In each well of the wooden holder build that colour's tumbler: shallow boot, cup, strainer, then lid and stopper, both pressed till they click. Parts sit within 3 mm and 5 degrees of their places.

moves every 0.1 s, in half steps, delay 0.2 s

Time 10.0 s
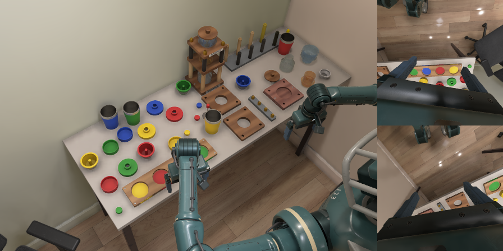C555 R607774439500600501406500467110e681729444 L502767383500600500406501466110e507721308

hold
B503500501
B510499504
B520498509
B531497514
B541497518
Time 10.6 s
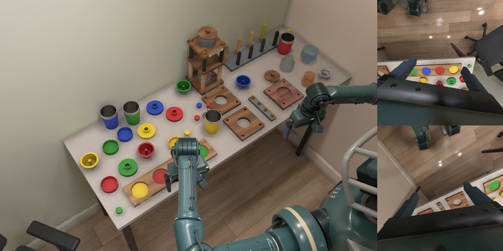C555 R605774441500600501406500466110e680729445 L501766384500600501406501466110e506721309

B549496521
B556496524
B562495527
B567495529
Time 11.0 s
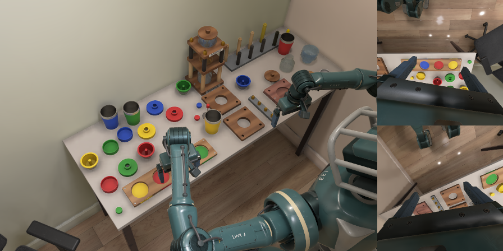C555 R597774454500600501407500462110e670729463 L495767393500600501408501461110e504721318

B569495530
B571495531
B570495531
B568495530
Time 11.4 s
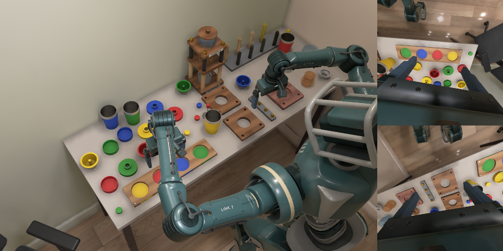C555 R577774480500600501411500454110e653729492 L482767409500600501412501453110e498721334

B565495528
B560496526
B554496524
B546496520
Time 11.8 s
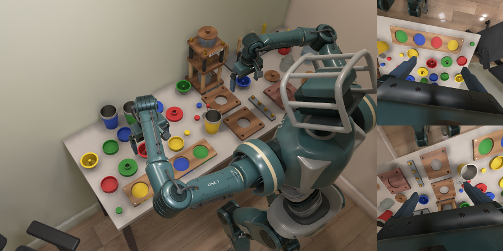C555 R558774502500600501416500446110e631729520 L469767423500600501416501445110e491721350

B537497516
B527498512
B517498508
hold
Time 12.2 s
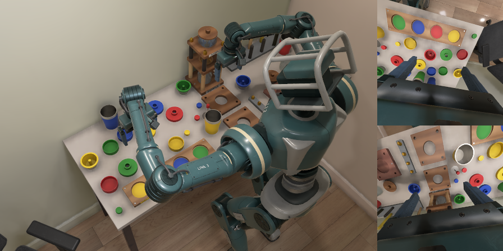C555 R544774515500600501419500442110e615729539 L459767432500600500419501441110e485721361

hold
hold
hold
hold
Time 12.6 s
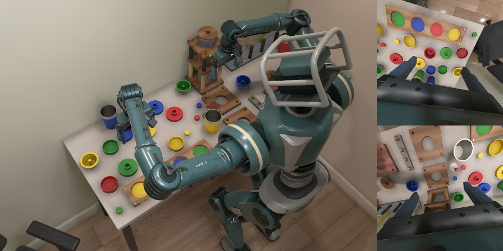C555 R542774517500600501419500441110e611729543 L458767433500600501420501440110e484721363

hold
hold
hold
L494504499
L477514494504498500500
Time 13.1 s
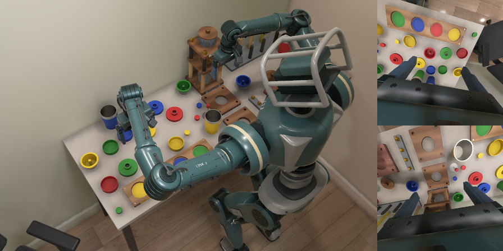C555 R542774517500600501419500441110e611729543 L458767433500600501420501440110e484721363

L457530486506494499500e495526490
L438550477508494499500e495536486
L423568468508494499500
L417588463506494499500
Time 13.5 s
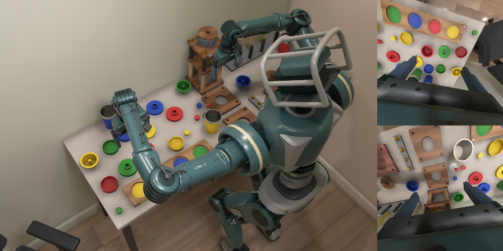C555 R542774517500600501419500441110e611729543 L452771431501600503422503438110e483724362

L416604459e486568495
L424614458498500502500e486572499
L437618461496502502500e486566505
L449612464492506503500e487556511
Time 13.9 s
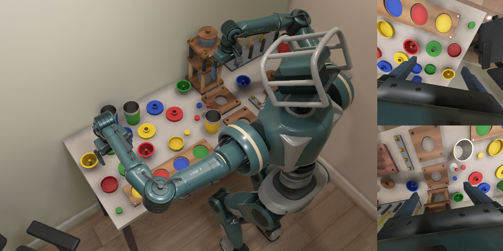C555 R541774517500600501419500441110e611729543 L435790423501600507423506436110e481736360

L461598471490508503500
L474578478492508503500
L485552487494504502500
L493524493496502500500
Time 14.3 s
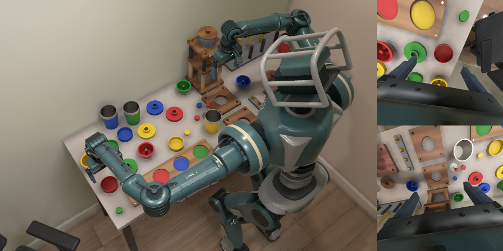C555 R542774517500600501419500441110e611729543 L425812416500600503421502439110e478749362

L498508498
hold
hold
L500498500
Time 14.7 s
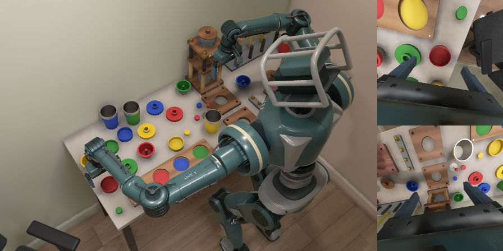C555 R542774517500600501419500441110e611729543 L424817415500600500420500440110e478753363

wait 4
R514512505500504500500 L500514500500500500471
R533524511500506502500 L502530500
R554540522500512502500 L502538500
R568550526500516500500 L500532500
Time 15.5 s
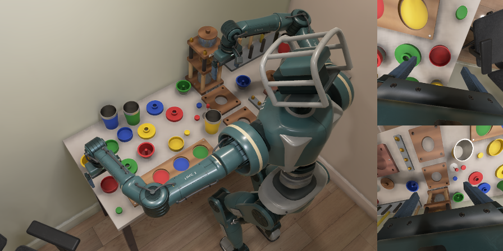C555 R542775517500600501419500442110e612730544 L423817415500600500420500440108e478753363

R579558528500518498500 L500518500
R583560529500518500500 L500508500
R583560529500518500500
R583560529500518498500
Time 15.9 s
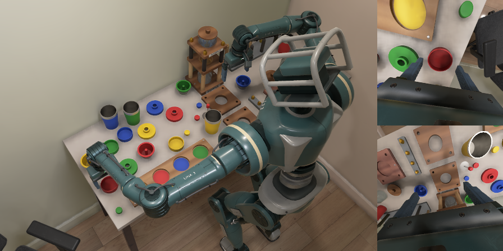C555 R556785522499600501413500450110e626735548 L424824415500600501420500440081e477755364

R583560529500518498500e594526496
R583560529500518500500
R583560529500518500500
R583560529500518500500
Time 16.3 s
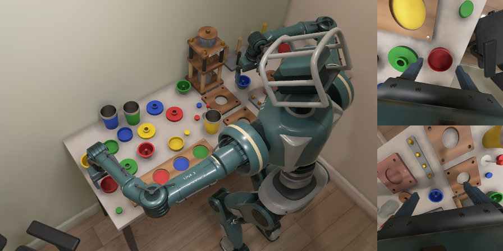C555 R573797528500600501408500462110e645742549 L424824415500600501420500440081e477755364

R583560531500518500500
R583560529500518500500
R579558528500518498500
R572552526500516498500
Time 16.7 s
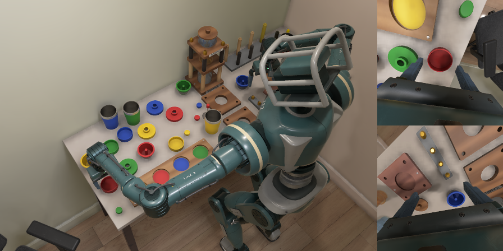C555 R588808533499600501404499472110e665748544 L424824415500600501420500440081e477755364

R556540521500512500500
R537526515500508500500
R519514506
hold
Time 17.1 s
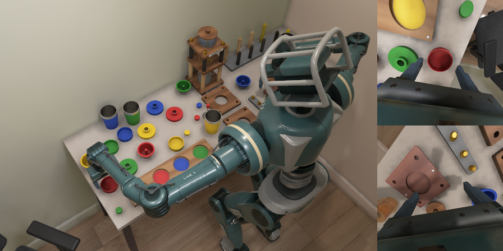C555 R605820539499600500401499485110e679752536 L424824415500600500420500440081e477755364

hold
hold
L500512500
L500526500
L500534500
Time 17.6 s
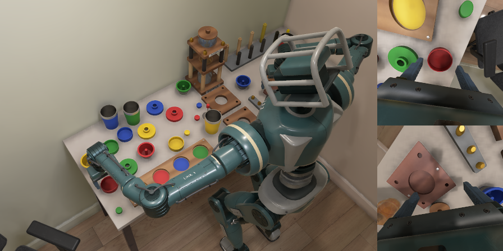C555 R608822540500600500401500486110e681752535 L424824415500600500420500440081e477755364

L500530500
L500522502
L498514500
hold
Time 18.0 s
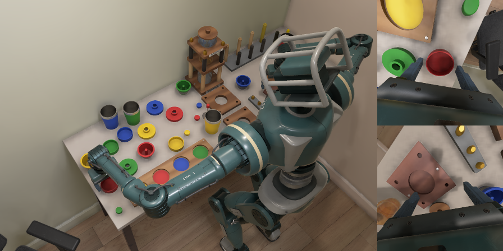C555 R607822540500600500401500486110e681752535 L424830415500600500420500440081e477758365

L500502500
hold
L500500502500500500460
L500500500500500500460
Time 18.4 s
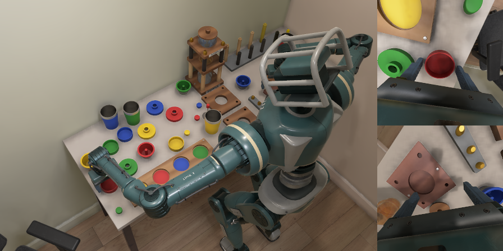C555 R607822540500600500401500486110e681752535 L423832415500600500420500440081e477759365

L500500500500500500460
L500500500500500500460
L500500500500500500490
L500500500500500500490
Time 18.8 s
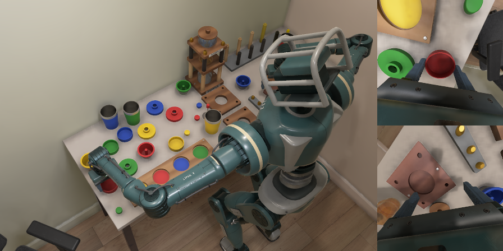C555 R607822540500600500401500486110e681752535 L424832415500600500420500440068e477759365

L500500500500500500490
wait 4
R502480504500502500500 L502476500
R505460514500502500475 L504452502
R515452541500504500500 L517430511
R524454570500508500500 L538428523
R530460592500510500500 L565448537
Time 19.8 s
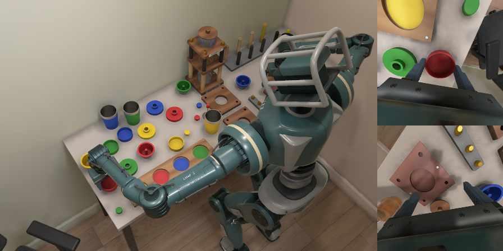C555 R608818541500600501401500487107e682751534 L424827415500600500420500440068e477757364

R535466601500512500500 L590474543
R535470605500512500500 L606492541
R535472605500510500500 L609494535
R535476605500510500500 L612498525
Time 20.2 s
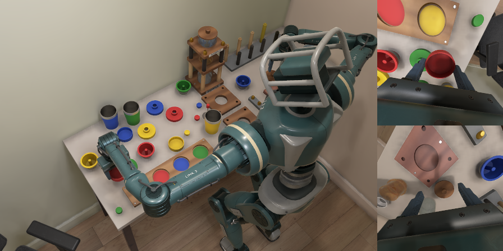C555 R614810559500600500400500494085e684750533 L436816422499600500420500440068e479747361

R537478605502512500500 L614502515502500500500
R535478607502512500500e470486521 L609510505e512468495
R535480607502512500500e462484525 L594520500e509480493
R533482610502512500500 L560530499e502496500
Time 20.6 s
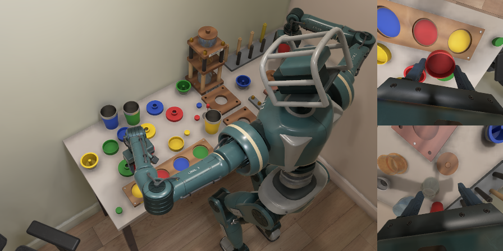C555 R620805578500600500400500501085e681749535 L457816427500600500420500440068e481737359

R535488607502512500500 L530536497
R532496600502510500500 L510524501
R527506586502508500500
R517520559502506498500
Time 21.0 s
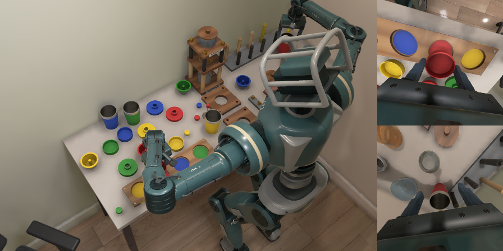C555 R629801603500600500401500511085e671747541 L473821427500600501420500440068e482735359

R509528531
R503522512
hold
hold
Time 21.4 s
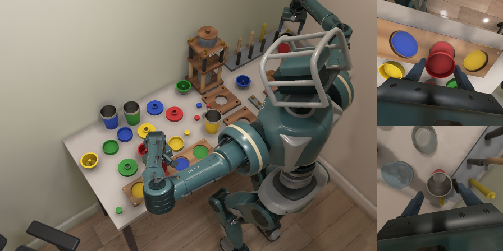C555 R633804616500600500401500515085e660748546 L474822427500600501420500440068e482736359

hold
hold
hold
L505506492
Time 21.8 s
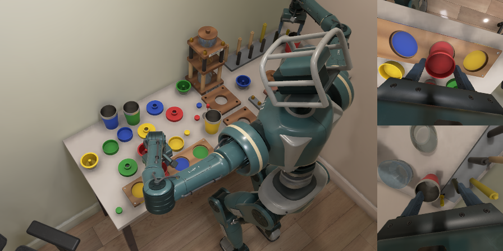C555 R633805617501600501401500515085e659748546 L474822427500600501420500440068e482736359

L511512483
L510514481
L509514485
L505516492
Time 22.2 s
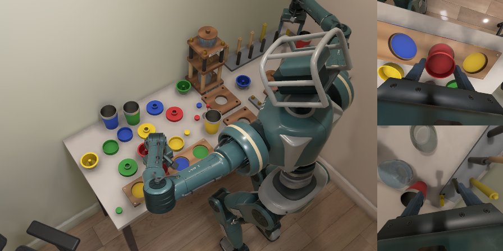C555 R633805617501600501401500515085e660748546 L475824426500600501420500440068e482734359

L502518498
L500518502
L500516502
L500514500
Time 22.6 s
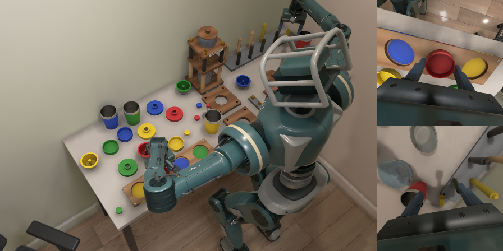C555 R633805617501600501401500515085e660748546 L476827424500600501420500440068e482734359

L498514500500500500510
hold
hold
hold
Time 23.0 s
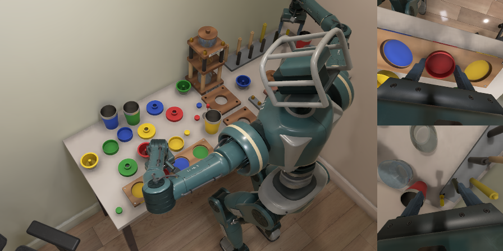C555 R633805617501600501401500515085e660748546 L476830424500600501420500440070e481736359

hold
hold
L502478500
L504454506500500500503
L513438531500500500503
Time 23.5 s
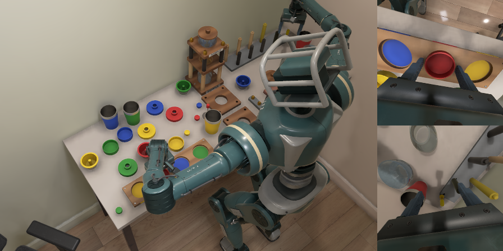C555 R633805617501600501401500515085e660748546 L476830424500600501420501440078e481737359

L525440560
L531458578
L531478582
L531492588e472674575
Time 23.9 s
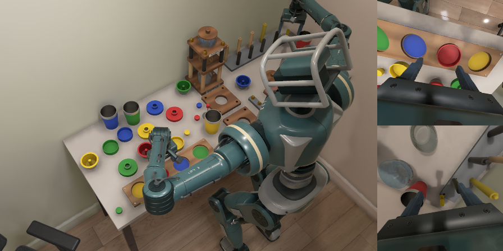C555 R633805617501600501401500515085e660748546 L479818432500600501420500440081e481738359

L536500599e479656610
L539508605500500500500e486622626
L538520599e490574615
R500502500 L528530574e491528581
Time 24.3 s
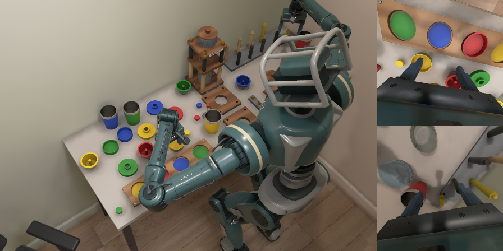C555 R633804617501600501401500515085e659748546 L486816451500600501420501440081e475771374

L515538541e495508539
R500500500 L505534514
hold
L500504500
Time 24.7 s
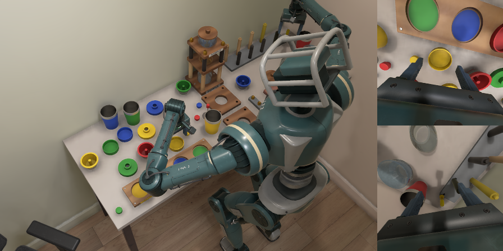C555 R633805617501600501401500515085e659748546 L491823464500600500420501440081e473781392

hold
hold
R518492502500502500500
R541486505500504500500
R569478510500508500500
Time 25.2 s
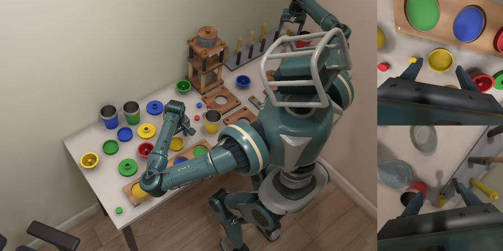C555 R633805617501600501401500515085e659748546 L491824464501600501420501440081e474781392

R585478511500508500500
R589488513500508500500
R583504511500508500500
R557520507500506500500
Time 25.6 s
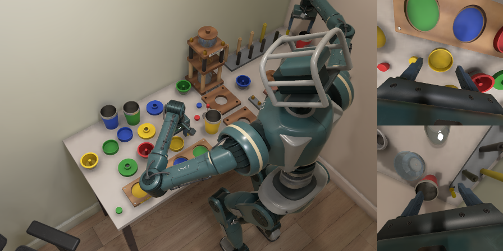C555 R648800619501600501402500520085e662747545 L491824464501600501420501440081e474781392

R529530506
R510522503
hold
hold
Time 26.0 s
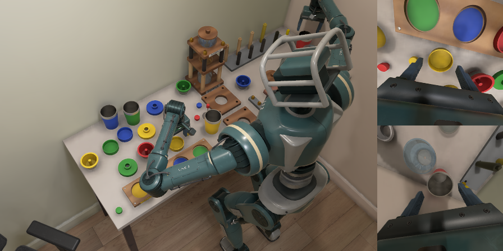C555 R658805620500600501403500523085e663748545 L491824464501600501420501440081e474781392

hold
R498518500 L500514502
R498534498500502500500 L498526502
R498542498 L498532500
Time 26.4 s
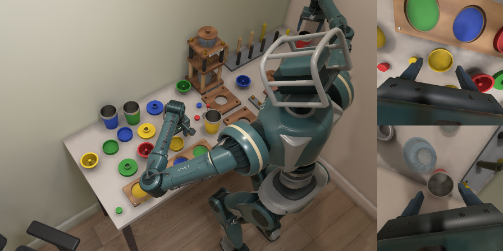C555 R658805620501600501403500523085e663749545 L491824464501600501420501440081e474781392

R500538498 L498528498
R498530500 L500522498
R500520500 L500516500
hold
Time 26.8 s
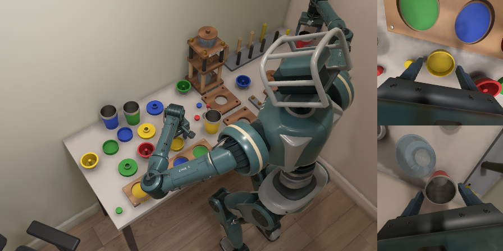C555 R658813620501600501403500524085e663752545 L491830464501600501420501440081e475783391

R500502500
hold
R500500500500500500460 L500500500500500500460
R500500500500500500460 L500500500500500500460
R500500500500500500460 L500500500500500500460
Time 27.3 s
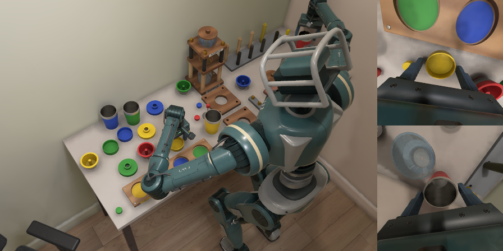C555 R658815620500600501403500524085e662753545 L491832464501600501420501440081e475784391

R500500500500500500460 L500500500500500500460
R500500500500500500490 L500500500500500500490
R500500500500500500490 L500500500500500500490
R500500500500500500490 L500500500500500500490
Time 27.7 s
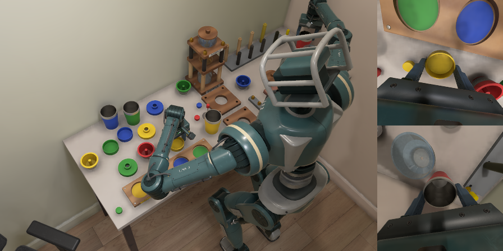C555 R658815620501600501403500524073e662753545 L491832464501600501420501440068e475784391

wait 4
R500478500 L500476498
R500450500 L498452494500500502500
R500418500 L492434479
R500400498 L484432455
R493398489500498500500 L468448428
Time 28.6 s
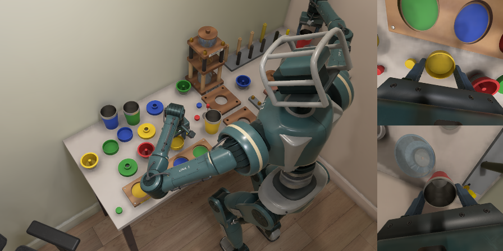C555 R658810620501600501403500524073e663751545 L491827464500600501420501440068e474782391

R486408475500496500500 L458470409
R472426454500494500500 L450486404
R460440433500490500500 L446492406
R449454418498488500500 L440496409
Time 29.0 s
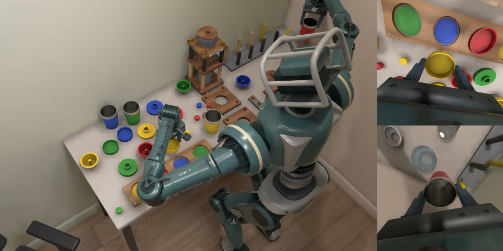C555 R656791618501600501403500523073e666744543 L485817451500600501420500440068e474769376

R444462408498488500500e555494463 L432496409
R440468405498488500500e545498468 L426498412
R440472403498486500500 L423504414500500500500e541424466
R438476403498486500500 L421512424e528456480
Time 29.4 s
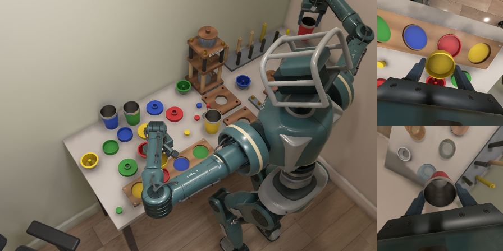C555 R647780602501600501401501516073e679742536 L473815432500600501420501440068e481742359

R437480401498486500500 L426518434e515480491
R437480401498488500500 L448528454
R437482401498486502500 L472534476
R437482401498486502500 L489526493
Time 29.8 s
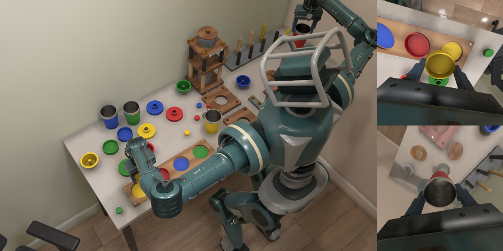C555 R634775582501600502400501506073e685743532 L457817416500600501420501440068e487731354

R437484401498486500500 L498512498
R437484401498486500500
R436486401498486500500
R442490411498488500500e477478516
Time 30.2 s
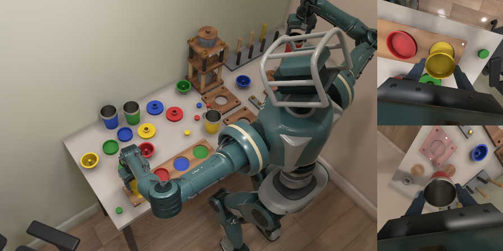C555 R622771561500600502400500497073e685742531 L453822412500600501420500440068e486732354

R452496426498490500500
R468512453
R482526477
R493524493
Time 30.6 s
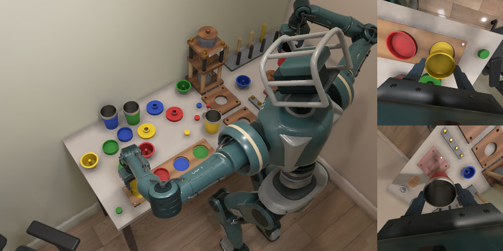C555 R610769543501600502401501488073e681738534 L453822412500600501420500440068e486732354

hold
R500502500
hold
hold
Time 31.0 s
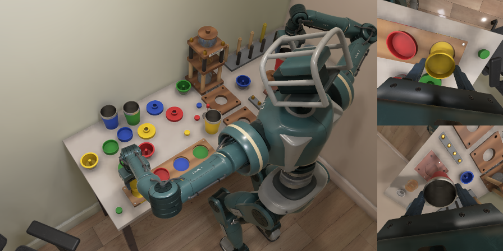C555 R608773540500600501401500487073e680739535 L453822412500600501420500440068e486732354

L503504494
L509510483
L512514481
L511514485
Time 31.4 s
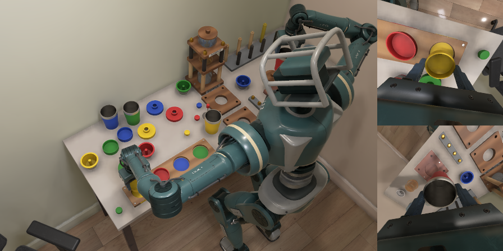C555 R608773540500600501401500487073e680739535 L454823412500600501420500440068e486732354

L505514492
L502516496
L500518500
L500518500
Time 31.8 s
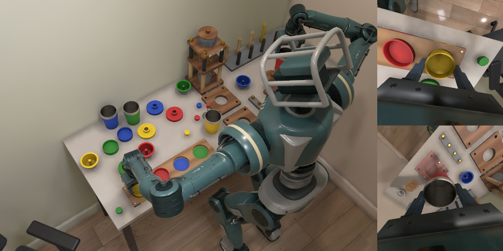C555 R608773540500600501401500487073e680739535 L455826409500600501420500440068e487730354

L500516500
L500514500500500500511
L500510500
hold
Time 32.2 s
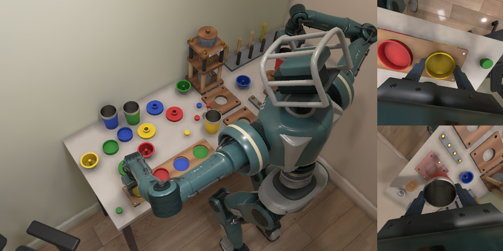C555 R608773540500600501401500487073e680739535 L455830409500600501420500440068e486732355

hold
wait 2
L500482500
L500462500
L500452500
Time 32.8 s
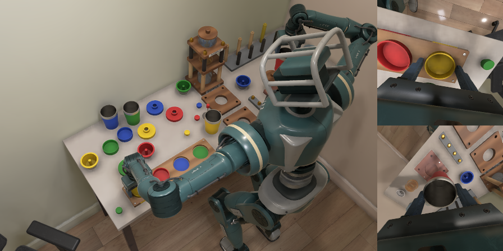C555 R608773540500600501401500487073e680739535 L455830409500600501420501440079e486732355

L500458500
L500476498
L500492500
hold
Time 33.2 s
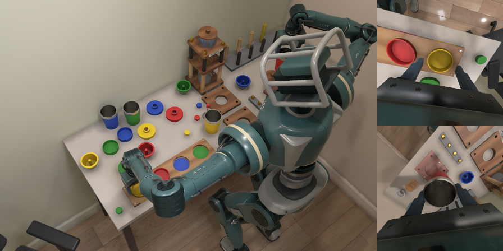C555 R608773540500600501401500487073e680739535 L455822409500600501420500440079e489728353

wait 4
L498502500
hold
hold
hold
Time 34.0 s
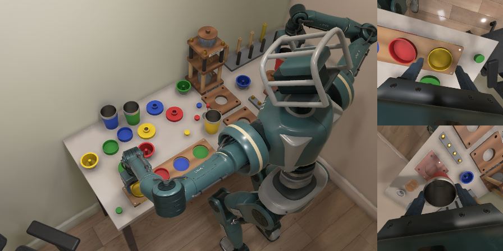C555 R608773540500600501401500487073e680739535 L455821409500600501420501440079e489728353

B500501500
B499504499
L500500500 B499508497
B499512496
B499516495
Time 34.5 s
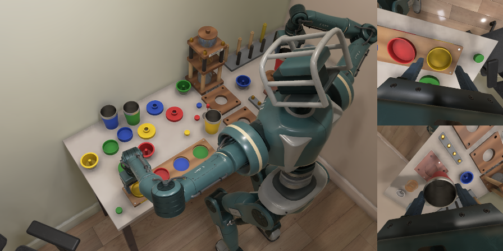C555 R608773540500600501401500488073e680739535 L455821409500600501420500440079e488728353

B498521494
B498525493
B498528492
B498530491
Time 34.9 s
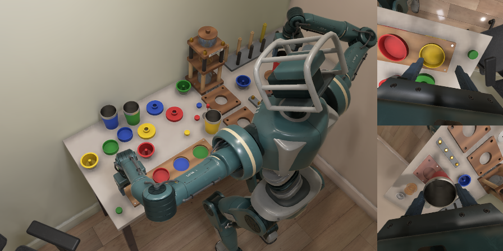C555 R605773536500600501401500489073e676739529 L450821407500600501419500441079e483728350

B498533490
B497535489
B497537489
B497539488
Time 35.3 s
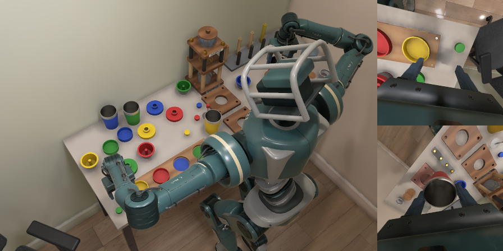C555 R597773526500600501400500492073e669739519 L438821402500600501417500444079e471728345

B497540488
B497540488
B497539488
B498539488
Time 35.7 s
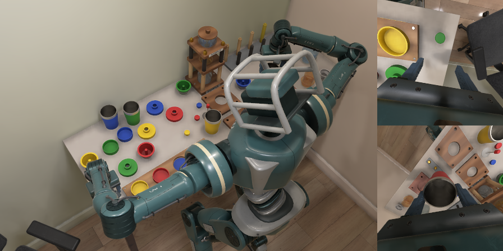C555 R588773515500600501400500495073e660739506 L425821396500600501415501447079e456728339

B498538489
B497537489
B497535490
B498533490
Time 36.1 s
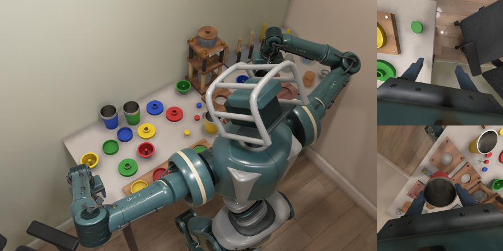C555 R578773505500600501400500499073e650739493 L411821392500600501414501449079e441728333

B498530491
B498527492
B498523493
B498519494
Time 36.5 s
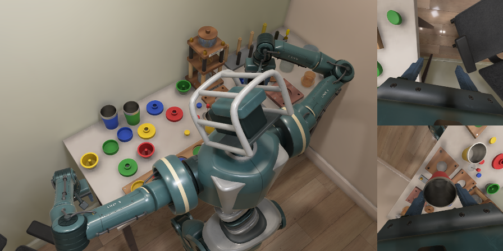C555 R570773497500600501400500501073e641739483 L400821388500600501412501452079e427728329

B499515495
B499512497
B500507498
hold
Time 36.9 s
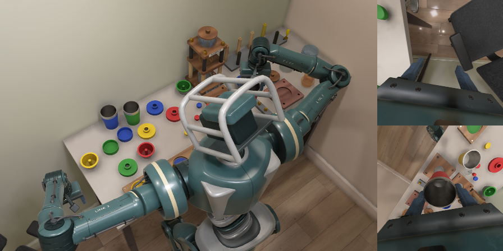C555 R566773492500600501400500503073e636739476 L394821386500600501412501453079e419728326

hold
hold
hold
hold
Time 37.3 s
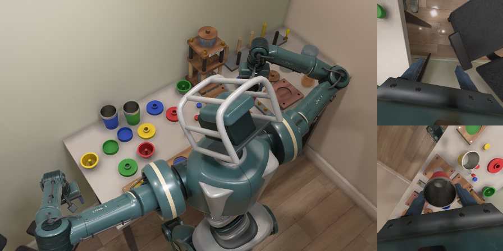C555 R565773492500600501400500503073e635739475 L393821386500600501411500454079e417728326

R483502487
R461506471500498500500
R436510453
R419514443500496500500
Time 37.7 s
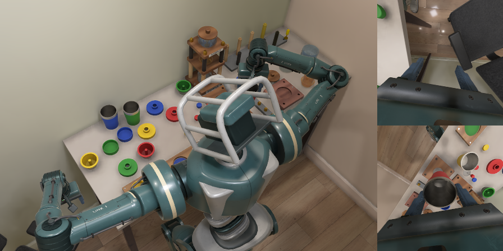C555 R563773490500600501400500503073e634739476 L393821386500600501411500454079e417728326

R410518435500496500500e422468549
R408518431500496500500
R408518431500496502500
R408518431498496502500
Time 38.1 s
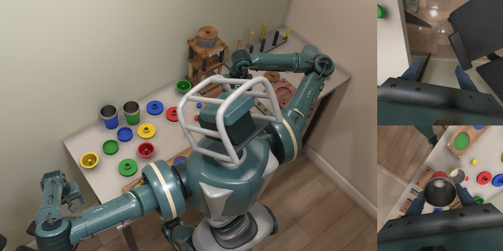C555 R546776478501600502400501501073e622734485 L393821386500600501411500454079e417728326

R408520431498496500500e382474532
R406520432498496500500e373474523
R406520432500496502500e373480513
R406522432500496502500e372488503
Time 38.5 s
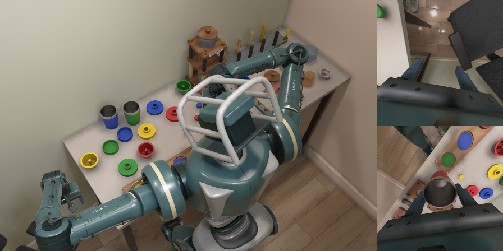C555 R527780463501600501400501497073e599728493 L393821386500600501411500454079e417728326

R406524434e373494493
R406524434498496500500e376498482
R408526433
R408530433500496502500
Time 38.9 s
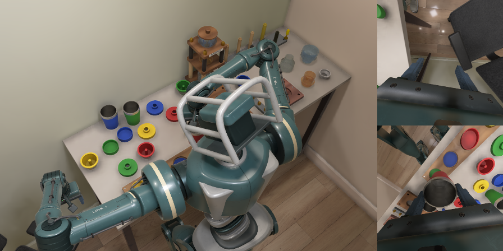C555 R510784451500600501400500495073e572725493 L393821386500600501411500454079e417728326

R408534435500496502500
R410538437500496502500
R417544441500496502500
R425548448
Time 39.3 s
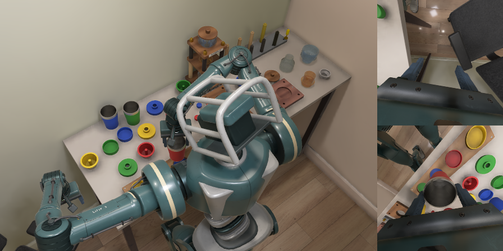C555 R489792435500600501400500492073e547727486 L393821386500600501411500454079e417728326

R447546464
R470540482
R488524495
hold
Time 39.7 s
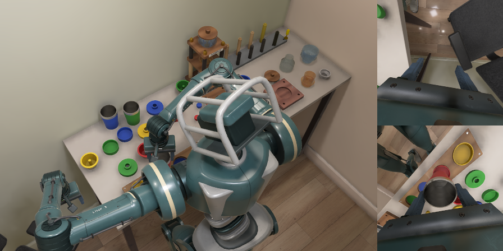C555 R477801425500600501400500490073e531732477 L393821386500600501411500454079e417728326

R498500502
hold
hold
hold
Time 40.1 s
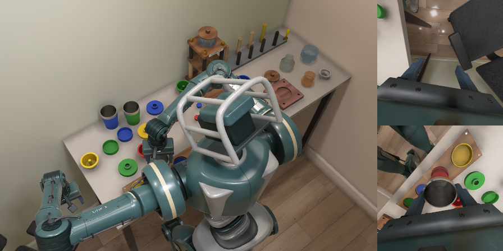C555 R476803425499600501400499490073e529734476 L393821386500600501411500454079e417728326

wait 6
R494512497501498488500
R487526491502498476500
R487528489502500474500
R489520493502500480500
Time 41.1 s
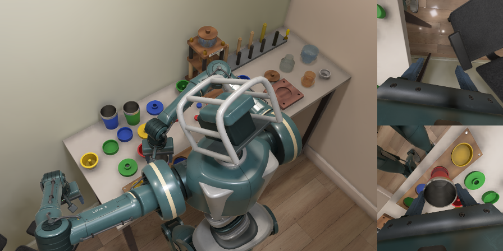C555 R475804425502600501401502490073e528735475 L393821386500600501411500454079e417728326

R490510497501500490500
R488504497500500498500
R496504500499500510500
R506506501498500520500
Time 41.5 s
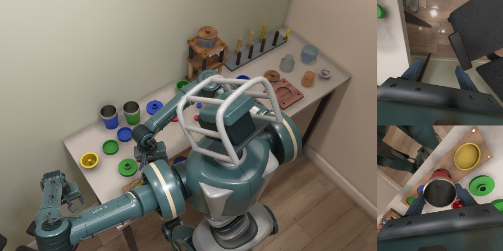C555 R473809424517599503402517490073e521739468 L393821386500600501411500454079e417728326

R508510503498500522500
R504514502500500518500
R505510508501500514500
R509504513503500512500
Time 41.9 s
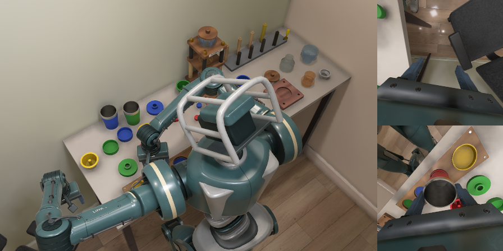C555 R473809424508600502401509489073e524738472 L393821386500600501411500454079e417728326

R519502506501502508500
R522502494498502502500
R509502485494500499500
R495502482494498495500
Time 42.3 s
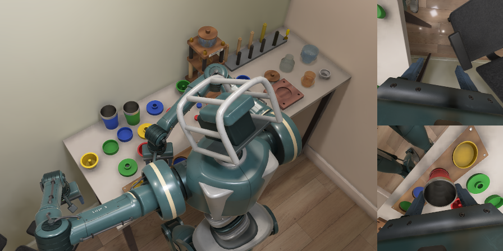C555 R476811425499600502401499489073e528738475 L393821386500600501411501454079e417728326

R485506493498500496500
R486510501502500500500
R499514506
R509518507e506496505
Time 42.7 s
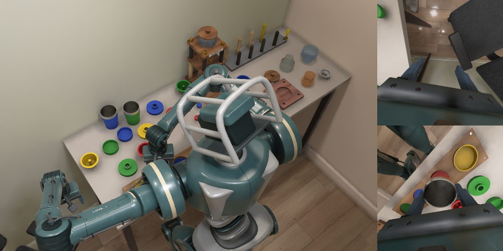C555 R475812423500600500401500490072e527738475 L393821386500600501411500454079e417728326

R506522503e502500502
R500526500
R496518498
R498512498500500500511
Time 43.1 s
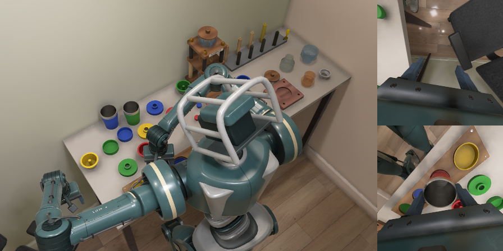C555 R476813424499600500401499490072e527738475 L393821386500600501411500454079e417728326

R500510498
hold
hold
hold
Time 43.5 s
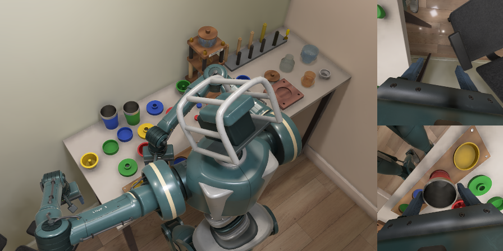C555 R476814424500600501401500490083e527738475 L393822386500600501411501454079e417728326

hold
R498478500
R498456502
R498442504
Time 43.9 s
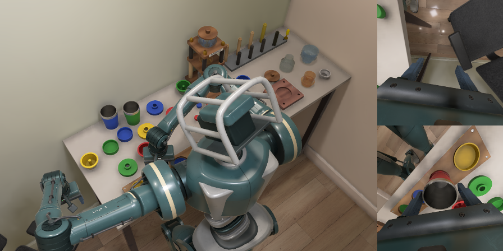C555 R476814424499600501401499490083e527738475 L393821386500600501411500454079e417728326

R495444510500498500460
R481462534500498500460
R467488557500500498460
R456510578500500498460
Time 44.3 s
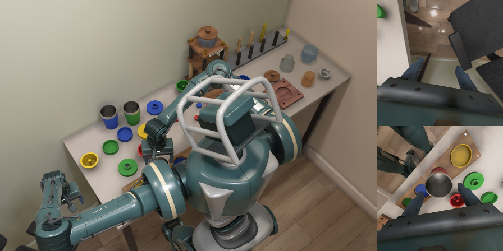C555 R474802426499600501401499489079e529733475 L393821386500600501411500454079e417728326

R451524586500500500460
R449534587500500502466
R453540580
R467548559
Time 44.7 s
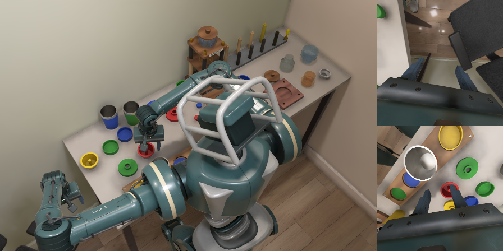C555 R465805442500600501401500489043e530736477 L393821386500600501411500454079e417728326

R479554536
R491552515
R496542504
R500524500
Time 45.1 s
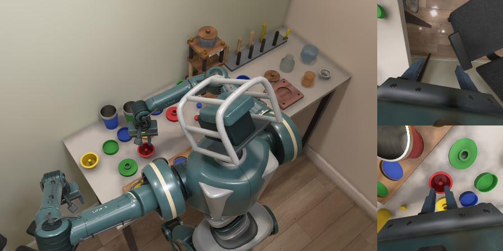C555 R459815453500600501401500489023e528744477 L393821386500600501411500454079e417728326

hold
hold
R500500500
R500502500
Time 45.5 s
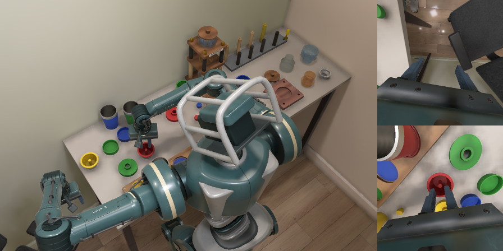C555 R459819453499600501401499489023e528747477 L393821386500600501411500454079e417728326

R500518498
R500534498
R500540498
R500538500
R500528500
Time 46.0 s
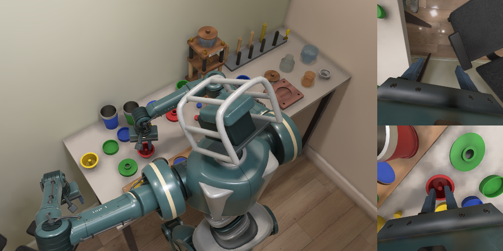C555 R459824453499600501401499489023e528749477 L393821386500600501411501454079e417728326

R500518500
R500508500
hold
hold
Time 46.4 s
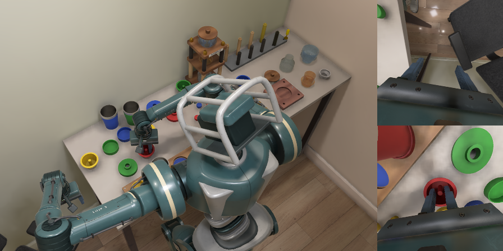C555 R459829452499600501401499489023e527752476 L393821386500600501411500454079e417728326

R500500500500500500477
hold
hold
hold
hold
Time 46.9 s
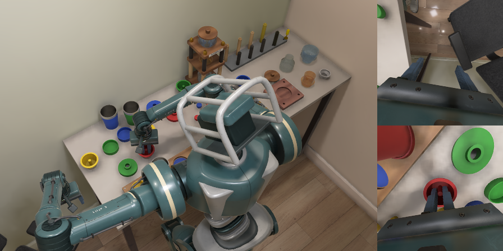C555 R459829452499600501401499489012e527752476 L393821386500600501411501454079e417728326

hold
R500480500
R500460500
R502434496
R505418490
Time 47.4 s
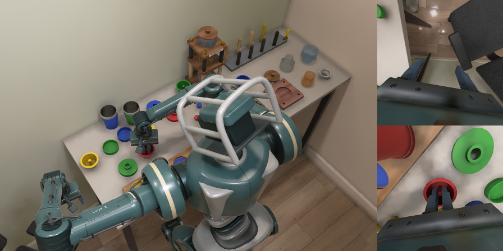C555 R459828452499600501401499489011e527752476 L393821386500600501411501454079e417728326

R512408481
R520408470
R528418455
R535430439e508448495
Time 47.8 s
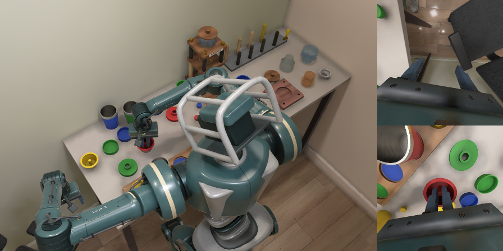C555 R459815451499600501401499489011e529743477 L393821386500600501411501454079e417728326

R544450428
R548464422
R544480428
R537490441
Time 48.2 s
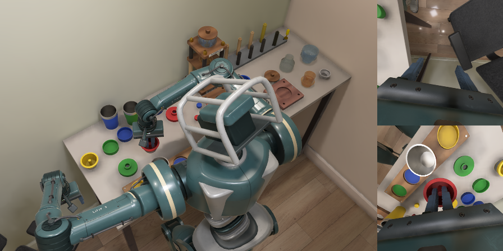C555 R467797439499600501401499489011e531732477 L393821386500600501411501454079e417728326

R525506462
R512518481
R503518494
R500508498
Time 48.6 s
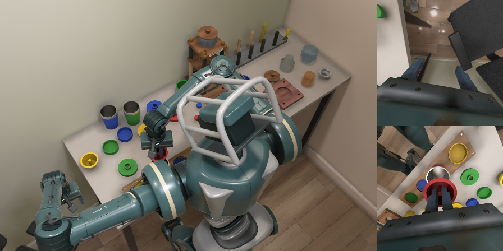C555 R475795427499600501401499489011e531729476 L393821386500600501411501454079e417728326

hold
hold
R500510496
R499520492
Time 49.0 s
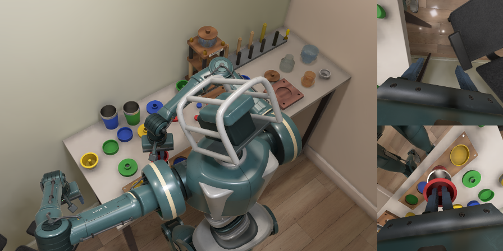C555 R475797426499600500401499489011e530730476 L393821386500600501411501454079e417728326

R501526492
R501526494
R500530496
R498534498
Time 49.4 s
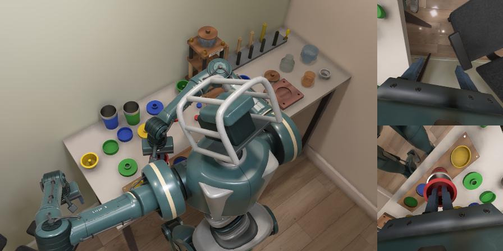C555 R475801424499600500401499489011e529732475 L393821386500600501411501454079e417728326

R500536500
R500534500
R500526500
R500518500502500500510
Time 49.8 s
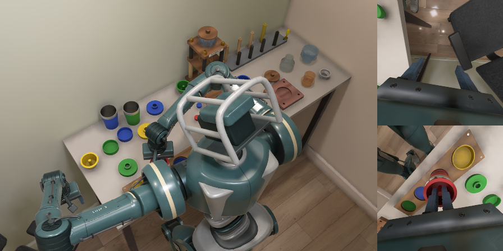C555 R475808424499600500401499489011e528735475 L393821386500600501411500454079e417728326

hold
hold
hold
hold
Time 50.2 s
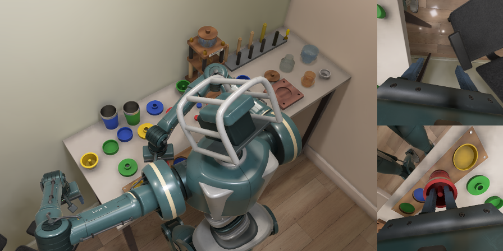C555 R475811424499600501401499489021e527737475 L393821386500600501411500454079e417728326

hold
R500480502 L508496521500502500500
R501458506500500500522 L518494545500506500500
R504442524 L530494574500510500500
R508442546 L536492593502514498500
R510456575 L541490605502516498500
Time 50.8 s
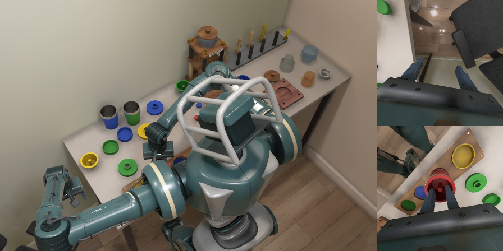C555 R476806425499600501401499489030e528735475 L395820392500600501410500456079e416730327

R514476595 L539488607500514500500
R517498607 L539490607500514502500
R519512609 L539490607500514500500
R517520609e555512534 L539494607500516500500e491600609
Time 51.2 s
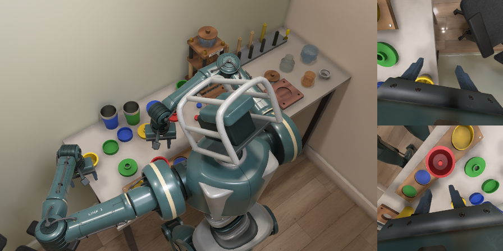C555 R478798441499600501401499489043e537731482 L403818414501600502406501466079e408751336

R517526609e549516528 L539496607500516500500
R517530607e544520524 L541500607500516500500
R517532607e540522521 L541504607500516500500
R515532605 L539512601500514502500
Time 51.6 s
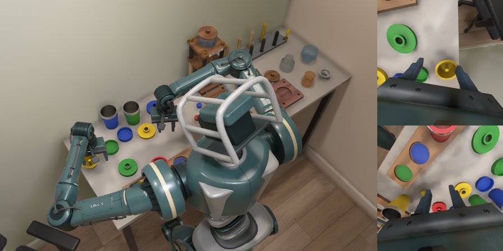C555 R482803464500600501401500489043e549734490 L411817436501600501403501477079e406772358

R517536603 L534520591500512502500
R517538603 L523530564500510500500
R517540603500500500500 L513532537
R514542595 L505522514
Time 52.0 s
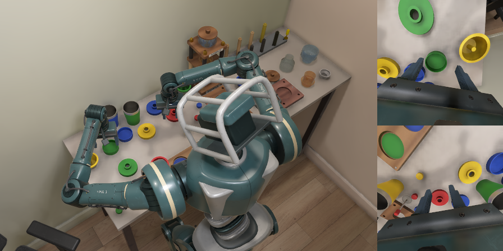C555 R485810486500600501401500489043e557739494 L419820456501600501401501486079e409781381

R513546583 L502508504
R509546555
R504540526
R501524506
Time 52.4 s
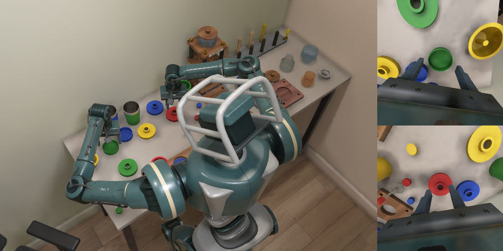C555 R488819505500600501401500489043e560746495 L420824459501600501401501487079e411783385

hold
hold
hold
hold
hold
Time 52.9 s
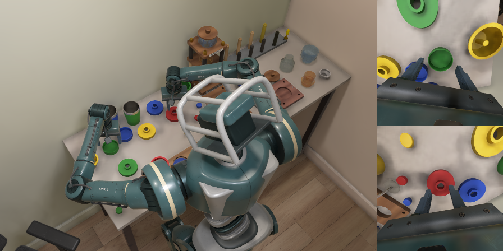C555 R488823506500600501401500489043e560749495 L420824459501600501401501487079e411783385

R498514500 L500514500
R498528500 L498528502
R498536498 L498534502
R498534500 L500530502
R498526500 L500522500
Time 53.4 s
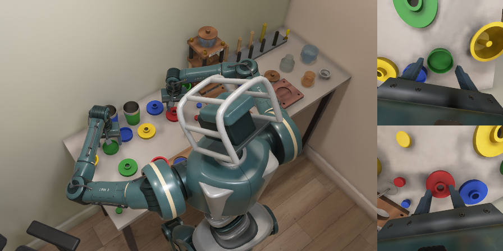C555 R488827506500600501401500489043e560751495 L420827459501600501401501487079e412784385

R500516500 L500516500
R500508500
R500502500
hold
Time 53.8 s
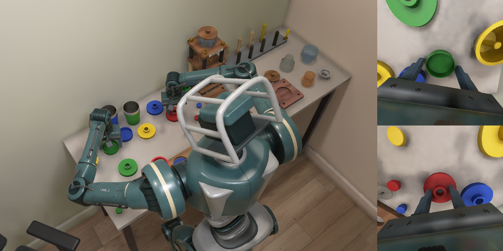C555 R488832506500600501401500489043e559754494 L420832460501600501401501487079e412785385

R500500500500502500460 L500500500500502500460
R500500500500502500460 L500500500500502500460
R500500500500500500460 L500500500500500500460
L500500500500500500490
L500500500500500500490
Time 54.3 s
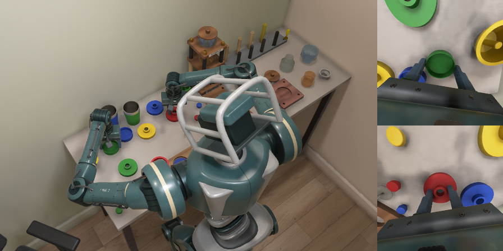C555 R488832506500600501401500490032e559754494 L420832459501600501401501488068e413785385

L500500500500500500490
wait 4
R500478500 L500478500
R504454502 L504454500500500502500
R514426505 L522430498
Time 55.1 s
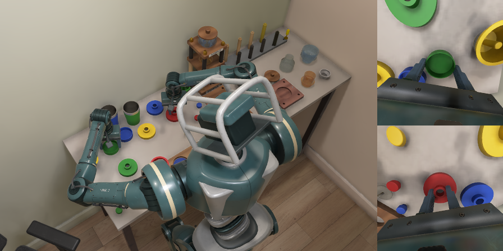C555 R488832506500600501401500489029e558754494 L420832459501600501401501488068e413785385

R531414509500502500500 L546424498e485462513
R555416515e561446511 L572432500e482448522
R578430520500504500500 L590446498500500500500e488450529
R594448520500504500500 L606464497e497462534
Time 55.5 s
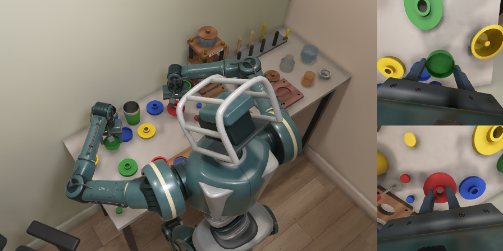C555 R491818507500600502401500490029e563747496 L424819459500600502401500488068e411781387

R604464515500504498500 L610478497e506474542
R609480509500504498500 L612490497e512478549
R610488501498506500500 L612496497e521486556
R610494491498506500500 L614500498e525484562
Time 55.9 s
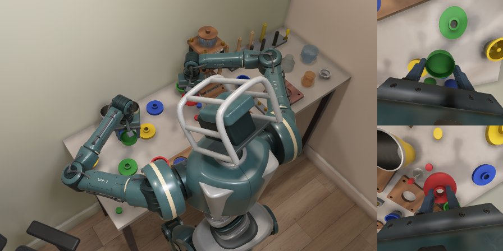C555 R509807511500600502400500493029e582739497 L445811459500600502401500488068e410772394

R609500481500506498500 L614504498e534494565
R608504471500504498500 L612506499e542500567
R605510463500504498500 L612508497e546494568
R601514455500506500500 L610508499e554492570
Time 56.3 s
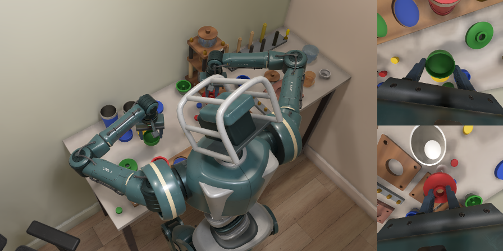C555 R532805509500600501400500497029e605738493 L468811458500600501401500488068e415769407

R596520450 L610512497e564504567
R584532447498504500500 L612514497e574514564
R570542450498504498500 L610518497
R545546466 L602522499
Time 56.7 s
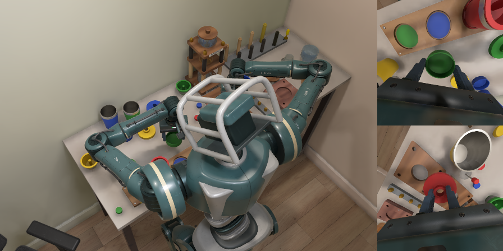C555 R553808501499600502400499500029e626742483 L492813458500600501401500488068e427769421

R523540482 L588526499
R507524493 L558532499
L530534499
L510522499
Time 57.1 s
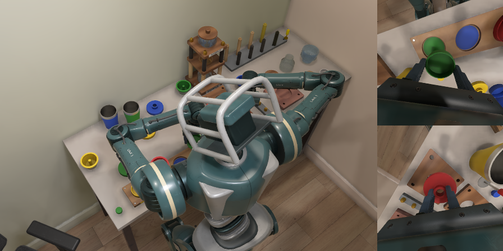C555 R564817493500600501400500502029e635746476 L513817457500600500401500488068e443773432

L502508500
hold
hold
hold
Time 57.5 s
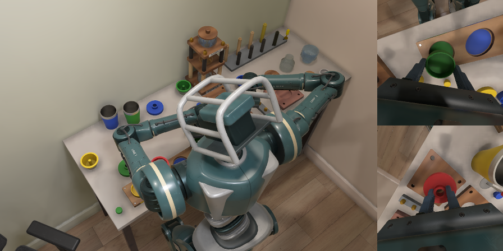C555 R564818493500600501400500502029e635747476 L517822457500600501401500488068e446776433

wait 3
L501506490
L502512482
L502516480
L501516484
L501516492
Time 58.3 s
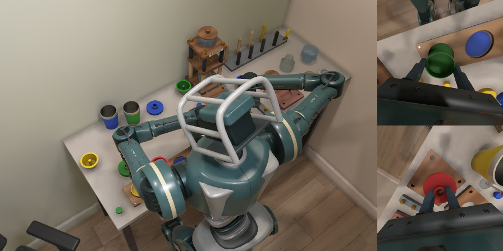C555 R564818493500600501400500502029e635747476 L517823455500600501401500488068e446776432

L502518498
L500518500
L500518500
L500516500
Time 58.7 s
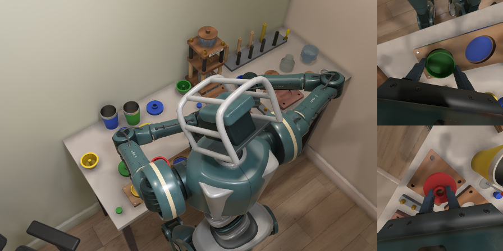C555 R564818493500600501400500502029e635747476 L517826453500600501401500488068e446778431

L500512500500500500511
L500506500
hold
hold
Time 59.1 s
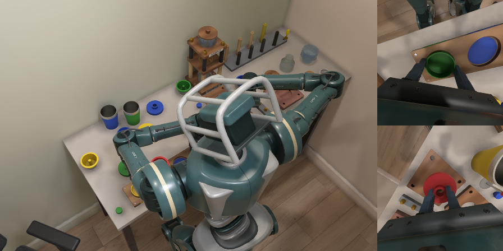C555 R564818493500600501400500502029e635747476 L517830453500600501401500488072e446780431

hold
hold
R489494483 L498478500
R475486462 L492456505500500500506
R457478437500498500500 L469438517
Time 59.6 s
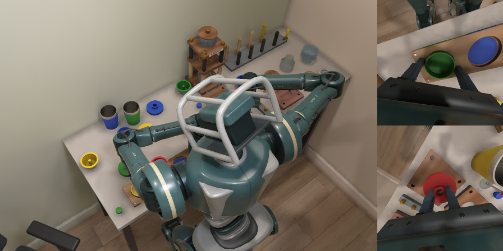C555 R564818493500600501400500502029e635747476 L517830453500600500401500488079e446780431

R443474422 L444434531
R435470415500496500500e436476550 L425440542e447454486
R429470416e416470555 L414450549
R425470418500496500500e396466557 L408458554
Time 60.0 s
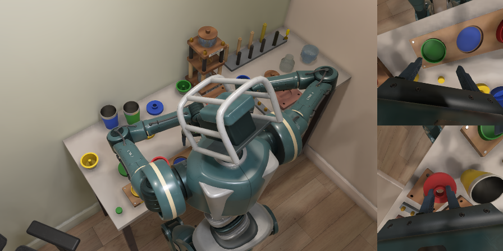C555 R554813479500600501400500501029e630745481 L509817458500600501401500488085e441774431

R421470420498496500500 L406464554
R417470423498496502500 L404468554
R416472427498496502500 L404472554
R412472429 L404474556
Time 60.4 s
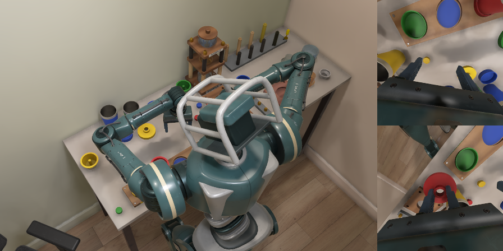C555 R539807462500600501400500497029e609738492 L490809469501600501401501488085e431766426

R408472433500496500500e358470504 L404476556
R404474438e363472491 L402476556
R403474442498496502500e374480478 L402478556
R401476446498496502500e385486471 L402482556
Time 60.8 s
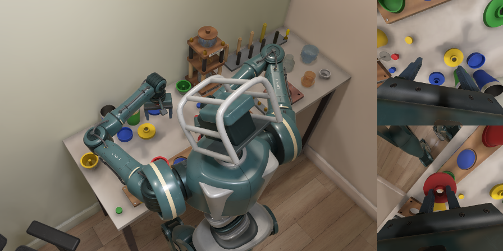C555 R520801448500600501400500495029e579733496 L470803480501600501401501488085e425762422

R399478450e391488463 L404486556
R396480455500496500500e398492458 L412492552
R394484459e406498454 L423502545
R397492465500496502500e416504453 L450518530
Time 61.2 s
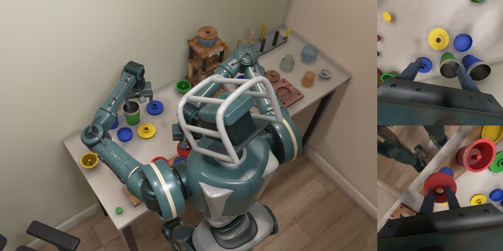C555 R500796436500600501400500493029e554729490 L450800492501600501401501488085e424757422

R403500472500496502500 L475526516
R426512482 L493520507
R455520490500498502500 L498510502
R480516498
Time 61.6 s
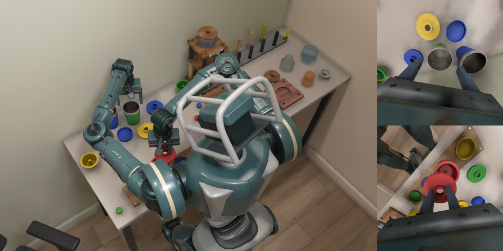C555 R479795429500600501400500490029e535730480 L440803497500600501401501488085e426757424

hold
hold
hold
hold
hold
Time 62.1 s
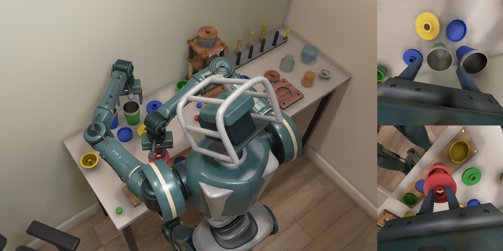C555 R475798428499600501401499489029e531732477 L440804498500600501401500488085e426757424

hold
R501506490 L502518502
R502512482 L502536502
R504516480 L502544500
R503516484 L500538500
R501516490 L500530500
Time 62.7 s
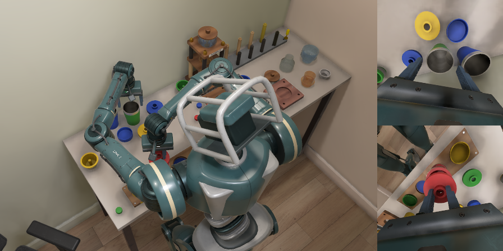C555 R475799427499600501401499489029e530732476 L441807498500600501401500488085e426759424

R500518496 L500518502500500500460
R500518500 L500510502500500500460
R500520502 L500504500500500500460
R500522500 L500500498500500500460
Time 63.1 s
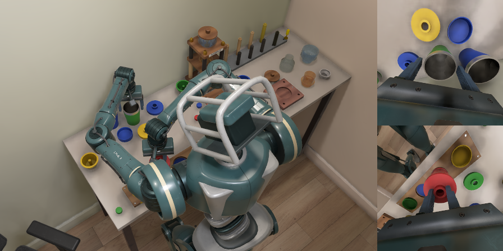C555 R475803424499600501401499489029e529734475 L441814498500600501401500488083e427762423

R500524500 L500500498500500500490
R500528500 L500500500500500500490
R500538500 L498500502500500500490
R500540502 L498500502
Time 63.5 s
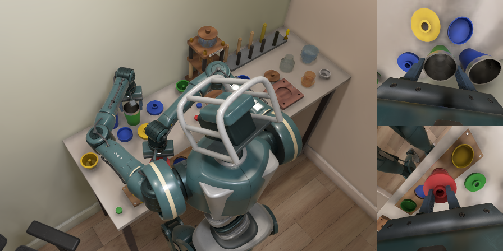C555 R475806424499600501401499489029e528735476 L441814498500600501401500488073e427762423

R500538502
R500524502
R500510500500500498512
R500506500
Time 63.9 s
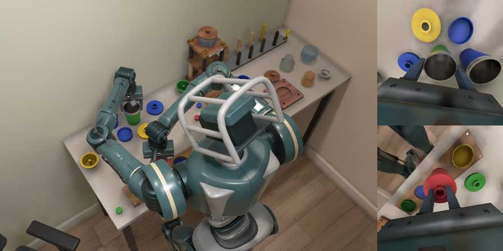C555 R476806424499600501401499489029e528736475 L441814498500600501401500488073e427762424

hold
hold
hold
hold
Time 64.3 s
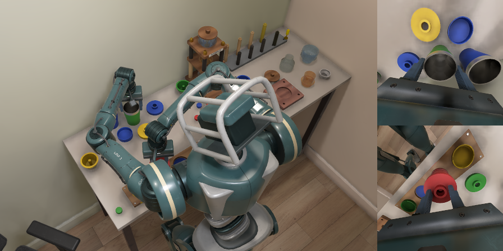C555 R476806424500600501401500489040e528736475 L441814498500600501401500488073e427762423

R500484502
R501464508500502500482
R504448528500506500500
R510448553500510500500
R515464581502514500500
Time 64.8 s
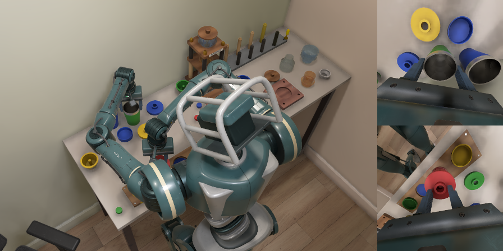C555 R476801425500600501400500490033e529734476 L441814498500600501401500488073e427762423

R518484601504518500500
R521504609506520499500
R521514611506522499500
R521518609506522499500
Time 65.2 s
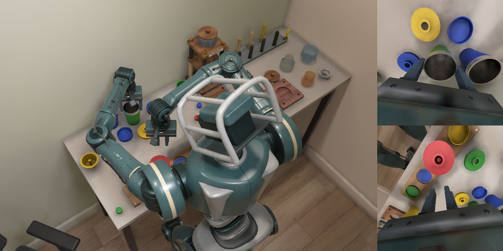C555 R479795443500600503400500501022e539730483 L441814498500600501401500488073e427762423

R521518611508520499500e550500524
R521518609508520499500
R521518609508520499500
R521518609506520499500
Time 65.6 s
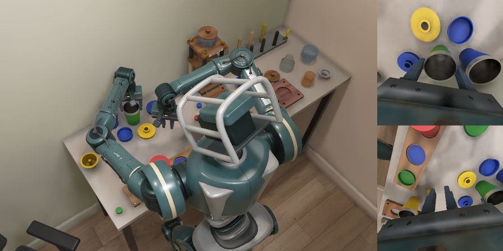C555 R483799466501600507401500516022e550732489 L441814498500600501401500488073e427762423

R521518611506520498500
R521518609508520497500
R521520609508522497500 L500496500
R521520609508522497500 L500478500
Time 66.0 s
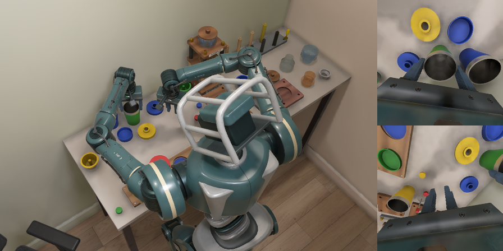C555 R488802489503599511405500531022e558734493 L441814498500600501401500488073e427762423

R523520608506520498500 L504454498
R523522606506520498500 L515432491502500500500
R521522607506520498500 L531426481e488462495
R521526605506520498500 L555446467e490478495
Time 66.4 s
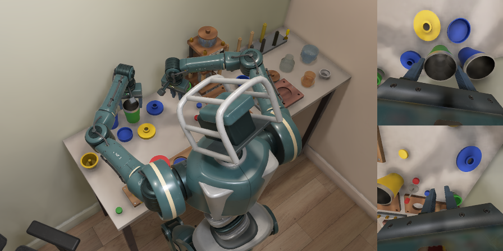C555 R492806512507599515411500545022e561737494 L441808498500600501401500488073e426760424

R521528603506520498500 L577472455e491496493
R518532597504518498500 L594490446e496510494
R515534585502516500500 L600492443e502506502
R511538557502510502500 L603494441498500498500
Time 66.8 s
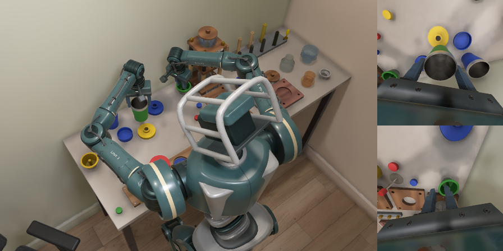C555 R497812534512598517418500558022e558743494 L454798490500600502401500488073e424756422

R504536528502504502500 L603494441e509494509
R499522508 L603494441e513482515
L601494441e522484522
R498502500500500500500 L604496443e535492531
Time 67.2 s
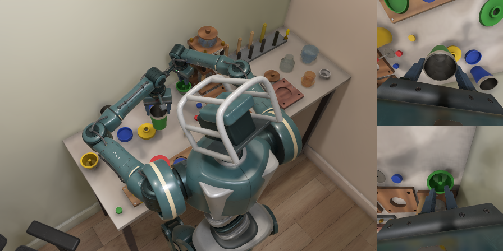C555 R499819544513598516422500563022e552750492 L475797478500600502401500488073e425757423

L604498443e535478531
L603500441e543478535
L599502441e549488536
L594510446e553498536
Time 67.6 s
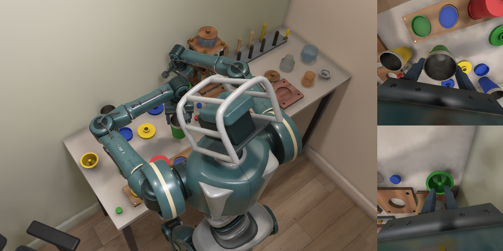C555 R499820544513598516422500563022e551751492 L496796466500600501401500488073e431753428

L583516455e553506532
L556524469
L529530484
L508524495
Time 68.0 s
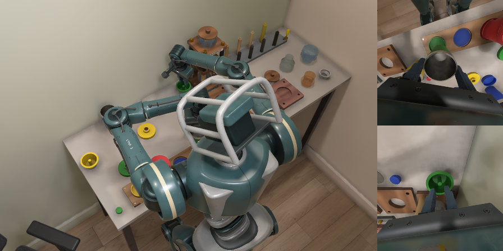C555 R499819544513598516422500563022e552751492 L515798456500600501401500488073e442752436

hold
hold
hold
hold
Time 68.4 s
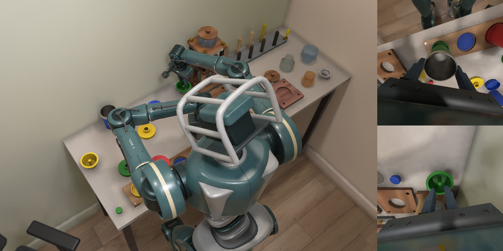C555 R499819544513598517422500563022e551751492 L517802454501600501401501488073e444755437

hold
L500498502
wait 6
R498514498 L496512496501500488500
R498530498 L489524493502500476500
R498538498 L487526493502500474500
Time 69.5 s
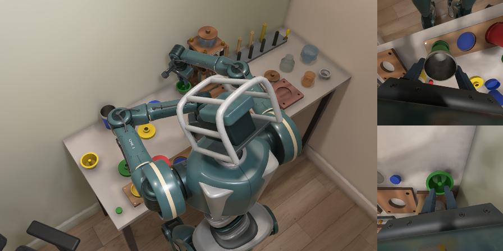C555 R499820544513598517422500563022e551751492 L517802455501600501401501488073e444754437

R498534500 L490520495502500480500
R500526500 L490510497
R500516500500500500478 L488504499
R500508500 L496504500499500510500
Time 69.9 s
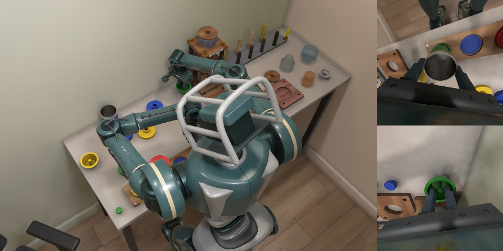C555 R498827544513598516422500563022e550755491 L515807453518598502402518488073e435762430

L508506499498500520500
L510510501498500522500
L504512502500500518500
L505512510501500514500
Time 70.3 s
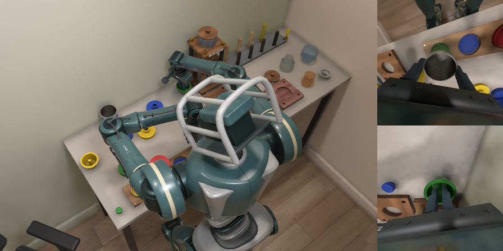C555 R498828544513598516422500562011e549756491 L515808453509600502401509488073e437761432

L511508513503500512500
L519506506501500508500
L522504494496500502500
L509504487494500499500
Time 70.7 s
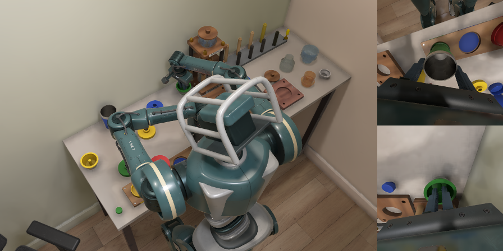C555 R498828544513598516422500563011e549756491 L517809455500600502401500488073e443759436

L497504482494500495500
L485508491498500494500
L484510503502500498500
L499516510
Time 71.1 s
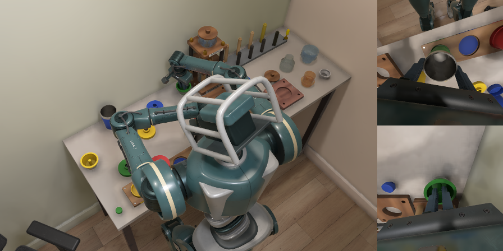C555 R498828544513598516422500563011e549756491 L518810452500600499401500488073e445759437

L511520511
L508522505
L498524498
L496514498
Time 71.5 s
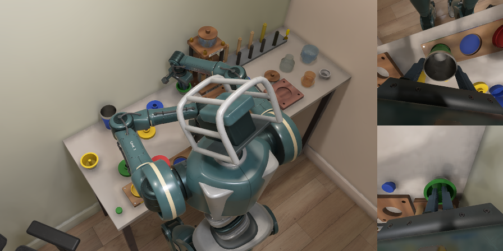C555 R498828544513598517422500563011e549756491 L518812454500600500401500488073e445760436

L498508498500500500510
L498506498
hold
hold
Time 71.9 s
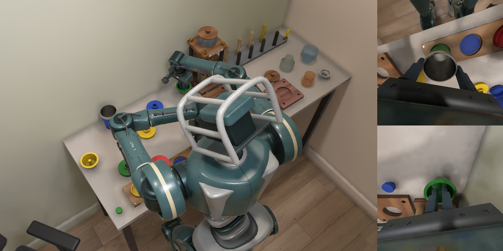C555 R498828544513598517422500563011e549756491 L517812454500600501401501488080e444761436

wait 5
R500502498
hold
hold
hold
L500478500
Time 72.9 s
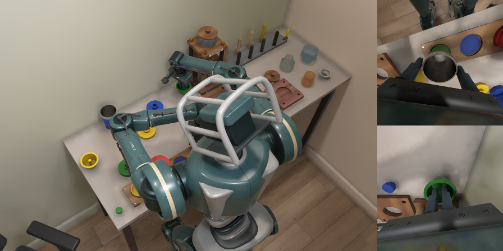C555 R498828544513598517422500563011e549756491 L517813453501600501401501488083e444761436

L498454500
L492432503502498500500
R500500500 L480426506500494500497
R502482500 L461444511500490500500
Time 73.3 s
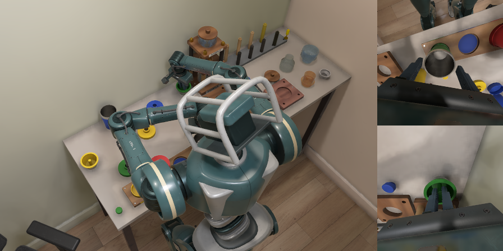C555 R498828544513598517422500563011e549756491 L517806453501600501401501488083e444759436

R502460496502500500500 L441476517500484500500
R502434482502496500500 L419504521500478500500
R507420461500494500500 L404520526498474500500e432502452
R513422439498490500500 L396526529498472500500e435506447
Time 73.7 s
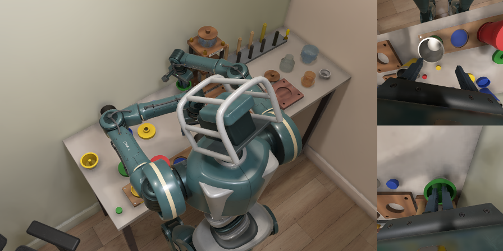C555 R499823543513598517422499562011e551753492 L508797456501600501402501480080e438753434

R517434420498486500500 L396526529500472500500
R521446410500484500500 L396528527500472500500
R522456404500484498500e554452501 L396528527500472502500
R522462400498484498500 L396526529500472502500
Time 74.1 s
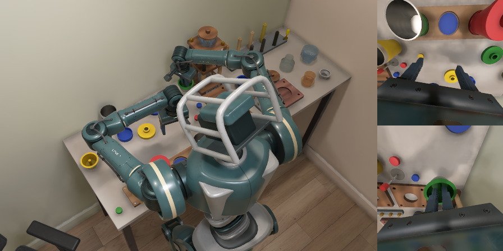C555 R501808529511598518417499556011e563741495 L486802462501600501408501460080e425755423

R522468398498484498500 L396526529500472500500
R522472398498482500500 L398528529500472500500
R522476398498482500500 L398530529500472500500
R523478396500482500500 L398532529500472500500
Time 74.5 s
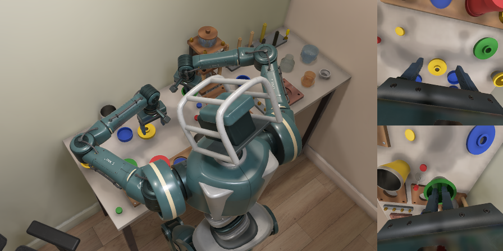C555 R506800509509598520411499545011e574732496 L465808468501600500418501443080e416758412

R523480396500482498500 L400536528500474500500e486502475
R521482396498482498500 L406540526500476502500
R521482394498482498500e495474492 L418542523500478502500
R521486394498482500500e487474491 L445542515500484500500
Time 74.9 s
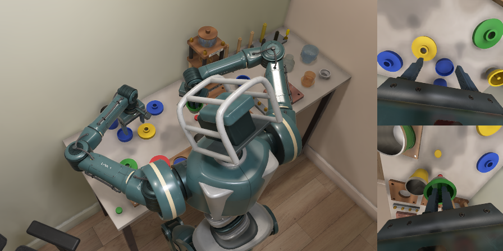C555 R511796487506598521406499533011e578728495 L444815474501600500431501428080e412760406

R521488396498482500500e479478490 L473538508
R520496404498484500500e471484490 L492524503
R517506418500486498500 L500510500502500502500
R510518447
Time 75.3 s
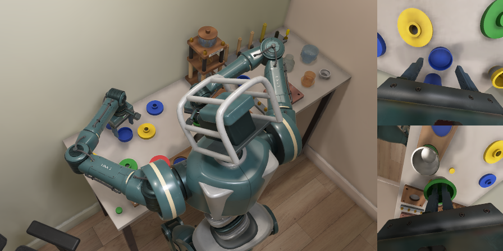C555 R515793466503598521402499521011e576723493 L434823476501600500438501422080e412762405

R504526474498496500500
R501520492
hold
hold
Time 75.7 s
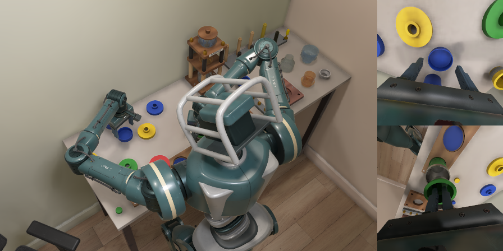C555 R517797456503598520401500516011e571722492 L434824476500600501438501422080e412763404

hold
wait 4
R500508496 L500512500
R501516492 L500526500
R501522490 L500534500
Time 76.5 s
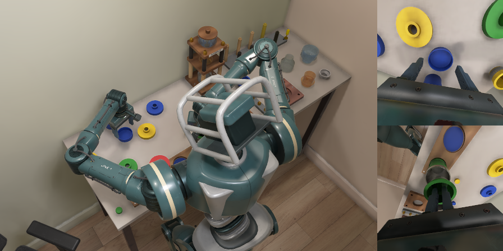C555 R517797456502598520401499516011e570723492 L434824476500600501438501422080e412763404

R501522492 L498530500
R502528496 L500524500
R500534498 L500516500500500500460
R500536500 L500506500500500500460
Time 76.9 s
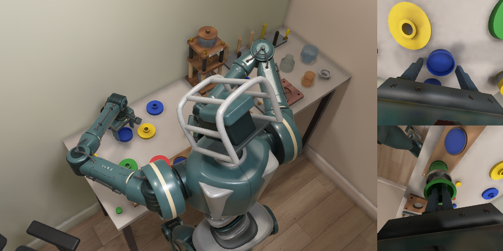C555 R517801454502598520401499516011e568725493 L434829476500600501438501422080e413766404

R500532500 L500502500500500500460
R500526500 L500500500500500500460
R500518500502500500510 L500500500500500500490
R500510500 L500500500500500500490
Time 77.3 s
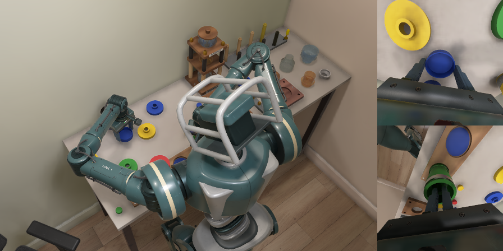C555 R518809454503598520401500515011e566729494 L433832476500600501438501422068e413766404

L500500500500500500490
hold
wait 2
R500480500 L500476500
R500460504500498500500 L502450500
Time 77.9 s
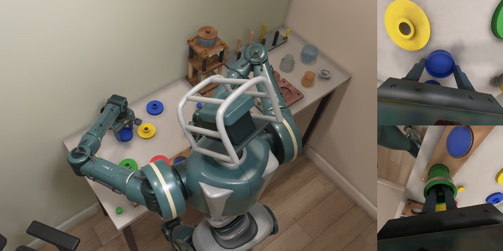C555 R518810454503598521401499515021e565731494 L433832476500600501438501421068e413766404

R499458514500494500500 L504418498500502500500
R498470526500488500518 L509406493500506500500
R496484545496478500500e549492504 L519412488500514500500
R495494561492470501500 L531434483500522500500
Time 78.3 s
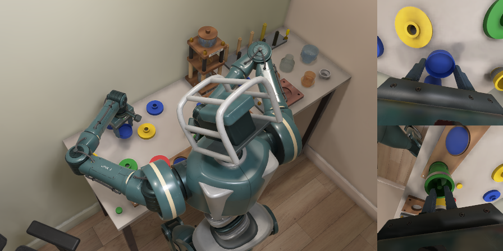C555 R517804455502598521401499514021e568727493 L434822476500600501438501422068e412763404

R494500573490466499500 L544466476498530500500e496480496
R494502575490464499500 L554492471498536500500
R494504573490462499500 L556506469500540500500
R496504573488462497500 L558508469500540500500
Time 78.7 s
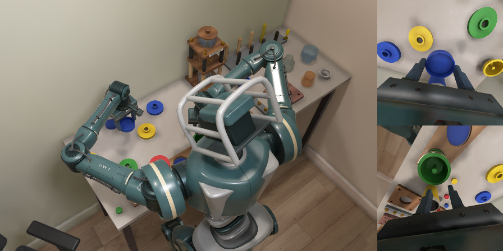C555 R516802467499599516400500494039e579728495 L440808473500600501427501432068e411757403

R496506573488462497500 L558506469500540500500
R496508573490464497500 L560506469498540500500
R496514573490464495500 L560506469498540500500
R496520571492464495500e498518504 L560506469500540500500
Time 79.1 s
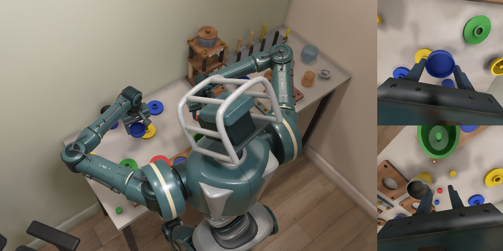C555 R515803482497600507405500468039e588733496 L452809466500600501410501456068e411758403

R497530560494468497500e494518504 L558506469500540500500
R498542546498476498500e490522505 L557506467500540498500
R498560528500486500500e492530505 L557508467498540498500
R499574510e490534505 L560508469498540500500
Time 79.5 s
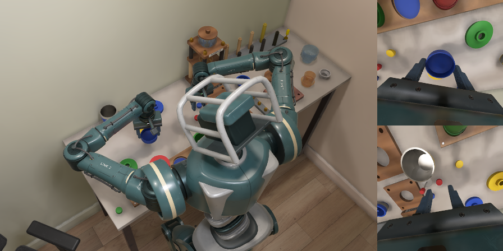C555 R515807495500600501414500448039e588737497 L463810461500600501402500480068e412759405

R500566502 L560506469500540500500
R500550500 L558506469500540500500
R500526500502500500500 L558510469500540500500
L558512469500540500500
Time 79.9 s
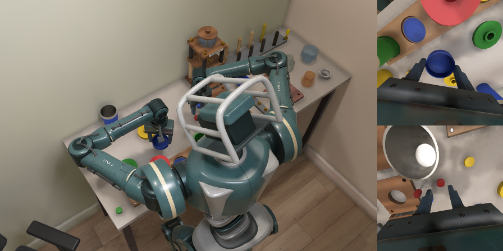C555 R515821500500600500419500441039e586744498 L477812453500600501401500513068e415760410

L558512469500540500500
L558514469500540500500
L556520471500538500500
L548524474500532500500
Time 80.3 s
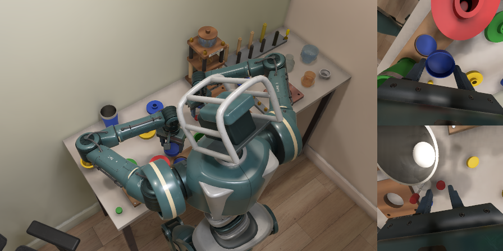C555 R515824500500600501419501441039e585745498 L489814447500600501409500541068e420762416

L533530483500522500500
L517532491500512498500e511514507
L506522498e502504502
L500508500e500500500
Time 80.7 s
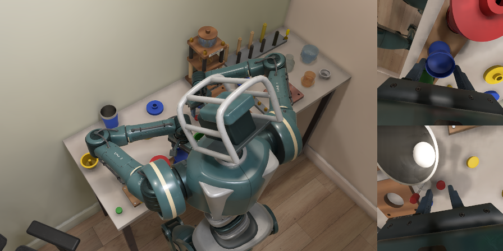C555 R515824500500600501419501441039e585745498 L498819441500600501420500561068e426765422

hold
hold
hold
hold
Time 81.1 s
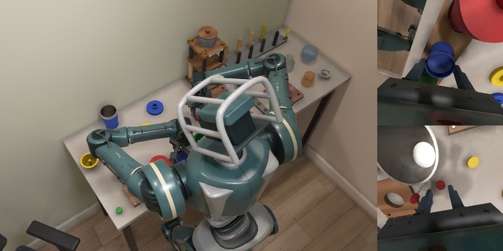C555 R515824500500600501419501441039e586745498 L499822441501600501421500562068e426766422

hold
R498516500 L494506495
R498530498 L489512487
R498536498 L489514485
R500530498 L491514489
R500522500 L496516494
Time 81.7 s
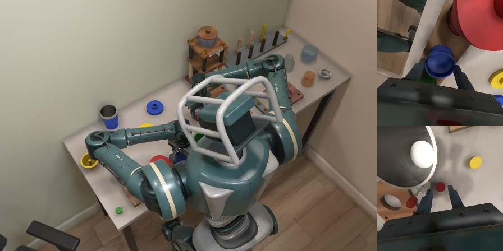C555 R514828500500600501419501441039e585747498 L498824439501600501421501562068e425767420

R500516500500500500462 L498516498
L500516500
L500518500
L500516500
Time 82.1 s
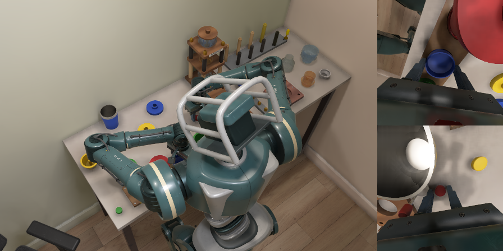C555 R514832500500600500419501441029e584750498 L497827438501600501421501562068e424768419

L500512500500500502510
L500508500
hold
hold
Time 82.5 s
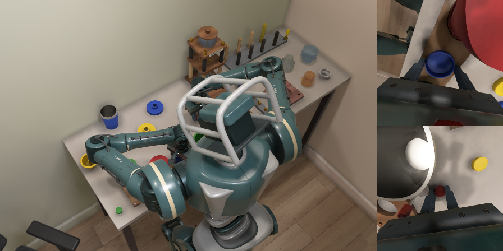C555 R514832500500600501419501441024e584750498 L497830438500600501421500562077e424770418

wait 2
L498478502
L494454504500498498507
L481434514500490498500
R500496500 L462428525500482500500
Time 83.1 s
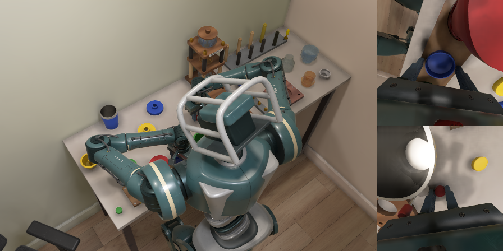C555 R514832500500600501419501441024e584750498 L497829438500600501421500562078e424770419

R500478500 L443438537500474500500
R500452498e508472499 L430454546500468500500
R500426498e508454497 L422468553500464500500
R498410494e510450495 L420474555500462500500
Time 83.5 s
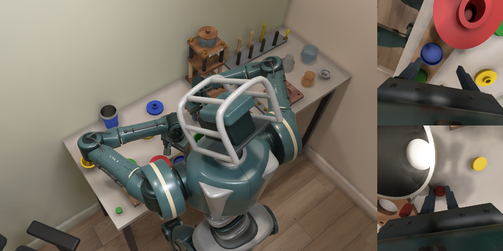C555 R514831500500600501419500441024e584749498 L490815443501600501415500552085e419762415

R486416471 L420480553500462500500
R469426444 L418478555500462500500e482480473
R457444421 L418480553500462500500e486480479
R450452410 L418482553500462502500e491484487
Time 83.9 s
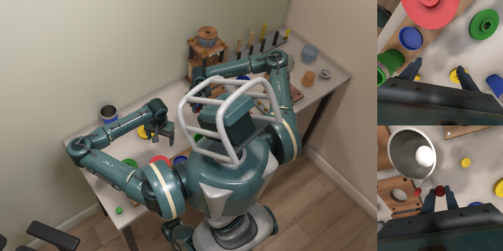C555 R513814497500600501419500441024e586740497 L473809454501600501404501528085e413758408

R448460404 L420482555500462502500e496488494
R448464402 L420480555500462500500
R447468400 L420482555500462500500
R447470398 L420484555500462500500
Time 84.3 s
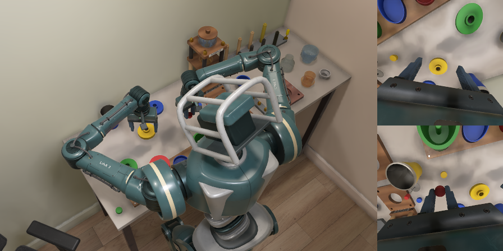C555 R503803480500600501419501441024e575733496 L456805466501600501400501501085e411755405

R445472400 L420484555502462502500
R445472400 L418484553502462502500
R445474400 L418486555500462500500
R445474400 L420490555500464500500
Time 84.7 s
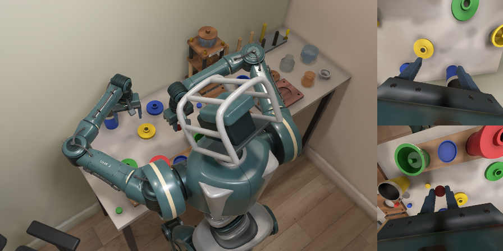C555 R492797459500600501419501441024e558729491 L439802477501600501404501473085e412753407

R445476400 L426498550500466502500
R448480404 L435504544502470502500e523490532
R459492423 L458516530502480502500
R471504446 L479526518502490502500
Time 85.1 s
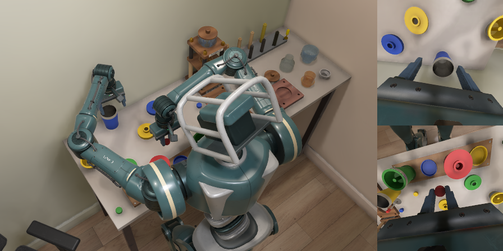C555 R481791438500600501419501441024e540725482 L423800488501600500414501449085e416752413

R484522471 L493524507
R493534491
R500526500 L500500500500500500500
hold
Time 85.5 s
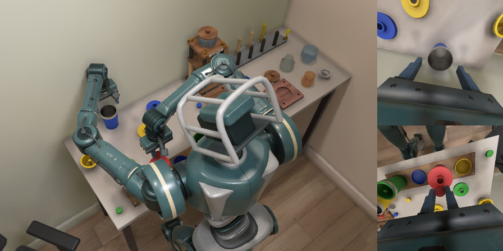C555 R474792425500600501419500441024e530726474 L416804492500600501420501440085e419752417

hold
hold
R500500500
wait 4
R502504498 L502518500
R504510496 L502536500
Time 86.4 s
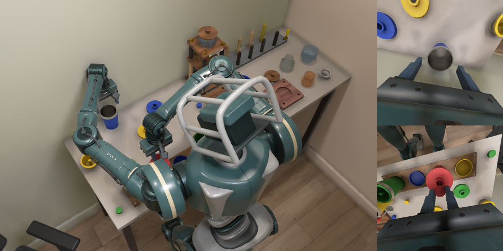C555 R474795425500600501419500441024e530727474 L416804492500600501420501440085e419752417

R505514494e500498498 L500546500
R504512496 L500540500
R502512498 L500530500
R502516498 L500520500500500500460
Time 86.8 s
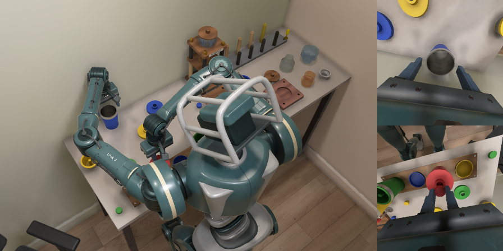C555 R475797425500600500419500441024e529727474 L417808492500600501420501440085e419755417

R502520500 L500510500500500500460
R500520500 L500504500500500500460
R498516500 L500500500500500500460
R500512500500500500513 L500500500500500500490
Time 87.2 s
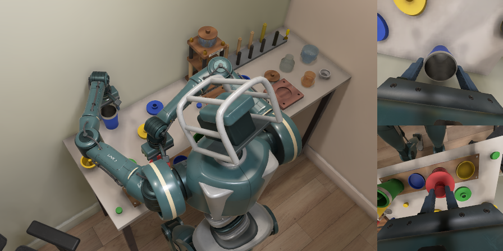C555 R475800424500600500419500441024e529728474 L417814492500600501420501440075e419757417

R500506500 L500500500500500500490
R500504500 L500500500500500500490
hold
hold
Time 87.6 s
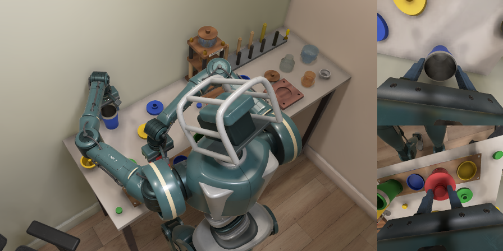C555 R475803424500600501419500441038e528730474 L417814492500600501420501440073e419757417

hold
R500484500
R502470500
R500470500
R500484500
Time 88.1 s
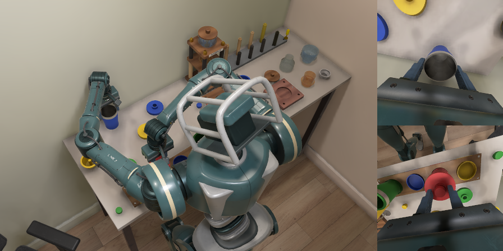C555 R475803424500600501419500441037e529729474 L417814492500600501420501440073e419757417

R500494500
R500498500
R500500500500500500463
hold
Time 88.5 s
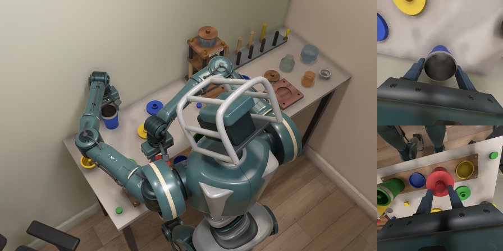C555 R475798424500600501419500441037e529727474 L417814492500600501420501440073e419757417

hold
hold
hold
hold
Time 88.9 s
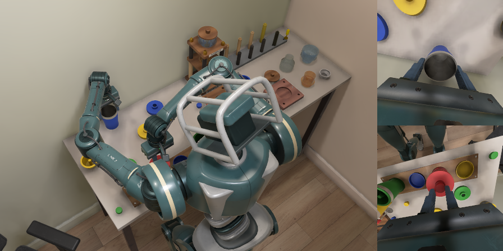C555 R475798424500600501419500441020e529727474 L417814492500600501420501440073e419757417

hold
hold
R500502500
R500512500
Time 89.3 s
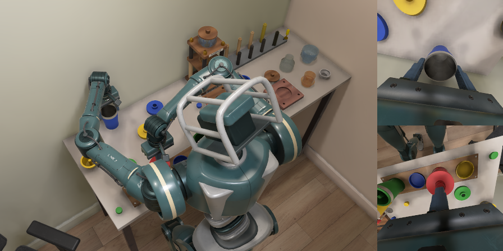C555 R475798424500600501419500441000e529727474 L417814492500600501420501440073e419757417

R500524500
R500530500
R500532500
R500536500
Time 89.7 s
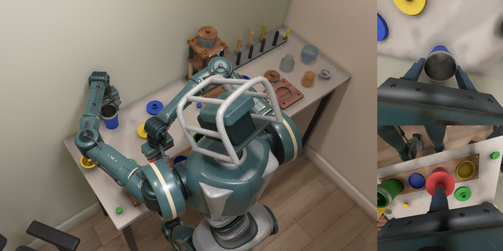C555 R475800424500600501419500441000e529728474 L417814492500600501420501440073e419757417

R500534500
R502518500 L498502502
R502502500
R502498500
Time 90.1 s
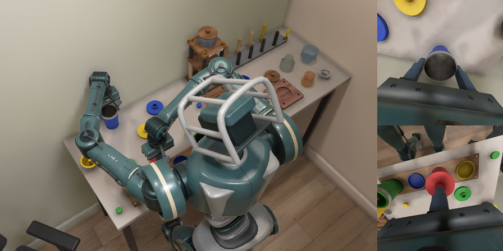C555 R475800424499600501419500441000e529729474 L417814492500600501420501440073e419757417

R500496500
hold
hold
R504482504 L500478498
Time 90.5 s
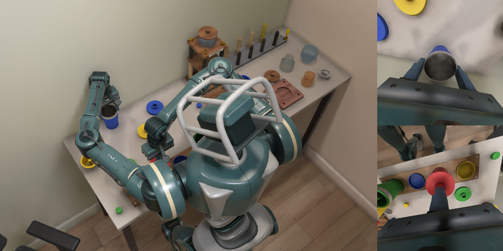C555 R475800424500600501419500441000e529729474 L417814492500600501420501440073e419758417

R511464511500500500540 L506456498500502500500
R531464534500500500540 L523434490502506500500
R551476558500500500540 L547426482500512500500e484462481
R567488577500500500540e585486555 L568434470500516500500
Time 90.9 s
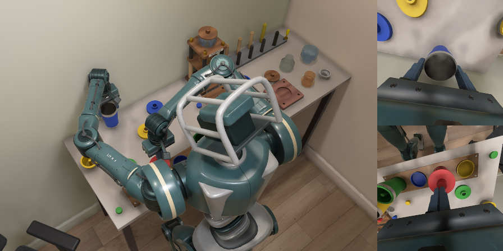C555 R477795426500600501419500441007e531727475 L418808492500600501419501441073e419756416

R575494584500500500540 L585448461498522500500
R577500586500500500540 L594464454498524500500
R579506586500500498540 L598476452500526500500
R580506588500500498538 L598484448500526498500
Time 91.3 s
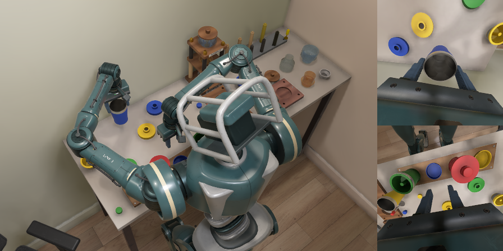C555 R491792442499600500419500441043e547724485 L432796485500600501412501452073e415749412

R577508586e611510527 L598488444498526498500
R577510586e610512517 L595492442498526500500
R577510586e613516511 L595496442500526500500
R577514586e609522503 L593498438500526498500
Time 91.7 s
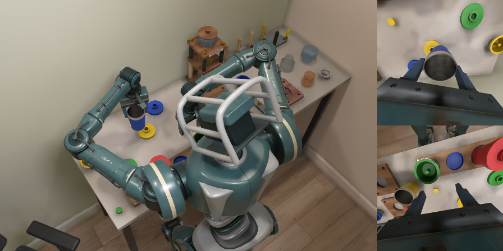C555 R505794458500600500419500441074e570727494 L450793475500600501406501467073e414749410

R575518586e604522495 L593500436498526498500
R571524580 L591502432498526500500
R564528571 L589506432498526500500
R542534547 L586508431500526500500
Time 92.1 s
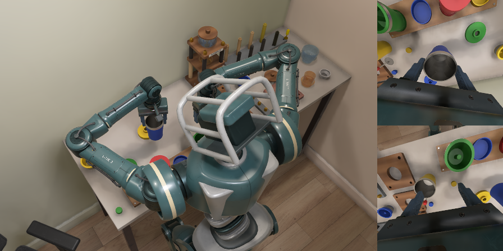C555 R521797475500600500419500441085e593731495 L469792463500600501401501485073e415748411

R520534524 L582514429500526498500
R507524507 L575522432500524498500
L563532441498520500500
L541538460498514500500
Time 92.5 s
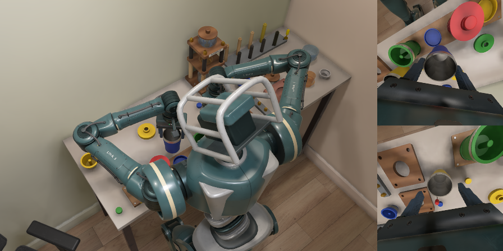C555 R531804486500600500419500441085e604736493 L489794446500600501400500506073e420750417

L519538482
R498500500 L506524496
hold
hold
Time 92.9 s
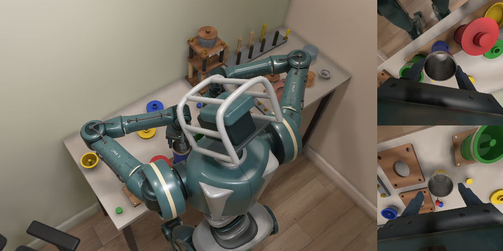C555 R531804486500600500419500441085e605737493 L497802439500600500401500514073e424754422

hold
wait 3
R498518500 L492514499499500488500
R498536502 L486526497496500476500
R498544502 L484528497496500474500
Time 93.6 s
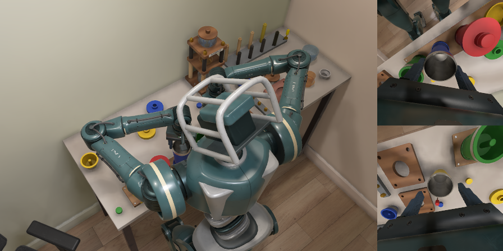C555 R531804486500600500419500441085e604737493 L497802439501600500401501514073e424754422

R498540500 L488518499496500480500
R500530500 L488510501499500490500
R500520500500500500460 L488504501500500498500
R500510500500500500460 L498504500503500510500
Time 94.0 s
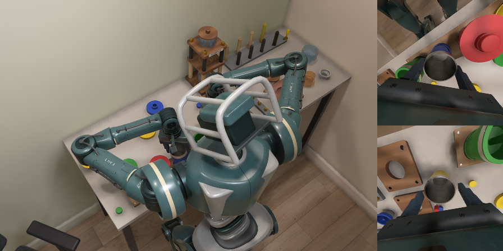C555 R531813486500600500419500441085e603741494 L494807439517599498403517514073e416761412

R502504500500500500460 L508506499504500520500
R502500500500500500460 L510510499504500522500
R500500500500500500490 L504514502503500518500
R498500500500500500490 L507512507505500512500
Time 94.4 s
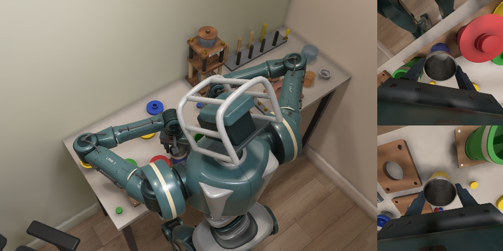C555 R531815486500600500419500441073e603742494 L494808439509600499401509515073e418761414

R498500500500500500490 L513508511507498509500e524492528
L518506502503498508500e524492528
Re502494500 L519504490498500504500
L505504484494500501500
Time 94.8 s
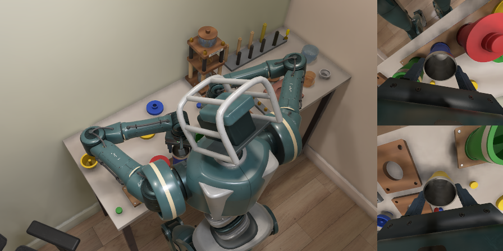C555 R531815486500600500419500441073e603742494 L497810439501600502401501514073e423759420

L491504485492502497500
L483508493496502496500
L486512505500500498500
L501518508
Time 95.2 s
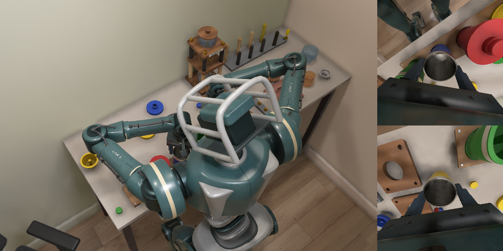C555 R531815486500600500419500441073e603741494 L497810438500600499401500515073e424759422

L512522505500500502500
L508522501
L498524498
L496514498
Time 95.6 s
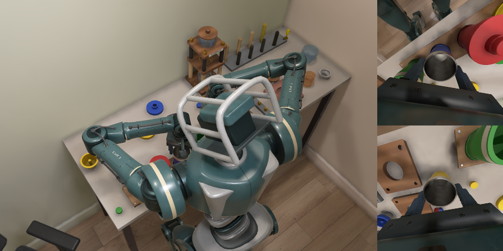C555 R531815486500600500419500441073e603741494 L497812439500600500401500514073e424760421

L496508496498500500510
L498506498
hold
hold
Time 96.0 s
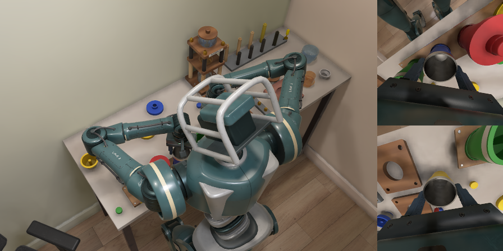C555 R531815486500600500419500441073e603741494 L497812439501600501401501514073e423760421

hold
hold
hold
hold
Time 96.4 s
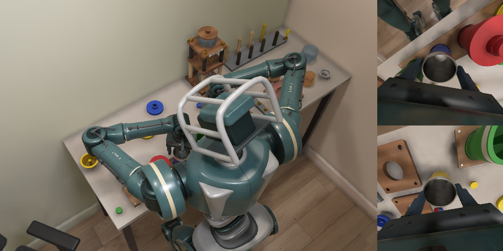C555 R531815486500600500419500441073e603741494 L497813439501600500401501514083e423761421

hold
R500486500 L500480498
R500468500 L500458498502500500500
R500450500 L500436500
R500444500 L500426500
R500450500 L500434500
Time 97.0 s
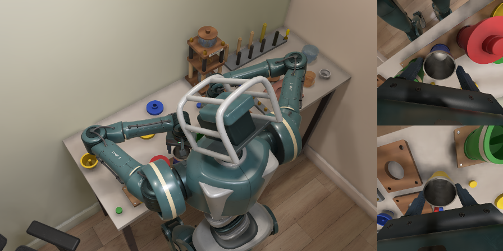C555 R530812486500600500419500441073e603740494 L497809438501600500401501515083e423758421

R500464500 L500454500
R500482500 L500476500498500500500
R500494500
hold
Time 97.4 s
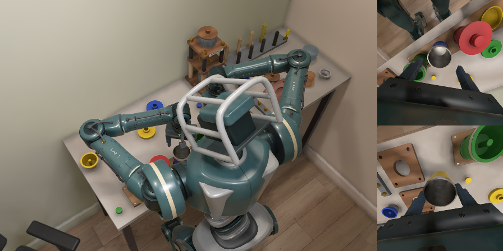C555 R531802486500600500419500441073e604736493 L497796438501600501401501514083e424751422

hold
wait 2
L500502500
hold
hold
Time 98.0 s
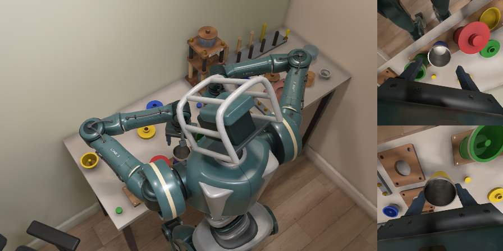C555 R531801486500600500419500441073e604736493 L497795438501600500401501514083e424751422

hold
B500500504
B500499517
B499499535
B499499551
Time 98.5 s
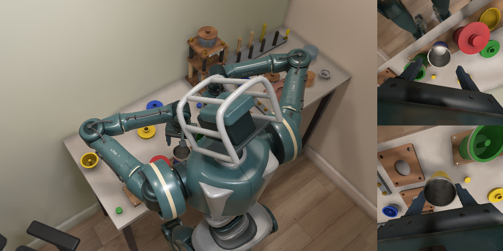C555 R530801486500600500420500440073e604736493 L496795438501600500401501514083e424751422

B499499562
B499499566
B499499564
B499499556
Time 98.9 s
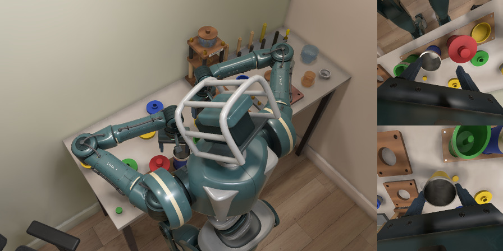C555 R515801484500600500430500429073e590736501 L489795431501600500400501499083e420751407

B499499542
B499500523
hold
hold
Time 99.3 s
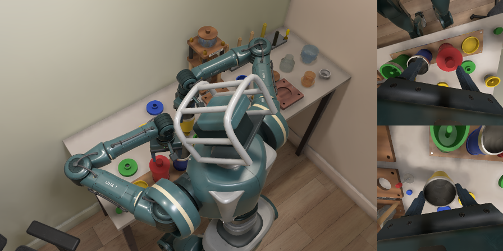C555 R501801480500600500441501419073e570736508 L483795424501600501401501484083e418751387

hold
hold
hold
L496484500
L488470503502500500460
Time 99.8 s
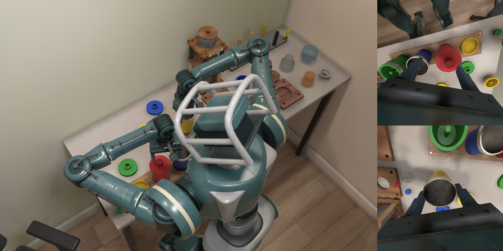C555 R500801479500600500441500419073e569736508 L483795423501600500401501484083e418751386

L464474507502498500460
L439490511500494500460
L415506515500492500460
R496500498 L403516518500492500460
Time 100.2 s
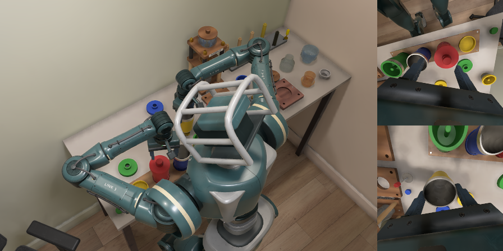C555 R500801479500600500441500419073e569736508 L480791424501600501401501483071e417749383

R479498494500498500500 L397524519500492500500
R459494489500494500500 L395526521500492500500
R434492479500490500500 L395528521500492500500
R415490471500488500500 L397530521500492502500
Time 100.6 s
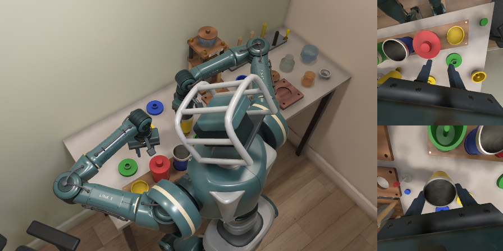C555 R499801479500600500441500419073e567736508 L461793428501600501403501478035e412752370

R404490460500486500500 L399532518500492502500
R404490454500486500500e397490470 L399532518500494502500
R407490444500484502500e403490464 L399532520500494500500
R414490437500484502500e406494458 L399534520500492500500
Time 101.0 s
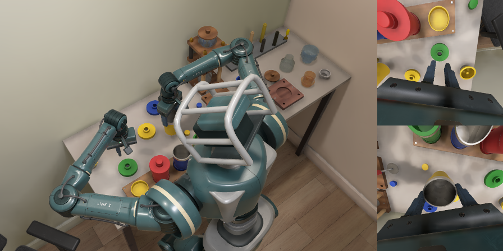C555 R485800475501600500447501415073e549735506 L442798431501600501404501473022e411755362

R422492426500484500500e412498453 L401538518500492500500
R429492418500482500500e415500447 L403540520500492502500
R442494409500482502500e423498444 L411544517500494502500
R454496404498484502500 L423546516500494502500
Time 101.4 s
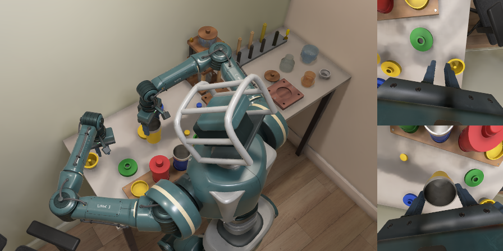C555 R465798460501600501458501409073e529733497 L418807436501600501406502467022e411757361

R465496399498484502500 L451544512
R475498396500484500500 L479538508
R485502393500484500500 L494522504
R493506394500484500500 L500508502
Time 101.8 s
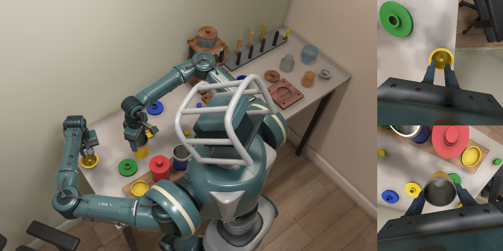C555 R454797440500600500470500405073e514733485 L402816439501600501407501463022e412760364

R504514399500486500500
R509520411500488500500
R507526435498492500500
R505528463
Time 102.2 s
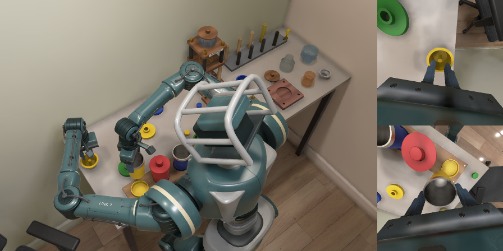C555 R452798419500600501481501402073e504734472 L401819439500600501407501463022e412762365

R503520486
hold
hold
hold
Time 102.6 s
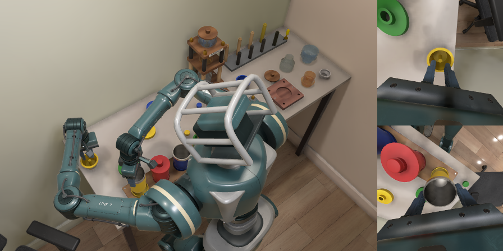C555 R454803409500600500484500401073e500737467 L401819439500600501407501463022e412762364

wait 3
R505510508488500503500 L500516500
R507522513478500504500 L500532500
R507526515474500504500 L500540500
R505520512480500504500 L500536500e502508502
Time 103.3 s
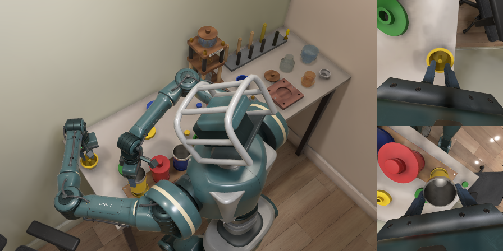C555 R454805410499600495484495401073e501738469 L401821439500600501407501463022e412762365

R503510512488500503500 L500526500
R503504512498500500500 L500516500500500500478
R500502504510500497500 L500508500
R499506492520500496500 L500504498
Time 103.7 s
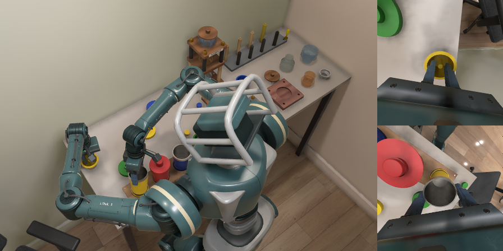C555 R455808413497598483485483403073e506744477 L401827439500600501407501463022e413764365

R499512492524500496500
R502516496520500496500
R505514494513500493500
R509514489509500491500
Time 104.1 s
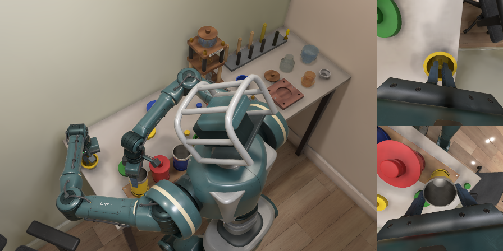C555 R455809411499600494485494401073e503741473 L401828439500600501407501463010e413765365

R500514482506500496500
R490510481504500504500
R484508495503500508500
R485508509499500508500
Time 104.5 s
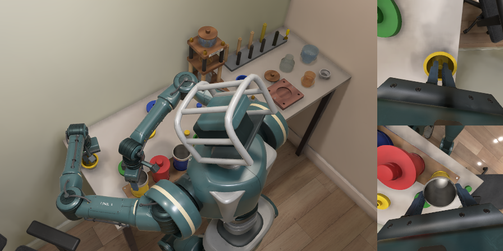C555 R455810408502600500484501401073e500740467 L401828439500600501407501463010e413765365

R496512518496500502500
R507516515498500498500
R510520501
R507526489
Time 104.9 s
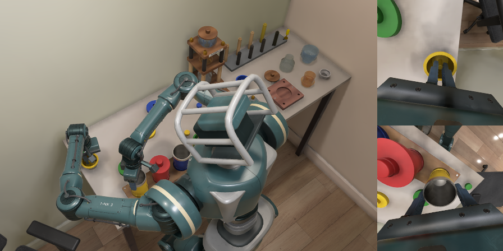C555 R454810410499600499485499401072e500740467 L401828439500600501407501463010e413765365

R503526492
R500522504
R501516508500500496500
R501508506500500496511
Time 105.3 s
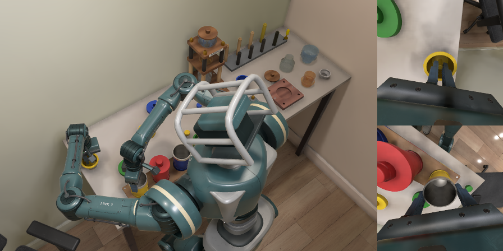C555 R455812409498600500485500401072e500741467 L401828439500600501407500463010e413765365

R502506502
hold
hold
hold
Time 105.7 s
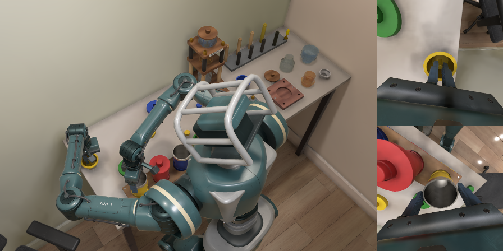C555 R455813409500600500485500401083e500742467 L401828439500600501407501463010e413765365

hold
R500478500 L500478500
R502452502 L504452496
R515428515500504500500e518454519 L517426483502498500500
R533420529500508500460e529446532 L535414467
R550430550500514500460 L554418451
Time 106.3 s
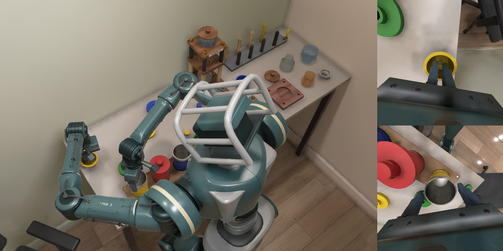C555 R455809409500600500485500401083e500740468 L401824439500600501407501463010e412763364

R566450567500520498460 L567428442
R575472580500522498460 L579440439
R579488584500524500462 L585448441e498478456
R581500585502524500500 L594456444e499476462
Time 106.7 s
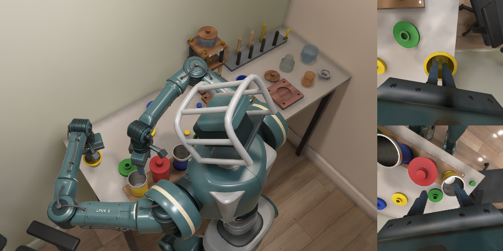C555 R464795419500600500475500403060e509730478 L412807430500600502407501463010e410757354

R581508585502524498500 L598460448
R581514583500524498500 L602464453
R579516586500524498500e607506557 L605468461
R578516588500524500500e614504547 L602480469
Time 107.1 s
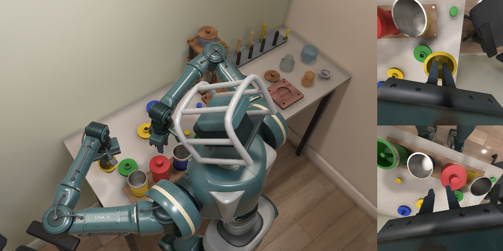C555 R481793436500600500459500409024e527728494 L430797418500600502407500463010e410753346

R577514586500524500500e620510538 L590492476
R577514586502524498500 L561510487
R576514588502522498500 L532524495
R574514588500522500500 L510522499
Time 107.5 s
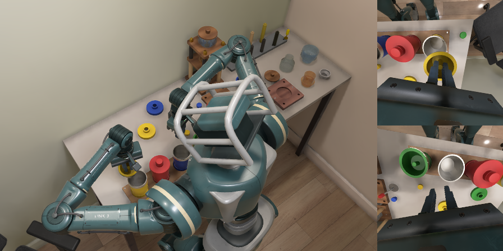C555 R497796454500600499444499417022e552730505 L451793411500600501407500463010e410751348

R576514590500524500500
R576512590502524498500
R574514588502524498500 L500500500
R572514588500524500500e610528467
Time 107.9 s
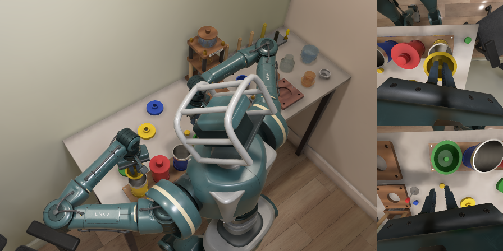C555 R513799472500600499431499428022e579737508 L455796410501600501407501463010e410752350

R572514590500524500500e599526462
R572514592502522500500e585524459
R570514592502522498500
R568514593502524498500
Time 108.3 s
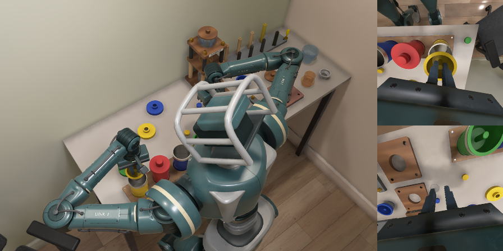C555 R528802491500600499419499441022e603743501 L455796410501600501407501463010e410752350

R568516593500524500500
R568518591500524500500
R568516593502524500500
R566516593502524500500
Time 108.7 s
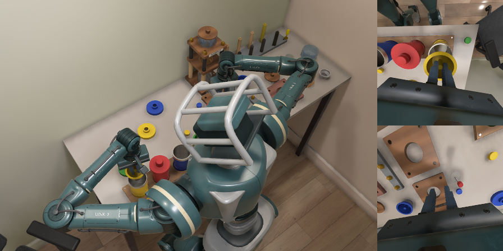C555 R543805510500600499411500455022e616748494 L455796410501600501407501463010e410752350

R564518593502522500500
R564522593502522500500
R564522593502522500500
R560526589500522500500
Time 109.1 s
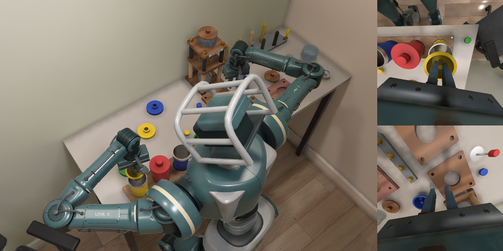C555 R557809530500600500404500471022e620750490 L455796410501600501407501463010e410752350

R551528580500520500500
R535532555502514498500
R517532531
R505522512502502500500
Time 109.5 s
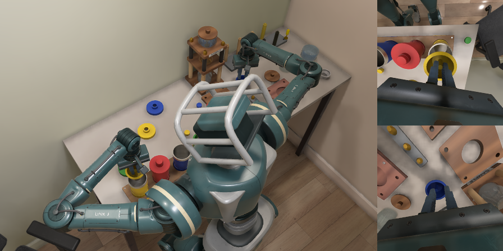C555 R569814548500600499401500486022e618749492 L455796410501600501407501463010e410752350

hold
hold
hold
hold
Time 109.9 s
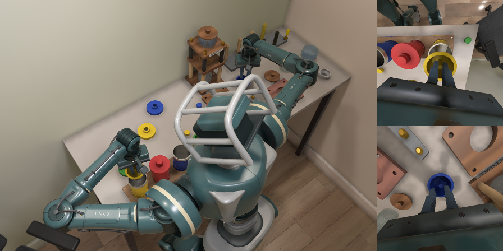C555 R572819552501600500401501489022e616750493 L455796410501600501407501463010e410752350

R498518500 L502508496
R498534502 L503518494
R498542502 L503524494
R498540502 L504524496
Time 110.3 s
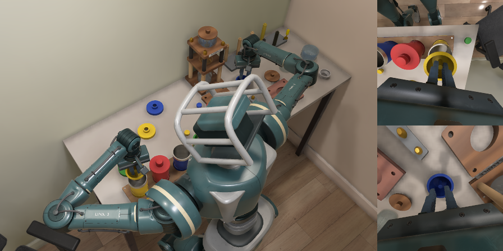C555 R572821552501600500401501489022e616750493 L455797410501600501407501463010e410753350

R500530500 L502528496
R500518500500500500478 L500534498
R500508500 L500536500
L500534500
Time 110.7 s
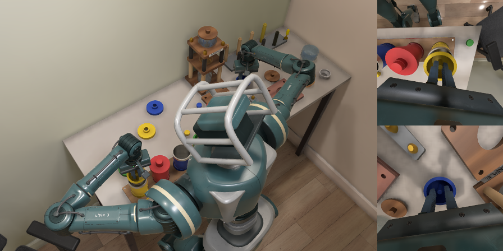C555 R572828552501600500401501489021e614750495 L455803409501600501407501463010e410755349

L500526500
L500518500500500500510
hold
hold
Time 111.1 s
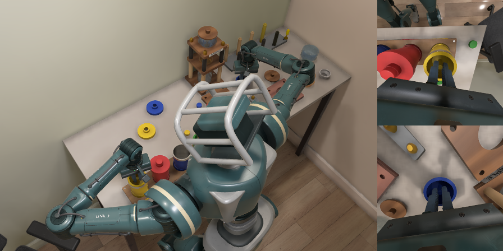C555 R571829552501600500401501489011e614751495 L455809409501600501407501463010e411759348

L500500500
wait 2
R500480500 L500478502
R498454494 L498456504
R488428479 L491442517
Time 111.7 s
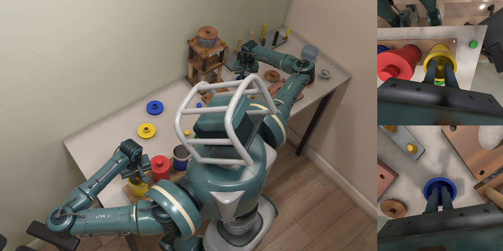C555 R571829552501600500401501489011e614751495 L455810409501600501407501463020e411759348

R478416458 L482446530500500500522
R469420436 L470476553
R461432421 L460512572
R454446411 L455544580
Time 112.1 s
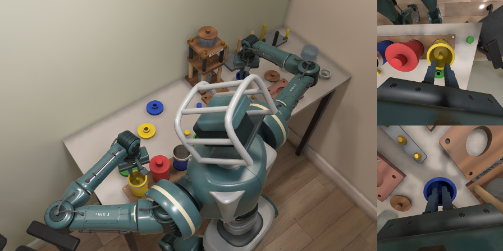C555 R569816548501600501401501489011e618750492 L454800412501600501407501463024e410755351

R450456406 L456562578
R448466402 L462578567
R443472400 L470582553e508530529
R441476401 L483572532
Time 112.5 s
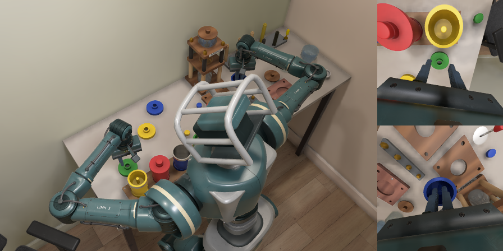C555 R560803531501600501401501489011e622750488 L445806428501600501407501463042e411758360

R439480401 L493552513
R437484401 L500530502
R436488401
R434490401e445480539
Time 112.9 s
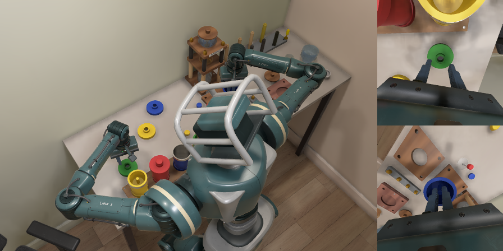C555 R548798510500600501401500489011e620749490 L441821435501600501407501463042e413764365

R434490403e433472544
R434490405
R432492405
R430492406
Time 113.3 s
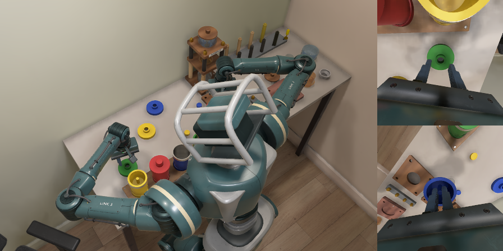C555 R535795490500600501401500489011e610745498 L441822435501600501407501463042e413765365

R428492406
R426494408
R426496408
R424498408e353468498
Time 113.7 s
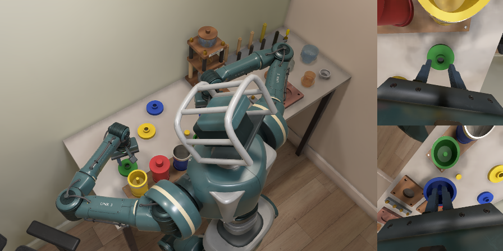C555 R523794473500600501401500489011e587739507 L441822435501600501407501463042e413765365

R424500410
R427504418
R434510427
R454520452
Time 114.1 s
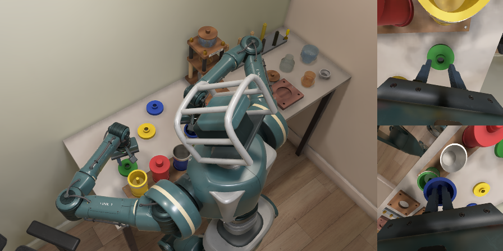C555 R506793452500600501401500489011e556732507 L441822435501600501407501463042e413765365

R476528474 L500500500
R491522493
R498508498
hold
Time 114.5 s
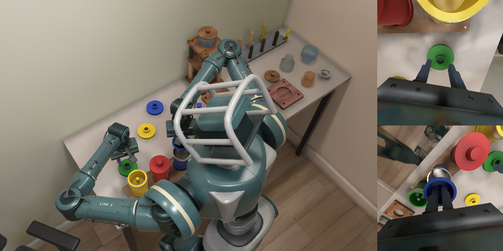C555 R496797441500600500401500489011e539733502 L441822435501600501407501463042e413765365

hold
R502508496 L500516500
R503514492 L500530500
R503518492 L500538500
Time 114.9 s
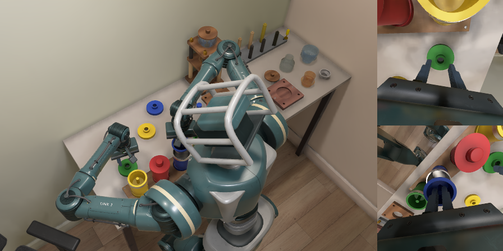C555 R496798441499600500401499489011e539734502 L441822435501600501407501463042e413765365

R501520494 L498532500
R502526498 L500524500
R500534498 L500516500500500500460
R500536500e492514497 L500508500500500500460
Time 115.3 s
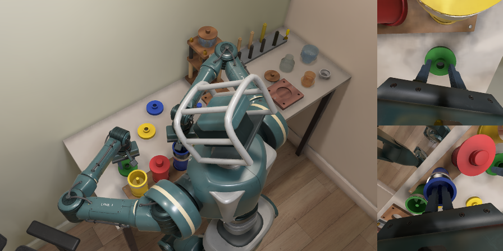C555 R497802439500600500401500489011e537736502 L441829435501600501407501463042e413768365

R500534500 L500504500500500500464
R500526500
R500518500500500500510
hold
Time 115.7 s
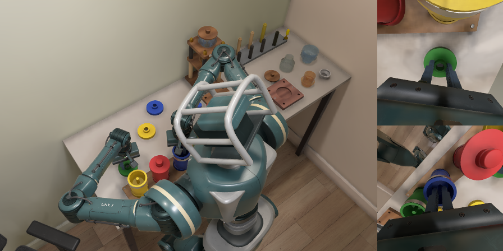C555 R497808439500600500401500489011e536739501 L441831435501600501407501463029e414769365

R500504500
hold
R500500500
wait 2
R500480502
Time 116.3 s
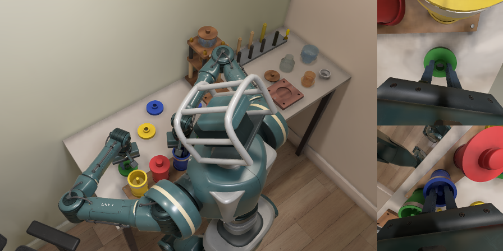C555 R497811439500600500401500489021e535740501 L441831435501600501407501463028e414769365

R499458506500500500522
R490446525
R480450548
R468468575 L500500500
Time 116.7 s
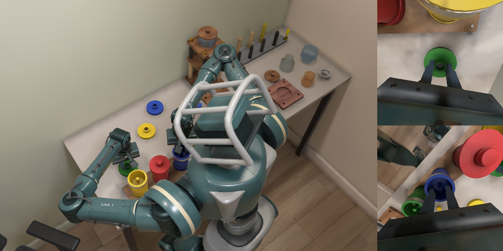C555 R497805440499600500401499489030e536738502 L441831435501600501407501463028e414769365

R462486592
R458502600e537506513
R458512600 L500496500
R458520600 L500480500
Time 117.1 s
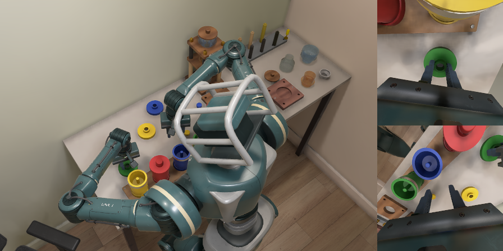C555 R490800456500600500401500489043e545736505 L441831435501600501407501463028e414769365

R460524598 L504456502
R460526598 L517432511
R460528598 L534418521e501464536
R460530598 L555418532e507462554
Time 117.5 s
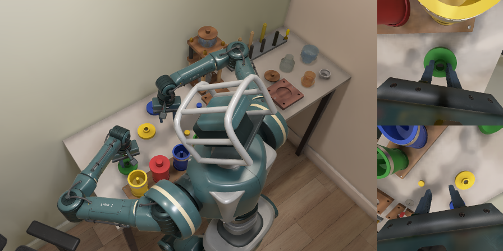C555 R481804476500600500401500489043e549739506 L441825435501600501407501463028e413767365

R460532596 L571428536e513470565
R458534594 L582440539e522474576
R460538592 L588450541
R461542588 L594456540
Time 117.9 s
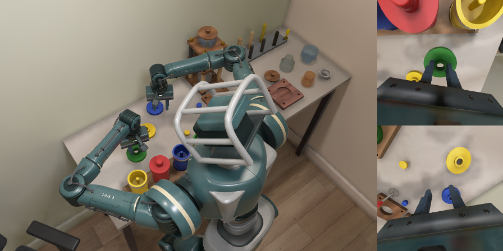C555 R473810497500600500401500489043e547744506 L453809442501600501407501463028e415760375

R466544575 L597462536
R478542548 L599466534
R488538523 L603470530
R495524506 L605472527
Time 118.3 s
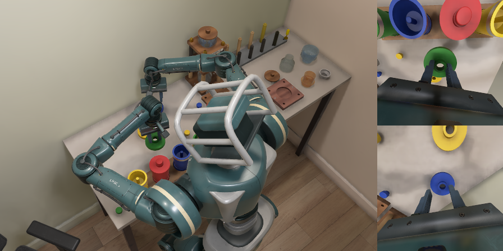C555 R466819514501600501401501489043e539750504 L473800450501600501407501463028e422756392

L604474523
L606476519
L606480515e569466558
R500500500 L597490512e566454547
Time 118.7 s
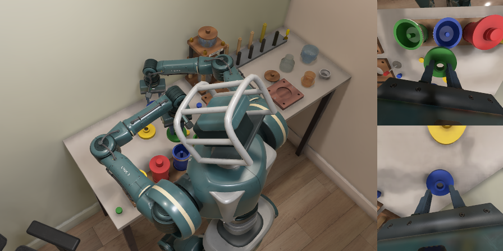C555 R465823516500600501401500489043e537753503 L495794455501600500407501463028e435753407

L583500507
L554516503
L526524502
L508520501
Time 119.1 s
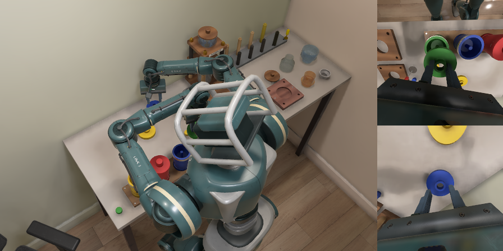C555 R465823516500600501401500489043e537753503 L512793457500600500407500463028e448746418

hold
hold
hold
hold
hold
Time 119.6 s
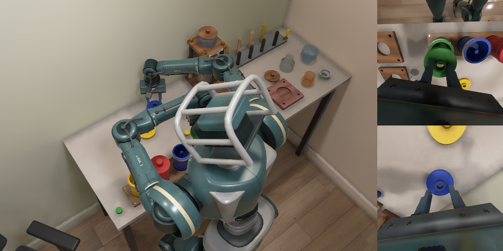C555 R465823516500600501401500489043e537753503 L516796457501600500407501463028e451748419

hold
L498498500
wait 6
R502514500 L505508490
R502530498 L510518481
R502538498 L512522481
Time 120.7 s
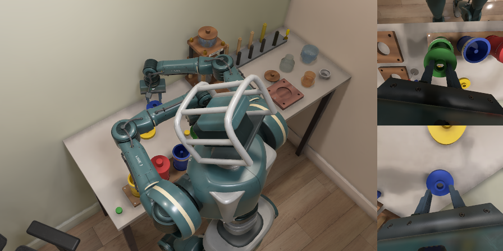C555 R465823516500600501401500489043e537753503 L515796457501600500407501463028e451748419

R498532500 L509520487
R500524500e492504497 L505518492
R500516500500500500460 L502518498
R500506500500502500460 L500520500
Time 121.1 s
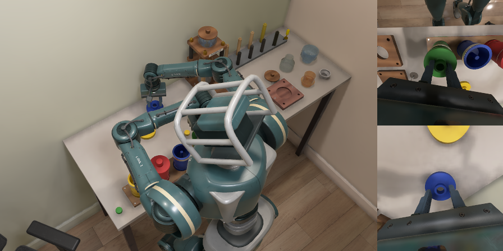C555 R465829515500600501401501489043e536756502 L517800454501600500407501463028e451750419

R500504500500500500463 L500522500
R500500500500500500500 L500522500
L500522500
L500528500
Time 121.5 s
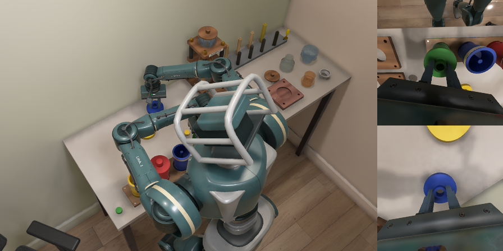C555 R465831515500600501401501489029e536756502 L518804454501600500407501463028e451752419

L500538500
L500538500
hold
L500524500
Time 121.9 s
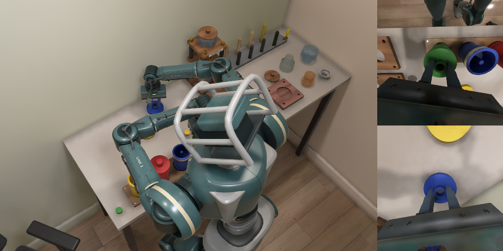C555 R465831515500600501401501489028e536756502 L518805454501600501407501463028e451753419

L500510500498502500512
L500506500
L500506500500500500500
hold
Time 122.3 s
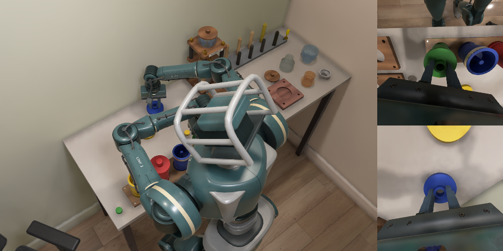C555 R465831515500600501401501489028e536756502 L518805454501600500407501463031e451753419

hold
hold
R500480500 L500484498
R502456496 L494464495500502500500
R507430483 L472450476502506500500
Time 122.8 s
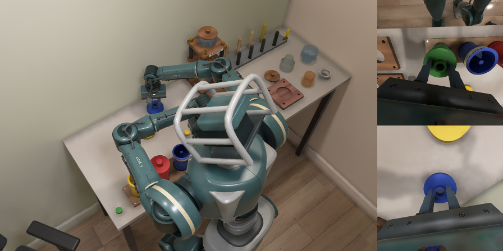C555 R465831515500600501401501489028e536756502 L518805454501600500407501463040e451753419

R515418465 L448454456500510500500
R523418444 L427466440500512500500
R530428427 L418480433500514500500
R535442417 L414490429500516500500
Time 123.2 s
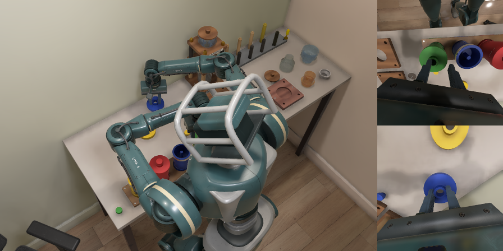C555 R466819512500600501401500489028e540749504 L512797449501600501406501467040e445749416

R539450410 L412496427498518500500
R540458406 L411502425498516500500e424502406
R540462404 L411506425498516502500
R542468402 L412508427498516502500
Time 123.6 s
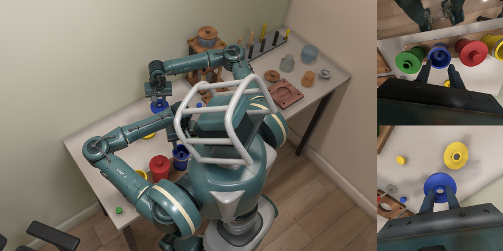C555 R472807498500600501401500489028e547742506 L497794437501600501403501476040e428749400

R542472400e506474498 L412508427498518500500
R542474400 L414512427498516500500
R542474400 L414514427500516500500
R542476400 L414518429500516502500
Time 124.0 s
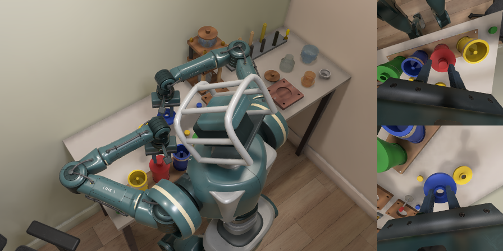C555 R482799476500600501401500489028e550737506 L476795419501600501401501489040e415751377

R542482400 L414524429498516502500
R538490408 L416532431498516500500
R534502423e469484487 L418538433500516500500
R522516450 L422550434500514502500
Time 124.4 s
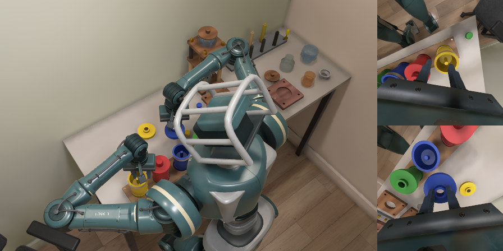C555 R491794455499600501401500489028e547733504 L459799404501600501400501501040e410754347

R510526475 L431564442498512502500
R501520492 L444578457498510500500
R500508498 L461584469500508500500
L478572482
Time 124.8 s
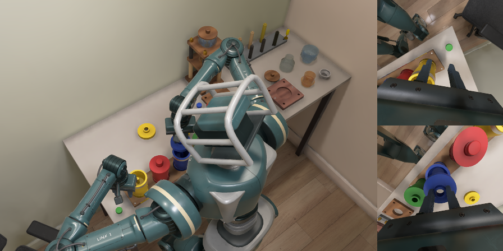C555 R496796443500600500401500489028e541732502 L443809391501600501401501511040e417756320

L493552493500502502500
L498526500
hold
hold
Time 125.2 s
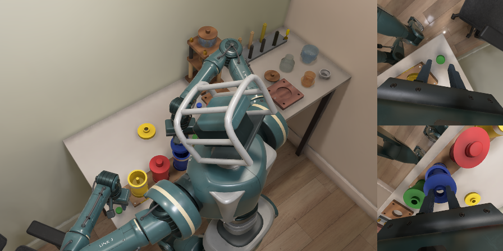C555 R496797443500600500401500489028e541732502 L437824387501600501401501514040e420758314

hold
hold
R503508490 L500512500
R506514479 L500524500
R506518477 L500530500
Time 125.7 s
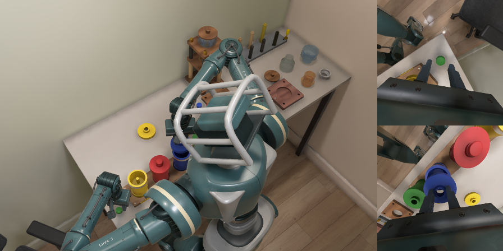C555 R496797443500600500401500490028e541732502 L437825387500600501401500514040e420758314

R503516484 L498526500
R501516492 L500520500
R502518498 L500512500500500500460
R502520500
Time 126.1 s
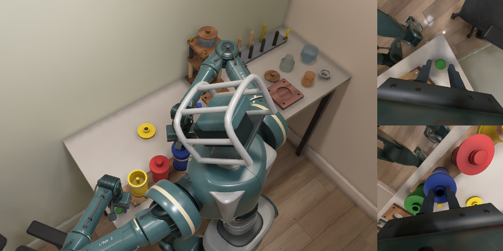C555 R497801439500600500401500489028e537733501 L437830387501600501401500514040e420760315

R500520500 L500502500
R498522500
R500524500
R502528500
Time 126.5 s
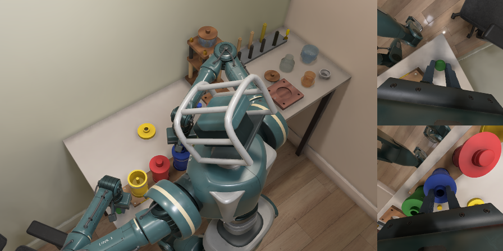C555 R497805439500600500401500489028e537736501 L437831387501600501401500514025e420760315

R502536500
R502538502
R502536502
R502522502
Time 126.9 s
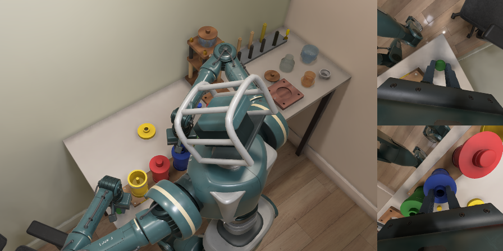C555 R497806439499600500401499489029e536737501 L437831387500600501401500514024e420760315

R502508502500500500512
R502504502
hold
hold
hold
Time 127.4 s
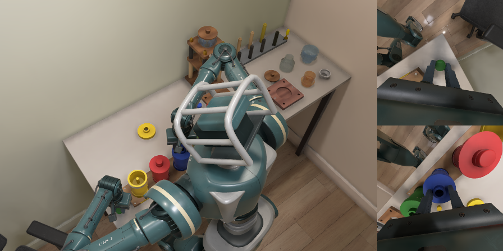C555 R497806439499600500401499489040e536737501 L437831387501600501401500514024e420761315

hold
R502484502 L500480500
R503466508 L502456502502500500500
R501456532500506500500 L508428505e500476496
R503462560500512500500 L517412511500498500500e493476509
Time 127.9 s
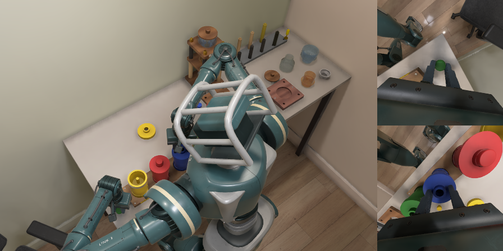C555 R497805439499600500401499489041e537736501 L437830387501600501401501514024e420760315

R505480588500516500500 L532406519e482476528
R509496602500518500500e588504523 L547410528500496498500e478484548
R513510607500520498500 L559422537500494500500
R517516607500520500500 L570432544500494500500
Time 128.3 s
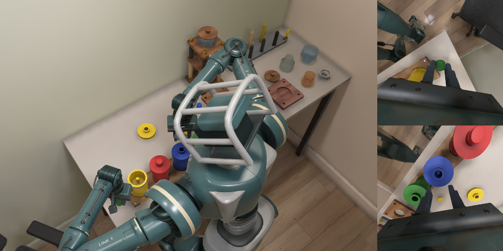C555 R497797450499600500400499496041e548734505 L441813389500600502401500514024e418755316

R521526605500520500500 L579446552498494500500
R523526604502520500500 L581454555498494498500
R527528602502520500500 L583466559500492498500e490478643
R530530600502518500500 L583472561500492498500
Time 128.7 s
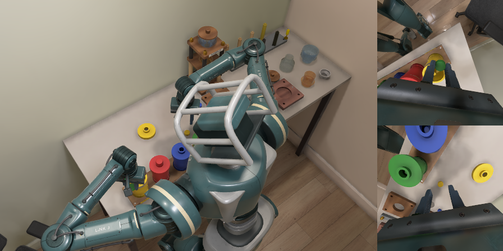C555 R501801472499600500401499511041e566737509 L455799398500600502400500509024e412753336

R532532600500518500500 L586478565500492500500
R534534597500518500500 L586482567500492500500
R538538595502520500500e546514492 L584488569502492500500
R540542589502518500500e540514493 L582490571502492498500
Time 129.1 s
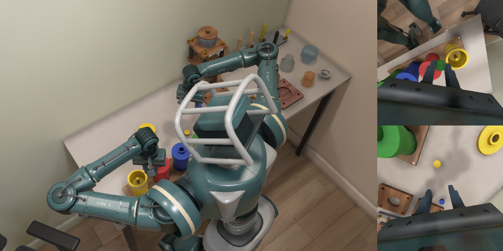C555 R507807493500600500403500524041e579742508 L472792410500600500400500504024e412749366

R537548581500516500500e532514493 L580492572500492498500
R532556568500514500500 L578492574500494500500
R522554542 L579494576500494500500
R509542517 L577494578502492498500
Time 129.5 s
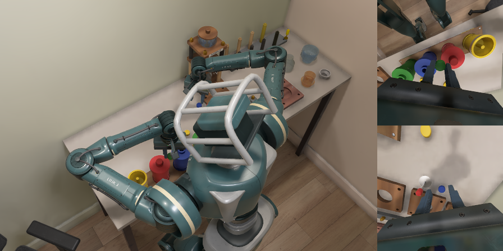C555 R514815512500600500407500536041e588745507 L489790425501600500400501498024e422745392

R502524504502502500500 L575498580502492498500
L571500580502492500500
L564506575502494500500
L554514566502494500500
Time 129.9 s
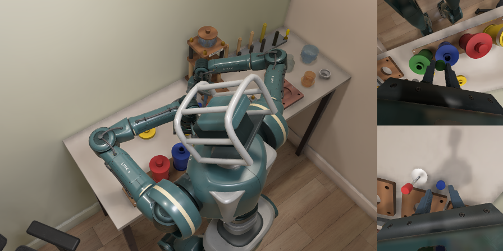C555 R517824518500600501408500540041e589748507 L505789441501600500400501493024e437743410

L534524543
L516528523
L505520508
hold
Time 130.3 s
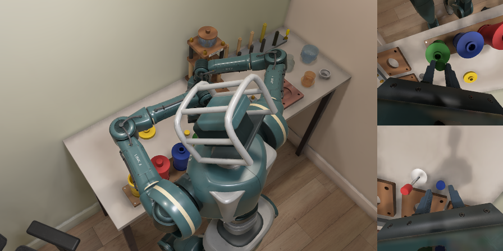C555 R517824518500600501409500540041e588748507 L516791454500600500401500488024e450744419

hold
hold
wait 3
L502506498
L503512494
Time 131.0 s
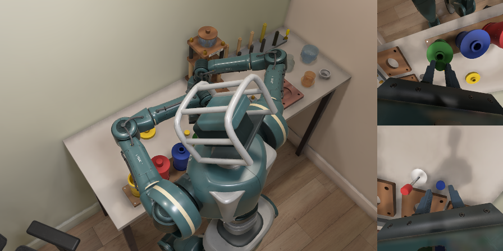C555 R517824518500600501409500540041e588748507 L517794455501600500401501489024e451745419

L503516492
L501516494
L502516496
L502516500
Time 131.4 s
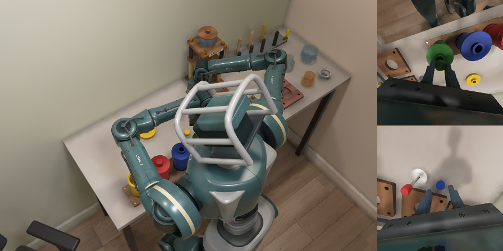C555 R517824518500600501409500540041e588748507 L517796454500600500401500488024e451746419

L500518500
L500520500
L500516500
L500512500500500500513
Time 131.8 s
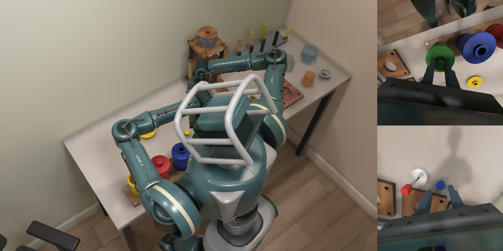C555 R517824518500600501409500540041e588748507 L518800454500600500401501489024e451748419

L500508500
hold
hold
hold
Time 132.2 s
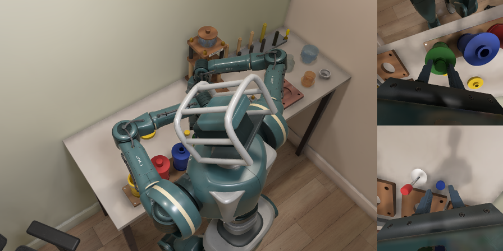C555 R517824518500600501409500540041e588748507 L518802454500600500401500489037e451749419

hold
L500484500e498484498
L500470500
L500472500
L500482500
hold
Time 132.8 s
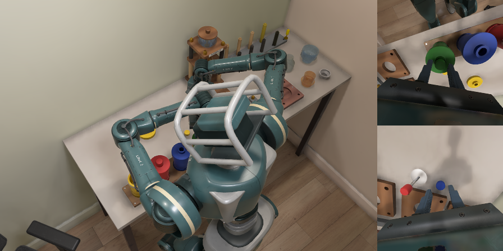C555 R517824518500600501409500540041e589749507 L517799454500600501401500488037e451747419

hold
L500500500500500500463
hold
hold
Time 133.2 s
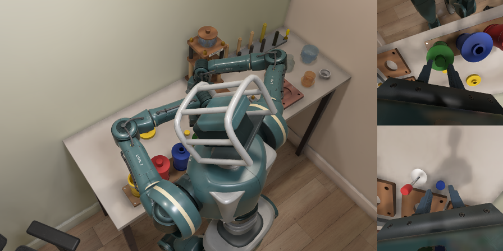C555 R517824518500600501409500540041e589749507 L517797454501600500401501488037e451746419

hold
hold
hold
L500502500
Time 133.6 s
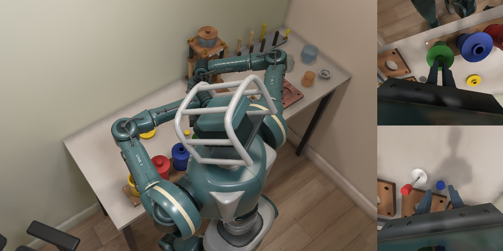C555 R517824518500600501409500540041e589749507 L518797454501600500401501489007e451746419

L500514500
L500526500
L500530500
L500532500
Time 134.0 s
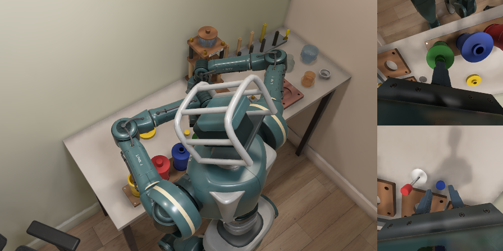C555 R517824518500600501409500540041e589749507 L518798454501600501401501488000e451746419

L500534500
hold
L500516500
L500500500
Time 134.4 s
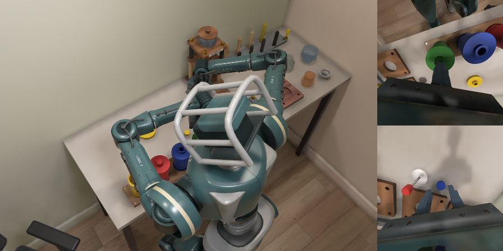C555 R517824517500600501409500540041e588749507 L517799454501600501401501488000e451747419

L500496500
hold
hold
L500498500
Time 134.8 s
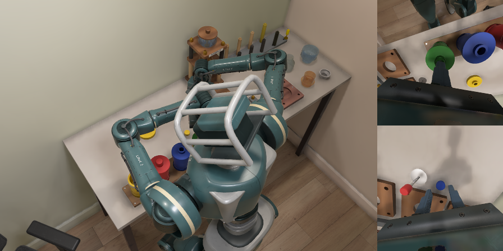C555 R517825518500600501409500540041e589749507 L517799454500600500401500488000e451747419

L500496500
L496482502
L488470505500500500540
L461476517500500500540
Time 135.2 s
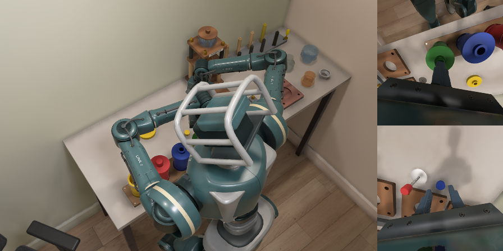C555 R517824518500600501409500540041e589749507 L517798454501600500401501489000e451747419

L434494530502500500540
L413516539500500500535
L403528544
L400534547e462514473
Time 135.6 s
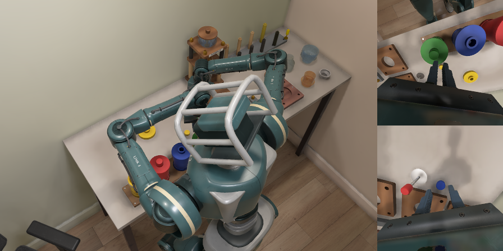C555 R517824518500600501409500540041e589749507 L510794457501600501401501489016e447745417

L400538547e466514475
L400540547e472518476
L402542546e481520484
L402544546
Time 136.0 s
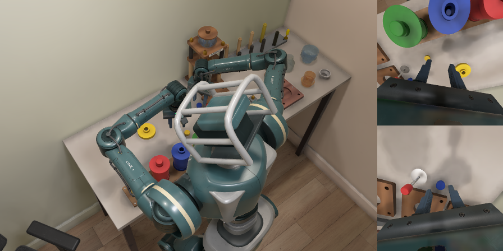C555 R517824518500600501409500540041e588748507 L490801467501600501401501489042e439749411

L405548544
L411552540
L423554537
L450552524
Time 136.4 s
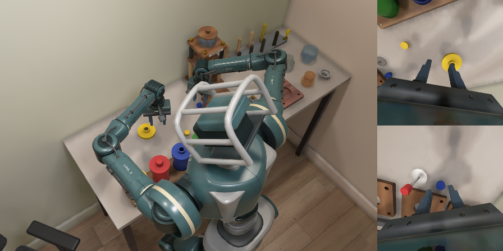C555 R517824518500600501409500540041e589749507 L469810476501600501401501489042e436754408

L477544512
L494526504
hold
hold
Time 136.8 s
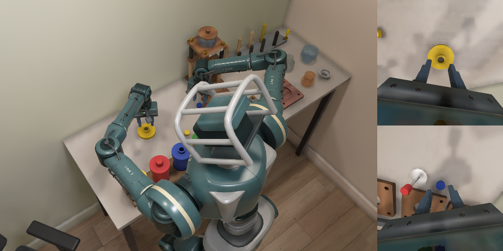C555 R517824518500600501409500540041e589749507 L458821481501600501401501489042e437759409

hold
hold
L498516500
L498530500
L500538500
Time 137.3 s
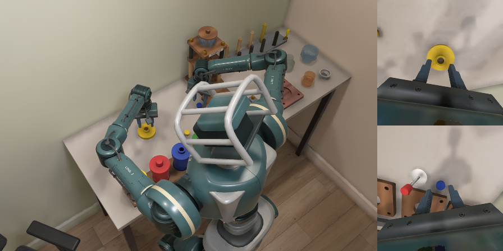C555 R517824518500600501409500540041e589749507 L458822481501600501401501489042e437760409

L500532500e506512503
L500526500e504506502
L500516500
hold
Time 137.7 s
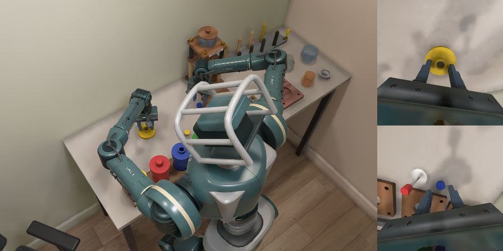C555 R517824518500600501409500540041e588748507 L457829482501600501401501488042e438763409

L500502500
L500500500500500500460
L500500500500500500460
L500500500500500500460
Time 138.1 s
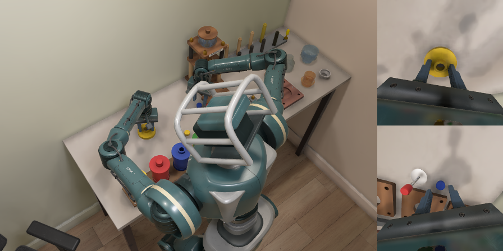C555 R517824518500600501409500540041e588748507 L457831482501600501401501488042e438763409

hold
hold
hold
hold
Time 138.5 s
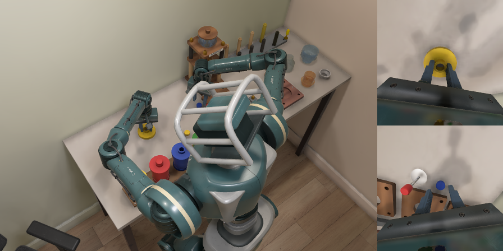C555 R517824518500600501409500540041e588748507 L457831482501600501401501488028e438764409

hold
L500480498
L498456494
L492434475
L484424451
L480426429
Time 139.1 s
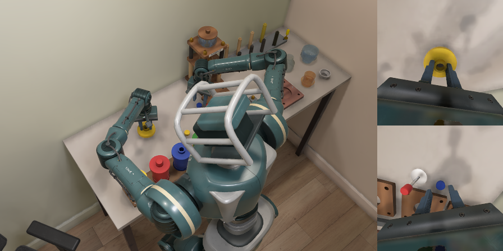C555 R517824518500600501409500540041e588748507 L457825481500600501401501488028e437762409

L479434415e438464431
L482444405e441466425
L484450401e447472420
L489456399e453476418
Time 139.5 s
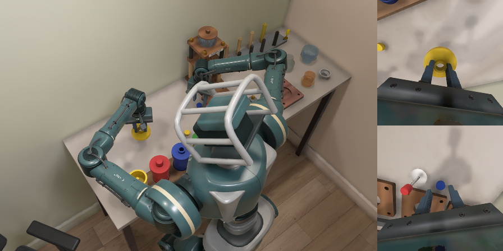C555 R517824518500600501409500540041e588748507 L453810465500600502401500489028e426754397

L493458396
L499458396
L501460396
L507466393
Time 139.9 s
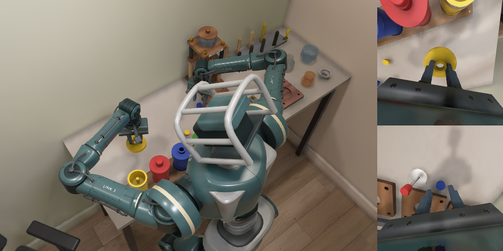C555 R517824518500600501409500540041e588748507 L451801444500600502401500489028e416749380

L511470395
L514480404
L515490418
L512510447
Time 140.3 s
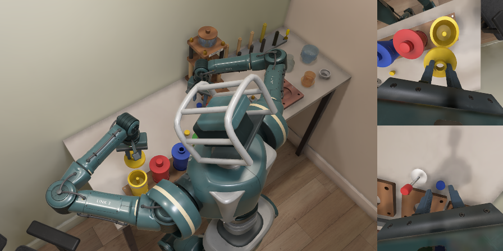C555 R517824518500600501409500540041e588748507 L453794423500600502401500489028e411746362

L506522473
L503520492e499504494
L502508498e500498498
Le500498500
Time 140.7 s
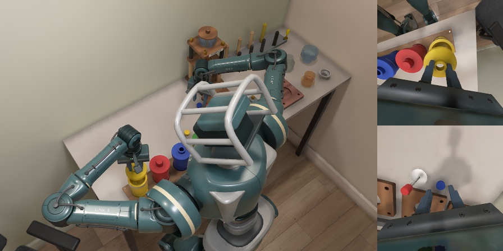C555 R517824518500600501409500540041e588748507 L455797413500600501401501489028e410747353

hold
hold
hold
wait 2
R500514500 L501506490
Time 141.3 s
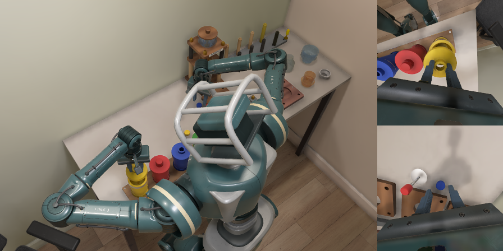C555 R517824518500600501409500540041e588748507 L455797413500600501401501489028e410747352

R498528500 L500512482
R498534500 L500516480
R498530500 L501516484
R500524500 L501516492
R500514500500500500460 L500516498
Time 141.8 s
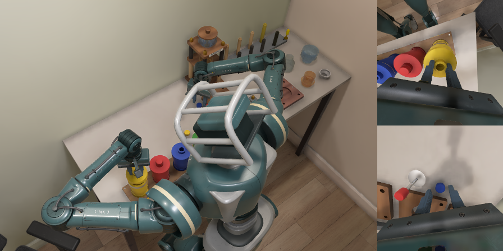C555 R517829518500600501409500540041e587750507 L455799410500600501401501489028e410748350

R500506500 L500518500
L500520500
L500522500
L500524500
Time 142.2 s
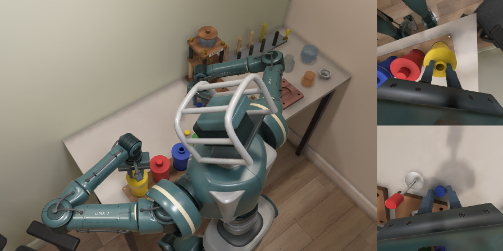C555 R517832518500600501408500540028e586751507 L455803409500600501401501489028e410750349

L500526500
R500502502 L500534500
L500538500
L500536500
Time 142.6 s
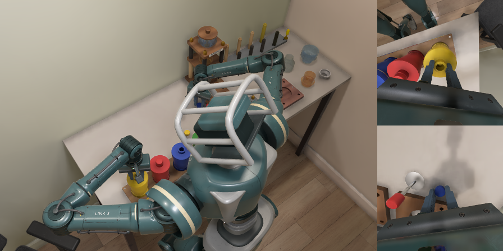C555 R517832518500600501408500540024e586751507 L455805409500600501401500489028e410751348

L500522500
L500508500498498498512
L500504500
L500504500500500500500
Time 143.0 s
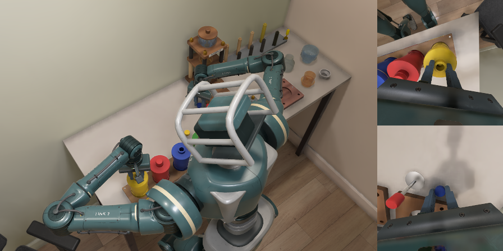C555 R517832518500600501408500540024e586751507 L455805409500600501401500489028e410752348

hold
hold
hold
R500478500 L500484500
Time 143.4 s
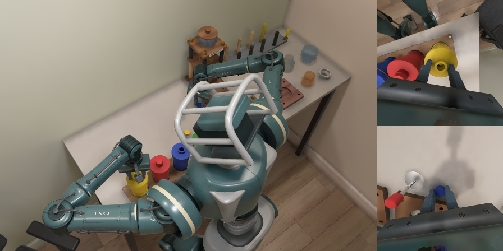C555 R517832518500600501408500540024e586751507 L455805409501600501401501488040e410752348

R500454500 L502462506502498500500e499476508
R504426500502498500500e508486495 L516448525502492500500e501466536
R510418499500494500500e523474492 L532454545500486500500
R524436500500486500500 L548474568500478500500
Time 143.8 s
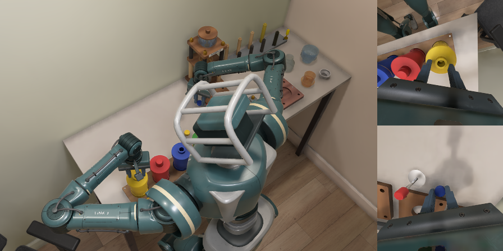C555 R517826518500600501408500540024e588750507 L456800410501600502401501487040e410750349

R538462501500478500500 L557492584500472500500
R554484501500472500500 L564510589500470500500
R564494503498466500500 L564520591500470500500
R570498502498462500500 L562528589500472500500
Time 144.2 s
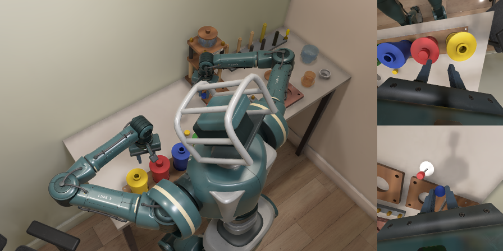C555 R523814518500600502404500529024e594746505 L466796425501600501404501471040e412745368

R572498502498460500500 L562532587500472498500e550510596
R574498502500460498500 L560536587500472498500
R572502500500460498500 L560536587502472500500
R568508500500462498500 L560538587502472500500
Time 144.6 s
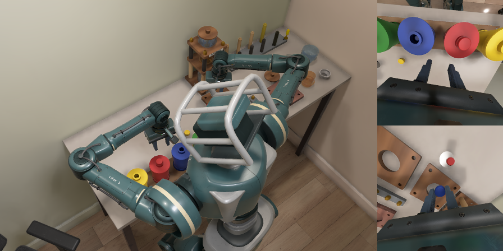C555 R538813518500600501400500502024e608747499 L479801443501600500413501452040e421747391

R562516501498466500500 L560540587502472500500
R546524500500474500500 L558542587500472500500
R528526502500484500500 L557544586500472500500
R512518501 L553550580502474498500e579526552
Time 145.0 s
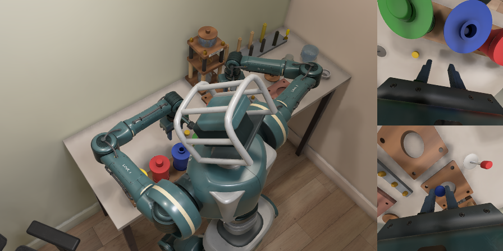C555 R551815519500600500403500477024e619750491 L491809461500600500424500435040e435751408

L546552570502478498500e574522542
L530548546502486500500e554524528
L514542523502494500500e527524510
L501526508502498500500
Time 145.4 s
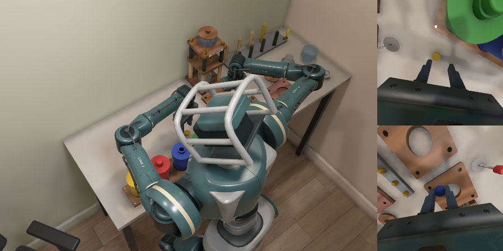C555 R554819519500600500404500472024e621751489 L502819477501600499437500422040e452756419

hold
hold
hold
L500514498
L500530496
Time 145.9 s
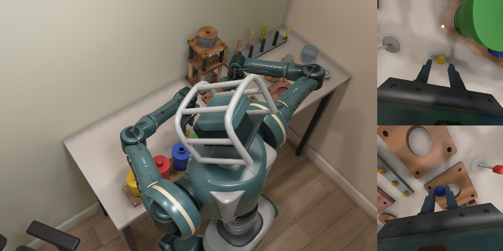C555 R554819519500600500404500472024e621750489 L503823479501600500438501421040e455759421

L500536498
L500532498
L500524500
L500516500
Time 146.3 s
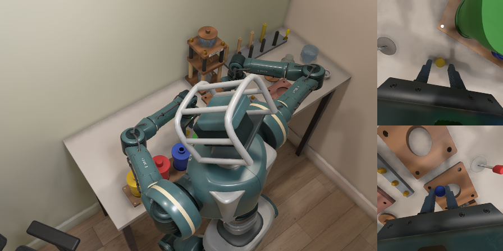C555 R554818519500600500404500472024e621750489 L503828478501600500438501421040e456762420

hold
L500502500
L500500500500500500460
hold
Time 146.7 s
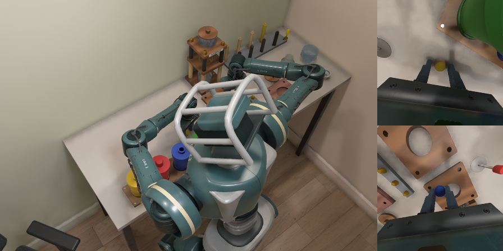C555 R554818519500600500404500472024e621750489 L503832478501600500438501422040e456764420

hold
hold
hold
hold
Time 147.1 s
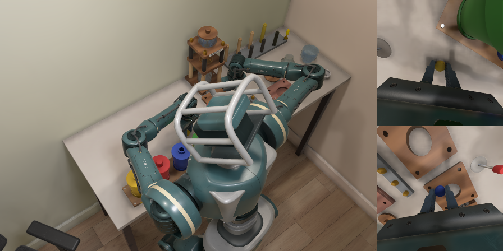C555 R554818519500600500404500472024e621750489 L503832478501600500438501421025e456764420

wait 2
R498482496 L498478498
R493464491 L496452494
R475454468500498500500 L486428481
R459458445 L475416464e450452480
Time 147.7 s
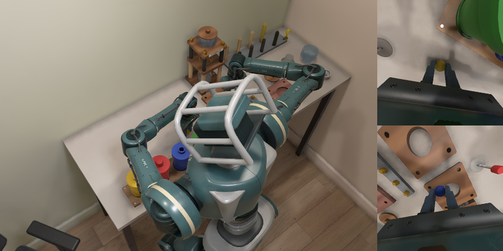C555 R553816518500600500404500472024e621750489 L503829478501600500438501421024e456763420

R446462428 L459418445e433448467
R441464421500498500500 L448428430
R439468415500496500500 L441440419
R437470415e445474539 L439448415e451484464
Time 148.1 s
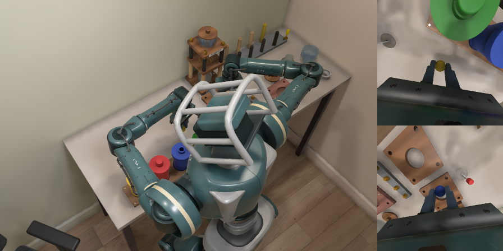C555 R545808507500600501404500471024e619749491 L496812469501600501438501422024e446754416

R437472415498498500500 L438456413
R437474417498496500500 L434462411
R437476413 L432466407e432468409
R435476413e399464537 L434468409
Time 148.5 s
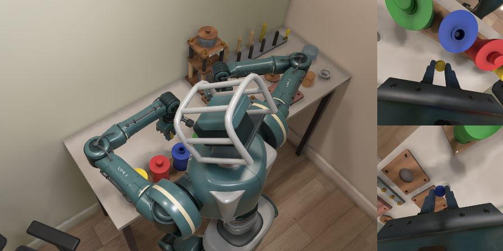C555 R532801489500600501405500469024e608745499 L484802452501600501438501422024e430750403

R435476415500498500500 L434470409
R435478415500496500500 L434472407
R437480413 L434476407
R437480413498498502500 L434480407
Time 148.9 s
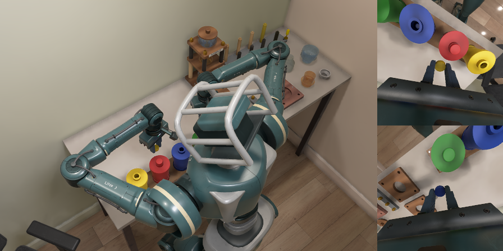C555 R518796471500600501406501467024e587738507 L470795433501600501438501422024e417745383

R435482413498498502500e375466488 L439488415
R435486415498496500500e378466478 L446498426
R441494423 L464514451
R450504434 L482524473
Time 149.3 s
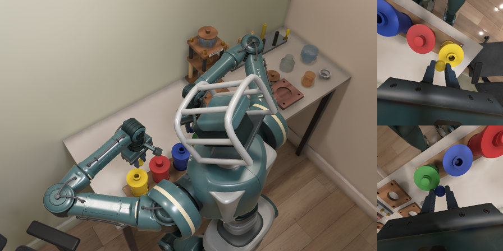C555 R507793455500600500406500466024e560731507 L459791416501600501438501422024e411744359

R468516457 L495520492
R484524479500498502500
R496520494
hold
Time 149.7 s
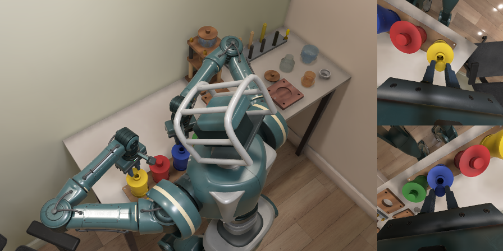C555 R496794441500600500406500465024e541728501 L454795409501600500438501422024e410747348

hold
hold
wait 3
R502502496 L502504498
R505506492 L506508496
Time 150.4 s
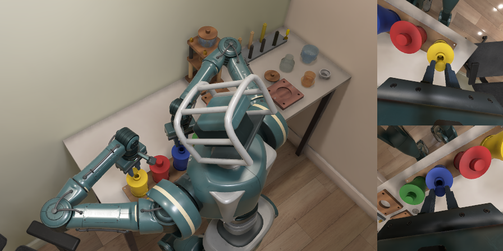C555 R496796441500600500407500464024e539730501 L454795410501600500438501422024e410747349

R505508490 L506510496
R503510492 L506510498
R502512496 L504514498
R500514500 L502516500
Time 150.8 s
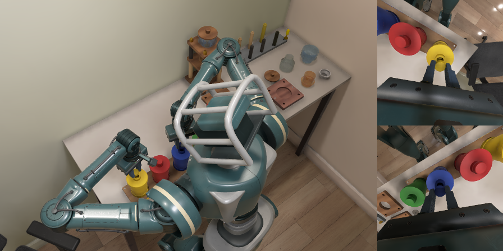C555 R497797439499600500407500464024e538730501 L455796409501600500438501422024e410747348

R500516500 L500518500
R500518500 L500518500
R500518500 L500516500
R500514500500500500513 L500512500500500500513
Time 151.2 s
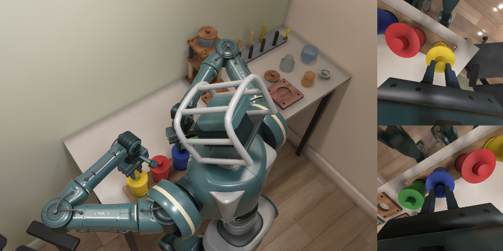C555 R497800439500600500407500464024e537732501 L455800409501600500438501422024e410749349

L500508500
R500502500
hold
hold
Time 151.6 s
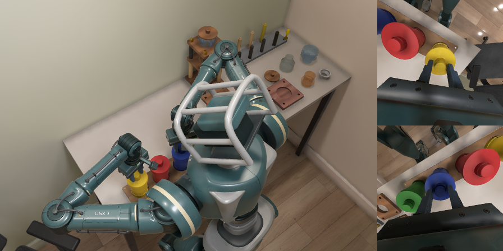C555 R497802439500600500407500464037e537733501 L455802409501600500438501422037e410750348

hold
R500486500 L500484500
R500472500 L500470500
R500474500 L500472500
R500484500 L500484500
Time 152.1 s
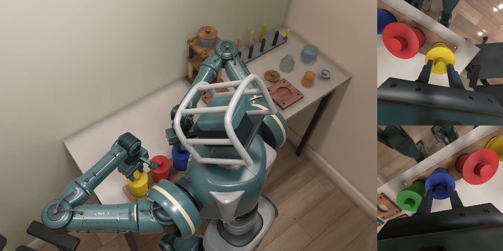C555 R497802439500600500407500464037e537733501 L455801409501600500438501422037e410750348

L500494500
hold
hold
R500500500500500500463 L500500500500500500463
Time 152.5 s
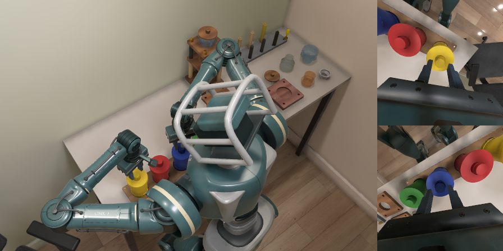C555 R497798439500600500407500464037e538731501 L455797409501600500438501422037e410748349

hold
hold
hold
hold
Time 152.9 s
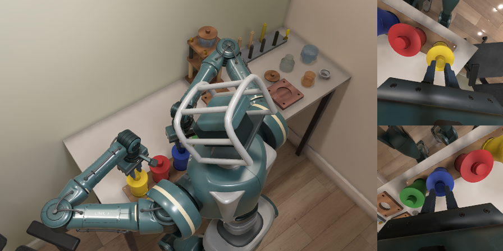C555 R497798439500600500407500464019e538731501 L455797409501600500438501422017e410748349

hold
hold
hold
R500506500 L500506500
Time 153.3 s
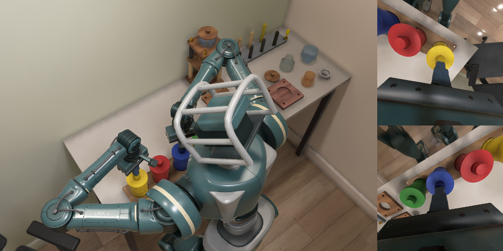C555 R497798439500600500407500464000e538731501 L455797409501600500438501422000e410748349

R500520500 L500518500
R500530500e494510501 L500528500
R500532500 L500532500
R500534500 L498534500
R500536500 L498536500
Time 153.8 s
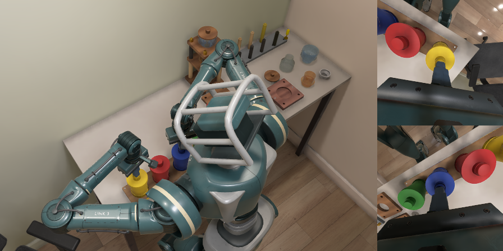C555 R497800439499600500407499464000e537732501 L455799409501600500438501422000e410749348

R502526500 L500526500
R502508500 L500508500
R502498500e500506500 L500498500e500492498
R502496500e502496500 L500496500
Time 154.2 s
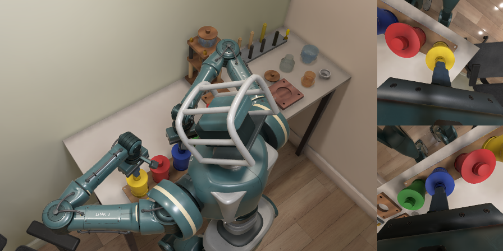C555 R497800439498600501407499464000e537731501 L455799409500600501438501422000e410749348

hold
hold
hold
R498484500 L500482500
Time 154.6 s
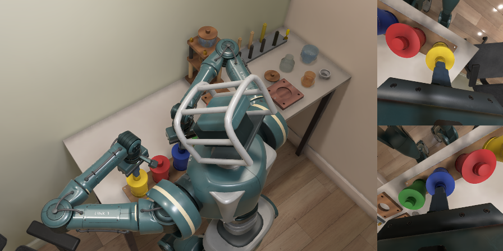C555 R497800439500600500407500464000e537731501 L455799409501600500438501422000e410748348

R498464500 L500464500
R500440500 L498442500
R500426500500500500540 L500428500500500500540
R500422500500500500540 L500420500500500500540
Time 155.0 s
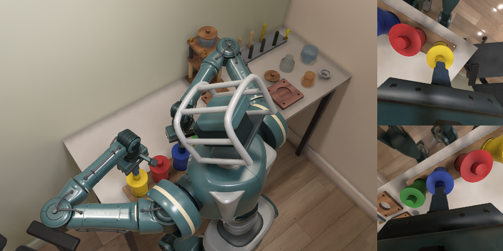C555 R497796439500600500407500464000e538729500 L455795409501600500438501422000e410746348

R500426500500500500540e515462491 L500426500500500500540
R500442500500500500540e511468491 L500442500500500500540
R500460500500500498540e505480494 L500460500500500500540
R498480500500500498540e502492498 L498480500500500500540
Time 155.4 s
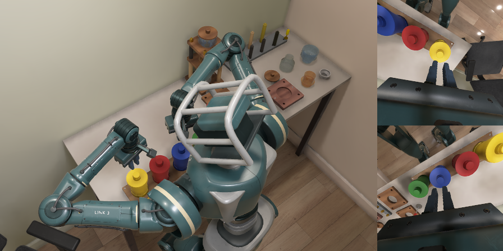C555 R497782439499600500407500464013e541722499 L455781409501600500438501422014e411739349

R500494500500500500540e502498500 L498496500500500500540
R500500500500500500540 L500500500500500500540
R500502500500500500540 L500500500500500500540
R500502500500500500540 L500502500500500500540
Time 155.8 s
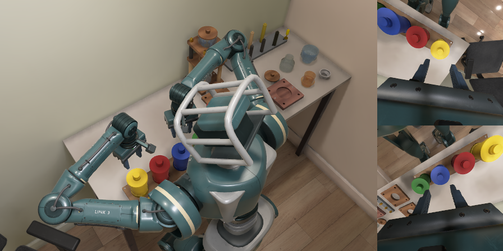C555 R496775439500600500407500464053e542719498 L455774409501600501438501422055e411737350

R500502500500500500539 L500502500500500500537
R500502500
L500502500
hold
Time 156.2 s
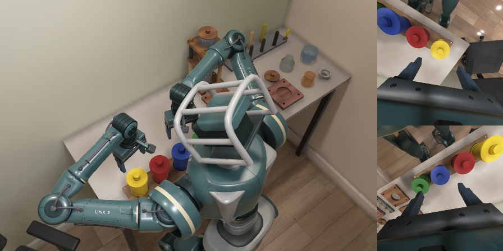C555 R497775439500600500407500464085e542719498 L455774409501600501438501422086e411737350

L500502500
hold
hold
hold
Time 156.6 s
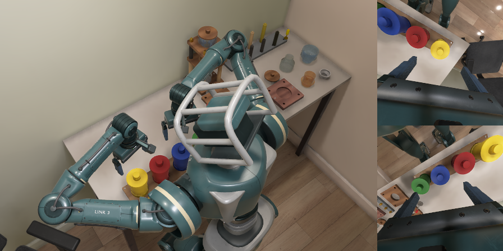C555 R496775439500600500407500464110e542719498 L455775409501600501438501422110e411737350

hold
hold
hold
hold
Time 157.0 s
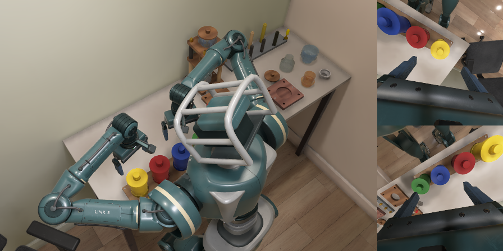C555 R497775439500600500407500464110e542719498 L455775409501600501438501422110e411737350

hold
hold
hold
hold
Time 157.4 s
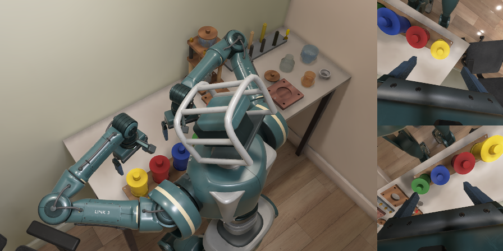C555 R497775439500600500407500464110e542719498 L455775409501600501438501422110e411737350

done
